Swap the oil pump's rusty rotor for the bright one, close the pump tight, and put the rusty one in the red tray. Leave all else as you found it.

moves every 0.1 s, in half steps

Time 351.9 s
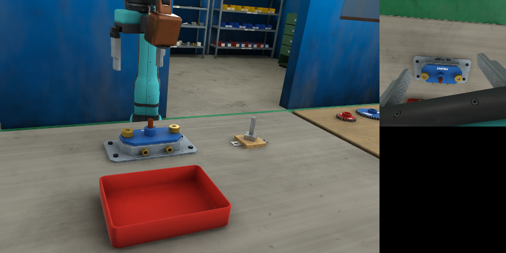C522 R473543446500600500576500565110

R500498503500500500460
R500504494500528500460
R500514482500574500460
R498526468500616500460
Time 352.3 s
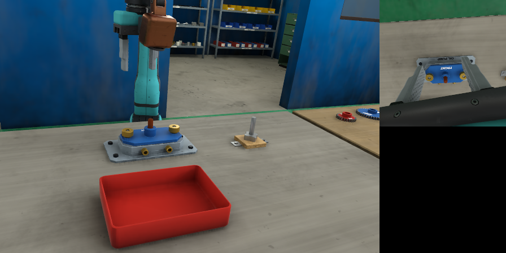C522 R473544444500600500588500547051

R498536458500638500474
R497540455499644502500
R499540455498646502500
R497540456498646502500
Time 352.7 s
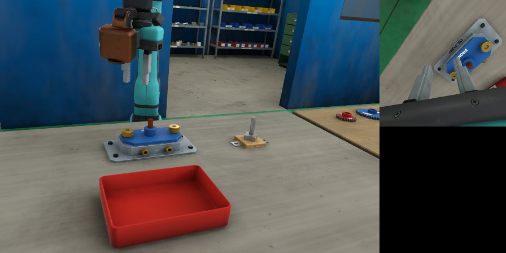C522 R473551436500600500595500468036

R498538455498646500500
R497538455500646500500
R497540452500646500500
R499540453500646500500
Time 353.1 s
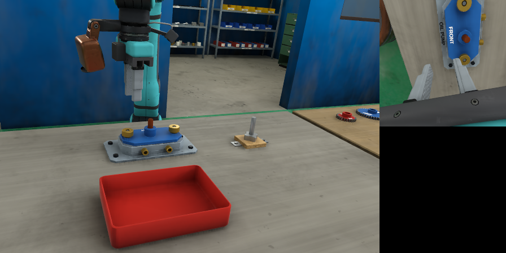C522 R472558429500600500540500408036

R499542453500646500500
R498540455500646500500
R497540453500646500500
R498542458500646502500
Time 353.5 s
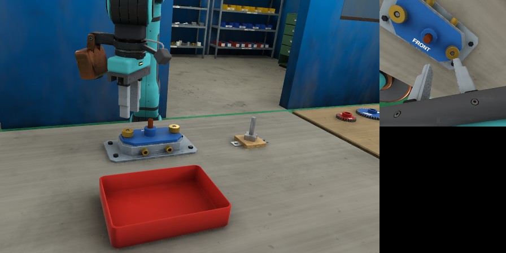C522 R472565421500600500460501409036

R499548465501646502500
R500550477500634500500
R501546489500618500500
R500534497498584499500
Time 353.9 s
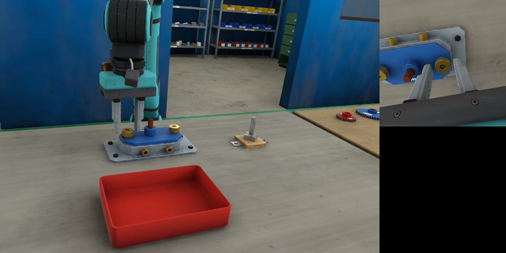C522 R472573416500600501408500460036

R501518503500548500500
hold
hold
R499498502
hold
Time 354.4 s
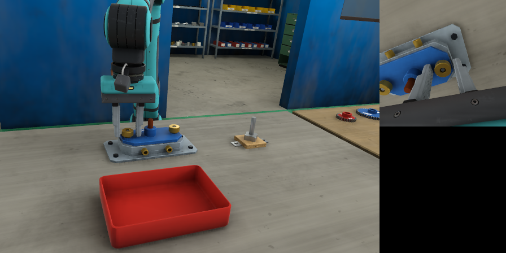C522 R472575416500600501404500474036

hold
hold
R501494504
hold
hold
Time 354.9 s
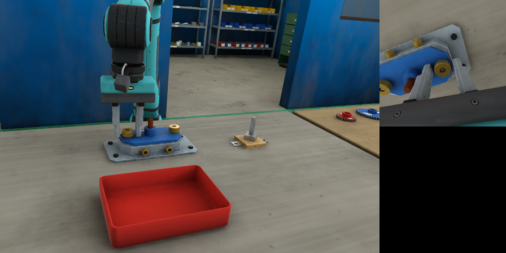C522 R472575416500600501404500473036

R501496504
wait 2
R499496502498456499481
R499496502498410499500
R499496502498372499500
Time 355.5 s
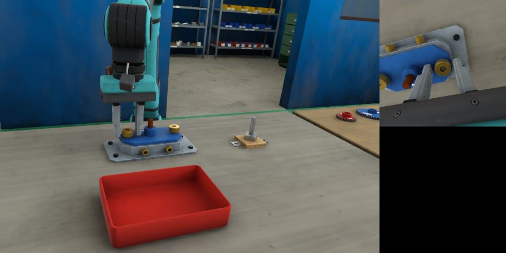C522 R472575417500600500410501456036

R501498503499360502500
R500498503499358502500
R503498503498356501500
R502498503500356500500
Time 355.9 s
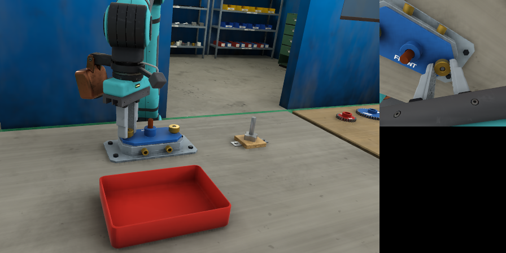C522 R472574416500600500469500405025

R501498504500356500500
R503498506500356500490
R501498506500356500500
R503498505500356500500
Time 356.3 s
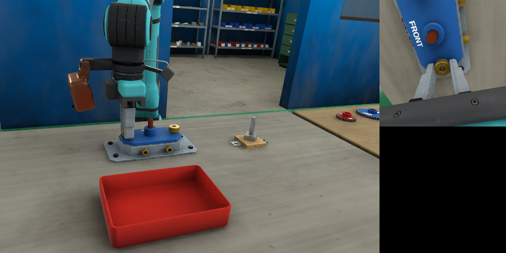C522 R472574416500600500548500412024

R503498506500356500500
R502498507500356500500
R502498506500356500500
R502498508502356499500
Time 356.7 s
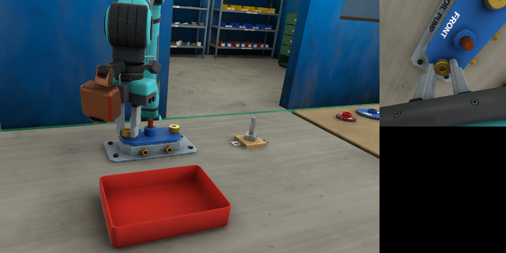C522 R472574416500600499597500475024

R502498508502356500500
R500498508502356500500
R501498508502356500500
R499498508502356501500
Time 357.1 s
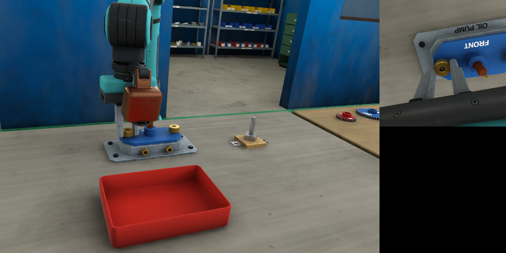C522 R472574416500600499584500554024

R500498507502356501500
R499498507501356501500
R499498506501356502500
R499498507501356502500
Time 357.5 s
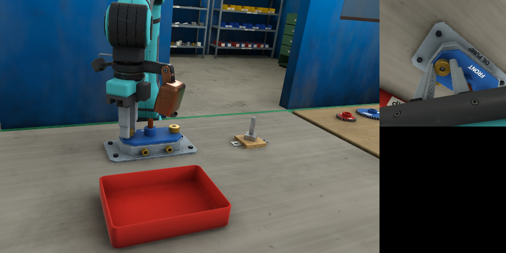C522 R472574416500600500518500598024

R499498506500358502500
R498498506500358502500
R499498506500356500500
R498498504502356501500
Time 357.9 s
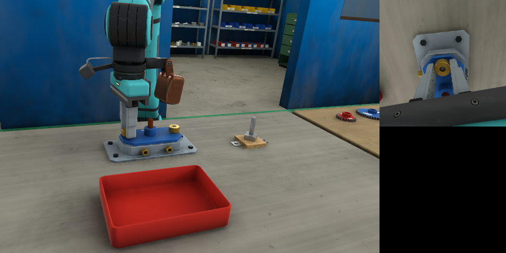C522 R472574416500600500441501581024

R499498504502356501500
R498498504501378501500
R499498503500420500500
hold
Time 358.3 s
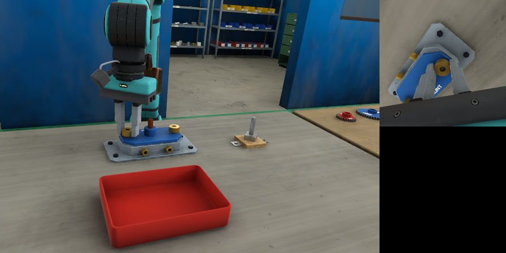C522 R472574417500600500403500523024

R499500502500488502500
hold
hold
R500498502500500500500
hold
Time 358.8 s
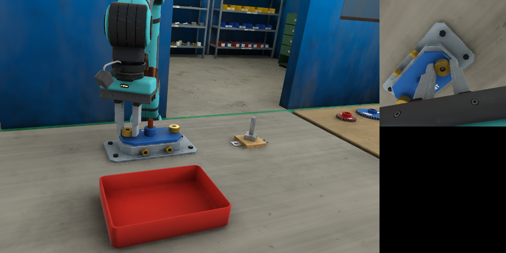C522 R472574417500600500401500517024

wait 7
R500498502500542500510
R500498502500584500509
R500500502500622500500
R499498504500636500500
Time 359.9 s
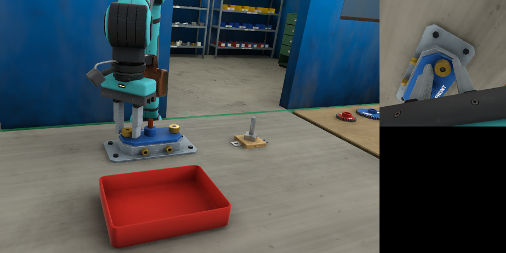C522 R472574416500600500414500551033

R500498504500640500500
R500496503500642500500
R500496503500644500500
R499496502500644500500
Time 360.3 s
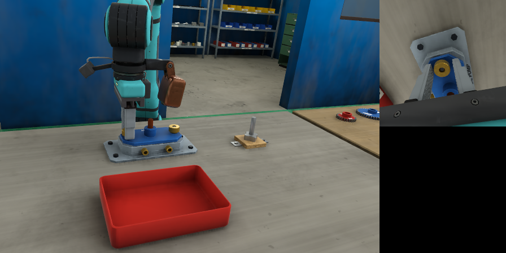C522 R472575416500600500476500597033

R499496504500644500500
R500496504498644500500
R501498504498644500500
R501498502498644501500
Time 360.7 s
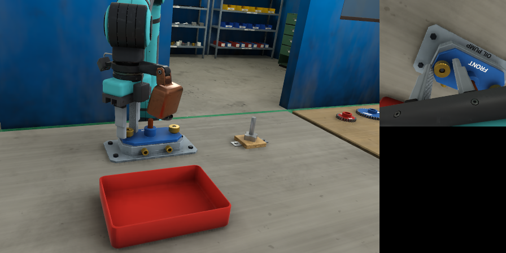C522 R472574417500600500555500584033

R501498502500644500500
R501498501500644500500
R501496503500644500500
R501496503500642500500
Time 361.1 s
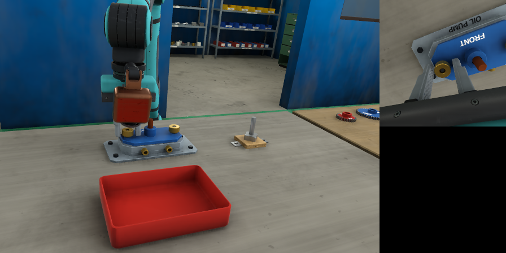C522 R472575417500600500599500517033

R499496504500642500500
R500498502500642500500
R500498502500644502500
R501498502501644502500
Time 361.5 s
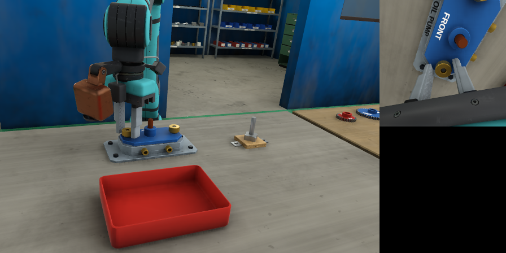C522 R472575417501600500580500440033

R500496503501644502500
R500496503500644500500
R501496503500644500500
R501498503500644500500
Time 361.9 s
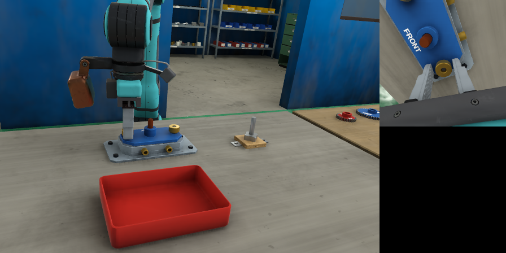C522 R472574417500600500511500401033

R500498502500644502500
R500498502500644502500
R501496502500644500500
R499496503500644500500
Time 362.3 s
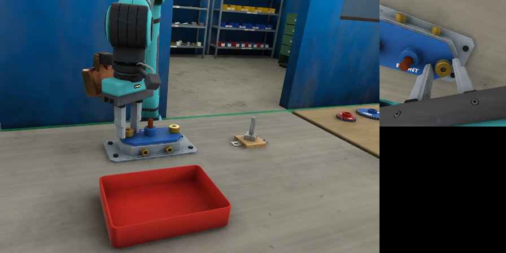C522 R472575417500600500435500424033

R500496503500630500500
R500498503500588500500
R501498503500546500500
hold
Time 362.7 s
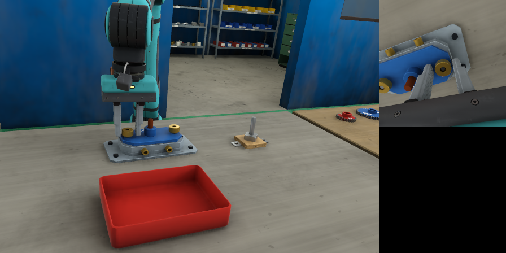C522 R472575417500600500404500473033

hold
hold
R499496502500454500484
R499496502500408500500
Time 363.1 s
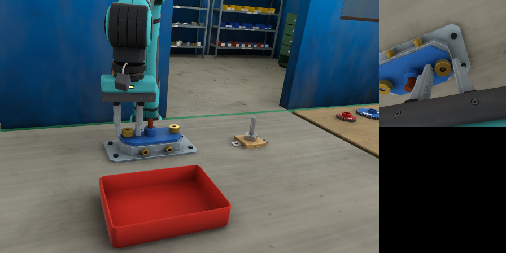C522 R472575417500600500404500471027

R499496502500370500500
R501496503500358500500
R502496504500356500500
R503496503500356500500
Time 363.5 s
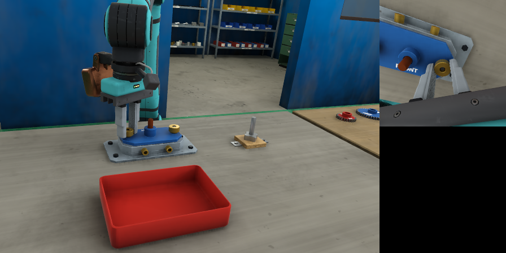C522 R472575416500600500450500413025

R502496503500356500490
R503496503500356500500
R502496504500356500500
R502496504500356500500
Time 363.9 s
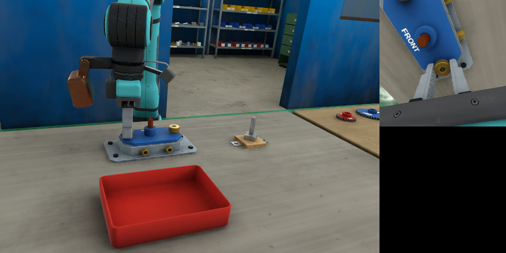C522 R472574416500600500529500404024

R503496505500356500500
R502496505500356500500
R502496507500356500500
R502496506503356500500
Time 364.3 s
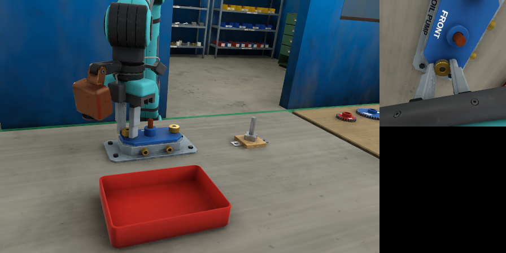C522 R472574416500600499590500456024

R501496506503356501500
R502496508502356500500
R500496508500356500500
R501496506500356500500
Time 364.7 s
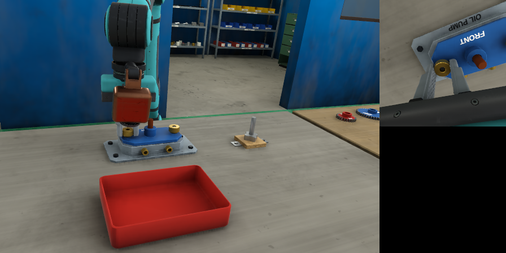C522 R472574416500600500593500536024

R500496506502356501500
R500496507502356501500
R499496507501356501500
R499496506501356502500
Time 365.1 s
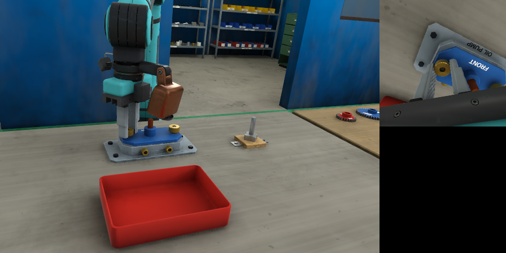C522 R472574416500600499538500593024

R498496505501356502500
R499496504500356502500
R498496504500356500500
R499496504500356500500
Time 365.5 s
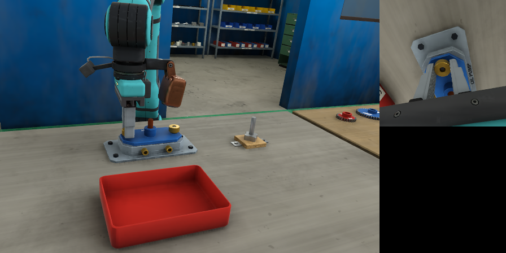C522 R472574416500600500458500591024

R498496504500356500500
R499496504500356500500
R500498503500378500500
R499498503500420500500
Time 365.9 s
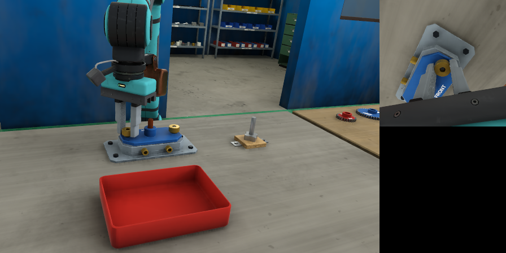C522 R472574417500600500406500533024

hold
hold
hold
hold
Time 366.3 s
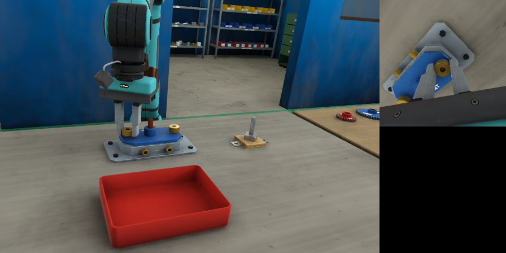C522 R472574417501600500402500517024

R500498502500544500510
R500498502500590500509
R500496502500628500500
R501496504500642500500
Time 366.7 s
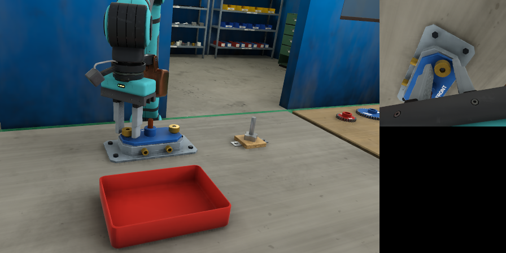C522 R472574416500600500415500553033

R499496503500644500500
R500496503500644500500
R499498502500644500500
R501496503500644500500
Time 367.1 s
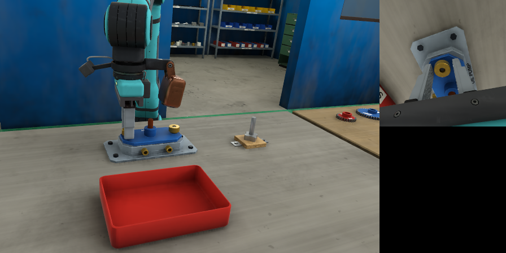C522 R472574416500600500480500598033

R499498504500644500500
R500496504500644500500
R501496504498644500500
R501496502498644501500
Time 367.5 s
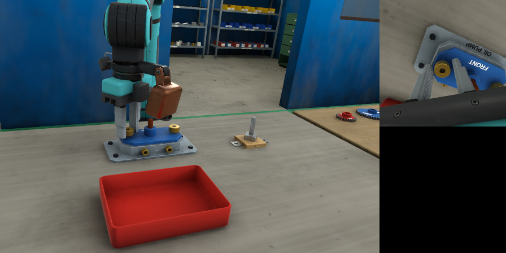C522 R472574417500600500558499581033

R501498502498642501500
R500498503500642500500
R501498503500644500500
R501496504500644500500
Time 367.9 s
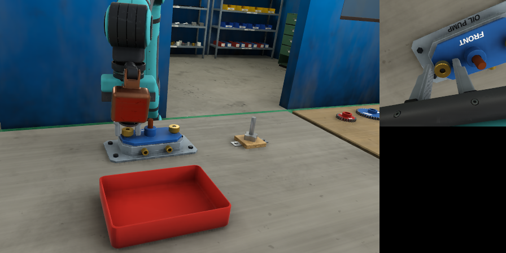C522 R472574417500600500599500514033

R500496502500644500500
R500496502500644500500
R501498502500644500500
R501498502501644502500
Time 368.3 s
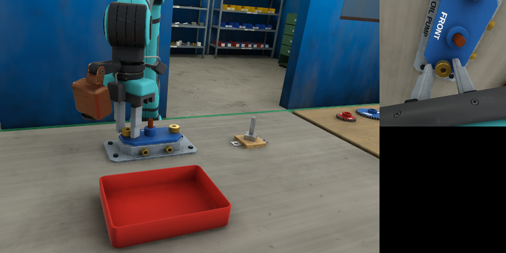C522 R472574416501600500577500437033

R500498503501642502500
R500496503500642500500
R501496503500644500500
R501496502500644500500
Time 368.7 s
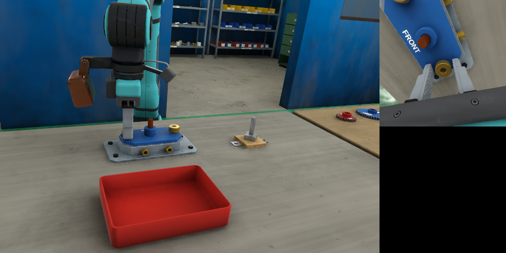C522 R472574417501600500507500400033

R500498502500644500500
R500498502500644500500
R499498503500644500500
R499496503500644500500
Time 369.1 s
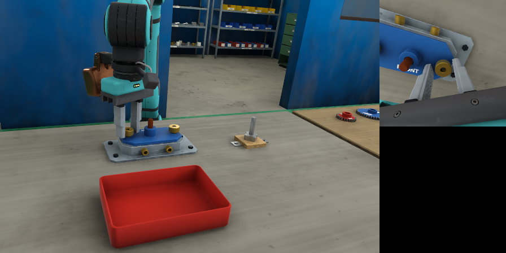C522 R472574417500600500432500427033

R500498503500622500500
R500498503500580500500
hold
hold
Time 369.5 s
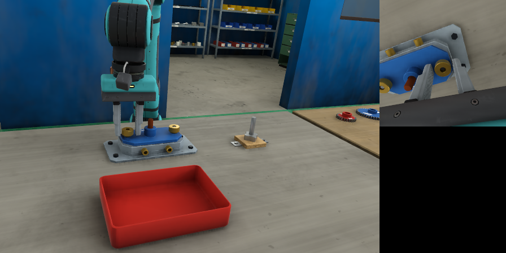C522 R472574417500600500404500473033

hold
hold
R499496502500454500484
R501496502500410500500
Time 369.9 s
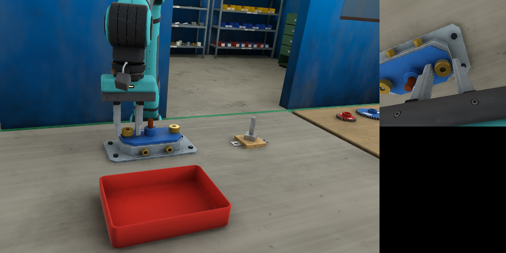C522 R472574417500600500405500470025

R501496503500372500500
R501496503500360500500
R500496503500356500500
R503496503500354500490
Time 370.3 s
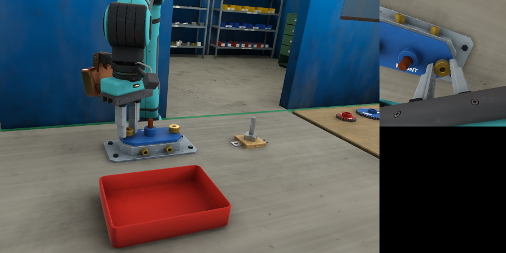C522 R472574416500600500450500413025

R502496503500356500500
R503496503500356500500
R502496504500356500500
R502496504500356500500
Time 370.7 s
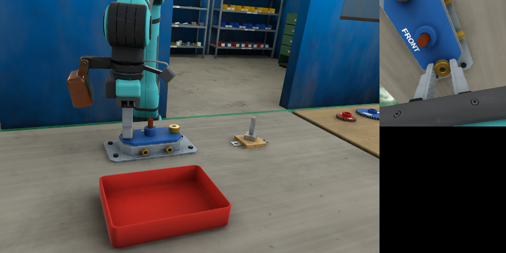C522 R472574416500600500529500404024

R503496505500356500500
R502496505500356500500
R503496505500354500500
R502496506500354500500
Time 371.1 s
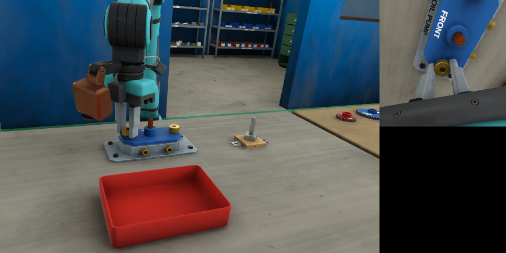C522 R472574416500600500590500456024

R501496506500356500500
R501496506500356500500
R500496506500356500500
R501496506500356500500
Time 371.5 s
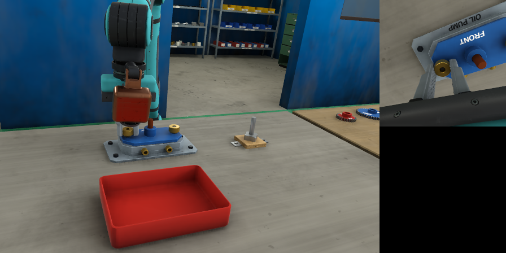C522 R472574416500600500593500536024

R500496506500356500500
R500496507500356500500
R500496506500356500500
R499496506500356500500
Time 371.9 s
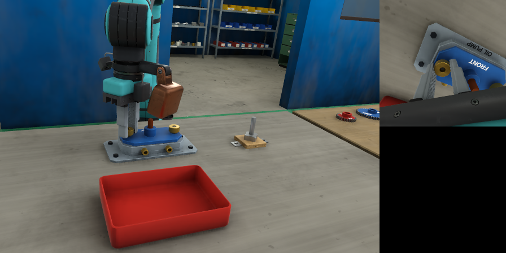C522 R472574416500600499538500592024

R500496504501356502500
R499496504500356502500
R498496504500356500500
R499496504500356500500
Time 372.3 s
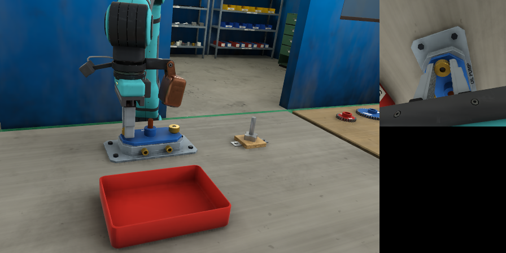C522 R472574416500600500459500591024

R498496504500356500500
R499496504500356500500
R500496503500376500500
R499496503500420500500
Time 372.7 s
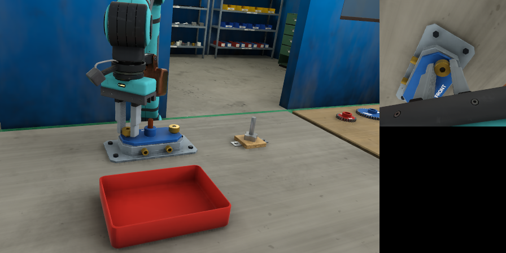C522 R472574417501600500406500533024

R501496502500462500500
hold
R500496502
hold
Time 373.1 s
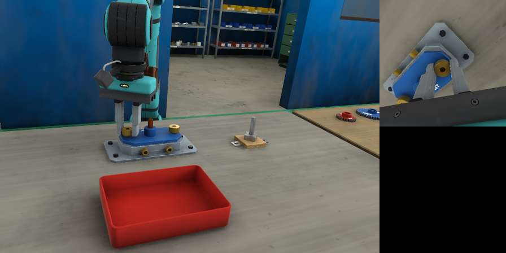C522 R472574417500600500402500517024

R500496502500504500510
R500496502500540500509
R500496502500586500500
R500498502500624500500
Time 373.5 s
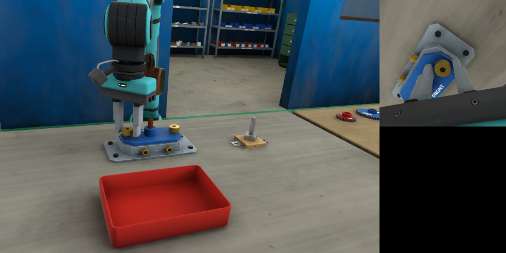C522 R472574416500600500410500543033

R499498503500640500500
R499498503498642501500
R500496503499644501500
R500496503500644500500
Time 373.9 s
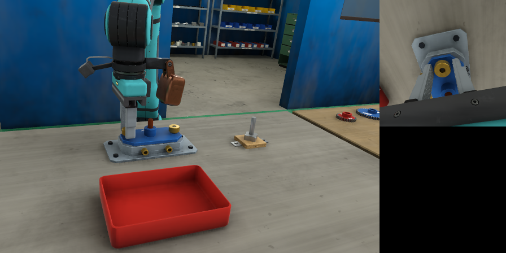C522 R472574416500600500469500595033

R501496503500644500500
R500498502500644500500
R500498504498644500500
R501496504498638500500
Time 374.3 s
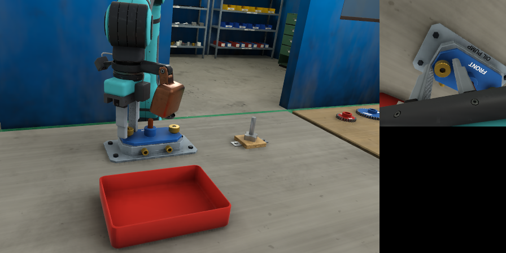C522 R472574416500600500548500588033

R500496504498602501500
R501496502500558500500
hold
hold
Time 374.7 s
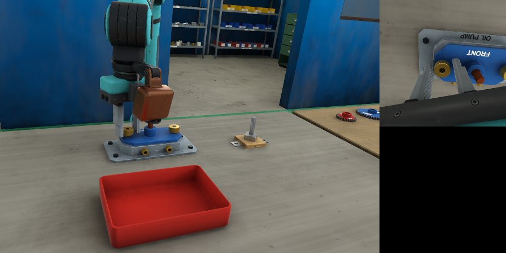C522 R472574416500600500575500566033

hold
hold
R500496503500454500484
R500496503500408500500
R500496503499370499500
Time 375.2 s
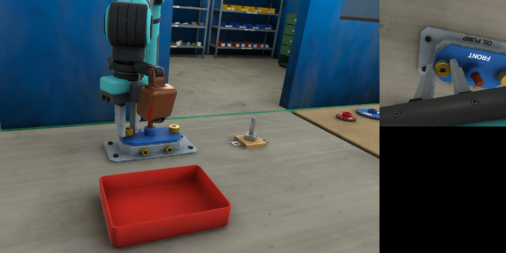C522 R472574416500600500562500579025

R501496504499358498500
R500496504500356500500
R501496504500356500500
R500494504500356500490
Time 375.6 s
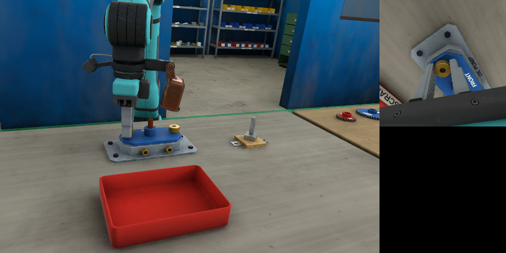C522 R472574416500600500486500599025

R501494504500356500500
R501494504500356500500
R501494506500356500500
R502494504500364500500
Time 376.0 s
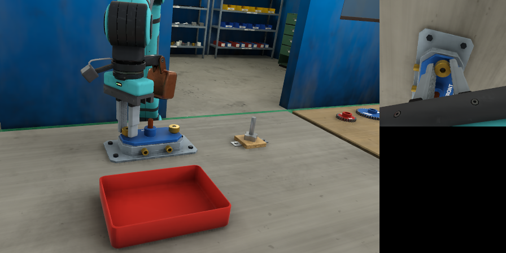C522 R472574416500600500418500557025

R501494504500402500500
R500494504500446500500
hold
R501496504
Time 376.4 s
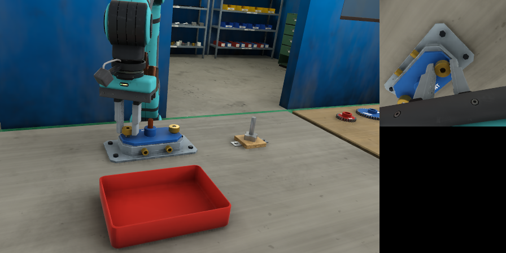C522 R472573416500600500402500517025

hold
hold
R501476504500520500500
R498458502500546500500
R493448495500586500500
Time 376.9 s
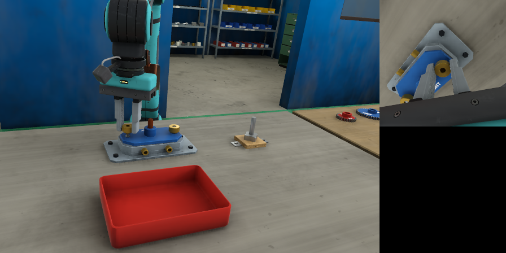C522 R472571416500600500403500525025

R483458484500616500500
R467488466500640500500
R453518451500648500500
R442542442500652500500
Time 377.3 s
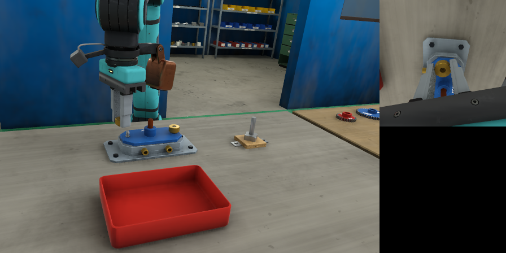C522 R468567412500600500444500583025

R438556438500652500500
R442562442498652499500
R448564447498644500500
R464556464498614500500
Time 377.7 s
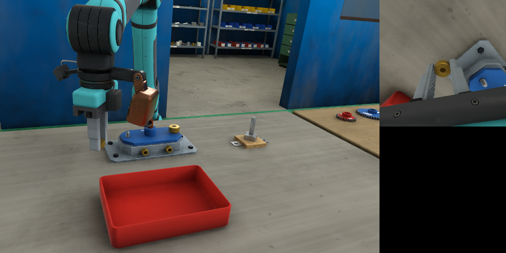C522 R458578402501600500526499597025

R480546480498578501500
R493528494498540501500
hold
hold
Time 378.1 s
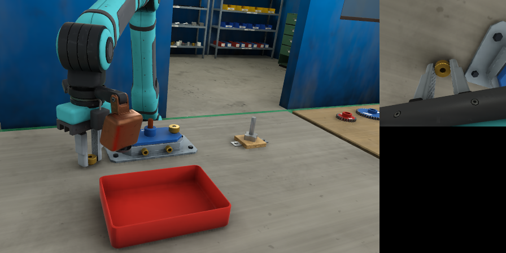C522 R456584399500600500557500582025

hold
hold
R500498503
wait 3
R501498502500500500511
hold
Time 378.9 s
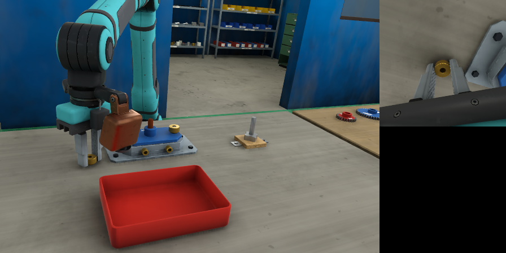C522 R456584399500600500557500582026

hold
hold
R500488503500504500500
R500468503500514500500
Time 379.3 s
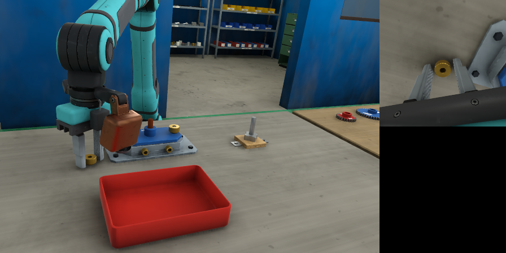C522 R456584399500600500558500582036

R500444503500538500500
R501420504500576500500
R512414511500610500500
R533424524500628500500
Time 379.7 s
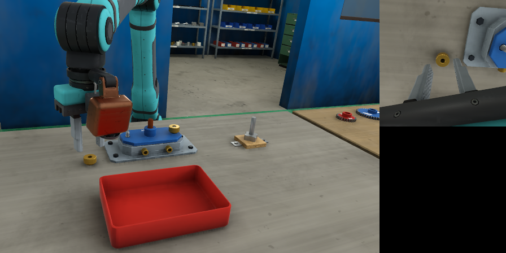C522 R456573399500600500582500558036

R556442539500632500500
R572458550499632502500
R579468556500634502500
R583476558500632500500
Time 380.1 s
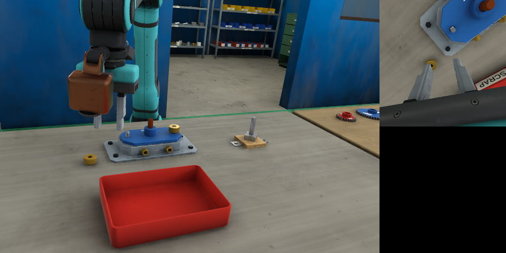C522 R466566406500600500599500486036

R583478559500630500500
R581480559500628500500
R582480560500628500500
R581480557500628500500
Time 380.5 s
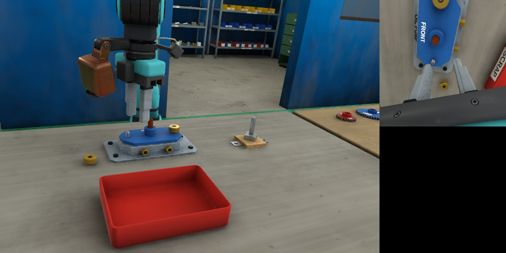C522 R479563415499600500564500423036

R582480558500628500500
R581484557501628498500
R572496550501628498500
R560510543500630498500
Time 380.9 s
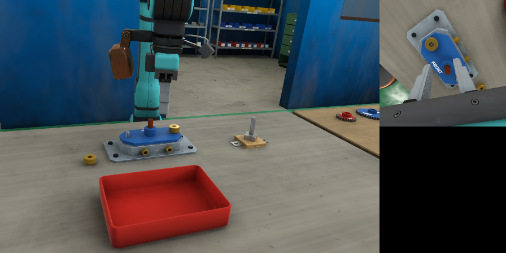C522 R492560424500600500497500400036

R541542531500634500500
R522568518500638500500
R508576509500630500500
R502564503499612498500
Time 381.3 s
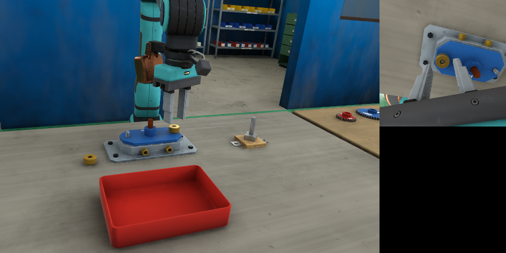C522 R498570427500600500429500430036

R500538503500576500500
R500518503500542500500
R499504502
hold
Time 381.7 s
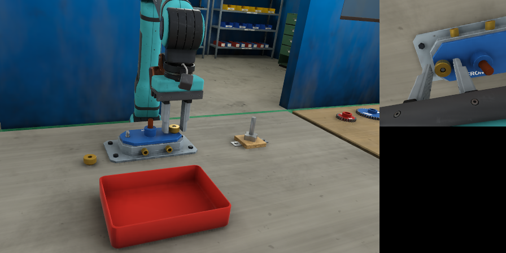C522 R498575427500600500409500458036

hold
hold
R501496503500454500482
R500496504500408500500
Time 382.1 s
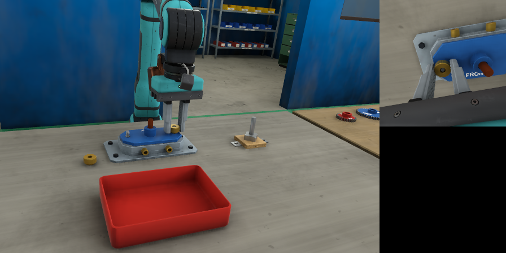C522 R498575427500600500414500449025

R500496504500370500500
R499496504500358500500
R500496503500356500500
R499496503500356500490
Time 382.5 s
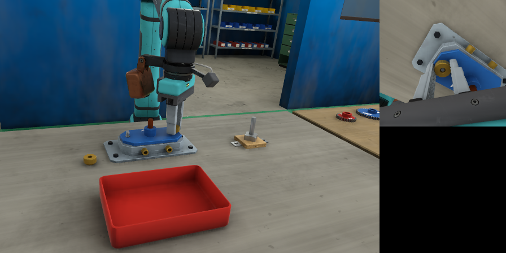C522 R498575427500600500476500403025

R499496504502356499500
R501496504502356500500
R500496504500356500500
R499496504500356500500
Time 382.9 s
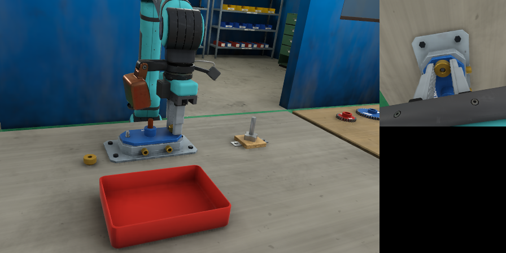C522 R498575427500600500554500416025

R500496504500356500500
R499496504500356500500
R499496506500356500500
R500496504500356500500
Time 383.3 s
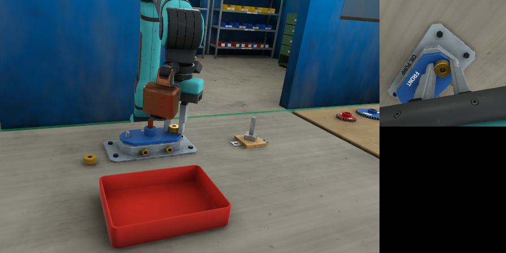C522 R498575427500600500598500482025

R499496504500356500500
R498496504500356500500
R499496504500356500500
R499496504500356500500
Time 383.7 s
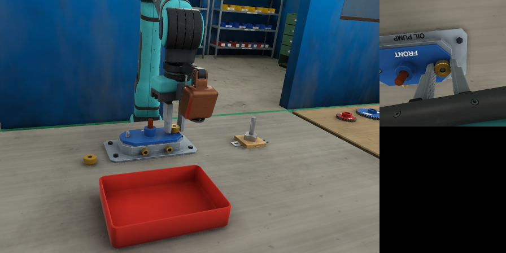C522 R498575427500600500580500560025

R500496504500356500500
R499496504500358500500
R498496504500358500500
R500496504500356500500
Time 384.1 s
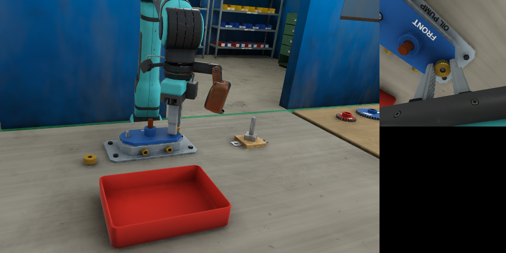C522 R498575427500600500512500599025

R499496504500356500500
R498496504500356500500
R499496504500356500500
R498496504500356500500
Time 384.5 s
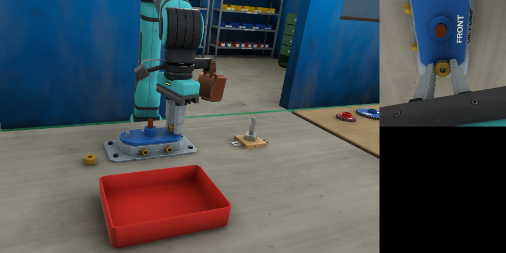C522 R498575427500600500435500576025

R498496503500356500500
R499496504500356500500
R499496503500378500500
R499496503500420500500
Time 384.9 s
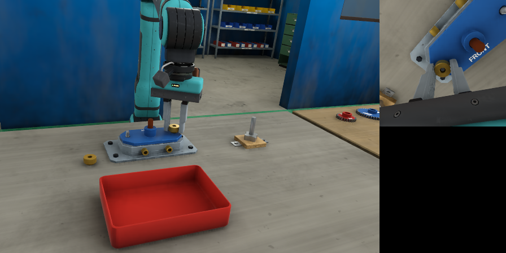C522 R498575427500600500401500510025

hold
hold
hold
hold
R500496504500546500510
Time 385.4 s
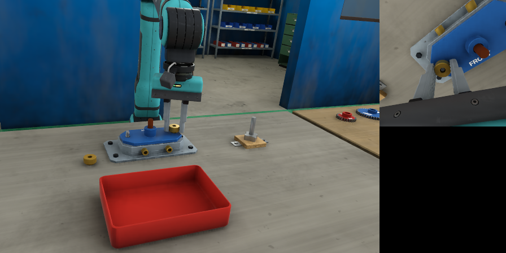C522 R498575427500600500400500500025

R500496504500592500508
R500496504498630500500
R500498502498640500500
R501498502500642500500
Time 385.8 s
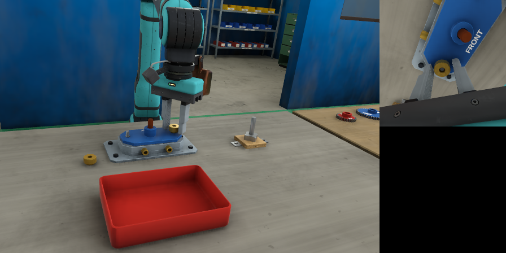C522 R498575427500600500417500556033

R499498503500644500500
R499498501500644500500
R499498502498644499500
R499496502498644499500
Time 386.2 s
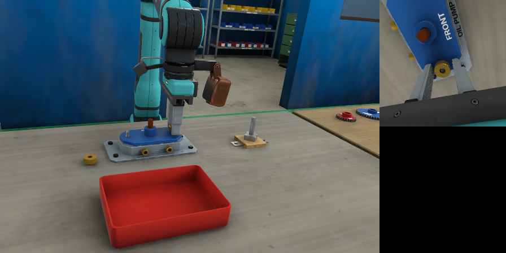C522 R498575427500600500484500599033

R502496502498644500500
R500496504500644500500
R501498504500644500500
R499498503500644500500
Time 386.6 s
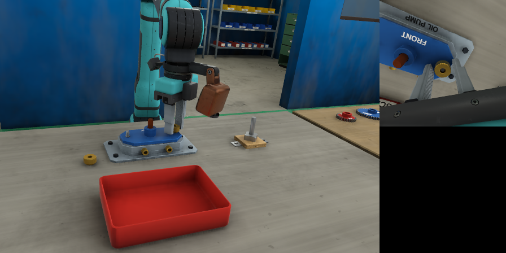C522 R498575427500600500561500579033

R500498503498644501500
R500496503499644502500
R501496503499644502500
R501496503500642500500
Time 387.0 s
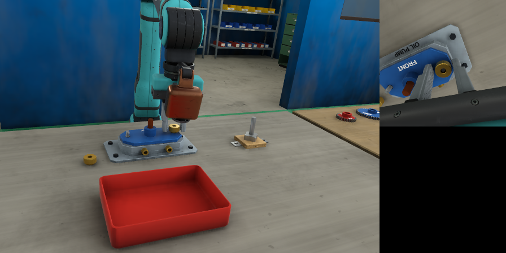C522 R498575427500600500600500510033

R500498502500642500500
R500498502500644500500
R501498502498644501500
R501498502498644501500
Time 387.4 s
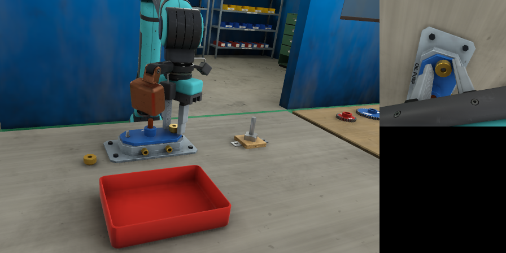C522 R498575427500600500575500434033

R500496503500644500500
R500496503500644500500
R501496503500644500500
R501498502500644500500
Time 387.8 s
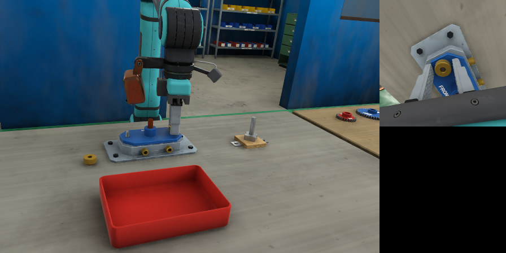C522 R498575427500600500503500400033

R500498504500644500500
R500498502500644500500
R499496503500642500500
R501496502500622500500
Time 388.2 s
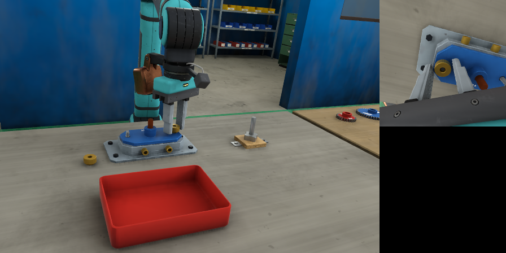C522 R498575427500600500429500429033

R500498503501580499500
hold
hold
hold
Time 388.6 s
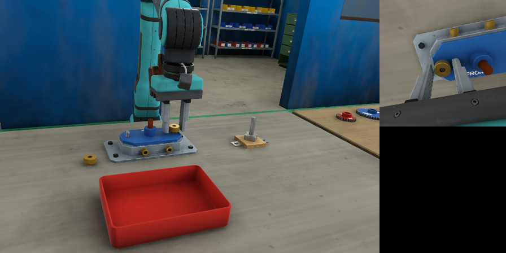C522 R498575427500600500409501458033

hold
R501496503499454502484
R501496503499410502500
R501496503500370500500
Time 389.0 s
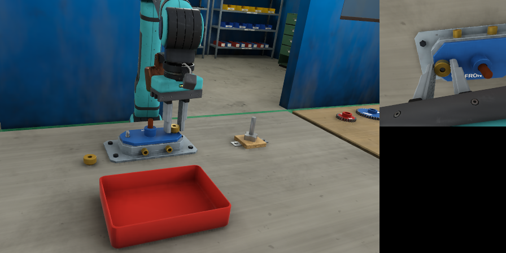C522 R498575427500600500419500442025

R500496503500360500500
R500496503500356500500
R499496503500356500500
R501496504500356500500
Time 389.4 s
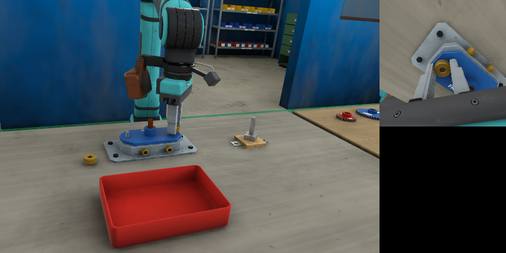C522 R498575427500600500486500401025

R501496504500356500500
R500496504500356500500
R501496504500356500500
R500496504500356500500
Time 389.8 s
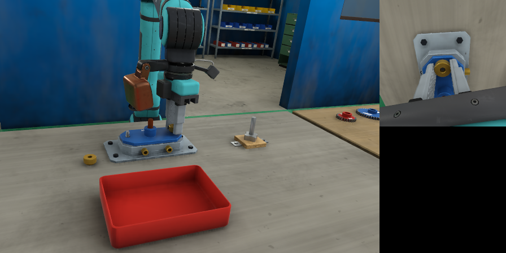C522 R498575427500600500563500422025

R501496506500356500500
R501496504500356500500
R500496504500358500500
R499496504500358500500
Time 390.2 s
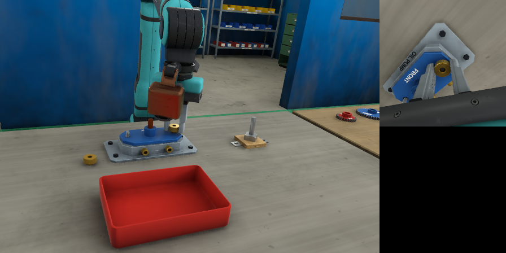C522 R498575427500600500600500492025

R500496506500356500500
R499496506500356500500
R498496506502356501500
R500496504502356501500
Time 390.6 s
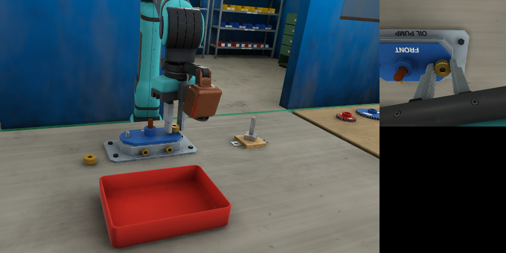C522 R498574427500600499574500567025

R499496504501356501500
R498496504500356500500
R498496505500358500500
R499496504500358500500
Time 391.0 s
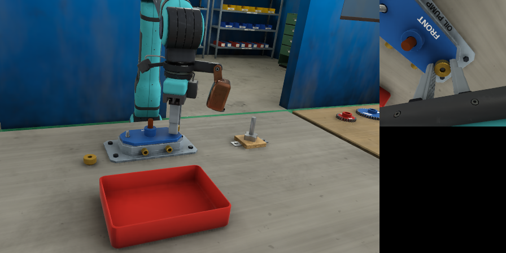C522 R498574427500600500502500600025

R498496504500356502500
R497496504500356502500
R498496504499356502500
R498496503500356500500
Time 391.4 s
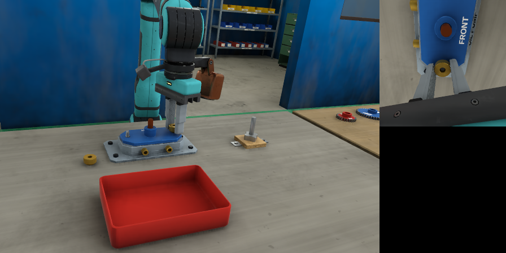C522 R498574427500600500428500570025

R497496503500356500500
R499496503500376500500
R499496503501420502500
hold
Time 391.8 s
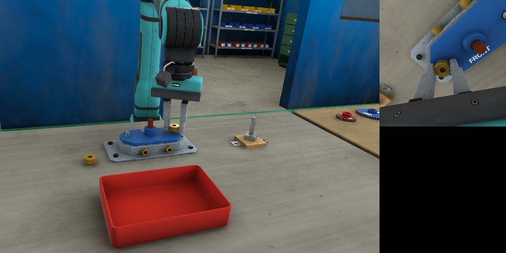C522 R498574427501600500400501506025

hold
hold
hold
R500496502500544500510
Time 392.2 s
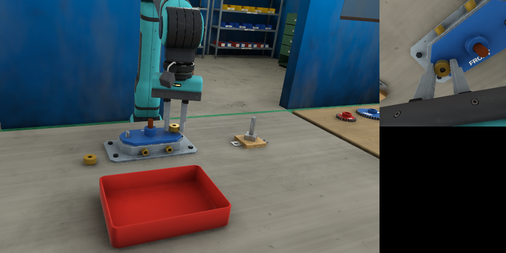C522 R498574427500600500400500501025

R500496502500590500508
R500498502500630500500
R500498502500642502500
R499498503500644500500
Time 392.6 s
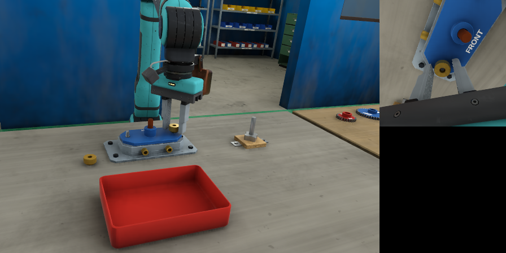C522 R498574427500600500417500556033

R499498503500644500500
R500498503500644500500
R501496503500644500500
R501496503499644502500
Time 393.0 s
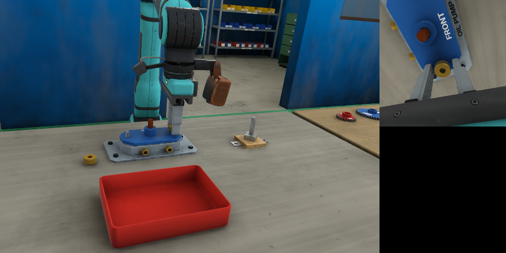C522 R498574427500600501485499599033

R500496502498642502500
R500498504498642500500
R499498502498642501500
R499498503500644500500
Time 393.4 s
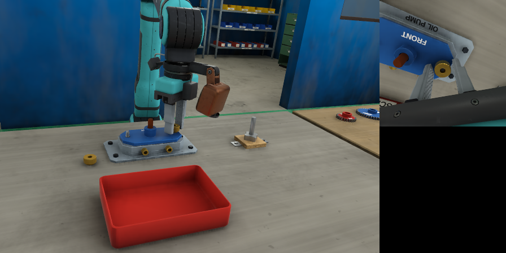C522 R498574427500600500561500579033

R500496503500644500500
R500496503500644500500
R501496503497644501500
R501498503499644502500
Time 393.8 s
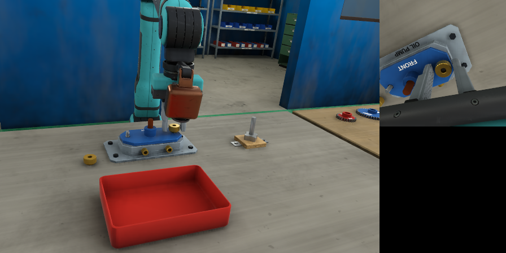C522 R498574427500600500600500510033

R502498502500644500500
R500498502500644500500
R501498502500644500500
R499496503498644501500
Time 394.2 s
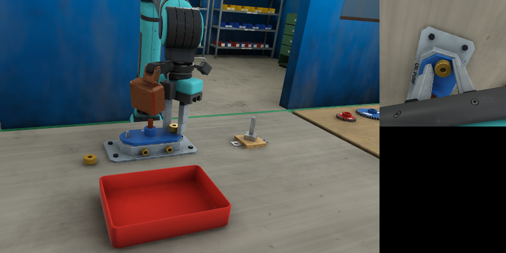C522 R498574427500600500575500434033

R500496503500644500500
R500496503500644500500
R501498503500642500500
R501498502500642500500
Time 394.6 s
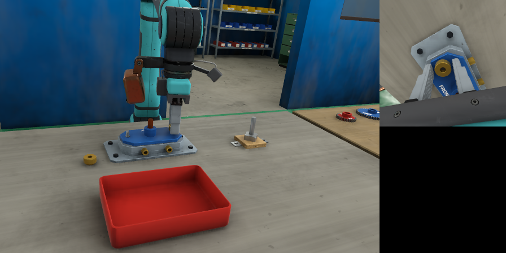C522 R498574427500600500503500400033

R500498504500642500500
R501496504500644500500
R499496503502644499500
R501498502500624500500
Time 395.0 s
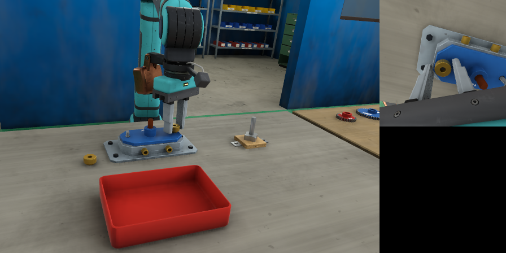C522 R498574427500600500429500429033

R500498503500580500500
R501498503500538500500
hold
hold
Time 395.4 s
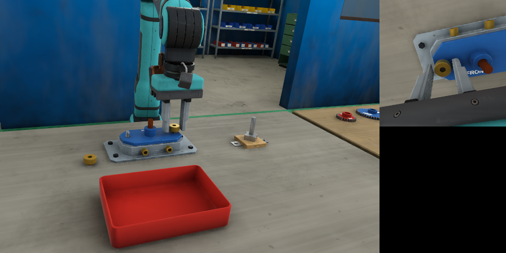C522 R498574427500600500409500458033

hold
R499496502500454500484
R499496502500408500500
R499496502500370500500
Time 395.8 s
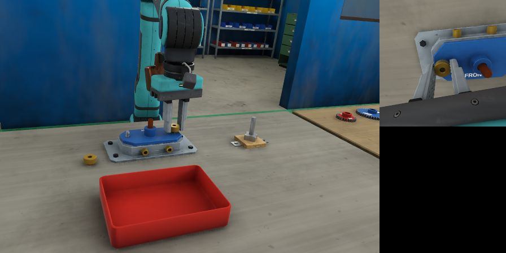C522 R498574427500600500419500442025

R500496503500360500500
R500496503500358500500
R501496502500356500500
R501496502500356500500
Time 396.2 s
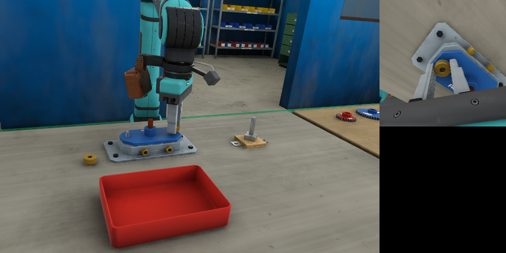C522 R498574427500600500485500401025

R501496504500356500500
R500496504500356500500
R501496504500356500500
R500496504500356500500
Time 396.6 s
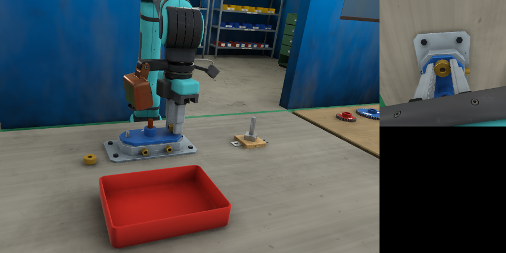C522 R498574427500600500562500422025

R499496504500356500500
R501496504500356500500
R500496504500356500500
R499496504500356500500
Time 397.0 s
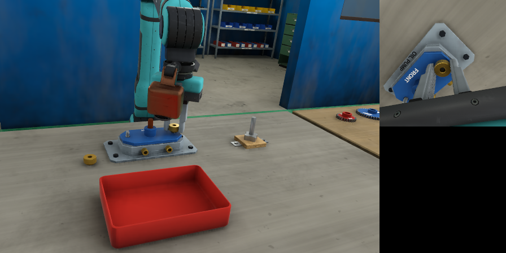C522 R498574427500600500600500492025

R500496504500356500500
R500496504500356500500
R499496504500356500500
R500496504500356500500
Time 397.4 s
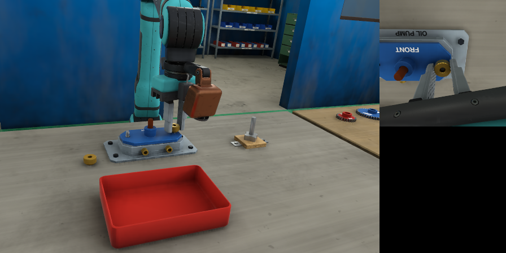C522 R498574427500600500574500567025

R499496504500358500500
R498496504500358500500
R497496503500356500500
R499496504500356500500
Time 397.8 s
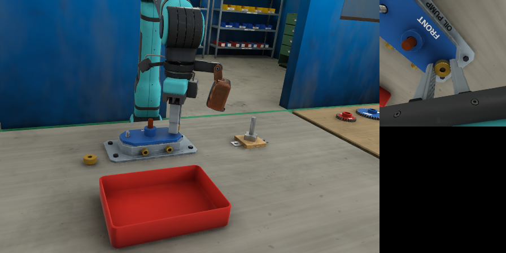C522 R498574427500600500502500600025

R498496504500356500500
R497496504500356500500
R498496504500356500500
R498496503500356500500
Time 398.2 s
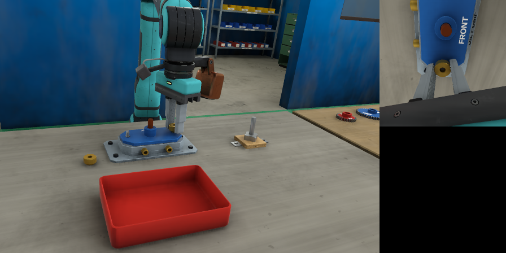C522 R498574427500600500428500570025

R499496501500356500500
R499496503500378500500
R499496503500420500500
hold
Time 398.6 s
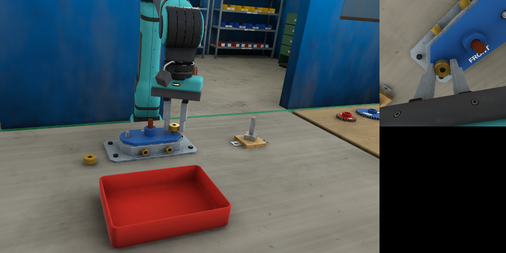C522 R498574427500600500400500506025

hold
hold
hold
R500498502500544500510
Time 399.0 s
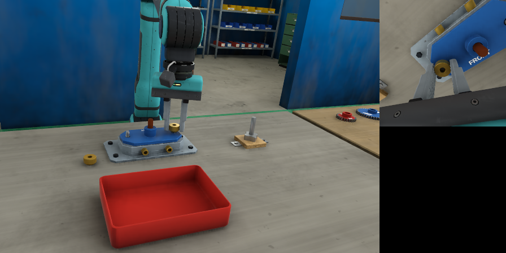C522 R498574427500600500400500501025

R500498502500590500508
R500498502500630500500
R500496502500642500500
R499496503500644500500
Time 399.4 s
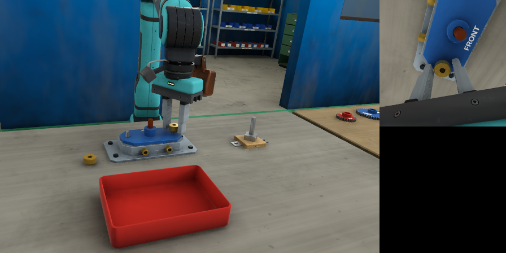C522 R498574427500600500423500564033

R499496503500644500500
R500498503500644500500
R501498503500644500500
R501498503500644500500
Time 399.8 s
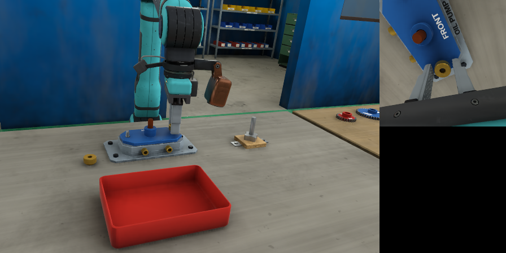C522 R498574427500600501495499600033

R500498502500644500500
R500496502498636500500
R501496502498598501500
hold
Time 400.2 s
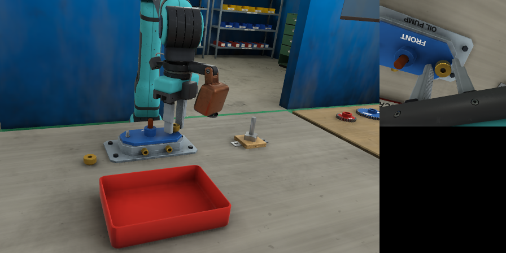C522 R498574427500600500560500580033

R501498504500518500500
R500498503
hold
hold
R500496503498454501484
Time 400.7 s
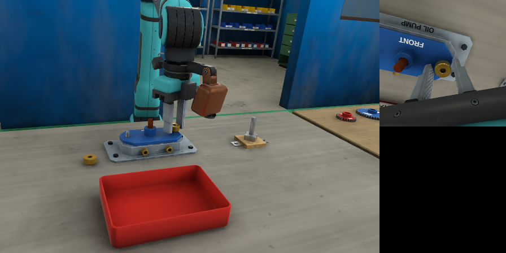C522 R498574427500600500564500577033

R500496503498408501500
R500496503500370500500
R499496503500360500500
R501494504500358500500
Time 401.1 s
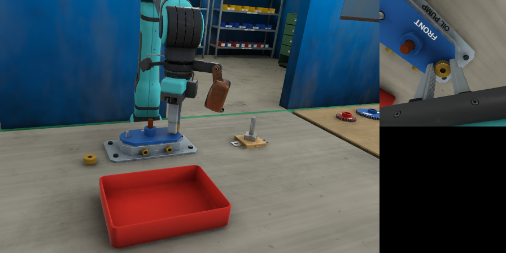C522 R498574427500600500510500599025

R500494504500356500500
R500494504500356500490
R501494504500356500500
R500494504500356500500
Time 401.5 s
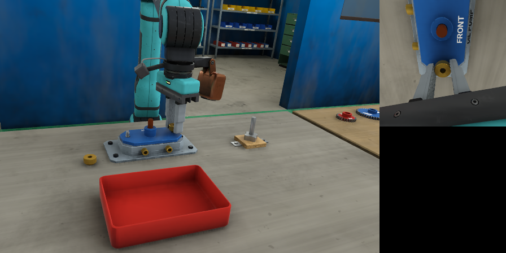C522 R498574427500600500435500576025

R500492503500356500500
R500492503500364500500
R499494503501402502500
R500498502500446502500
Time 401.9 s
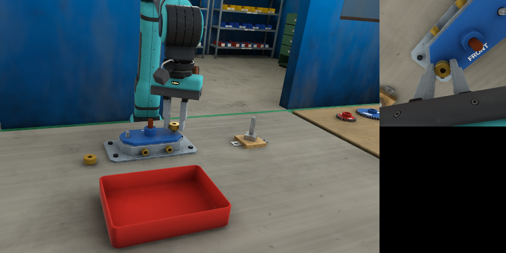C522 R498573427501600500400501509025

R500498504
hold
hold
hold
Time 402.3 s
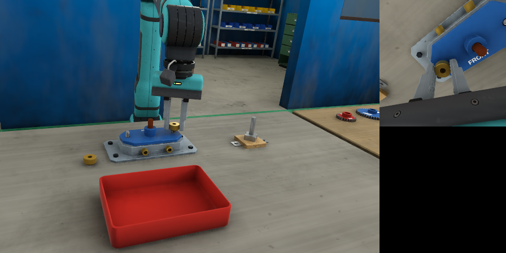C522 R498573427500600500400500501025

R500478504500520500500
R500460506500544500500
R499452522500582500500
R498462540500612500500
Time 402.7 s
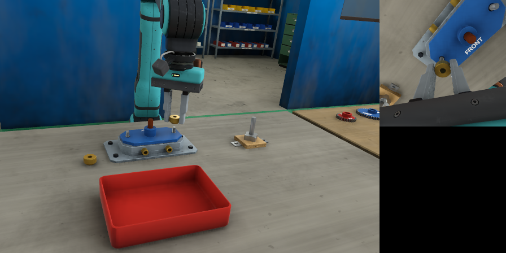C522 R498568429500600500404500528025

R497488562500632498500
R496510577499638498500
R494528587499638498500
R496536590500638500500
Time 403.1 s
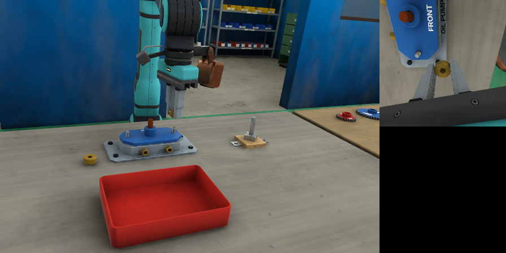C522 R497570441500600500452500587025

R497546583500638500500
R497558566500640500500
R498564547500626500500
R498558526500596500500
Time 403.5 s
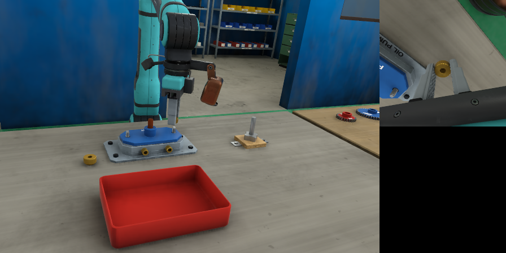C522 R496580451500600500525500597025

R498542513500560500500
R499522504
hold
hold
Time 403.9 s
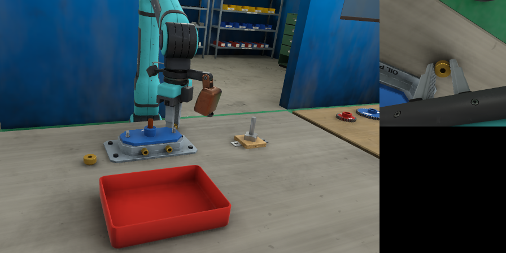C522 R496584452500600500543500590025

hold
R499498503500502500513
hold
hold
hold
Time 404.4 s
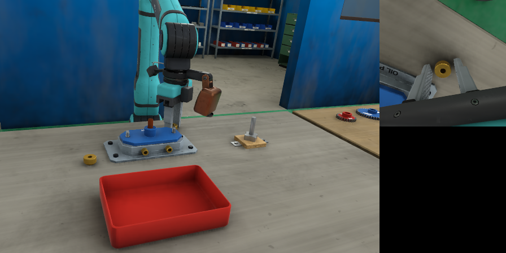C522 R496584452500600500543500590038

R501496502
R501478502
R500456500
R492432484500510500500
R484418461500520500500
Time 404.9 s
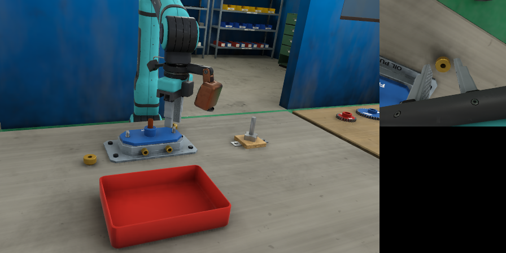C522 R496579451500600500544500590038

R468416426500536500500
R457420398500548500500
R450426381500558500500
R449436379500564500500
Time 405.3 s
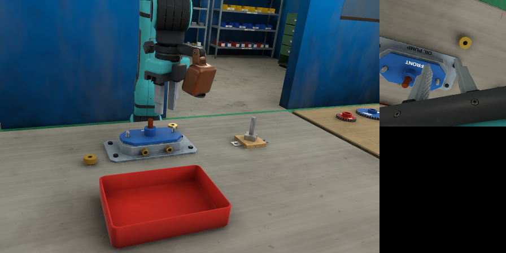C522 R490566437500600500564500577038

R458460400498566501500
R469492427499562501500
R482536459499554502500
R492568483499542502500
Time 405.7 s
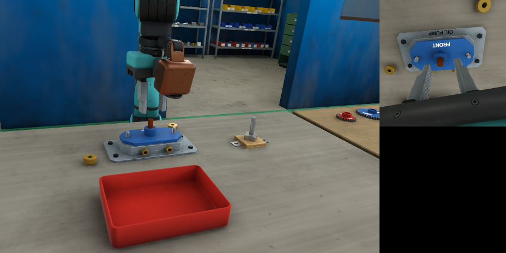C522 R485563422500600500587500550038

R498578496499526502500
R499564502
R498538504498504499500
hold
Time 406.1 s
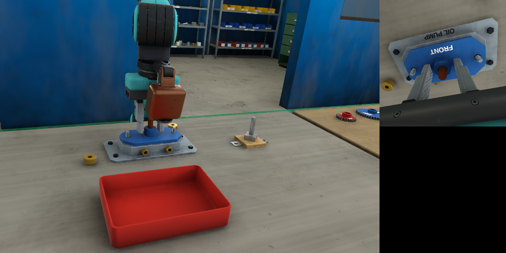C522 R484574421500600500592500539038

hold
R501498503500500500500
hold
hold
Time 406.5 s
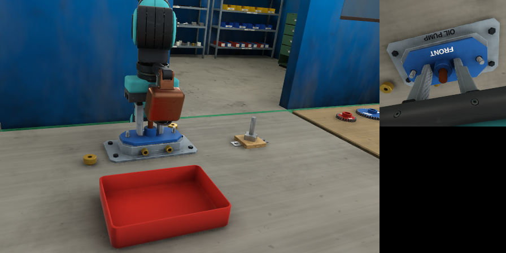C522 R484575422500600500592500539038

R501496503500500500462
hold
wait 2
R499490502
R499476502
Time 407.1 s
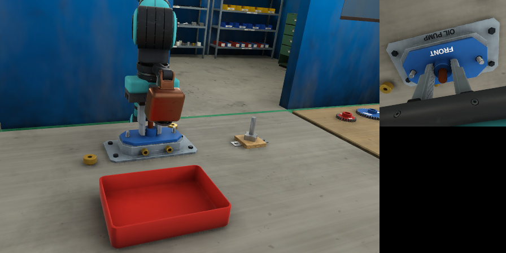C522 R484575422500600500592500539028

R499446502
R501408503
R498382504
R494382504
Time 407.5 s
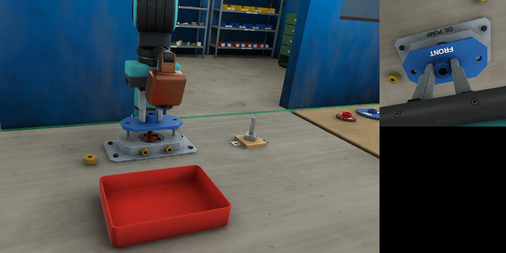C522 R484564422500600500592500539028

R472412504
R440456503
R403500503
R372530505
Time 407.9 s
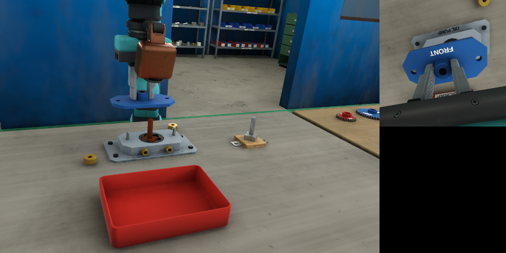C522 R476554422500600500592500539028

R352546505
R344554506
R344556506
R350560506
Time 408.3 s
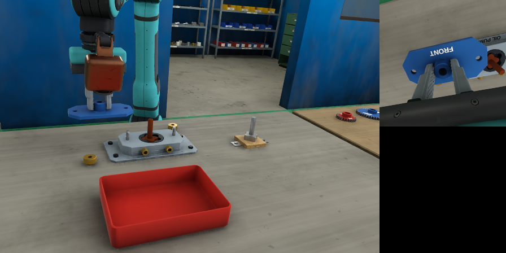C522 R452563422501600500592499539028

R371566507
R411576506
R451576503
R481564503
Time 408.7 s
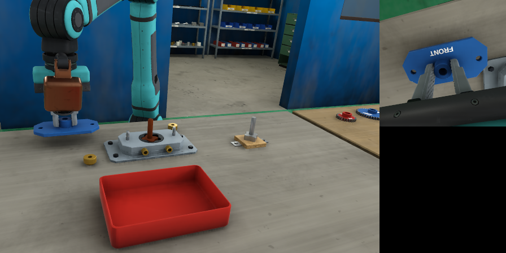C522 R435576422500600500592500539028

R495542502
hold
hold
hold
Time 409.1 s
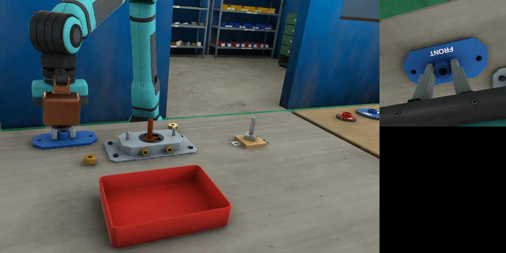C522 R434582422500600500592500539028

hold
R501498503500500500510
hold
hold
hold
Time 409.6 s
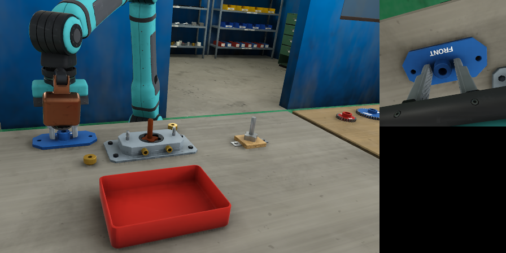C522 R434582422500600500592500539038

R499488502
R499468502
R507446503
R525432502
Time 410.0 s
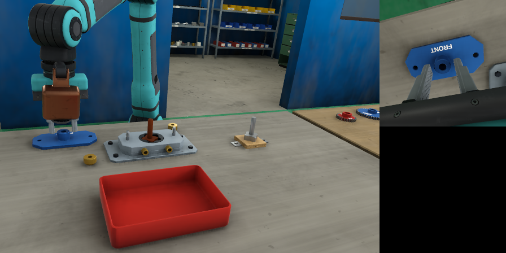C522 R434577422500600500592500539038

R556430502
R595438501
R628446500
R650454500
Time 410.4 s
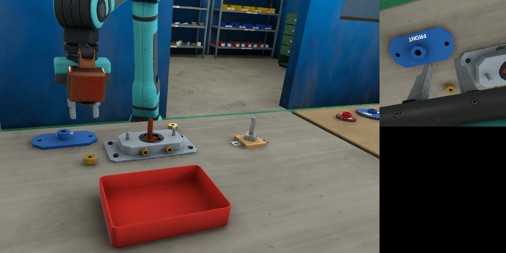C522 R450567422500600500592500539038

R656456501
R656458501
R647466501
R627480502
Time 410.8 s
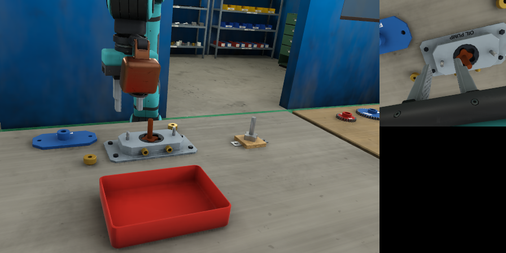C522 R474561422499600500592501539038

R595508501
R556542500
R526566500
R508568501
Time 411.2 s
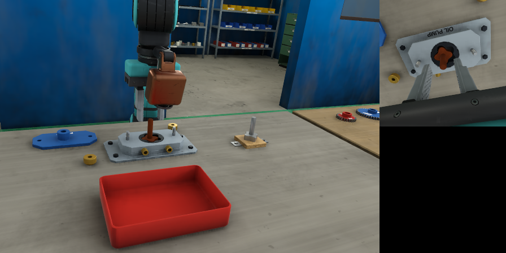C522 R484568421500600500592500539038

R501552503
hold
hold
hold
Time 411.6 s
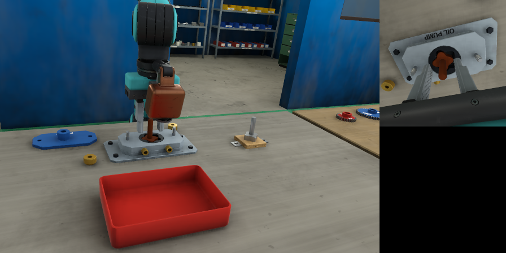C522 R484573421500600500592500539038

hold
R501498503500500500462
hold
hold
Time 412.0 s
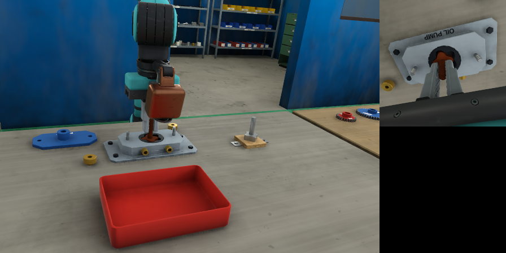C522 R484573421500600500592500539011

hold
R499492502
R499478502
R499460502
R502440501
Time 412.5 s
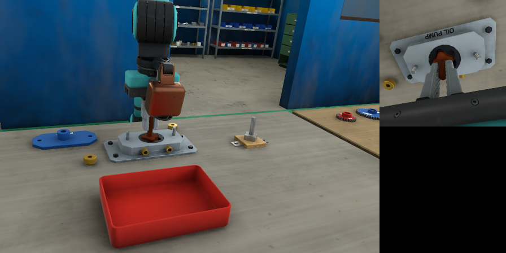C522 R484571421500600501592500539011

R509434489
R523440462
R538458429
R554476397
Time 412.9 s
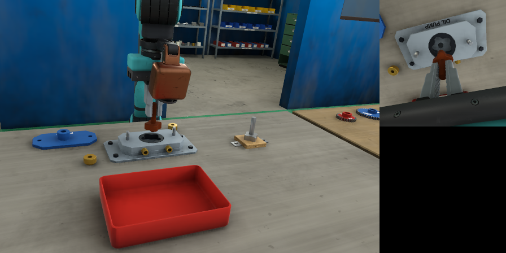C522 R487562416500600500592500539011

R565490378
R570496369
R570498369498500499500
R569498373
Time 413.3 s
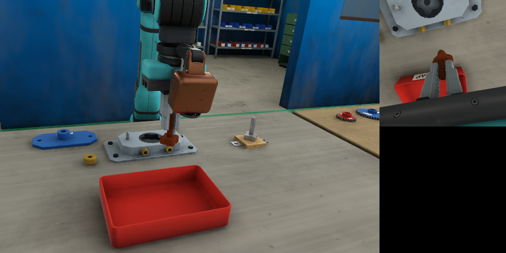C522 R498561395500600501592500539011

R562500385
R550502408
R535504439
hold
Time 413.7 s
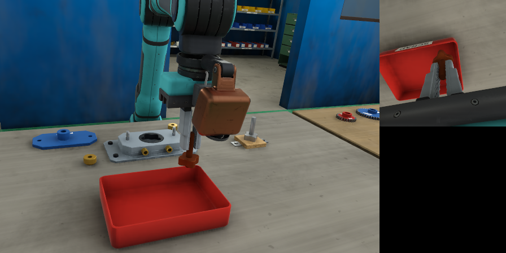C522 R507562378500600500592500539011

R507498490
hold
R499496502
hold
R498498504
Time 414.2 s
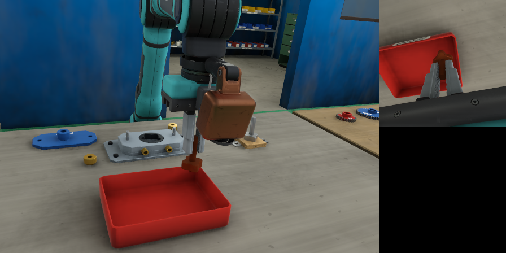C522 R507562377500600500592500539011

R496510500
R492526499
R490546498
R494558500
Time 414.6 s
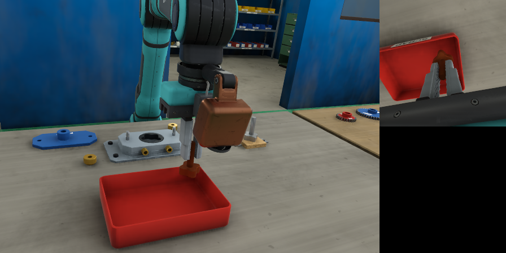C522 R506566376500600500592500539011

R497552503
R500538504
R500520504
hold
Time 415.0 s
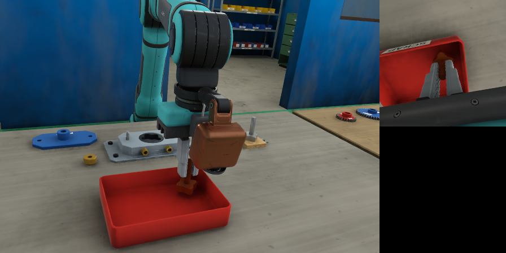C522 R506574376500600500592500539011

hold
hold
R501498503500500500527
hold
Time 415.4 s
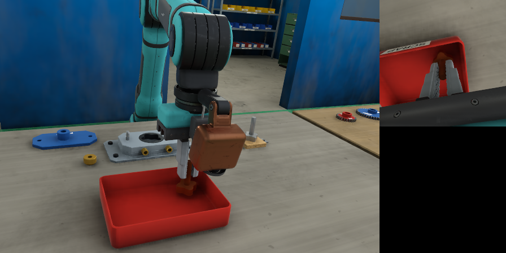C522 R506574376500600500592500539022

hold
hold
R499484502
R499462502
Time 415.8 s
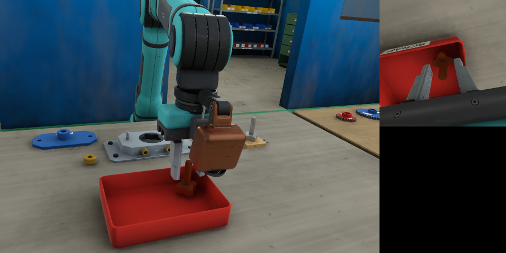C522 R506574376500600500592500539038

R502434505
R506410511
R518410529
R539436562
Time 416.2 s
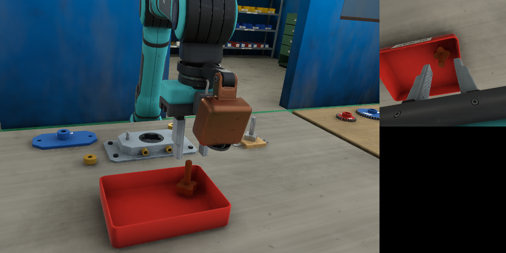C522 R507562377500600500592500539038

R562468595
R580490625
R591500640
R594504648
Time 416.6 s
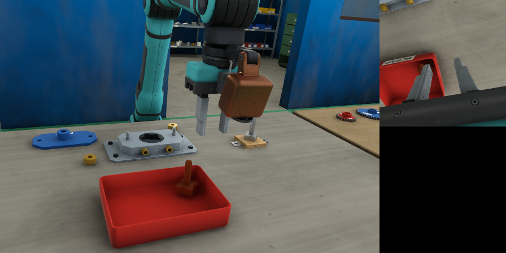C522 R518559395500600500592500539038

R595506651
R595506651
R595506651
R596506649
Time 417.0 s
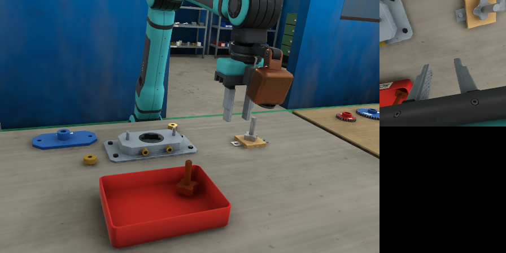C522 R534560419500600500592500539038

R588504637
R573502611
R550500577
R526500541
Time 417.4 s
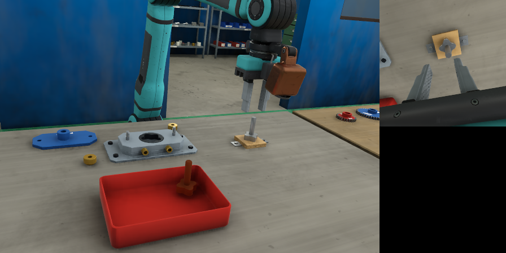C522 R547561438500600500592500539038

hold
R502498505
hold
hold
R499512502500500500490
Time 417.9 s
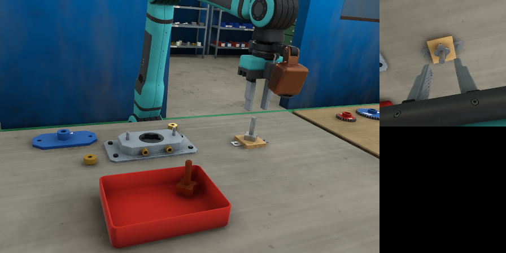C522 R548561441500600500592500539038

R498528499
R498550499
R497560501
R499556502
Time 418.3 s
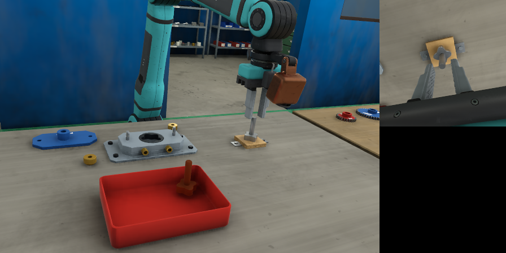C522 R548568440500600500592500539028

R499542502
R499524502
hold
hold
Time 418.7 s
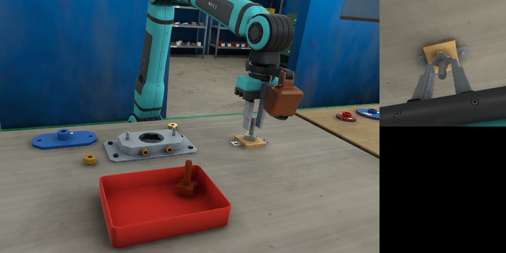C522 R548574440500600500592500539028

hold
R499498502500500500472
hold
hold
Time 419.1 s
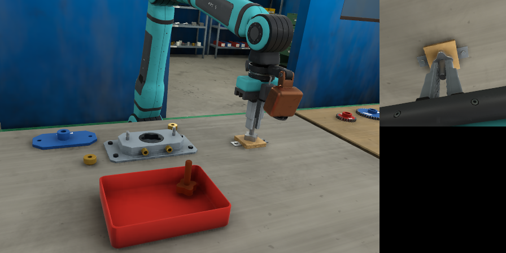C522 R548574440500600500592500539011

hold
R499494502
R499480502
R496464500
R478448495
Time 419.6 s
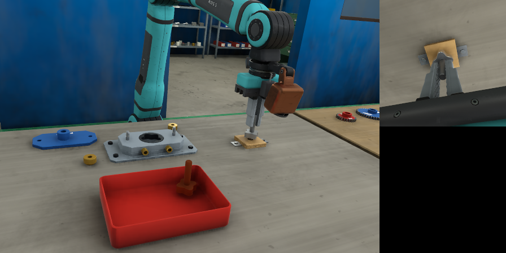C522 R548571440500600500592500539011

R451440488
R411448475
R375458467
R350468459
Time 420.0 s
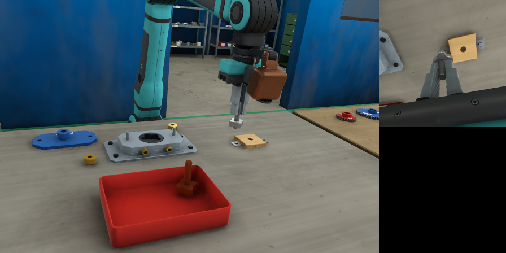C522 R533563436500600501592499539011

R343472456
R341476455
R341476455499498502500
R341476455
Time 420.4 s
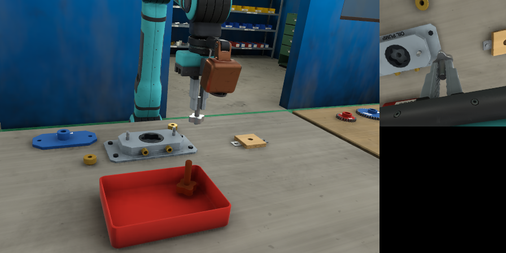C522 R507560428501600501592499539011

R346478459
R367494465
R396512473
R437534484
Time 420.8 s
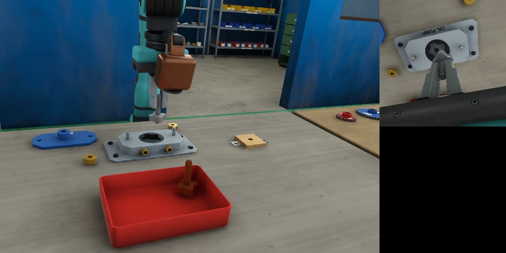C522 R486559422500600500592499539011

R470546494
R492538499
R499520502
hold
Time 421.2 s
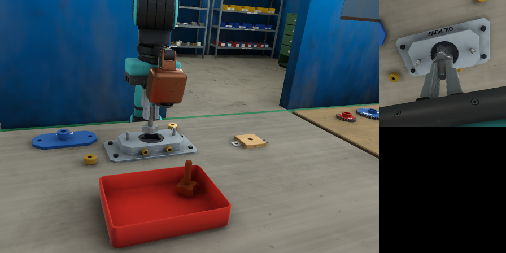C522 R484566421500600500592500540011

hold
hold
R500508504
R500520504
R500528504498502499500
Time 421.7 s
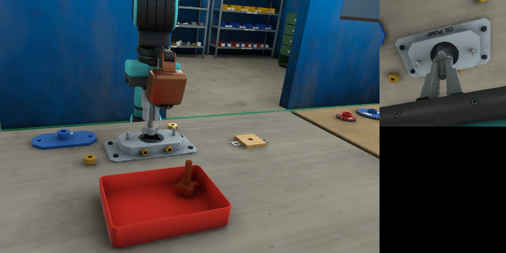C522 R484567422500600500592500540011

R500528504
R501526503
R499524502
R499518502
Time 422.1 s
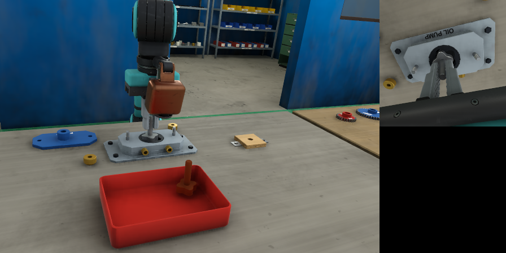C522 R484572422500600500592500539011

hold
hold
hold
R501500503500500500527
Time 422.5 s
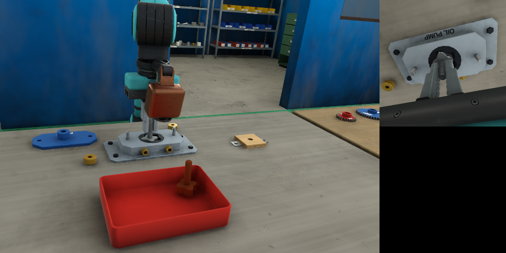C522 R484573422500600500592500539011

hold
hold
hold
R500484504
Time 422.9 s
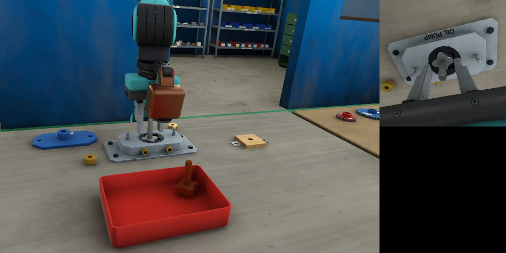C522 R484574422500600500592500539038

R500464504
R498440504
R495418502
R478424501
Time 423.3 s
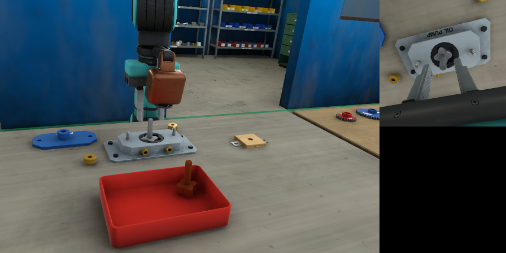C522 R484564422500600500592500539038

R452448501
R419484503
R386512504
R363528505
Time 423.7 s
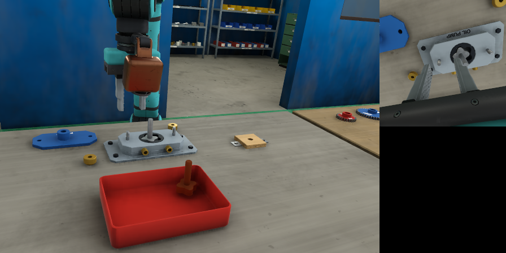C522 R470562422501600500592500539038

R351534505
R349536504
R351536505
R366532504
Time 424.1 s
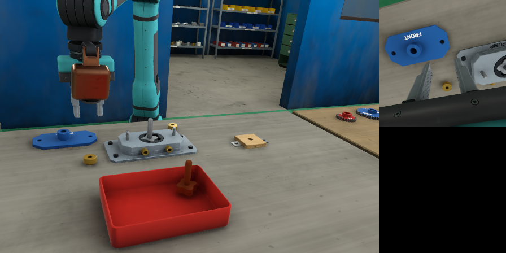C522 R446568422501600500592499539038

R392524505
R429516503
R462506502
R486500503
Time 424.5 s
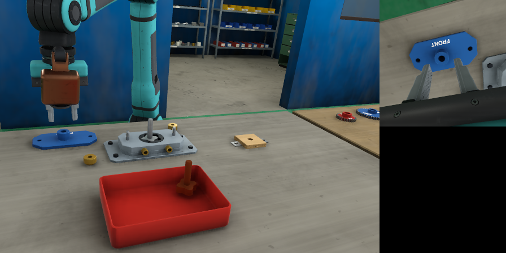C522 R434571422501600500592499539038

hold
hold
hold
R501510503
R500526504
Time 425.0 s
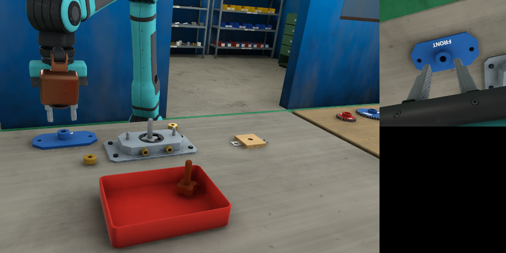C522 R434572422500600500592500539038

R500544504
R499552502
R499546502
R501536503
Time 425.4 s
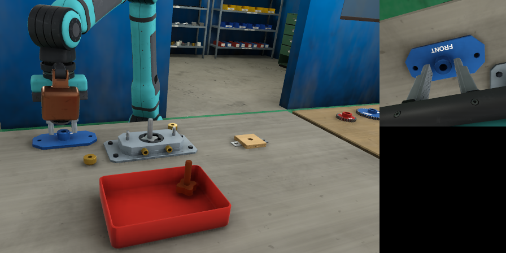C522 R434580422500600500592500539038

R501520503
R501508503
hold
hold
hold
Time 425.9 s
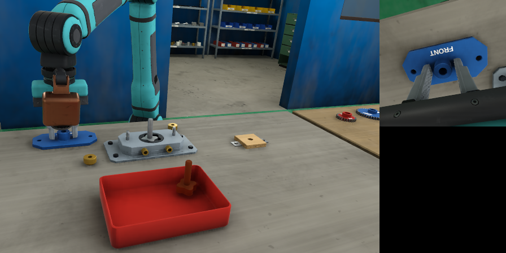C522 R434582422500600500592500539038

R499498502500500500462
hold
hold
hold
R499486502
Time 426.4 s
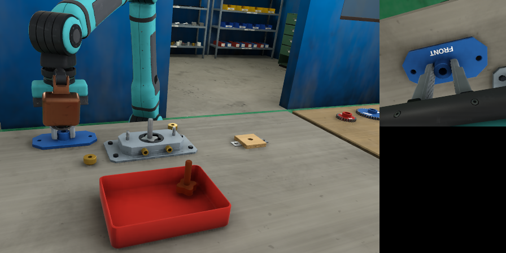C522 R434582422500600500592500539028

R501468503
R507442503
R518420503
R547408502
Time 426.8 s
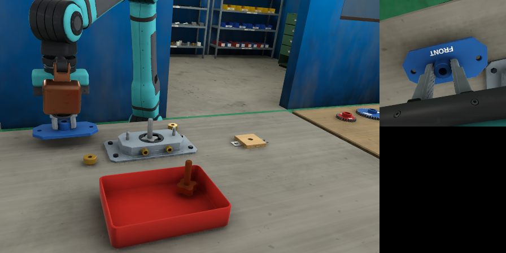C522 R435574422500600500592500539028

R582414502
R617426501
R636440501
R645450500500500500500
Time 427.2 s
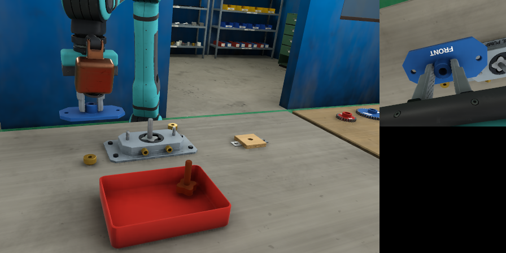C522 R453563422500600500592500539028

R648454499
R643460500
R636470501
R612492502
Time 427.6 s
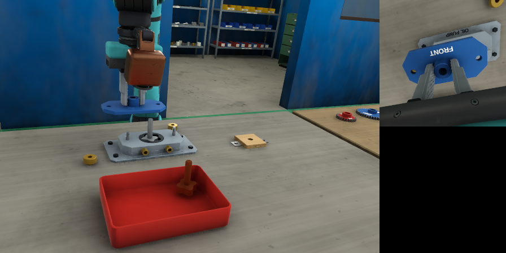C522 R476558422499600500592501539028

R577512502
R542522503
R518516503
hold
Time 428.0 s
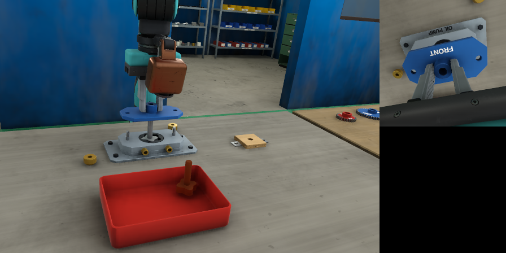C522 R484561422500600500592500539028

hold
hold
R499506502
R499516502
R499526502
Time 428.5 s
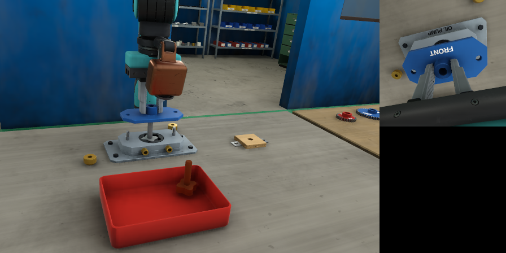C522 R484563422500600500592500539028

R501528503
R501528503
R500528504
R500528504
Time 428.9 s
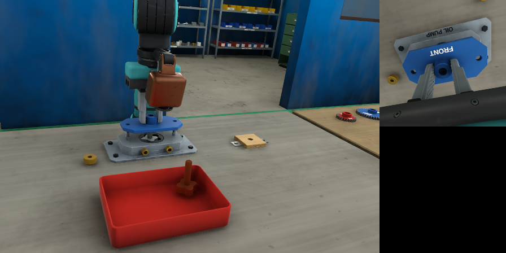C522 R484568422500600500592500539028

R499528502
R501528503
R501526503
R501516503
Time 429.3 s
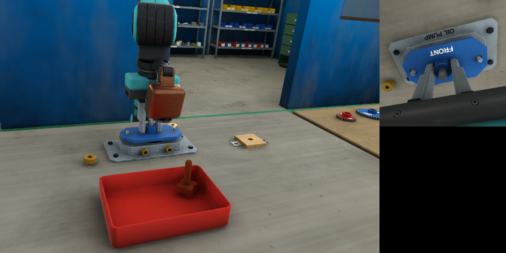C522 R484574422500600500592500539028

hold
hold
hold
R501494503
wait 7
R501496503500500500510
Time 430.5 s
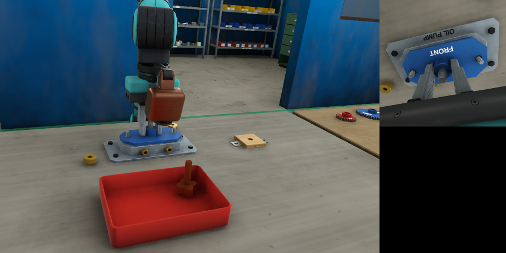C522 R484575421500600500592500539028

hold
hold
hold
R499494502
R498478504500498500500
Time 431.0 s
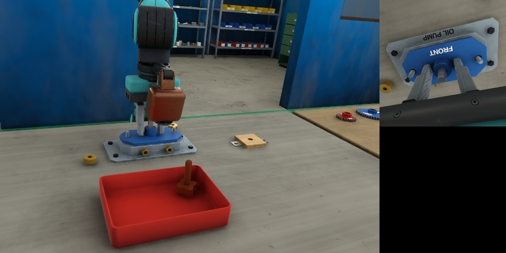C522 R484575421500600500592500539038

R498456504500492500500
R498428504500472500500
R501414507500446500500
R509430527500416500500
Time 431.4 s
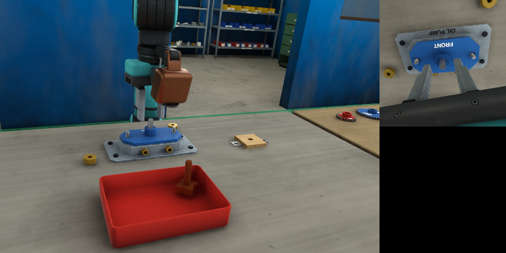C522 R484564422500600500584500555038

R521462551500394500500
R535506584500378500500
R545538607500370500500
R550558621500374500500
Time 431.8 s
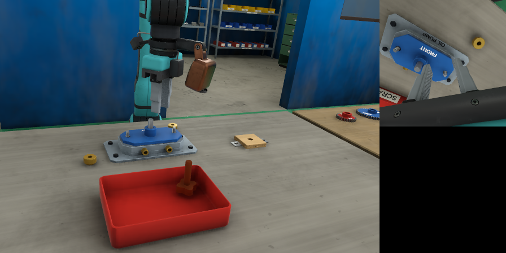C522 R490565435500600500531500595038

R549562618500386500500
R539554600500410498500
R528542573500434498500
R515526541500462498500
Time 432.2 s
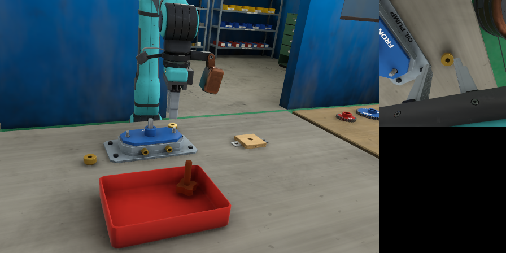C522 R496574450500600499480501598038

hold
R503502507
hold
hold
R500518502
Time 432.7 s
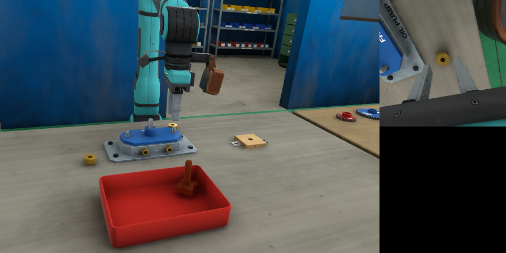C522 R497575451500600500476500597038

R500538502
R500552502
R500546502
R500530502
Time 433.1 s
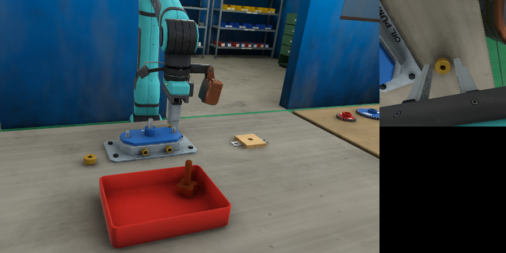C522 R497583451500600500476500597038

hold
hold
hold
hold
R501498502500500500479
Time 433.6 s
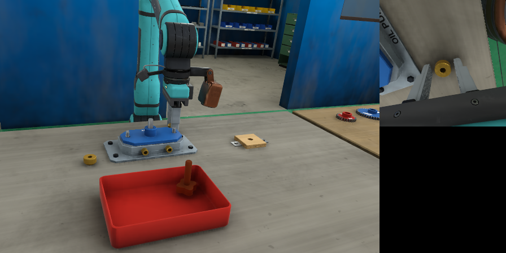C522 R497584451500600500476500597038

hold
hold
hold
R500486502500494500500
R500464502500484500500
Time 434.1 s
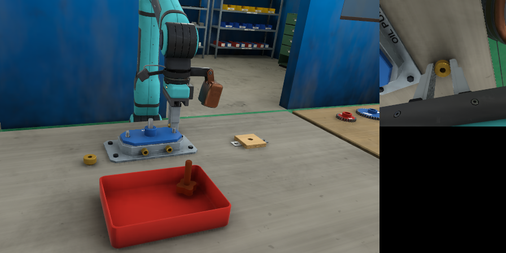C522 R497584451500600500476500597025

R500438485500456500500
R502420457500418500500
R504420421500384500500
R505434392499368502500
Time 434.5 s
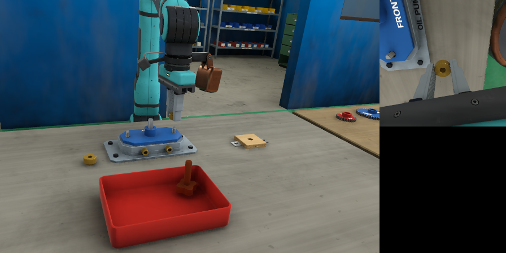C522 R497573446501600500442500581025

R506454386499364502500
R504482403499364501500
R503502434500378500500
R500508468500418500500
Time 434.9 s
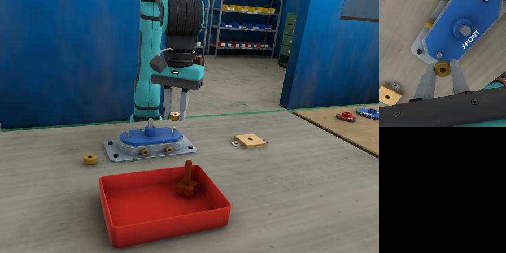C522 R498568429500600500402500518025

hold
R500498500
hold
hold
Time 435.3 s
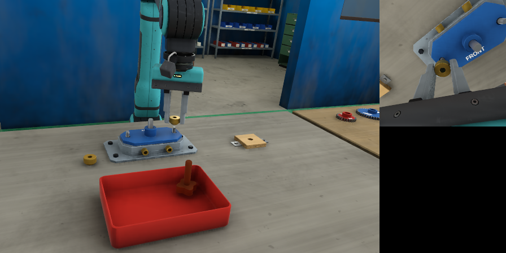C522 R498569427500600500400500501025

R500508502
R500518502
R500526502
R500526502498508500500
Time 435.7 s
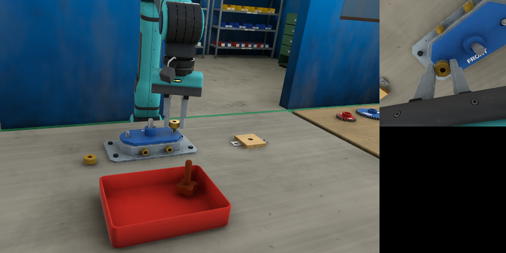C522 R498572427500600500400500501025

R500518504500544500500
R500508502500588500500
R500500502500624500500
R500500502500640500500
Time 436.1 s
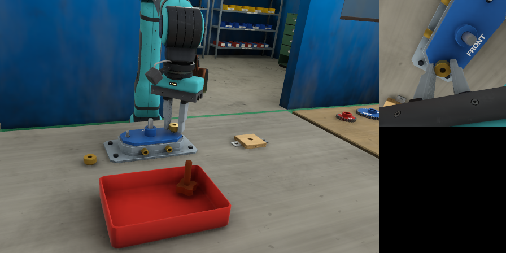C522 R498574427500600500412500547025

R499500503500644500500
R499500503500646500500
R500500503500646500500
R501500503500646500500
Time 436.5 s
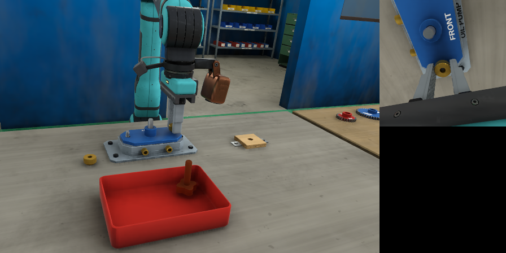C522 R498574427500600500474500596025

R499500502500644500500
R500500502500644500500
R500500502500644500500
R499500502500646500500
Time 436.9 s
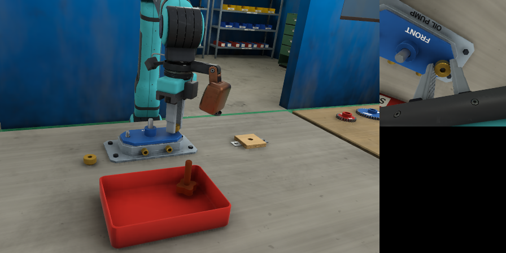C522 R498574427500600500552500585025

R499500503500646500500
R500500503500646500500
R500500503500644500500
R501500503500644500500
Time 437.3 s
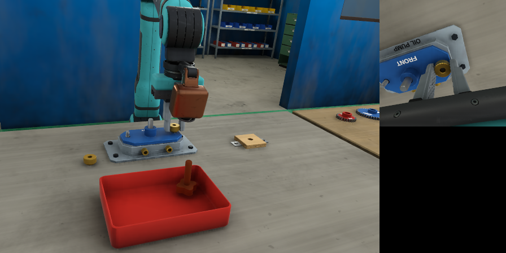C522 R498574427500600500598500520025

R499500502500644500500
R500500502500646500500
R500500502500646500500
R499500503500646500500
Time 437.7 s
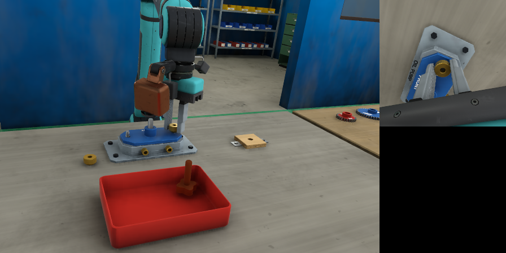C522 R498574427500600500582500442025

R499500503500644500500
R500500503500644500500
R500500503500646500500
R501500503500646500500
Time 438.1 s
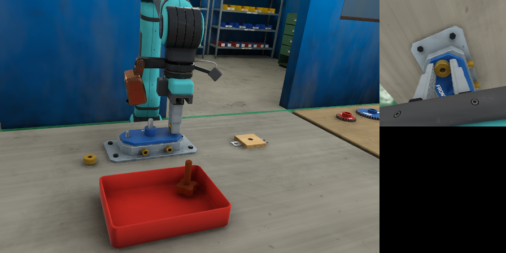C522 R498574427500600500514500401025

R500500502500646500500
R500500502500644500500
R500500502500644500500
R499500503500644500500
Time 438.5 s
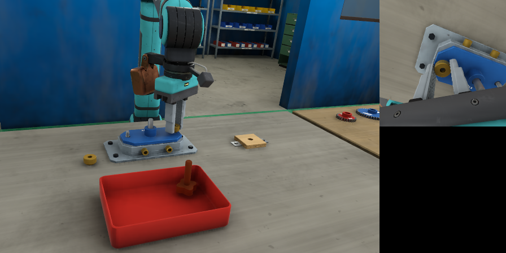C522 R498574427500600500438500422025

R499500503500624500500
R500500503500582500500
R500500503500540500500
hold
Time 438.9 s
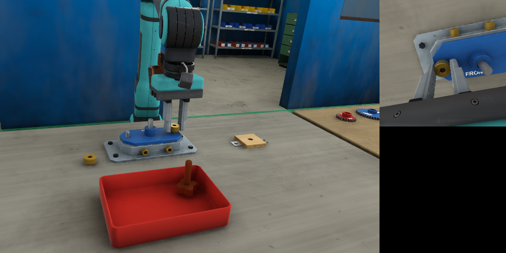C522 R498574427500600500410500457025

hold
hold
R501496503
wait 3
R499498502500456500510
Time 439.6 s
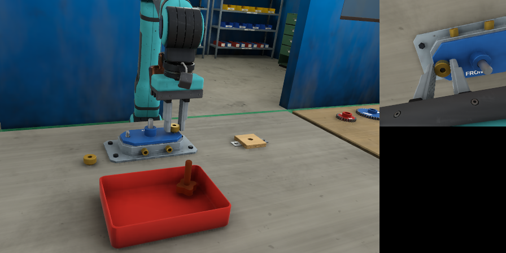C522 R498574427500600500409500458026

R499500502500410500508
R499500502500370500500
R500500503500358500500
R500498503500356500500
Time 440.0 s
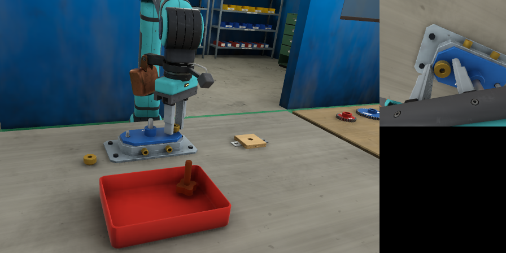C522 R498575427500600501457501410033

R500498504498356501500
R501496502498358501500
R501496504498358500500
R500496502500356500500
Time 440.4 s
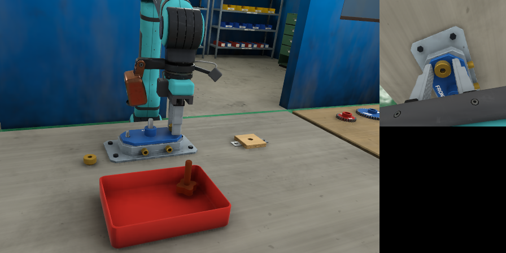C522 R498575427500600500535500406033

R499498502500356500500
R499498502500356500500
R500498503500356500500
R500496503500356500500
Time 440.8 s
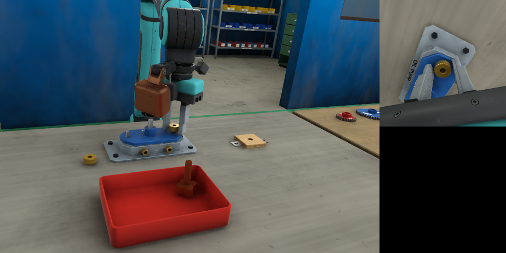C522 R498575427500600500593501462033

R500496504499356498500
R501496502499356498500
R500496502500358498500
R500496502500358500500
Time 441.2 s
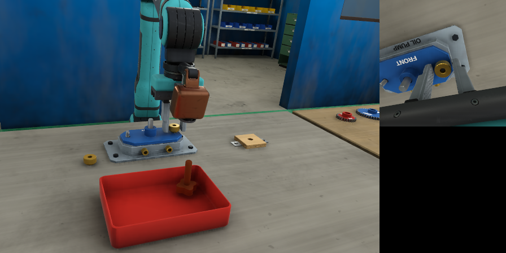C522 R498574427500600500591500542033

R499498502500356500500
R501498503500356500500
R500498503500356500500
R500496503500356500500
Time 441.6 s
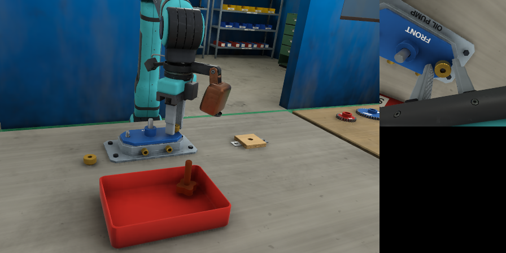C522 R498575427500600500532500595033

R499496503500356500500
R500496502500356500500
R500498502500358500500
R502498502500358500500
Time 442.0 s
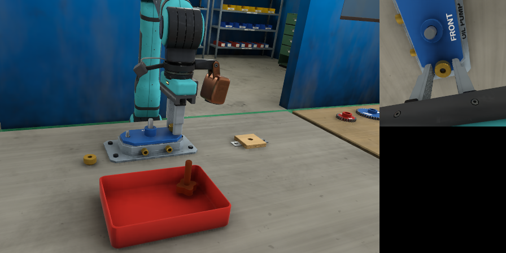C522 R498574427500600500453500588033

R501496503500356500500
R501496503500356500500
R500496503500356500500
R499498503500378500500
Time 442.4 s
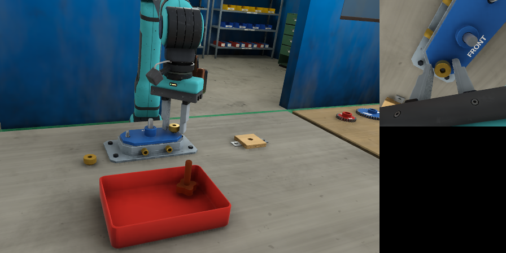C522 R498574427500600500403500526033

R499498503501420502500
hold
hold
R502496502500498500500
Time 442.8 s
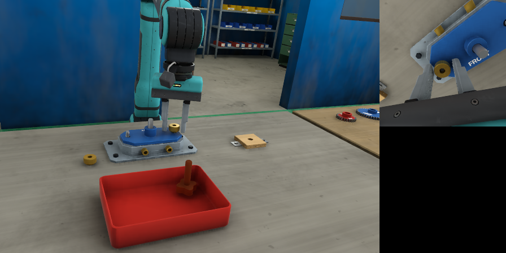C522 R498574427500600500400500501033

hold
hold
R500498504500546500484
R500498504500592500500
R500498504500630500500
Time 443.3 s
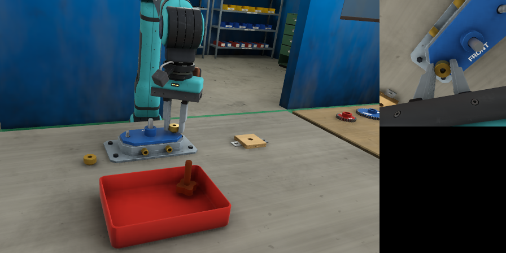C522 R498574427500600500404500529025

R499498504500642500500
R500498504500644500500
R499498503500644500490
R500498503500644500500
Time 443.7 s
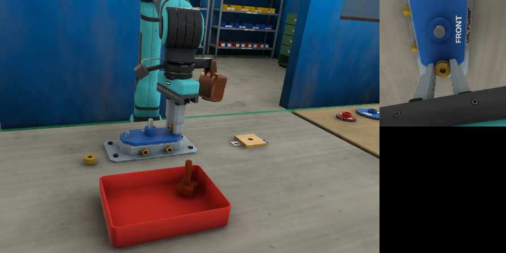C522 R498574427500600500455500589025

R501498503500644500500
R501498503500644500500
R500498502500644500500
R500498502500644500500
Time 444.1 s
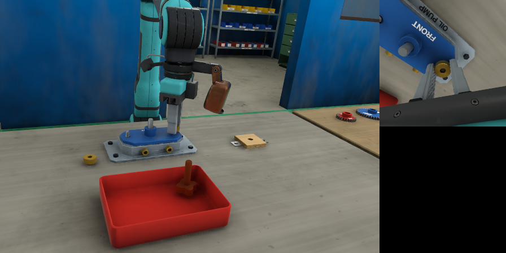C522 R498574427500600500535500594025

R500498502500644500500
R501498502500644500500
R500498503500644500500
R500498503500642500500
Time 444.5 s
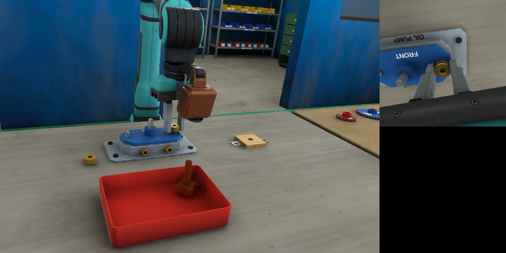C522 R498574427500600500592500539025

R501498503500642500500
R499498502500644500500
R500498502500644500500
R500498502500644500500
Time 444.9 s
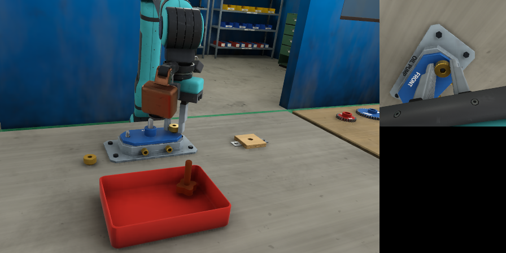C522 R498574427500600500591500460025

R499498503500644500500
R499498503500644500500
R500498503500644500500
R499498502500644500500
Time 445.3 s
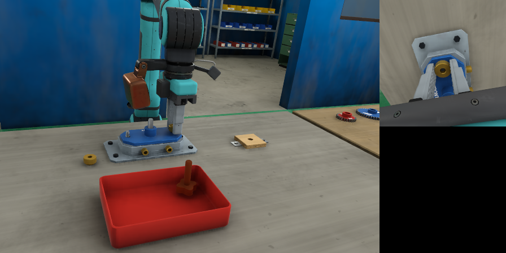C522 R498575427500600500533500406025

R499498502500644500500
R500498502500644500500
R500498502500644500500
R498498502500644500500
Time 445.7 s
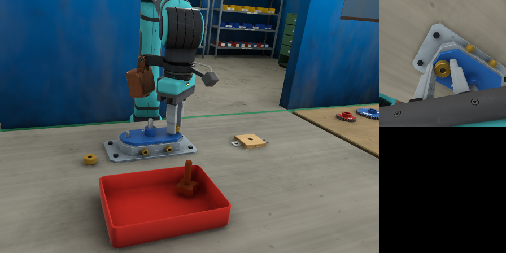C522 R498575427500600500454500411025

R499498503500644500500
R499498503500622500500
R500498503500580500500
hold
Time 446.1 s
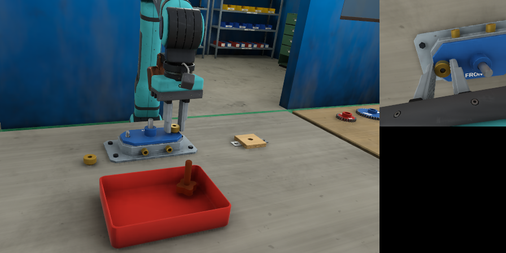C522 R498575427500600500410500456025

hold
hold
hold
R498498504500454500510
R498498504500410500508
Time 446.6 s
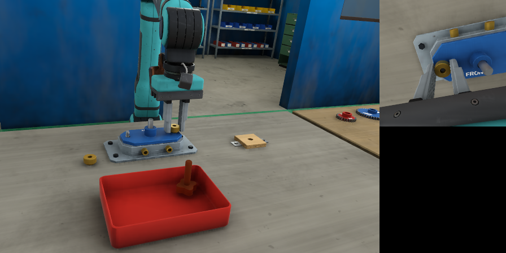C522 R498575427500600500411500455028

R498498504500372500500
R500496503500360500500
R501496501500356500500
R501496502500356500500
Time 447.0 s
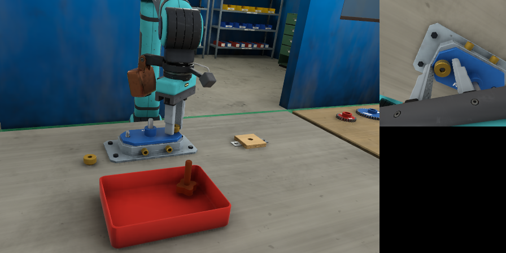C522 R498575427500600500465500406033

R501498502500356500500
R501498504498356500500
R500498504498356500500
R501496504498356499500
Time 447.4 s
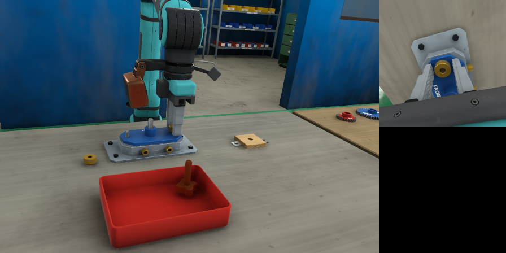C522 R498575427500600500545500411033

R501496503500356500500
R500496503500356500500
R500498503500356500500
R499498503500356500500
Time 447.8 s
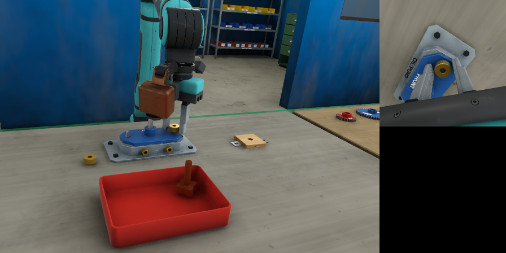C522 R498575427500600501596500472033

R501498502498356501500
R500498502498356500500
R500496502500358498500
R499496502501358498500
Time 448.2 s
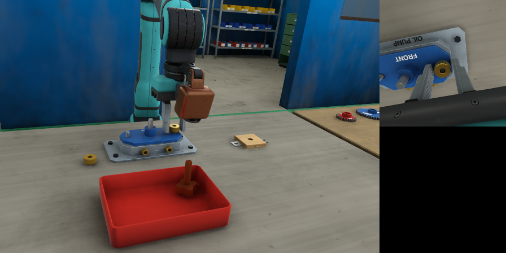C522 R498575427500600500586500551033

R499496502501356498500
R500498503500356500500
R500498503500356500500
R501498502500356500500
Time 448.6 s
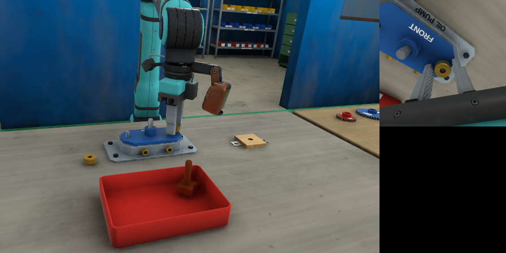C522 R498575427500600500522500598033

R500498502500356500500
R500496502500356500500
R499496504500356500500
R501496503500356500500
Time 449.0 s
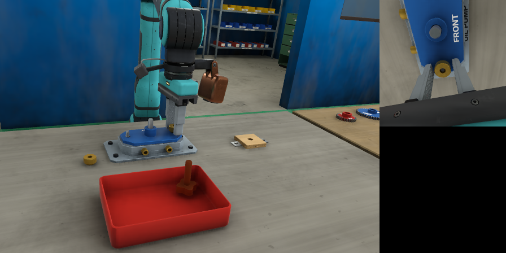C522 R498575427500600500444500583033

R501498503500356500500
R501498501500358500500
R499498503500378500500
R499496503500420500500
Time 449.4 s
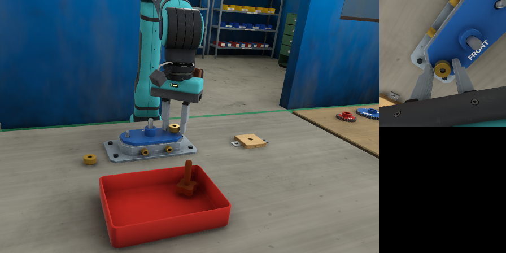C522 R498575427500600500402500517033

hold
hold
hold
hold
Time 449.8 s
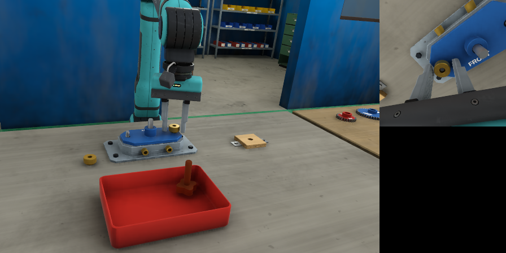C522 R498575427500600500400500501033

R502498502500546500484
R502498502500590500500
R500498502500630500500
R500498502500642500500
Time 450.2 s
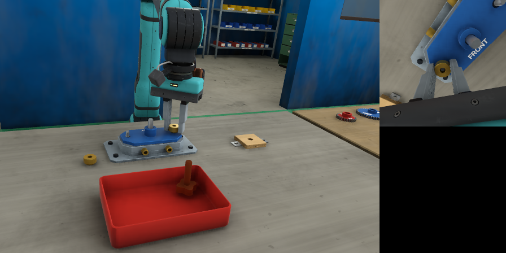C522 R498575427500600500407500538025

R499498503500644500500
R499498503500644500490
R500498503500644500500
R501498503500644500500
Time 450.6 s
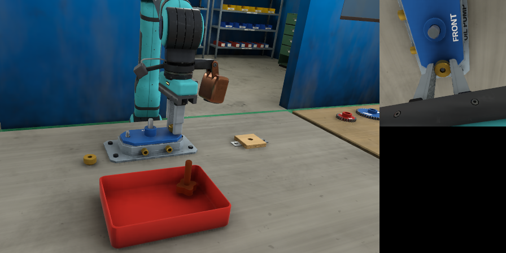C522 R498575427500600500464500593024

R499498502500644500500
R499498504500644500500
R500498502500644500500
R499498502500644500500
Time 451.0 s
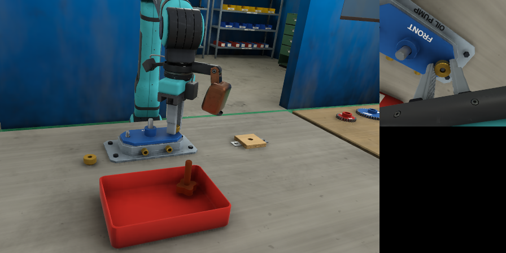C522 R498575427500600500544500590024

R499498503500644500500
R500498503500644500500
R500498503500642500500
R501498503500642500500
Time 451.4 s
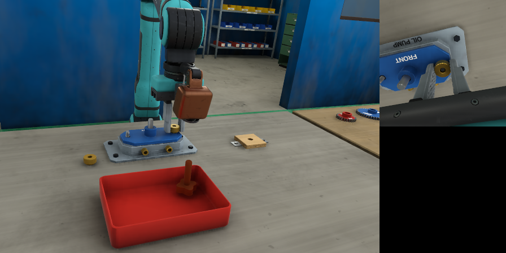C522 R498575427500600500596500529024

R499498504500644500500
R500498504500644500500
R500498504500644500500
R499498503500644500500
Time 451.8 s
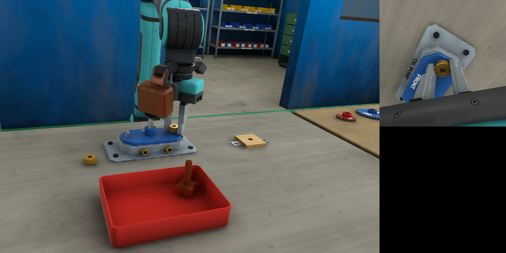C522 R498575427500600500587500451024

R499498503500644500500
R500498503500644500500
R500498503500644500500
R501498503500644500500
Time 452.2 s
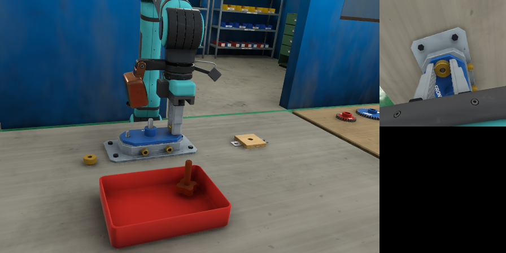C522 R498575427500600500523500403024

R500498502500644500500
R500498502500644500500
R500498502500644500500
R499498503500644500500
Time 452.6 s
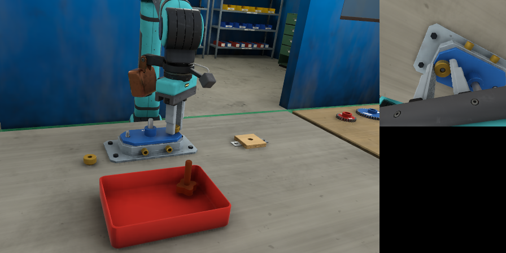C522 R498575427500600500445500417024

R499498503500622500500
R500498503500580500500
hold
hold
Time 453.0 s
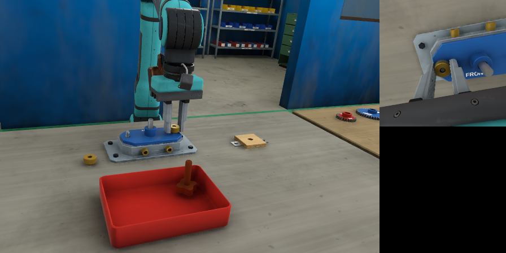C522 R498575427500600500410500457024

hold
hold
R499498502500456500510
R499498502499410502509
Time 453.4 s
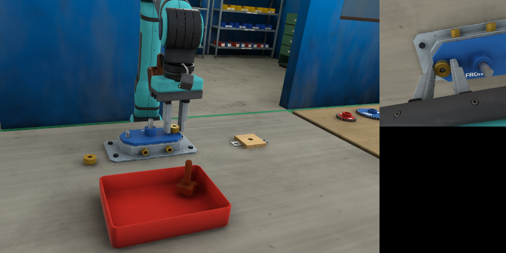C522 R498575427500600500414500449034

R499498502499370502500
R500498503500358500500
R501496504500356500500
R500496504500356500500
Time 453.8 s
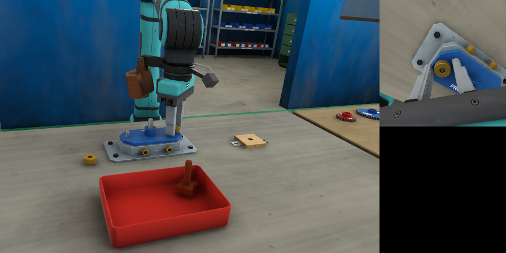C522 R498575427500600500476500403033

R501496504498356501500
R500498502498356500500
R500498502500356500500
R499498502500358500500
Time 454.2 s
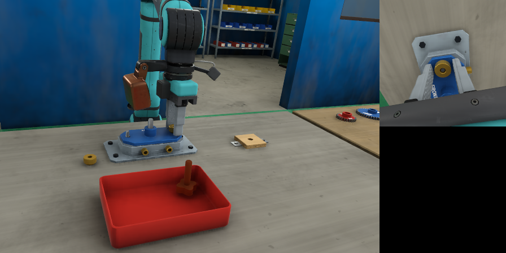C522 R498575427500600500554500416033

R501496503500358500500
R500496503498356499500
R500496503499356498500
R499498503500356500500
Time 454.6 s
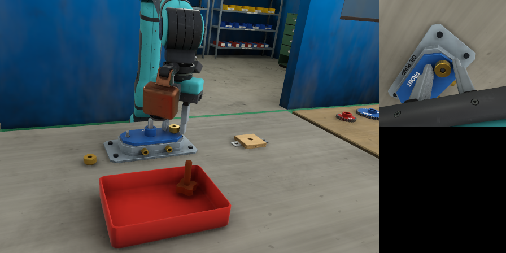C522 R498575427500600500598500482033

R499498502500358500500
R500498502500384500500
R500496502500428500500
hold
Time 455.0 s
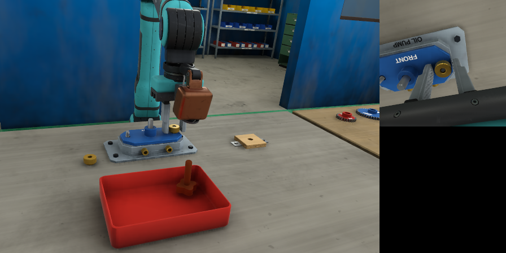C522 R498575427500600500591500541033

hold
R501498503
hold
R501498503498512499467
R501498503498550499500
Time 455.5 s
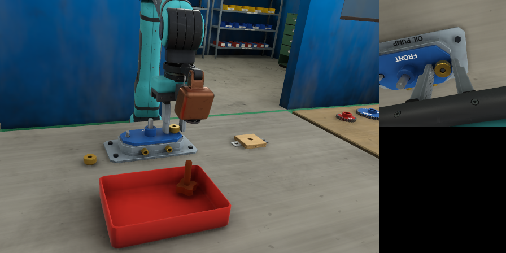C522 R498575427500600500591500542025

R501498503498594499500
R499498502500626500500
R500498502500640500500
R500498502500644500500
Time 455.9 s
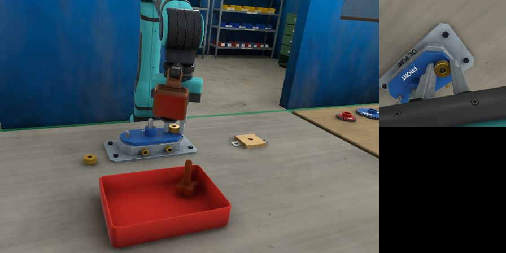C522 R498575427500600500599500483025

R500498502500644500500
R499498503500644500500
R499498503500644500500
R500498503500640500500
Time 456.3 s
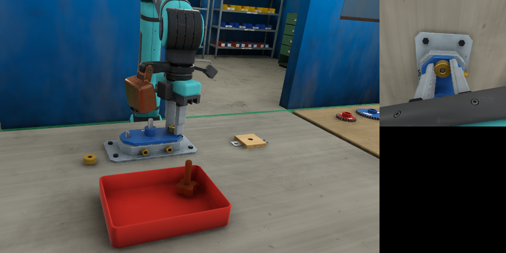C522 R498575427500600500555500417025

R501498503500628500500
R499498502500616500500
R500496502500606500500
R500496502500588500500
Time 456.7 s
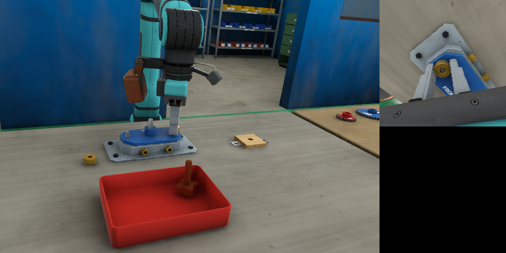C522 R498575427500600500489500401025

R500496502500558500500
hold
hold
hold
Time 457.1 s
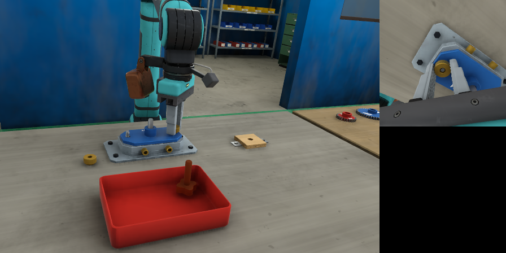C522 R498575427500600500466500406025

hold
R501496502500502500513
hold
hold
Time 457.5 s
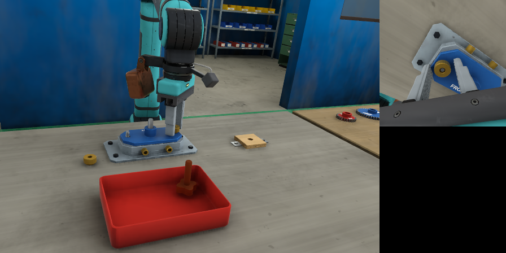C522 R498575427500600500465500406038

hold
R500490504500494500500
R500468504500478500500
R496446501498452501500
R490428495498416501500
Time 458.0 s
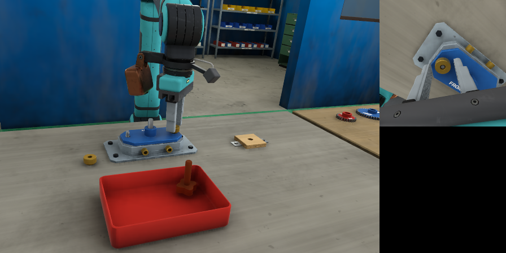C522 R498571427500600500475500403038

R478430487500388500500
R456450472500374500500
R435472458500372500500
R421492448500372500500
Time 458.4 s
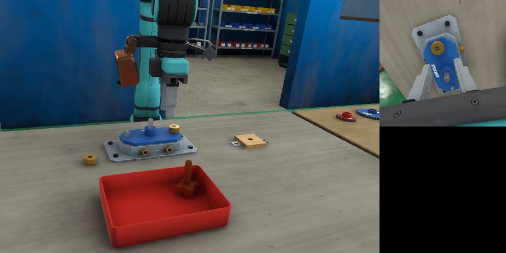C522 R492563423500600500539500408038

R415502445500372500500
R413508443500370500500
R412510444497370500500
R412510443497370500500
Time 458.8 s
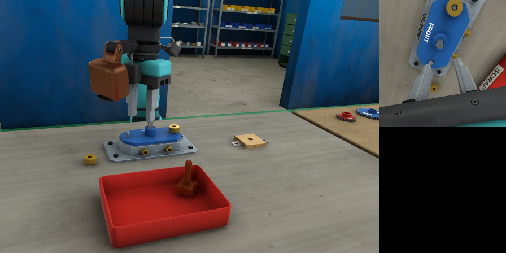C522 R478564413500600501591500458038

R412510444498372501500
R413512444500372500500
R416522446500370500500
R421530449500368500500
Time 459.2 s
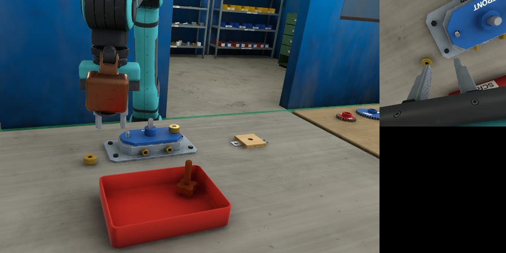C522 R464566404500600501596499529038

R440542463498366499500
R464550479497366501500
R485540493499396502500
R497524500498438501500
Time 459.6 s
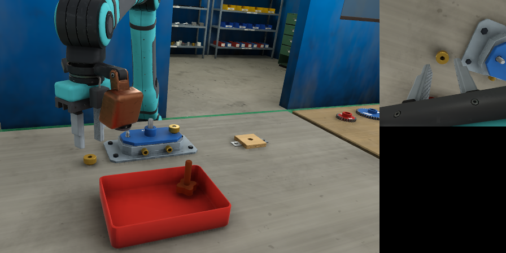C522 R456574399500600500552500586038

hold
R501500502500494500500
hold
hold
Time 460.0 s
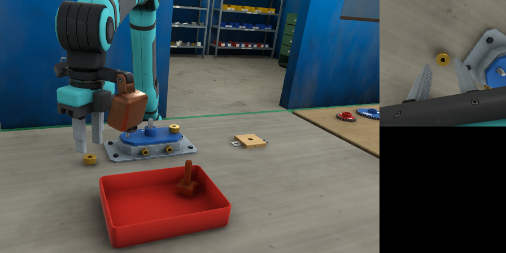C522 R456575399500600500542500591038

R500518504500500500497
R500536504500500500497
R500550504
R501546502
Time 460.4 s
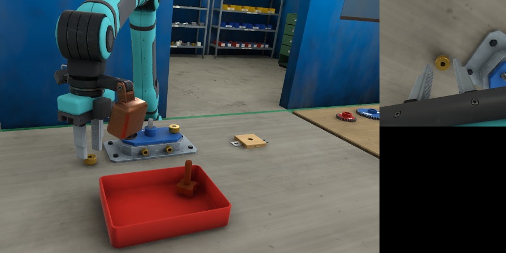C522 R456580399500600500542500591035

R501530502
hold
hold
hold
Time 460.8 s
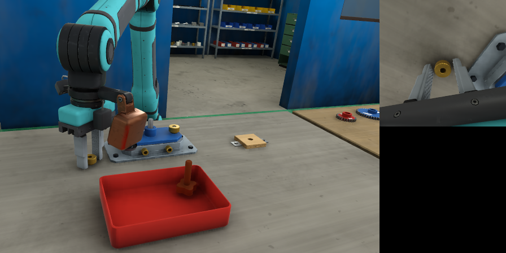C522 R456584399500600500542500591035

R499496503500500500482
hold
hold
hold
R502492504
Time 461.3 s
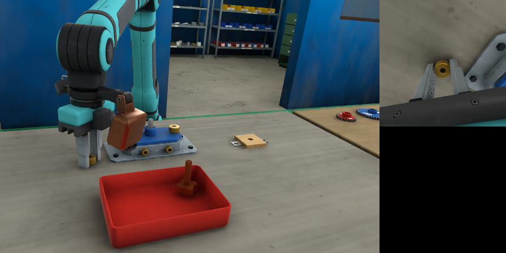C522 R456584399500600500542500591025

R505476506500488500500
R509454511500470500490
R520438524499430498500
R533434539499392498500
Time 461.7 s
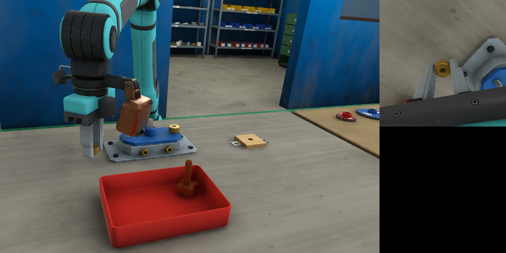C522 R458578401500600500521500598024

R544438552500364500500
R551444558500352500500
R555454561500348500500
R557464561500348500500
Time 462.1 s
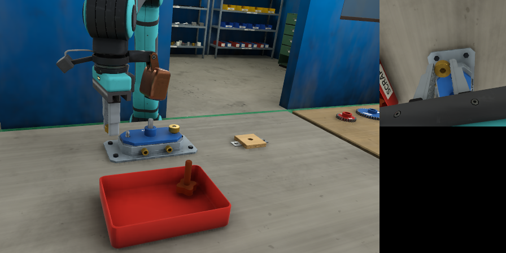C522 R466569409500600500442500581024

R549484555500348500500
R539500546501358501500
R523508528501398502500
R511506515
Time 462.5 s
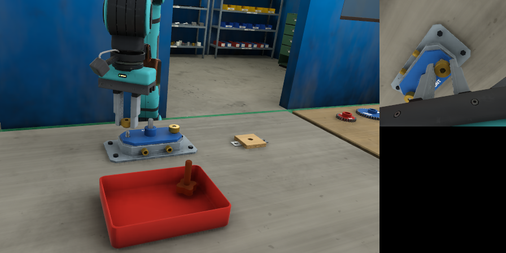C522 R472569416500600500402500521024

R505500505500482500500
hold
hold
hold
R499508504
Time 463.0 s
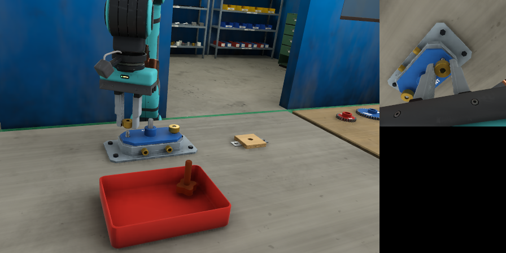C522 R472569416500600500402500518024

R499518504
R499528504
R500528502500506500500
R500520502500544500500
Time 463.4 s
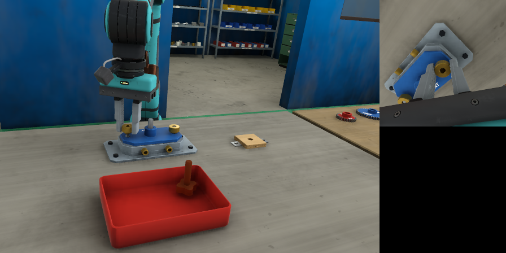C522 R472573416500600500402500518024

R500508502500588500500
R500502502500624500500
R501502502500640500500
R499502503500644500500
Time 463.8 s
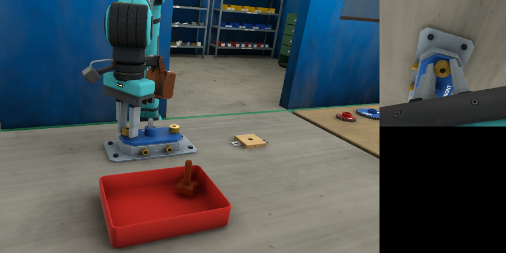C522 R472574416500600500427500568024

R500502503500646500500
R500502503500646500500
R501502503500646500500
R499502504500644500500
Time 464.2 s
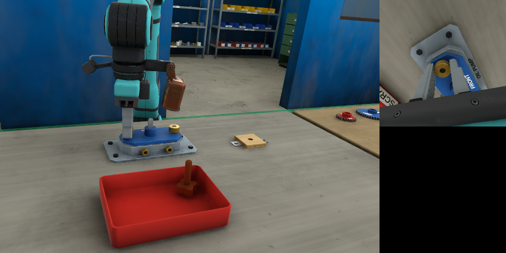C522 R472574416500600500500500600024

R500502504500644500500
R501502504500644500500
R500502504500646500500
R500502503500646500500
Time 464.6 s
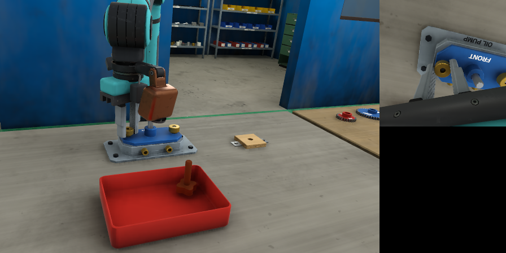C522 R472574416500600500573500569024

R500502503500646500500
R500502504500644500500
R501502504499644502500
R499502504500644502500
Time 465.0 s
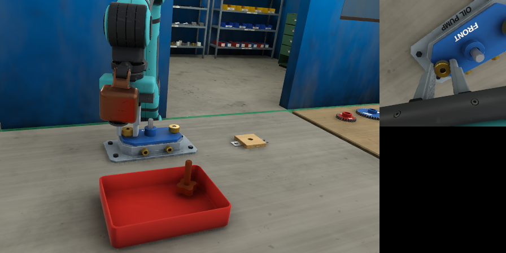C522 R472574416500600500600499494024

R500502504500646500500
R501502504500646500500
R500502504500646500500
R501502504503644500500
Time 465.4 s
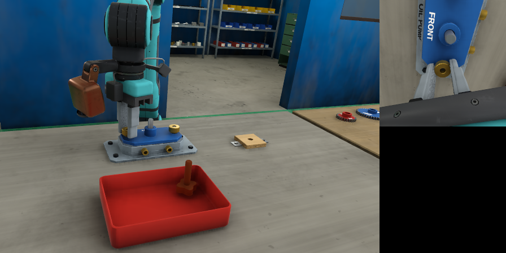C522 R472574416500600499564499423024

R500502503501644498500
R501502503500644500500
R501502504500644500500
R502502504502644500500
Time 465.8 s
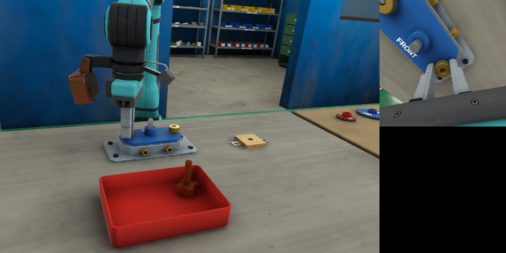C522 R472574416500600500488500401024

R500502504502646500500
R501502504500646500500
R500502504500646500500
R500500503500624500500
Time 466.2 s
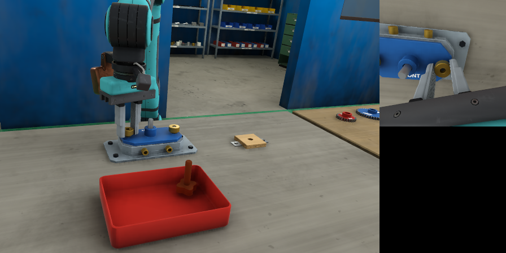C522 R472574416500600500419499441024

R500500503501582498500
hold
hold
hold
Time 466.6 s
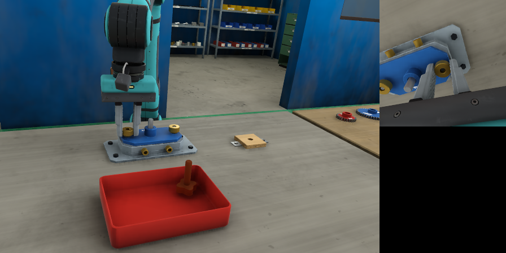C522 R472575416500600500404500473024

hold
R499496502500500500500
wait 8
R501498502500456500510
R501500502500410500509
R501500503500370500500
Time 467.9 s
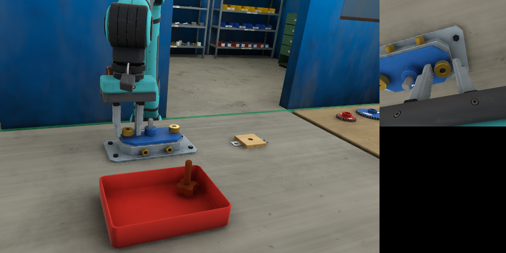C522 R472575416500600500410500456034

R501500503500358500500
R500498503500356500500
R500496503500358500500
R499496503500358500500
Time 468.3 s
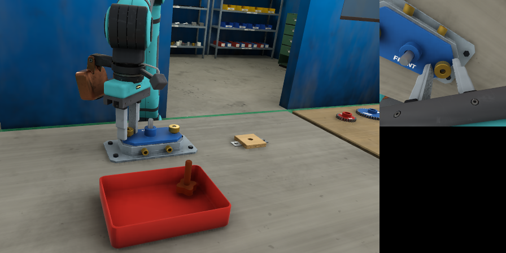C522 R472575416500600500470500405033

R499496504500356500500
R500496504500356500500
R500496504498356500500
R501496503498356499500
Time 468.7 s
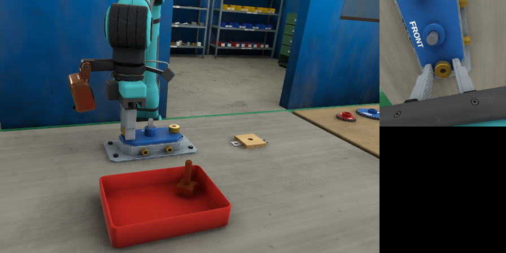C522 R472575416500600501549501413033

R501496503498356499500
R500496503500356500500
R500498503500358500500
R499498503500358500500
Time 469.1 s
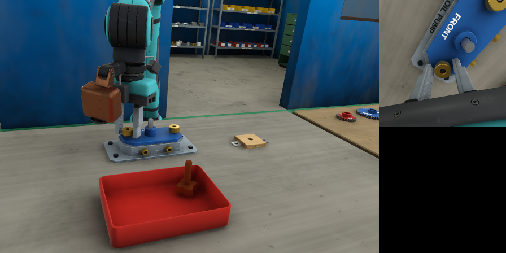C522 R472575416500600500597500476033

R500496502500358500500
R500496502500356500500
R500496502500356500500
R499496502501356498500
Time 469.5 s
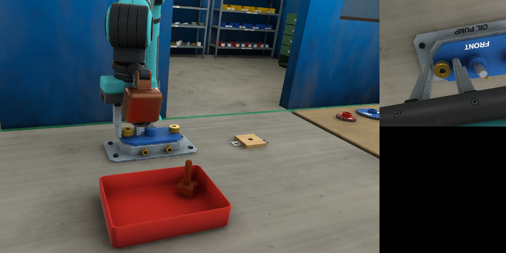C522 R472575416500600500584500554033

R501496503501356498500
R500496503500356500500
R499496503500356500500
R501496502500358500500
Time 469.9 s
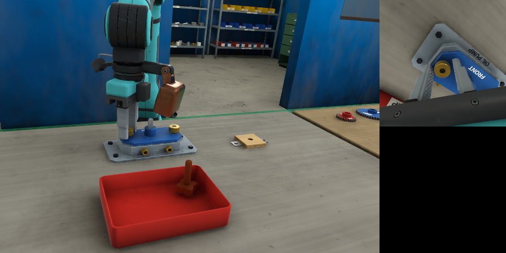C522 R472574416500600500518500598033

R500496502500358500500
R500498502500358500500
R500498502500356500500
R501496503500356500500
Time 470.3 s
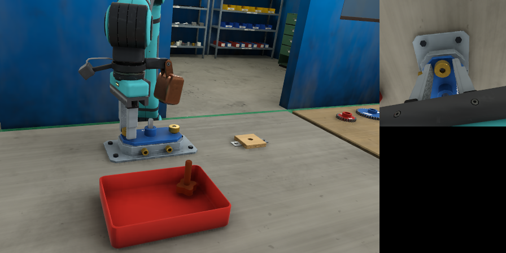C522 R472574416500600500441500581033

R500496503500356500500
R500496503500378500500
R499496503500420500500
R501498502
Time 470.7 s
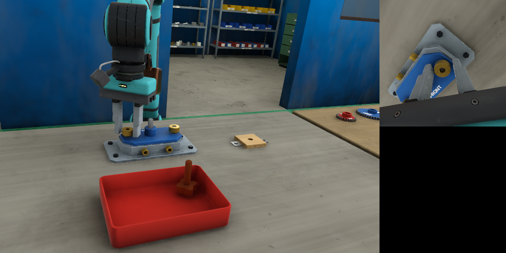C522 R472574416500600500403500523033

hold
hold
hold
R501496504500544500484
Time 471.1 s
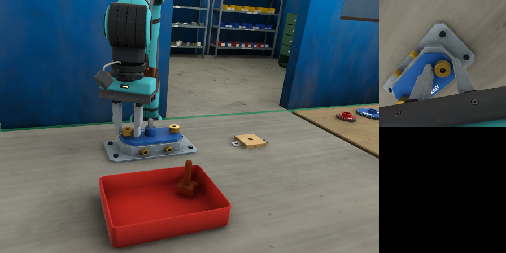C522 R472574416500600500402500518033

R500496502500590500500
R500496502500628500500
R499498503500642500500
R499498503500644500500
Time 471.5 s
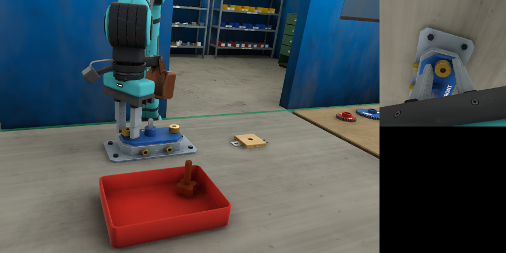C522 R472574416500600500428500569027

R500498503500644500500
R501498503500642500500
R501498503500642500500
R499498504500644500500
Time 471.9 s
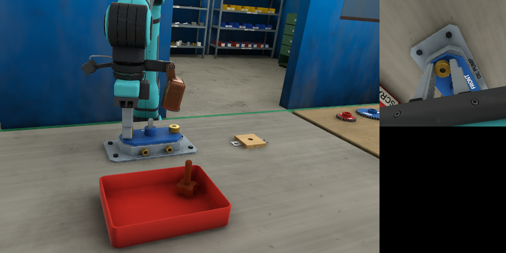C522 R472574416500600500500500600025

R500498504500644500490
R501498504500644500500
R500498504500644500500
R500498503500644500500
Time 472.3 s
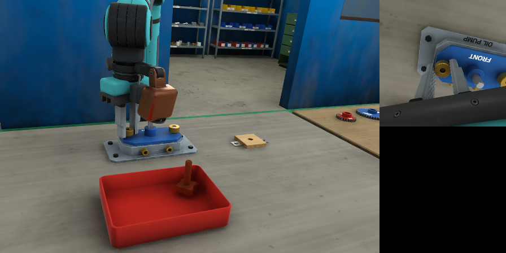C522 R472574416500600500573500568024

R500498503500644500500
R501498503500644500500
R501498504500642500500
R499498504500642500500
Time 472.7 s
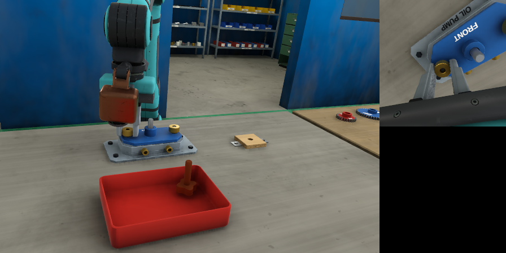C522 R472574416500600500600500493024

R500498504500642500500
R501498504500644500500
R500498504500644500500
R500498503500644500500
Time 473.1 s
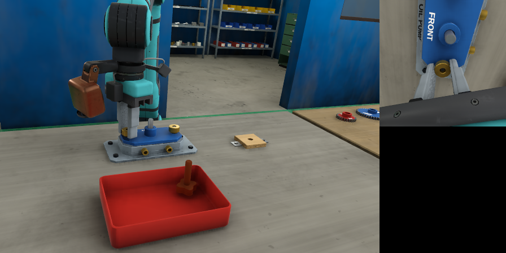C522 R472575416500600500563500423024

R500498503500644500500
R501498503500644500500
R501498504500644500500
R500498504500644500500
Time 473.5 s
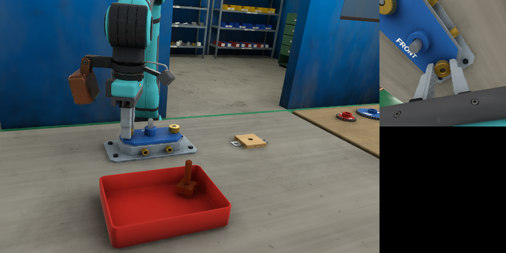C522 R472575416500600500487500401024

R501498504500644500500
R501498504500644500500
R499498503500644500500
R500498503500622500500
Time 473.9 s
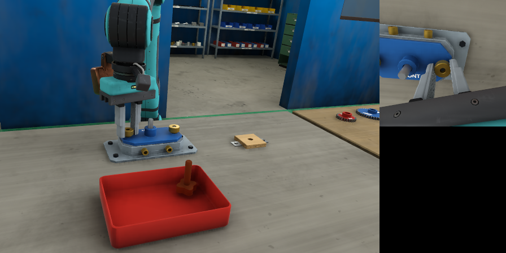C522 R472575416500600500419500442024

R500498503500580500500
hold
hold
hold
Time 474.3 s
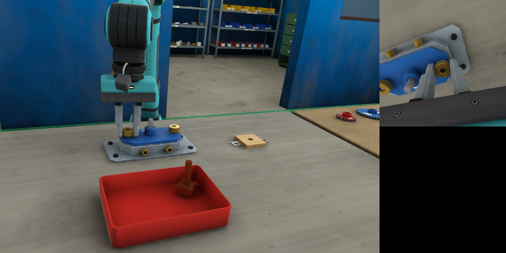C522 R472575416500600500404500473024

hold
R499498504500454500510
R499498504500410500509
R499498502500372500500
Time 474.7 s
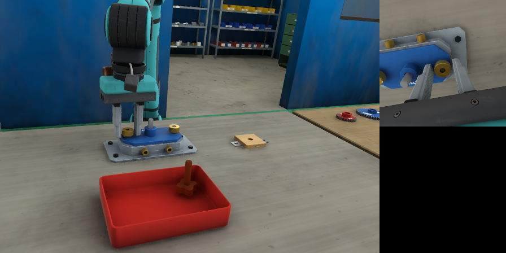C522 R472575416500600500415500447033

R501496503500360500500
R502496501500356500500
R501496504500356500500
R501496502500356500500
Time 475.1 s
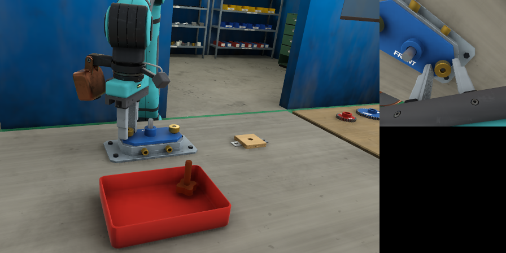C522 R472575416500600500480500402033

R501496502500356500500
R500496502500356500500
R500498504498356500500
R499498504498356499500
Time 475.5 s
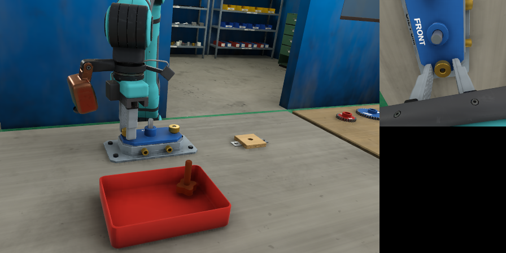C522 R472575416500600500558500418033

R501498503498356499500
R500496503500356500500
R501496502500358500500
R499496503500358500500
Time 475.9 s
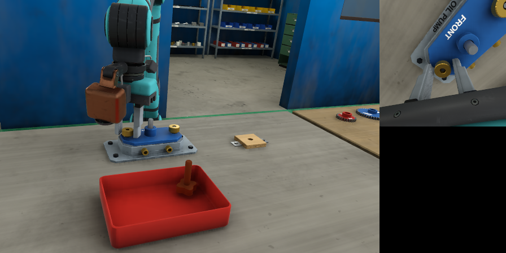C522 R472575416500600500599500486033

R500498502500358500500
R500498502500356500500
R500498502500356500500
R499496504500356500500
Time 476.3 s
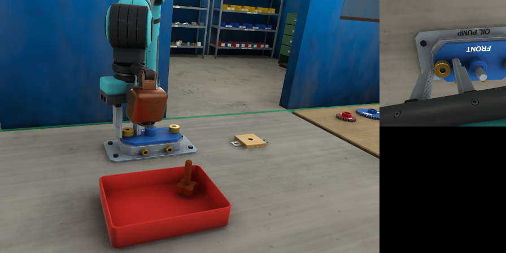C522 R472575416500600500578500563033

R500496504501356498500
R500496503501356499500
R501498502500356500500
R501498502500356500500
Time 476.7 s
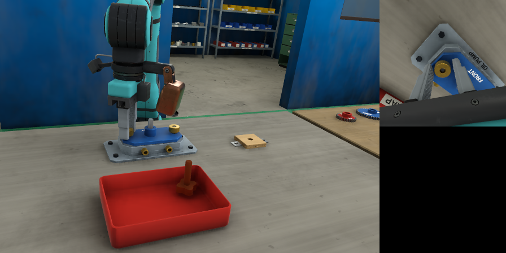C522 R472575416500600500508500600033

R500498502500356500500
R500496502500358500500
R500498502500358500500
R501496503500358500500
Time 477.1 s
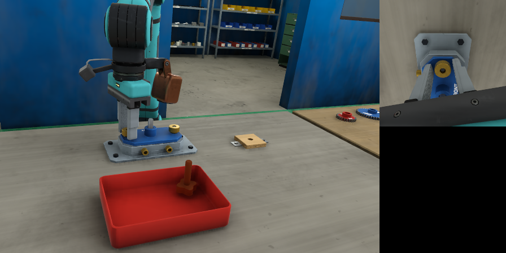C522 R472575416500600500433500574033

R500496503500356500500
R500496503500376500500
R499498503500418500500
hold
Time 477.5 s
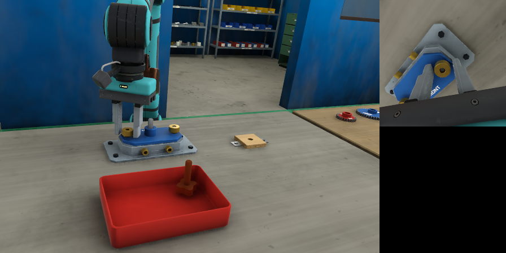C522 R472575416500600500402500519033

hold
hold
hold
R500496502500546500484
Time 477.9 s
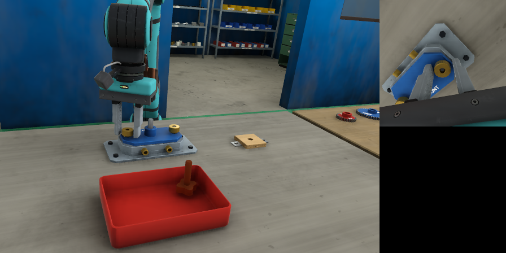C522 R472575416500600500401500517033

R500496502500592500500
R500496502500630500500
R501496502500642500500
R499496503500644500500
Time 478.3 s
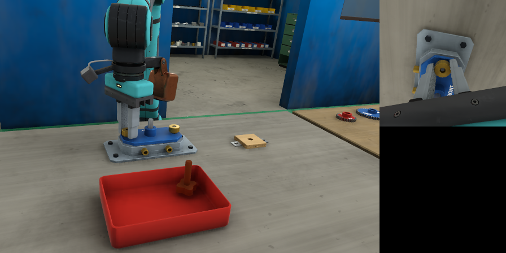C522 R472575416500600500435500576025

R500496503500644500500
R501496503500644500490
R499496502500644500500
R499496504500644500500
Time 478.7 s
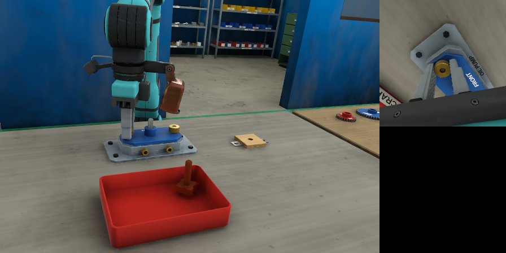C522 R472575416500600500511500599024

R500496504500642500500
R499496504500642500500
R500496504500644500500
R500496503500644500500
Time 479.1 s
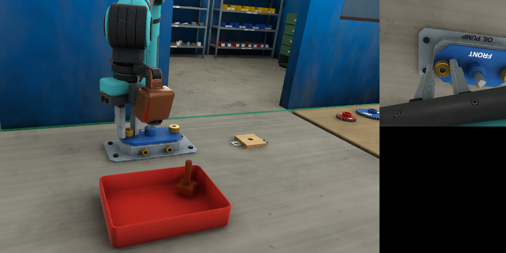C522 R472575416500600500580500560024

R500496503500644500500
R500496504500644500500
R501496504500644500500
R499496504500644500500
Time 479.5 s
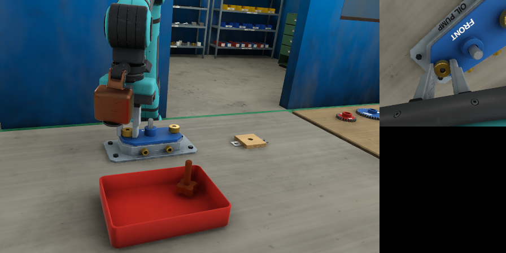C522 R472575416500600500599500483024

R500496504500644500500
R501496504500644500500
R500496504500644500500
R501496504500642500500
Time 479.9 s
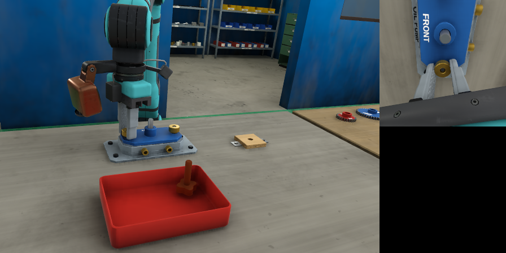C522 R472575416500600500555500416024

R502496504500642500500
R501496503500644500500
R501496504500644500500
R502496504500644500500
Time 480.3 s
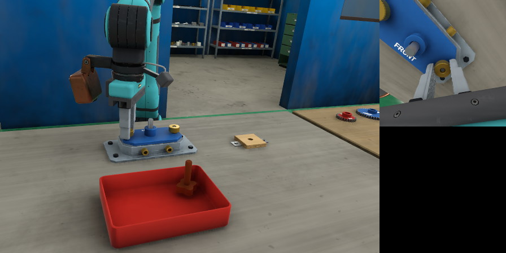C522 R472575416500600500477500403024

R501496504500644500500
R501496504500644500500
R501496502500644500500
R500496503500622500500
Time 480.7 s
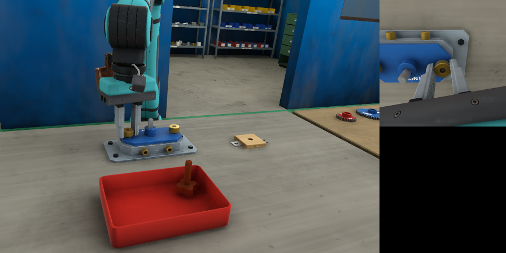C522 R472575416500600500413500450024

R500496503500580500500
hold
hold
hold
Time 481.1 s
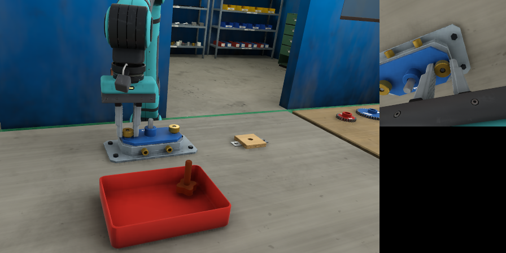C522 R472575416500600500404500473024

hold
R501496502500456500510
R501496502500410500509
R501496503500370500500
R499498502500358500500
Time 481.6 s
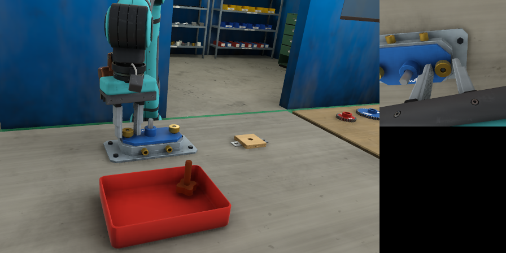C522 R472575416500600500421500439033

R500498503500356500500
R500498503499356498500
R499496503499356498500
R499496503498356501500
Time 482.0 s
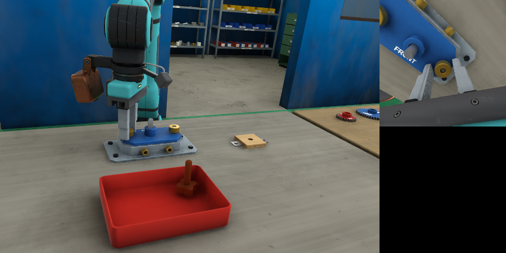C522 R472575416500600500490500400033

R500496502498356500500
R502498502498356500500
R501498503500358500500
R501498503500358500500
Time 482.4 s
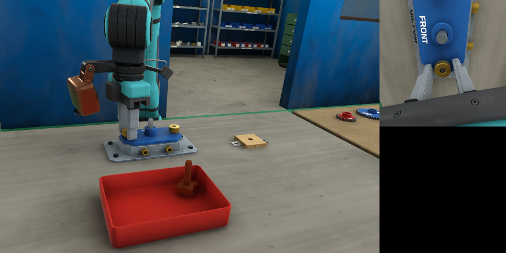C522 R472575416500600500566500425033

R500496503500356500500
R500496503500356500500
R499496503500356500500
R500498502500386500500
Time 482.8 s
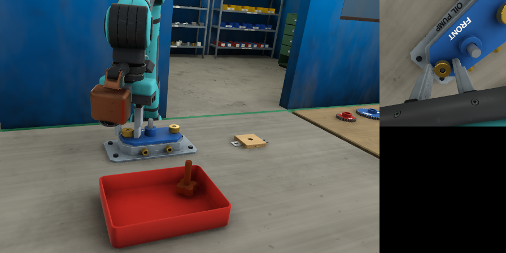C522 R472575416500600500600500496033

R500498504498428498500
hold
R499496504
R499496502500500500500
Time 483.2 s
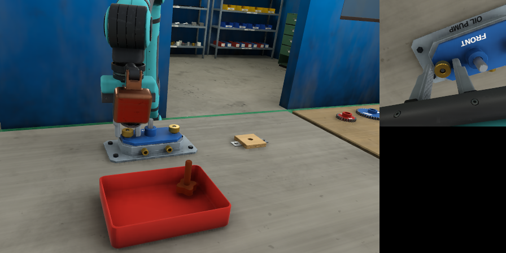C522 R472575416500600500596500528033

hold
R501498502500512500467
R501498502500550500500
R501498502500594500500
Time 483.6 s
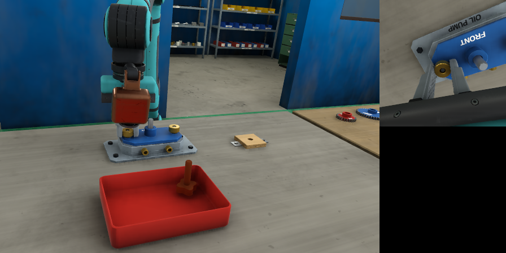C522 R472575416500600500598500521025

R502498502500626500500
R500498502500640500500
R501498504500644500500
R501496502500644500500
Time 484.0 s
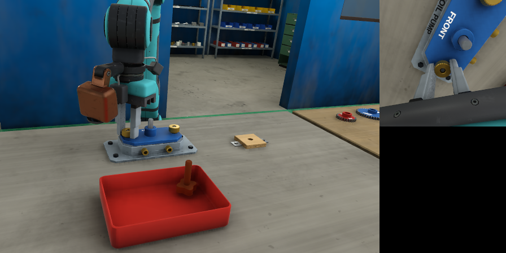C522 R472575416500600500586500449024

R499496503500644500500
R500496503500644500500
R500496503500640500500
R501496503500630500500
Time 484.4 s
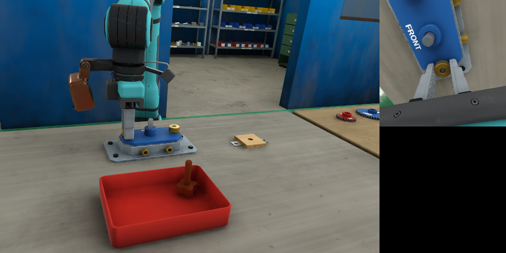C522 R472575416500600500522500402024

R502496502500618500500
R500496504500608500500
R501496504500590500500
R501496504500558500500
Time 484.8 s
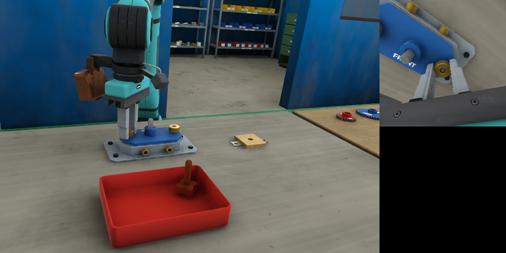C522 R472575416500600500460500408024

hold
hold
hold
hold
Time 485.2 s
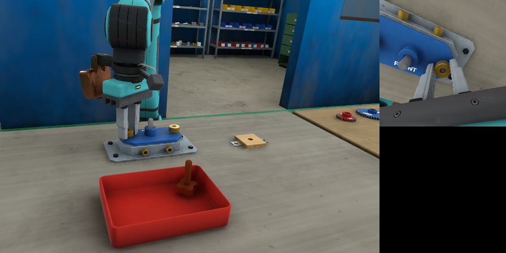C522 R472575416500600500450500414024

R499496503500502500520
hold
hold
hold
R499492503
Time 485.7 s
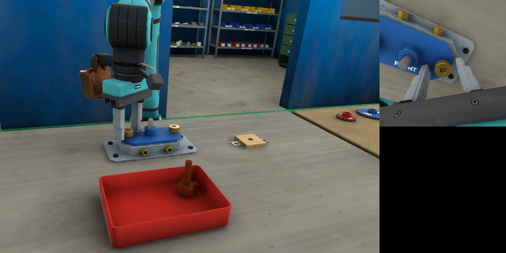C522 R472575416500600500449500414044

R499478503
R500456504
R501426502
R501400502
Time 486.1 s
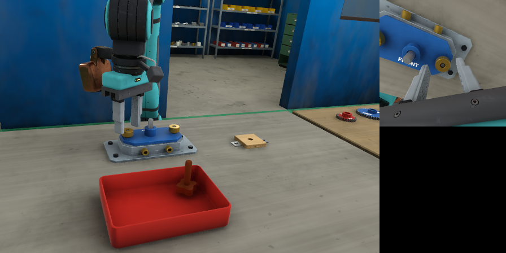C522 R472570416500600500449500414044

R501384502
R499386503
R500406504
R499434503
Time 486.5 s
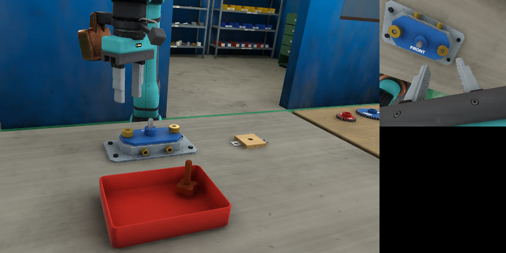C522 R472552416500600500449500414044

R501464502
hold
hold
hold
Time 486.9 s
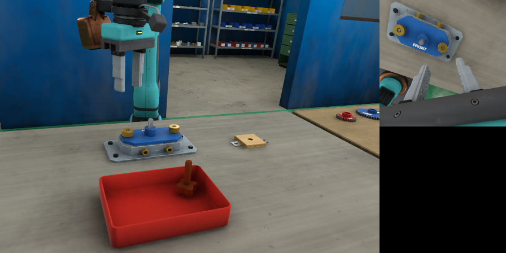C522 R472548416500600500449500414044

hold
hold
hold
hold
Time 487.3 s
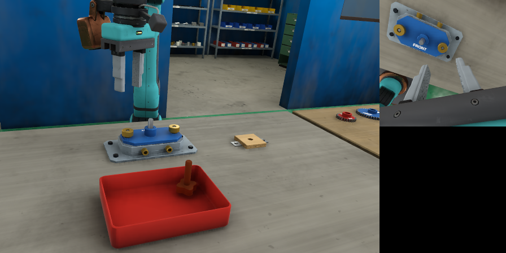C522 R472548416500600500449500414044

hold
hold
hold
hold
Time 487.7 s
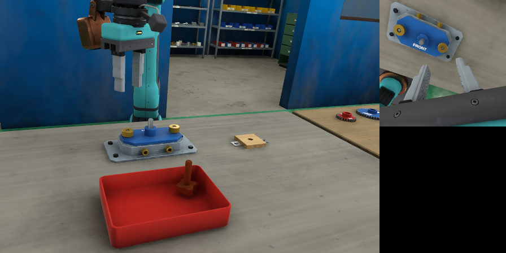C522 R472548416500600500449500414044

done
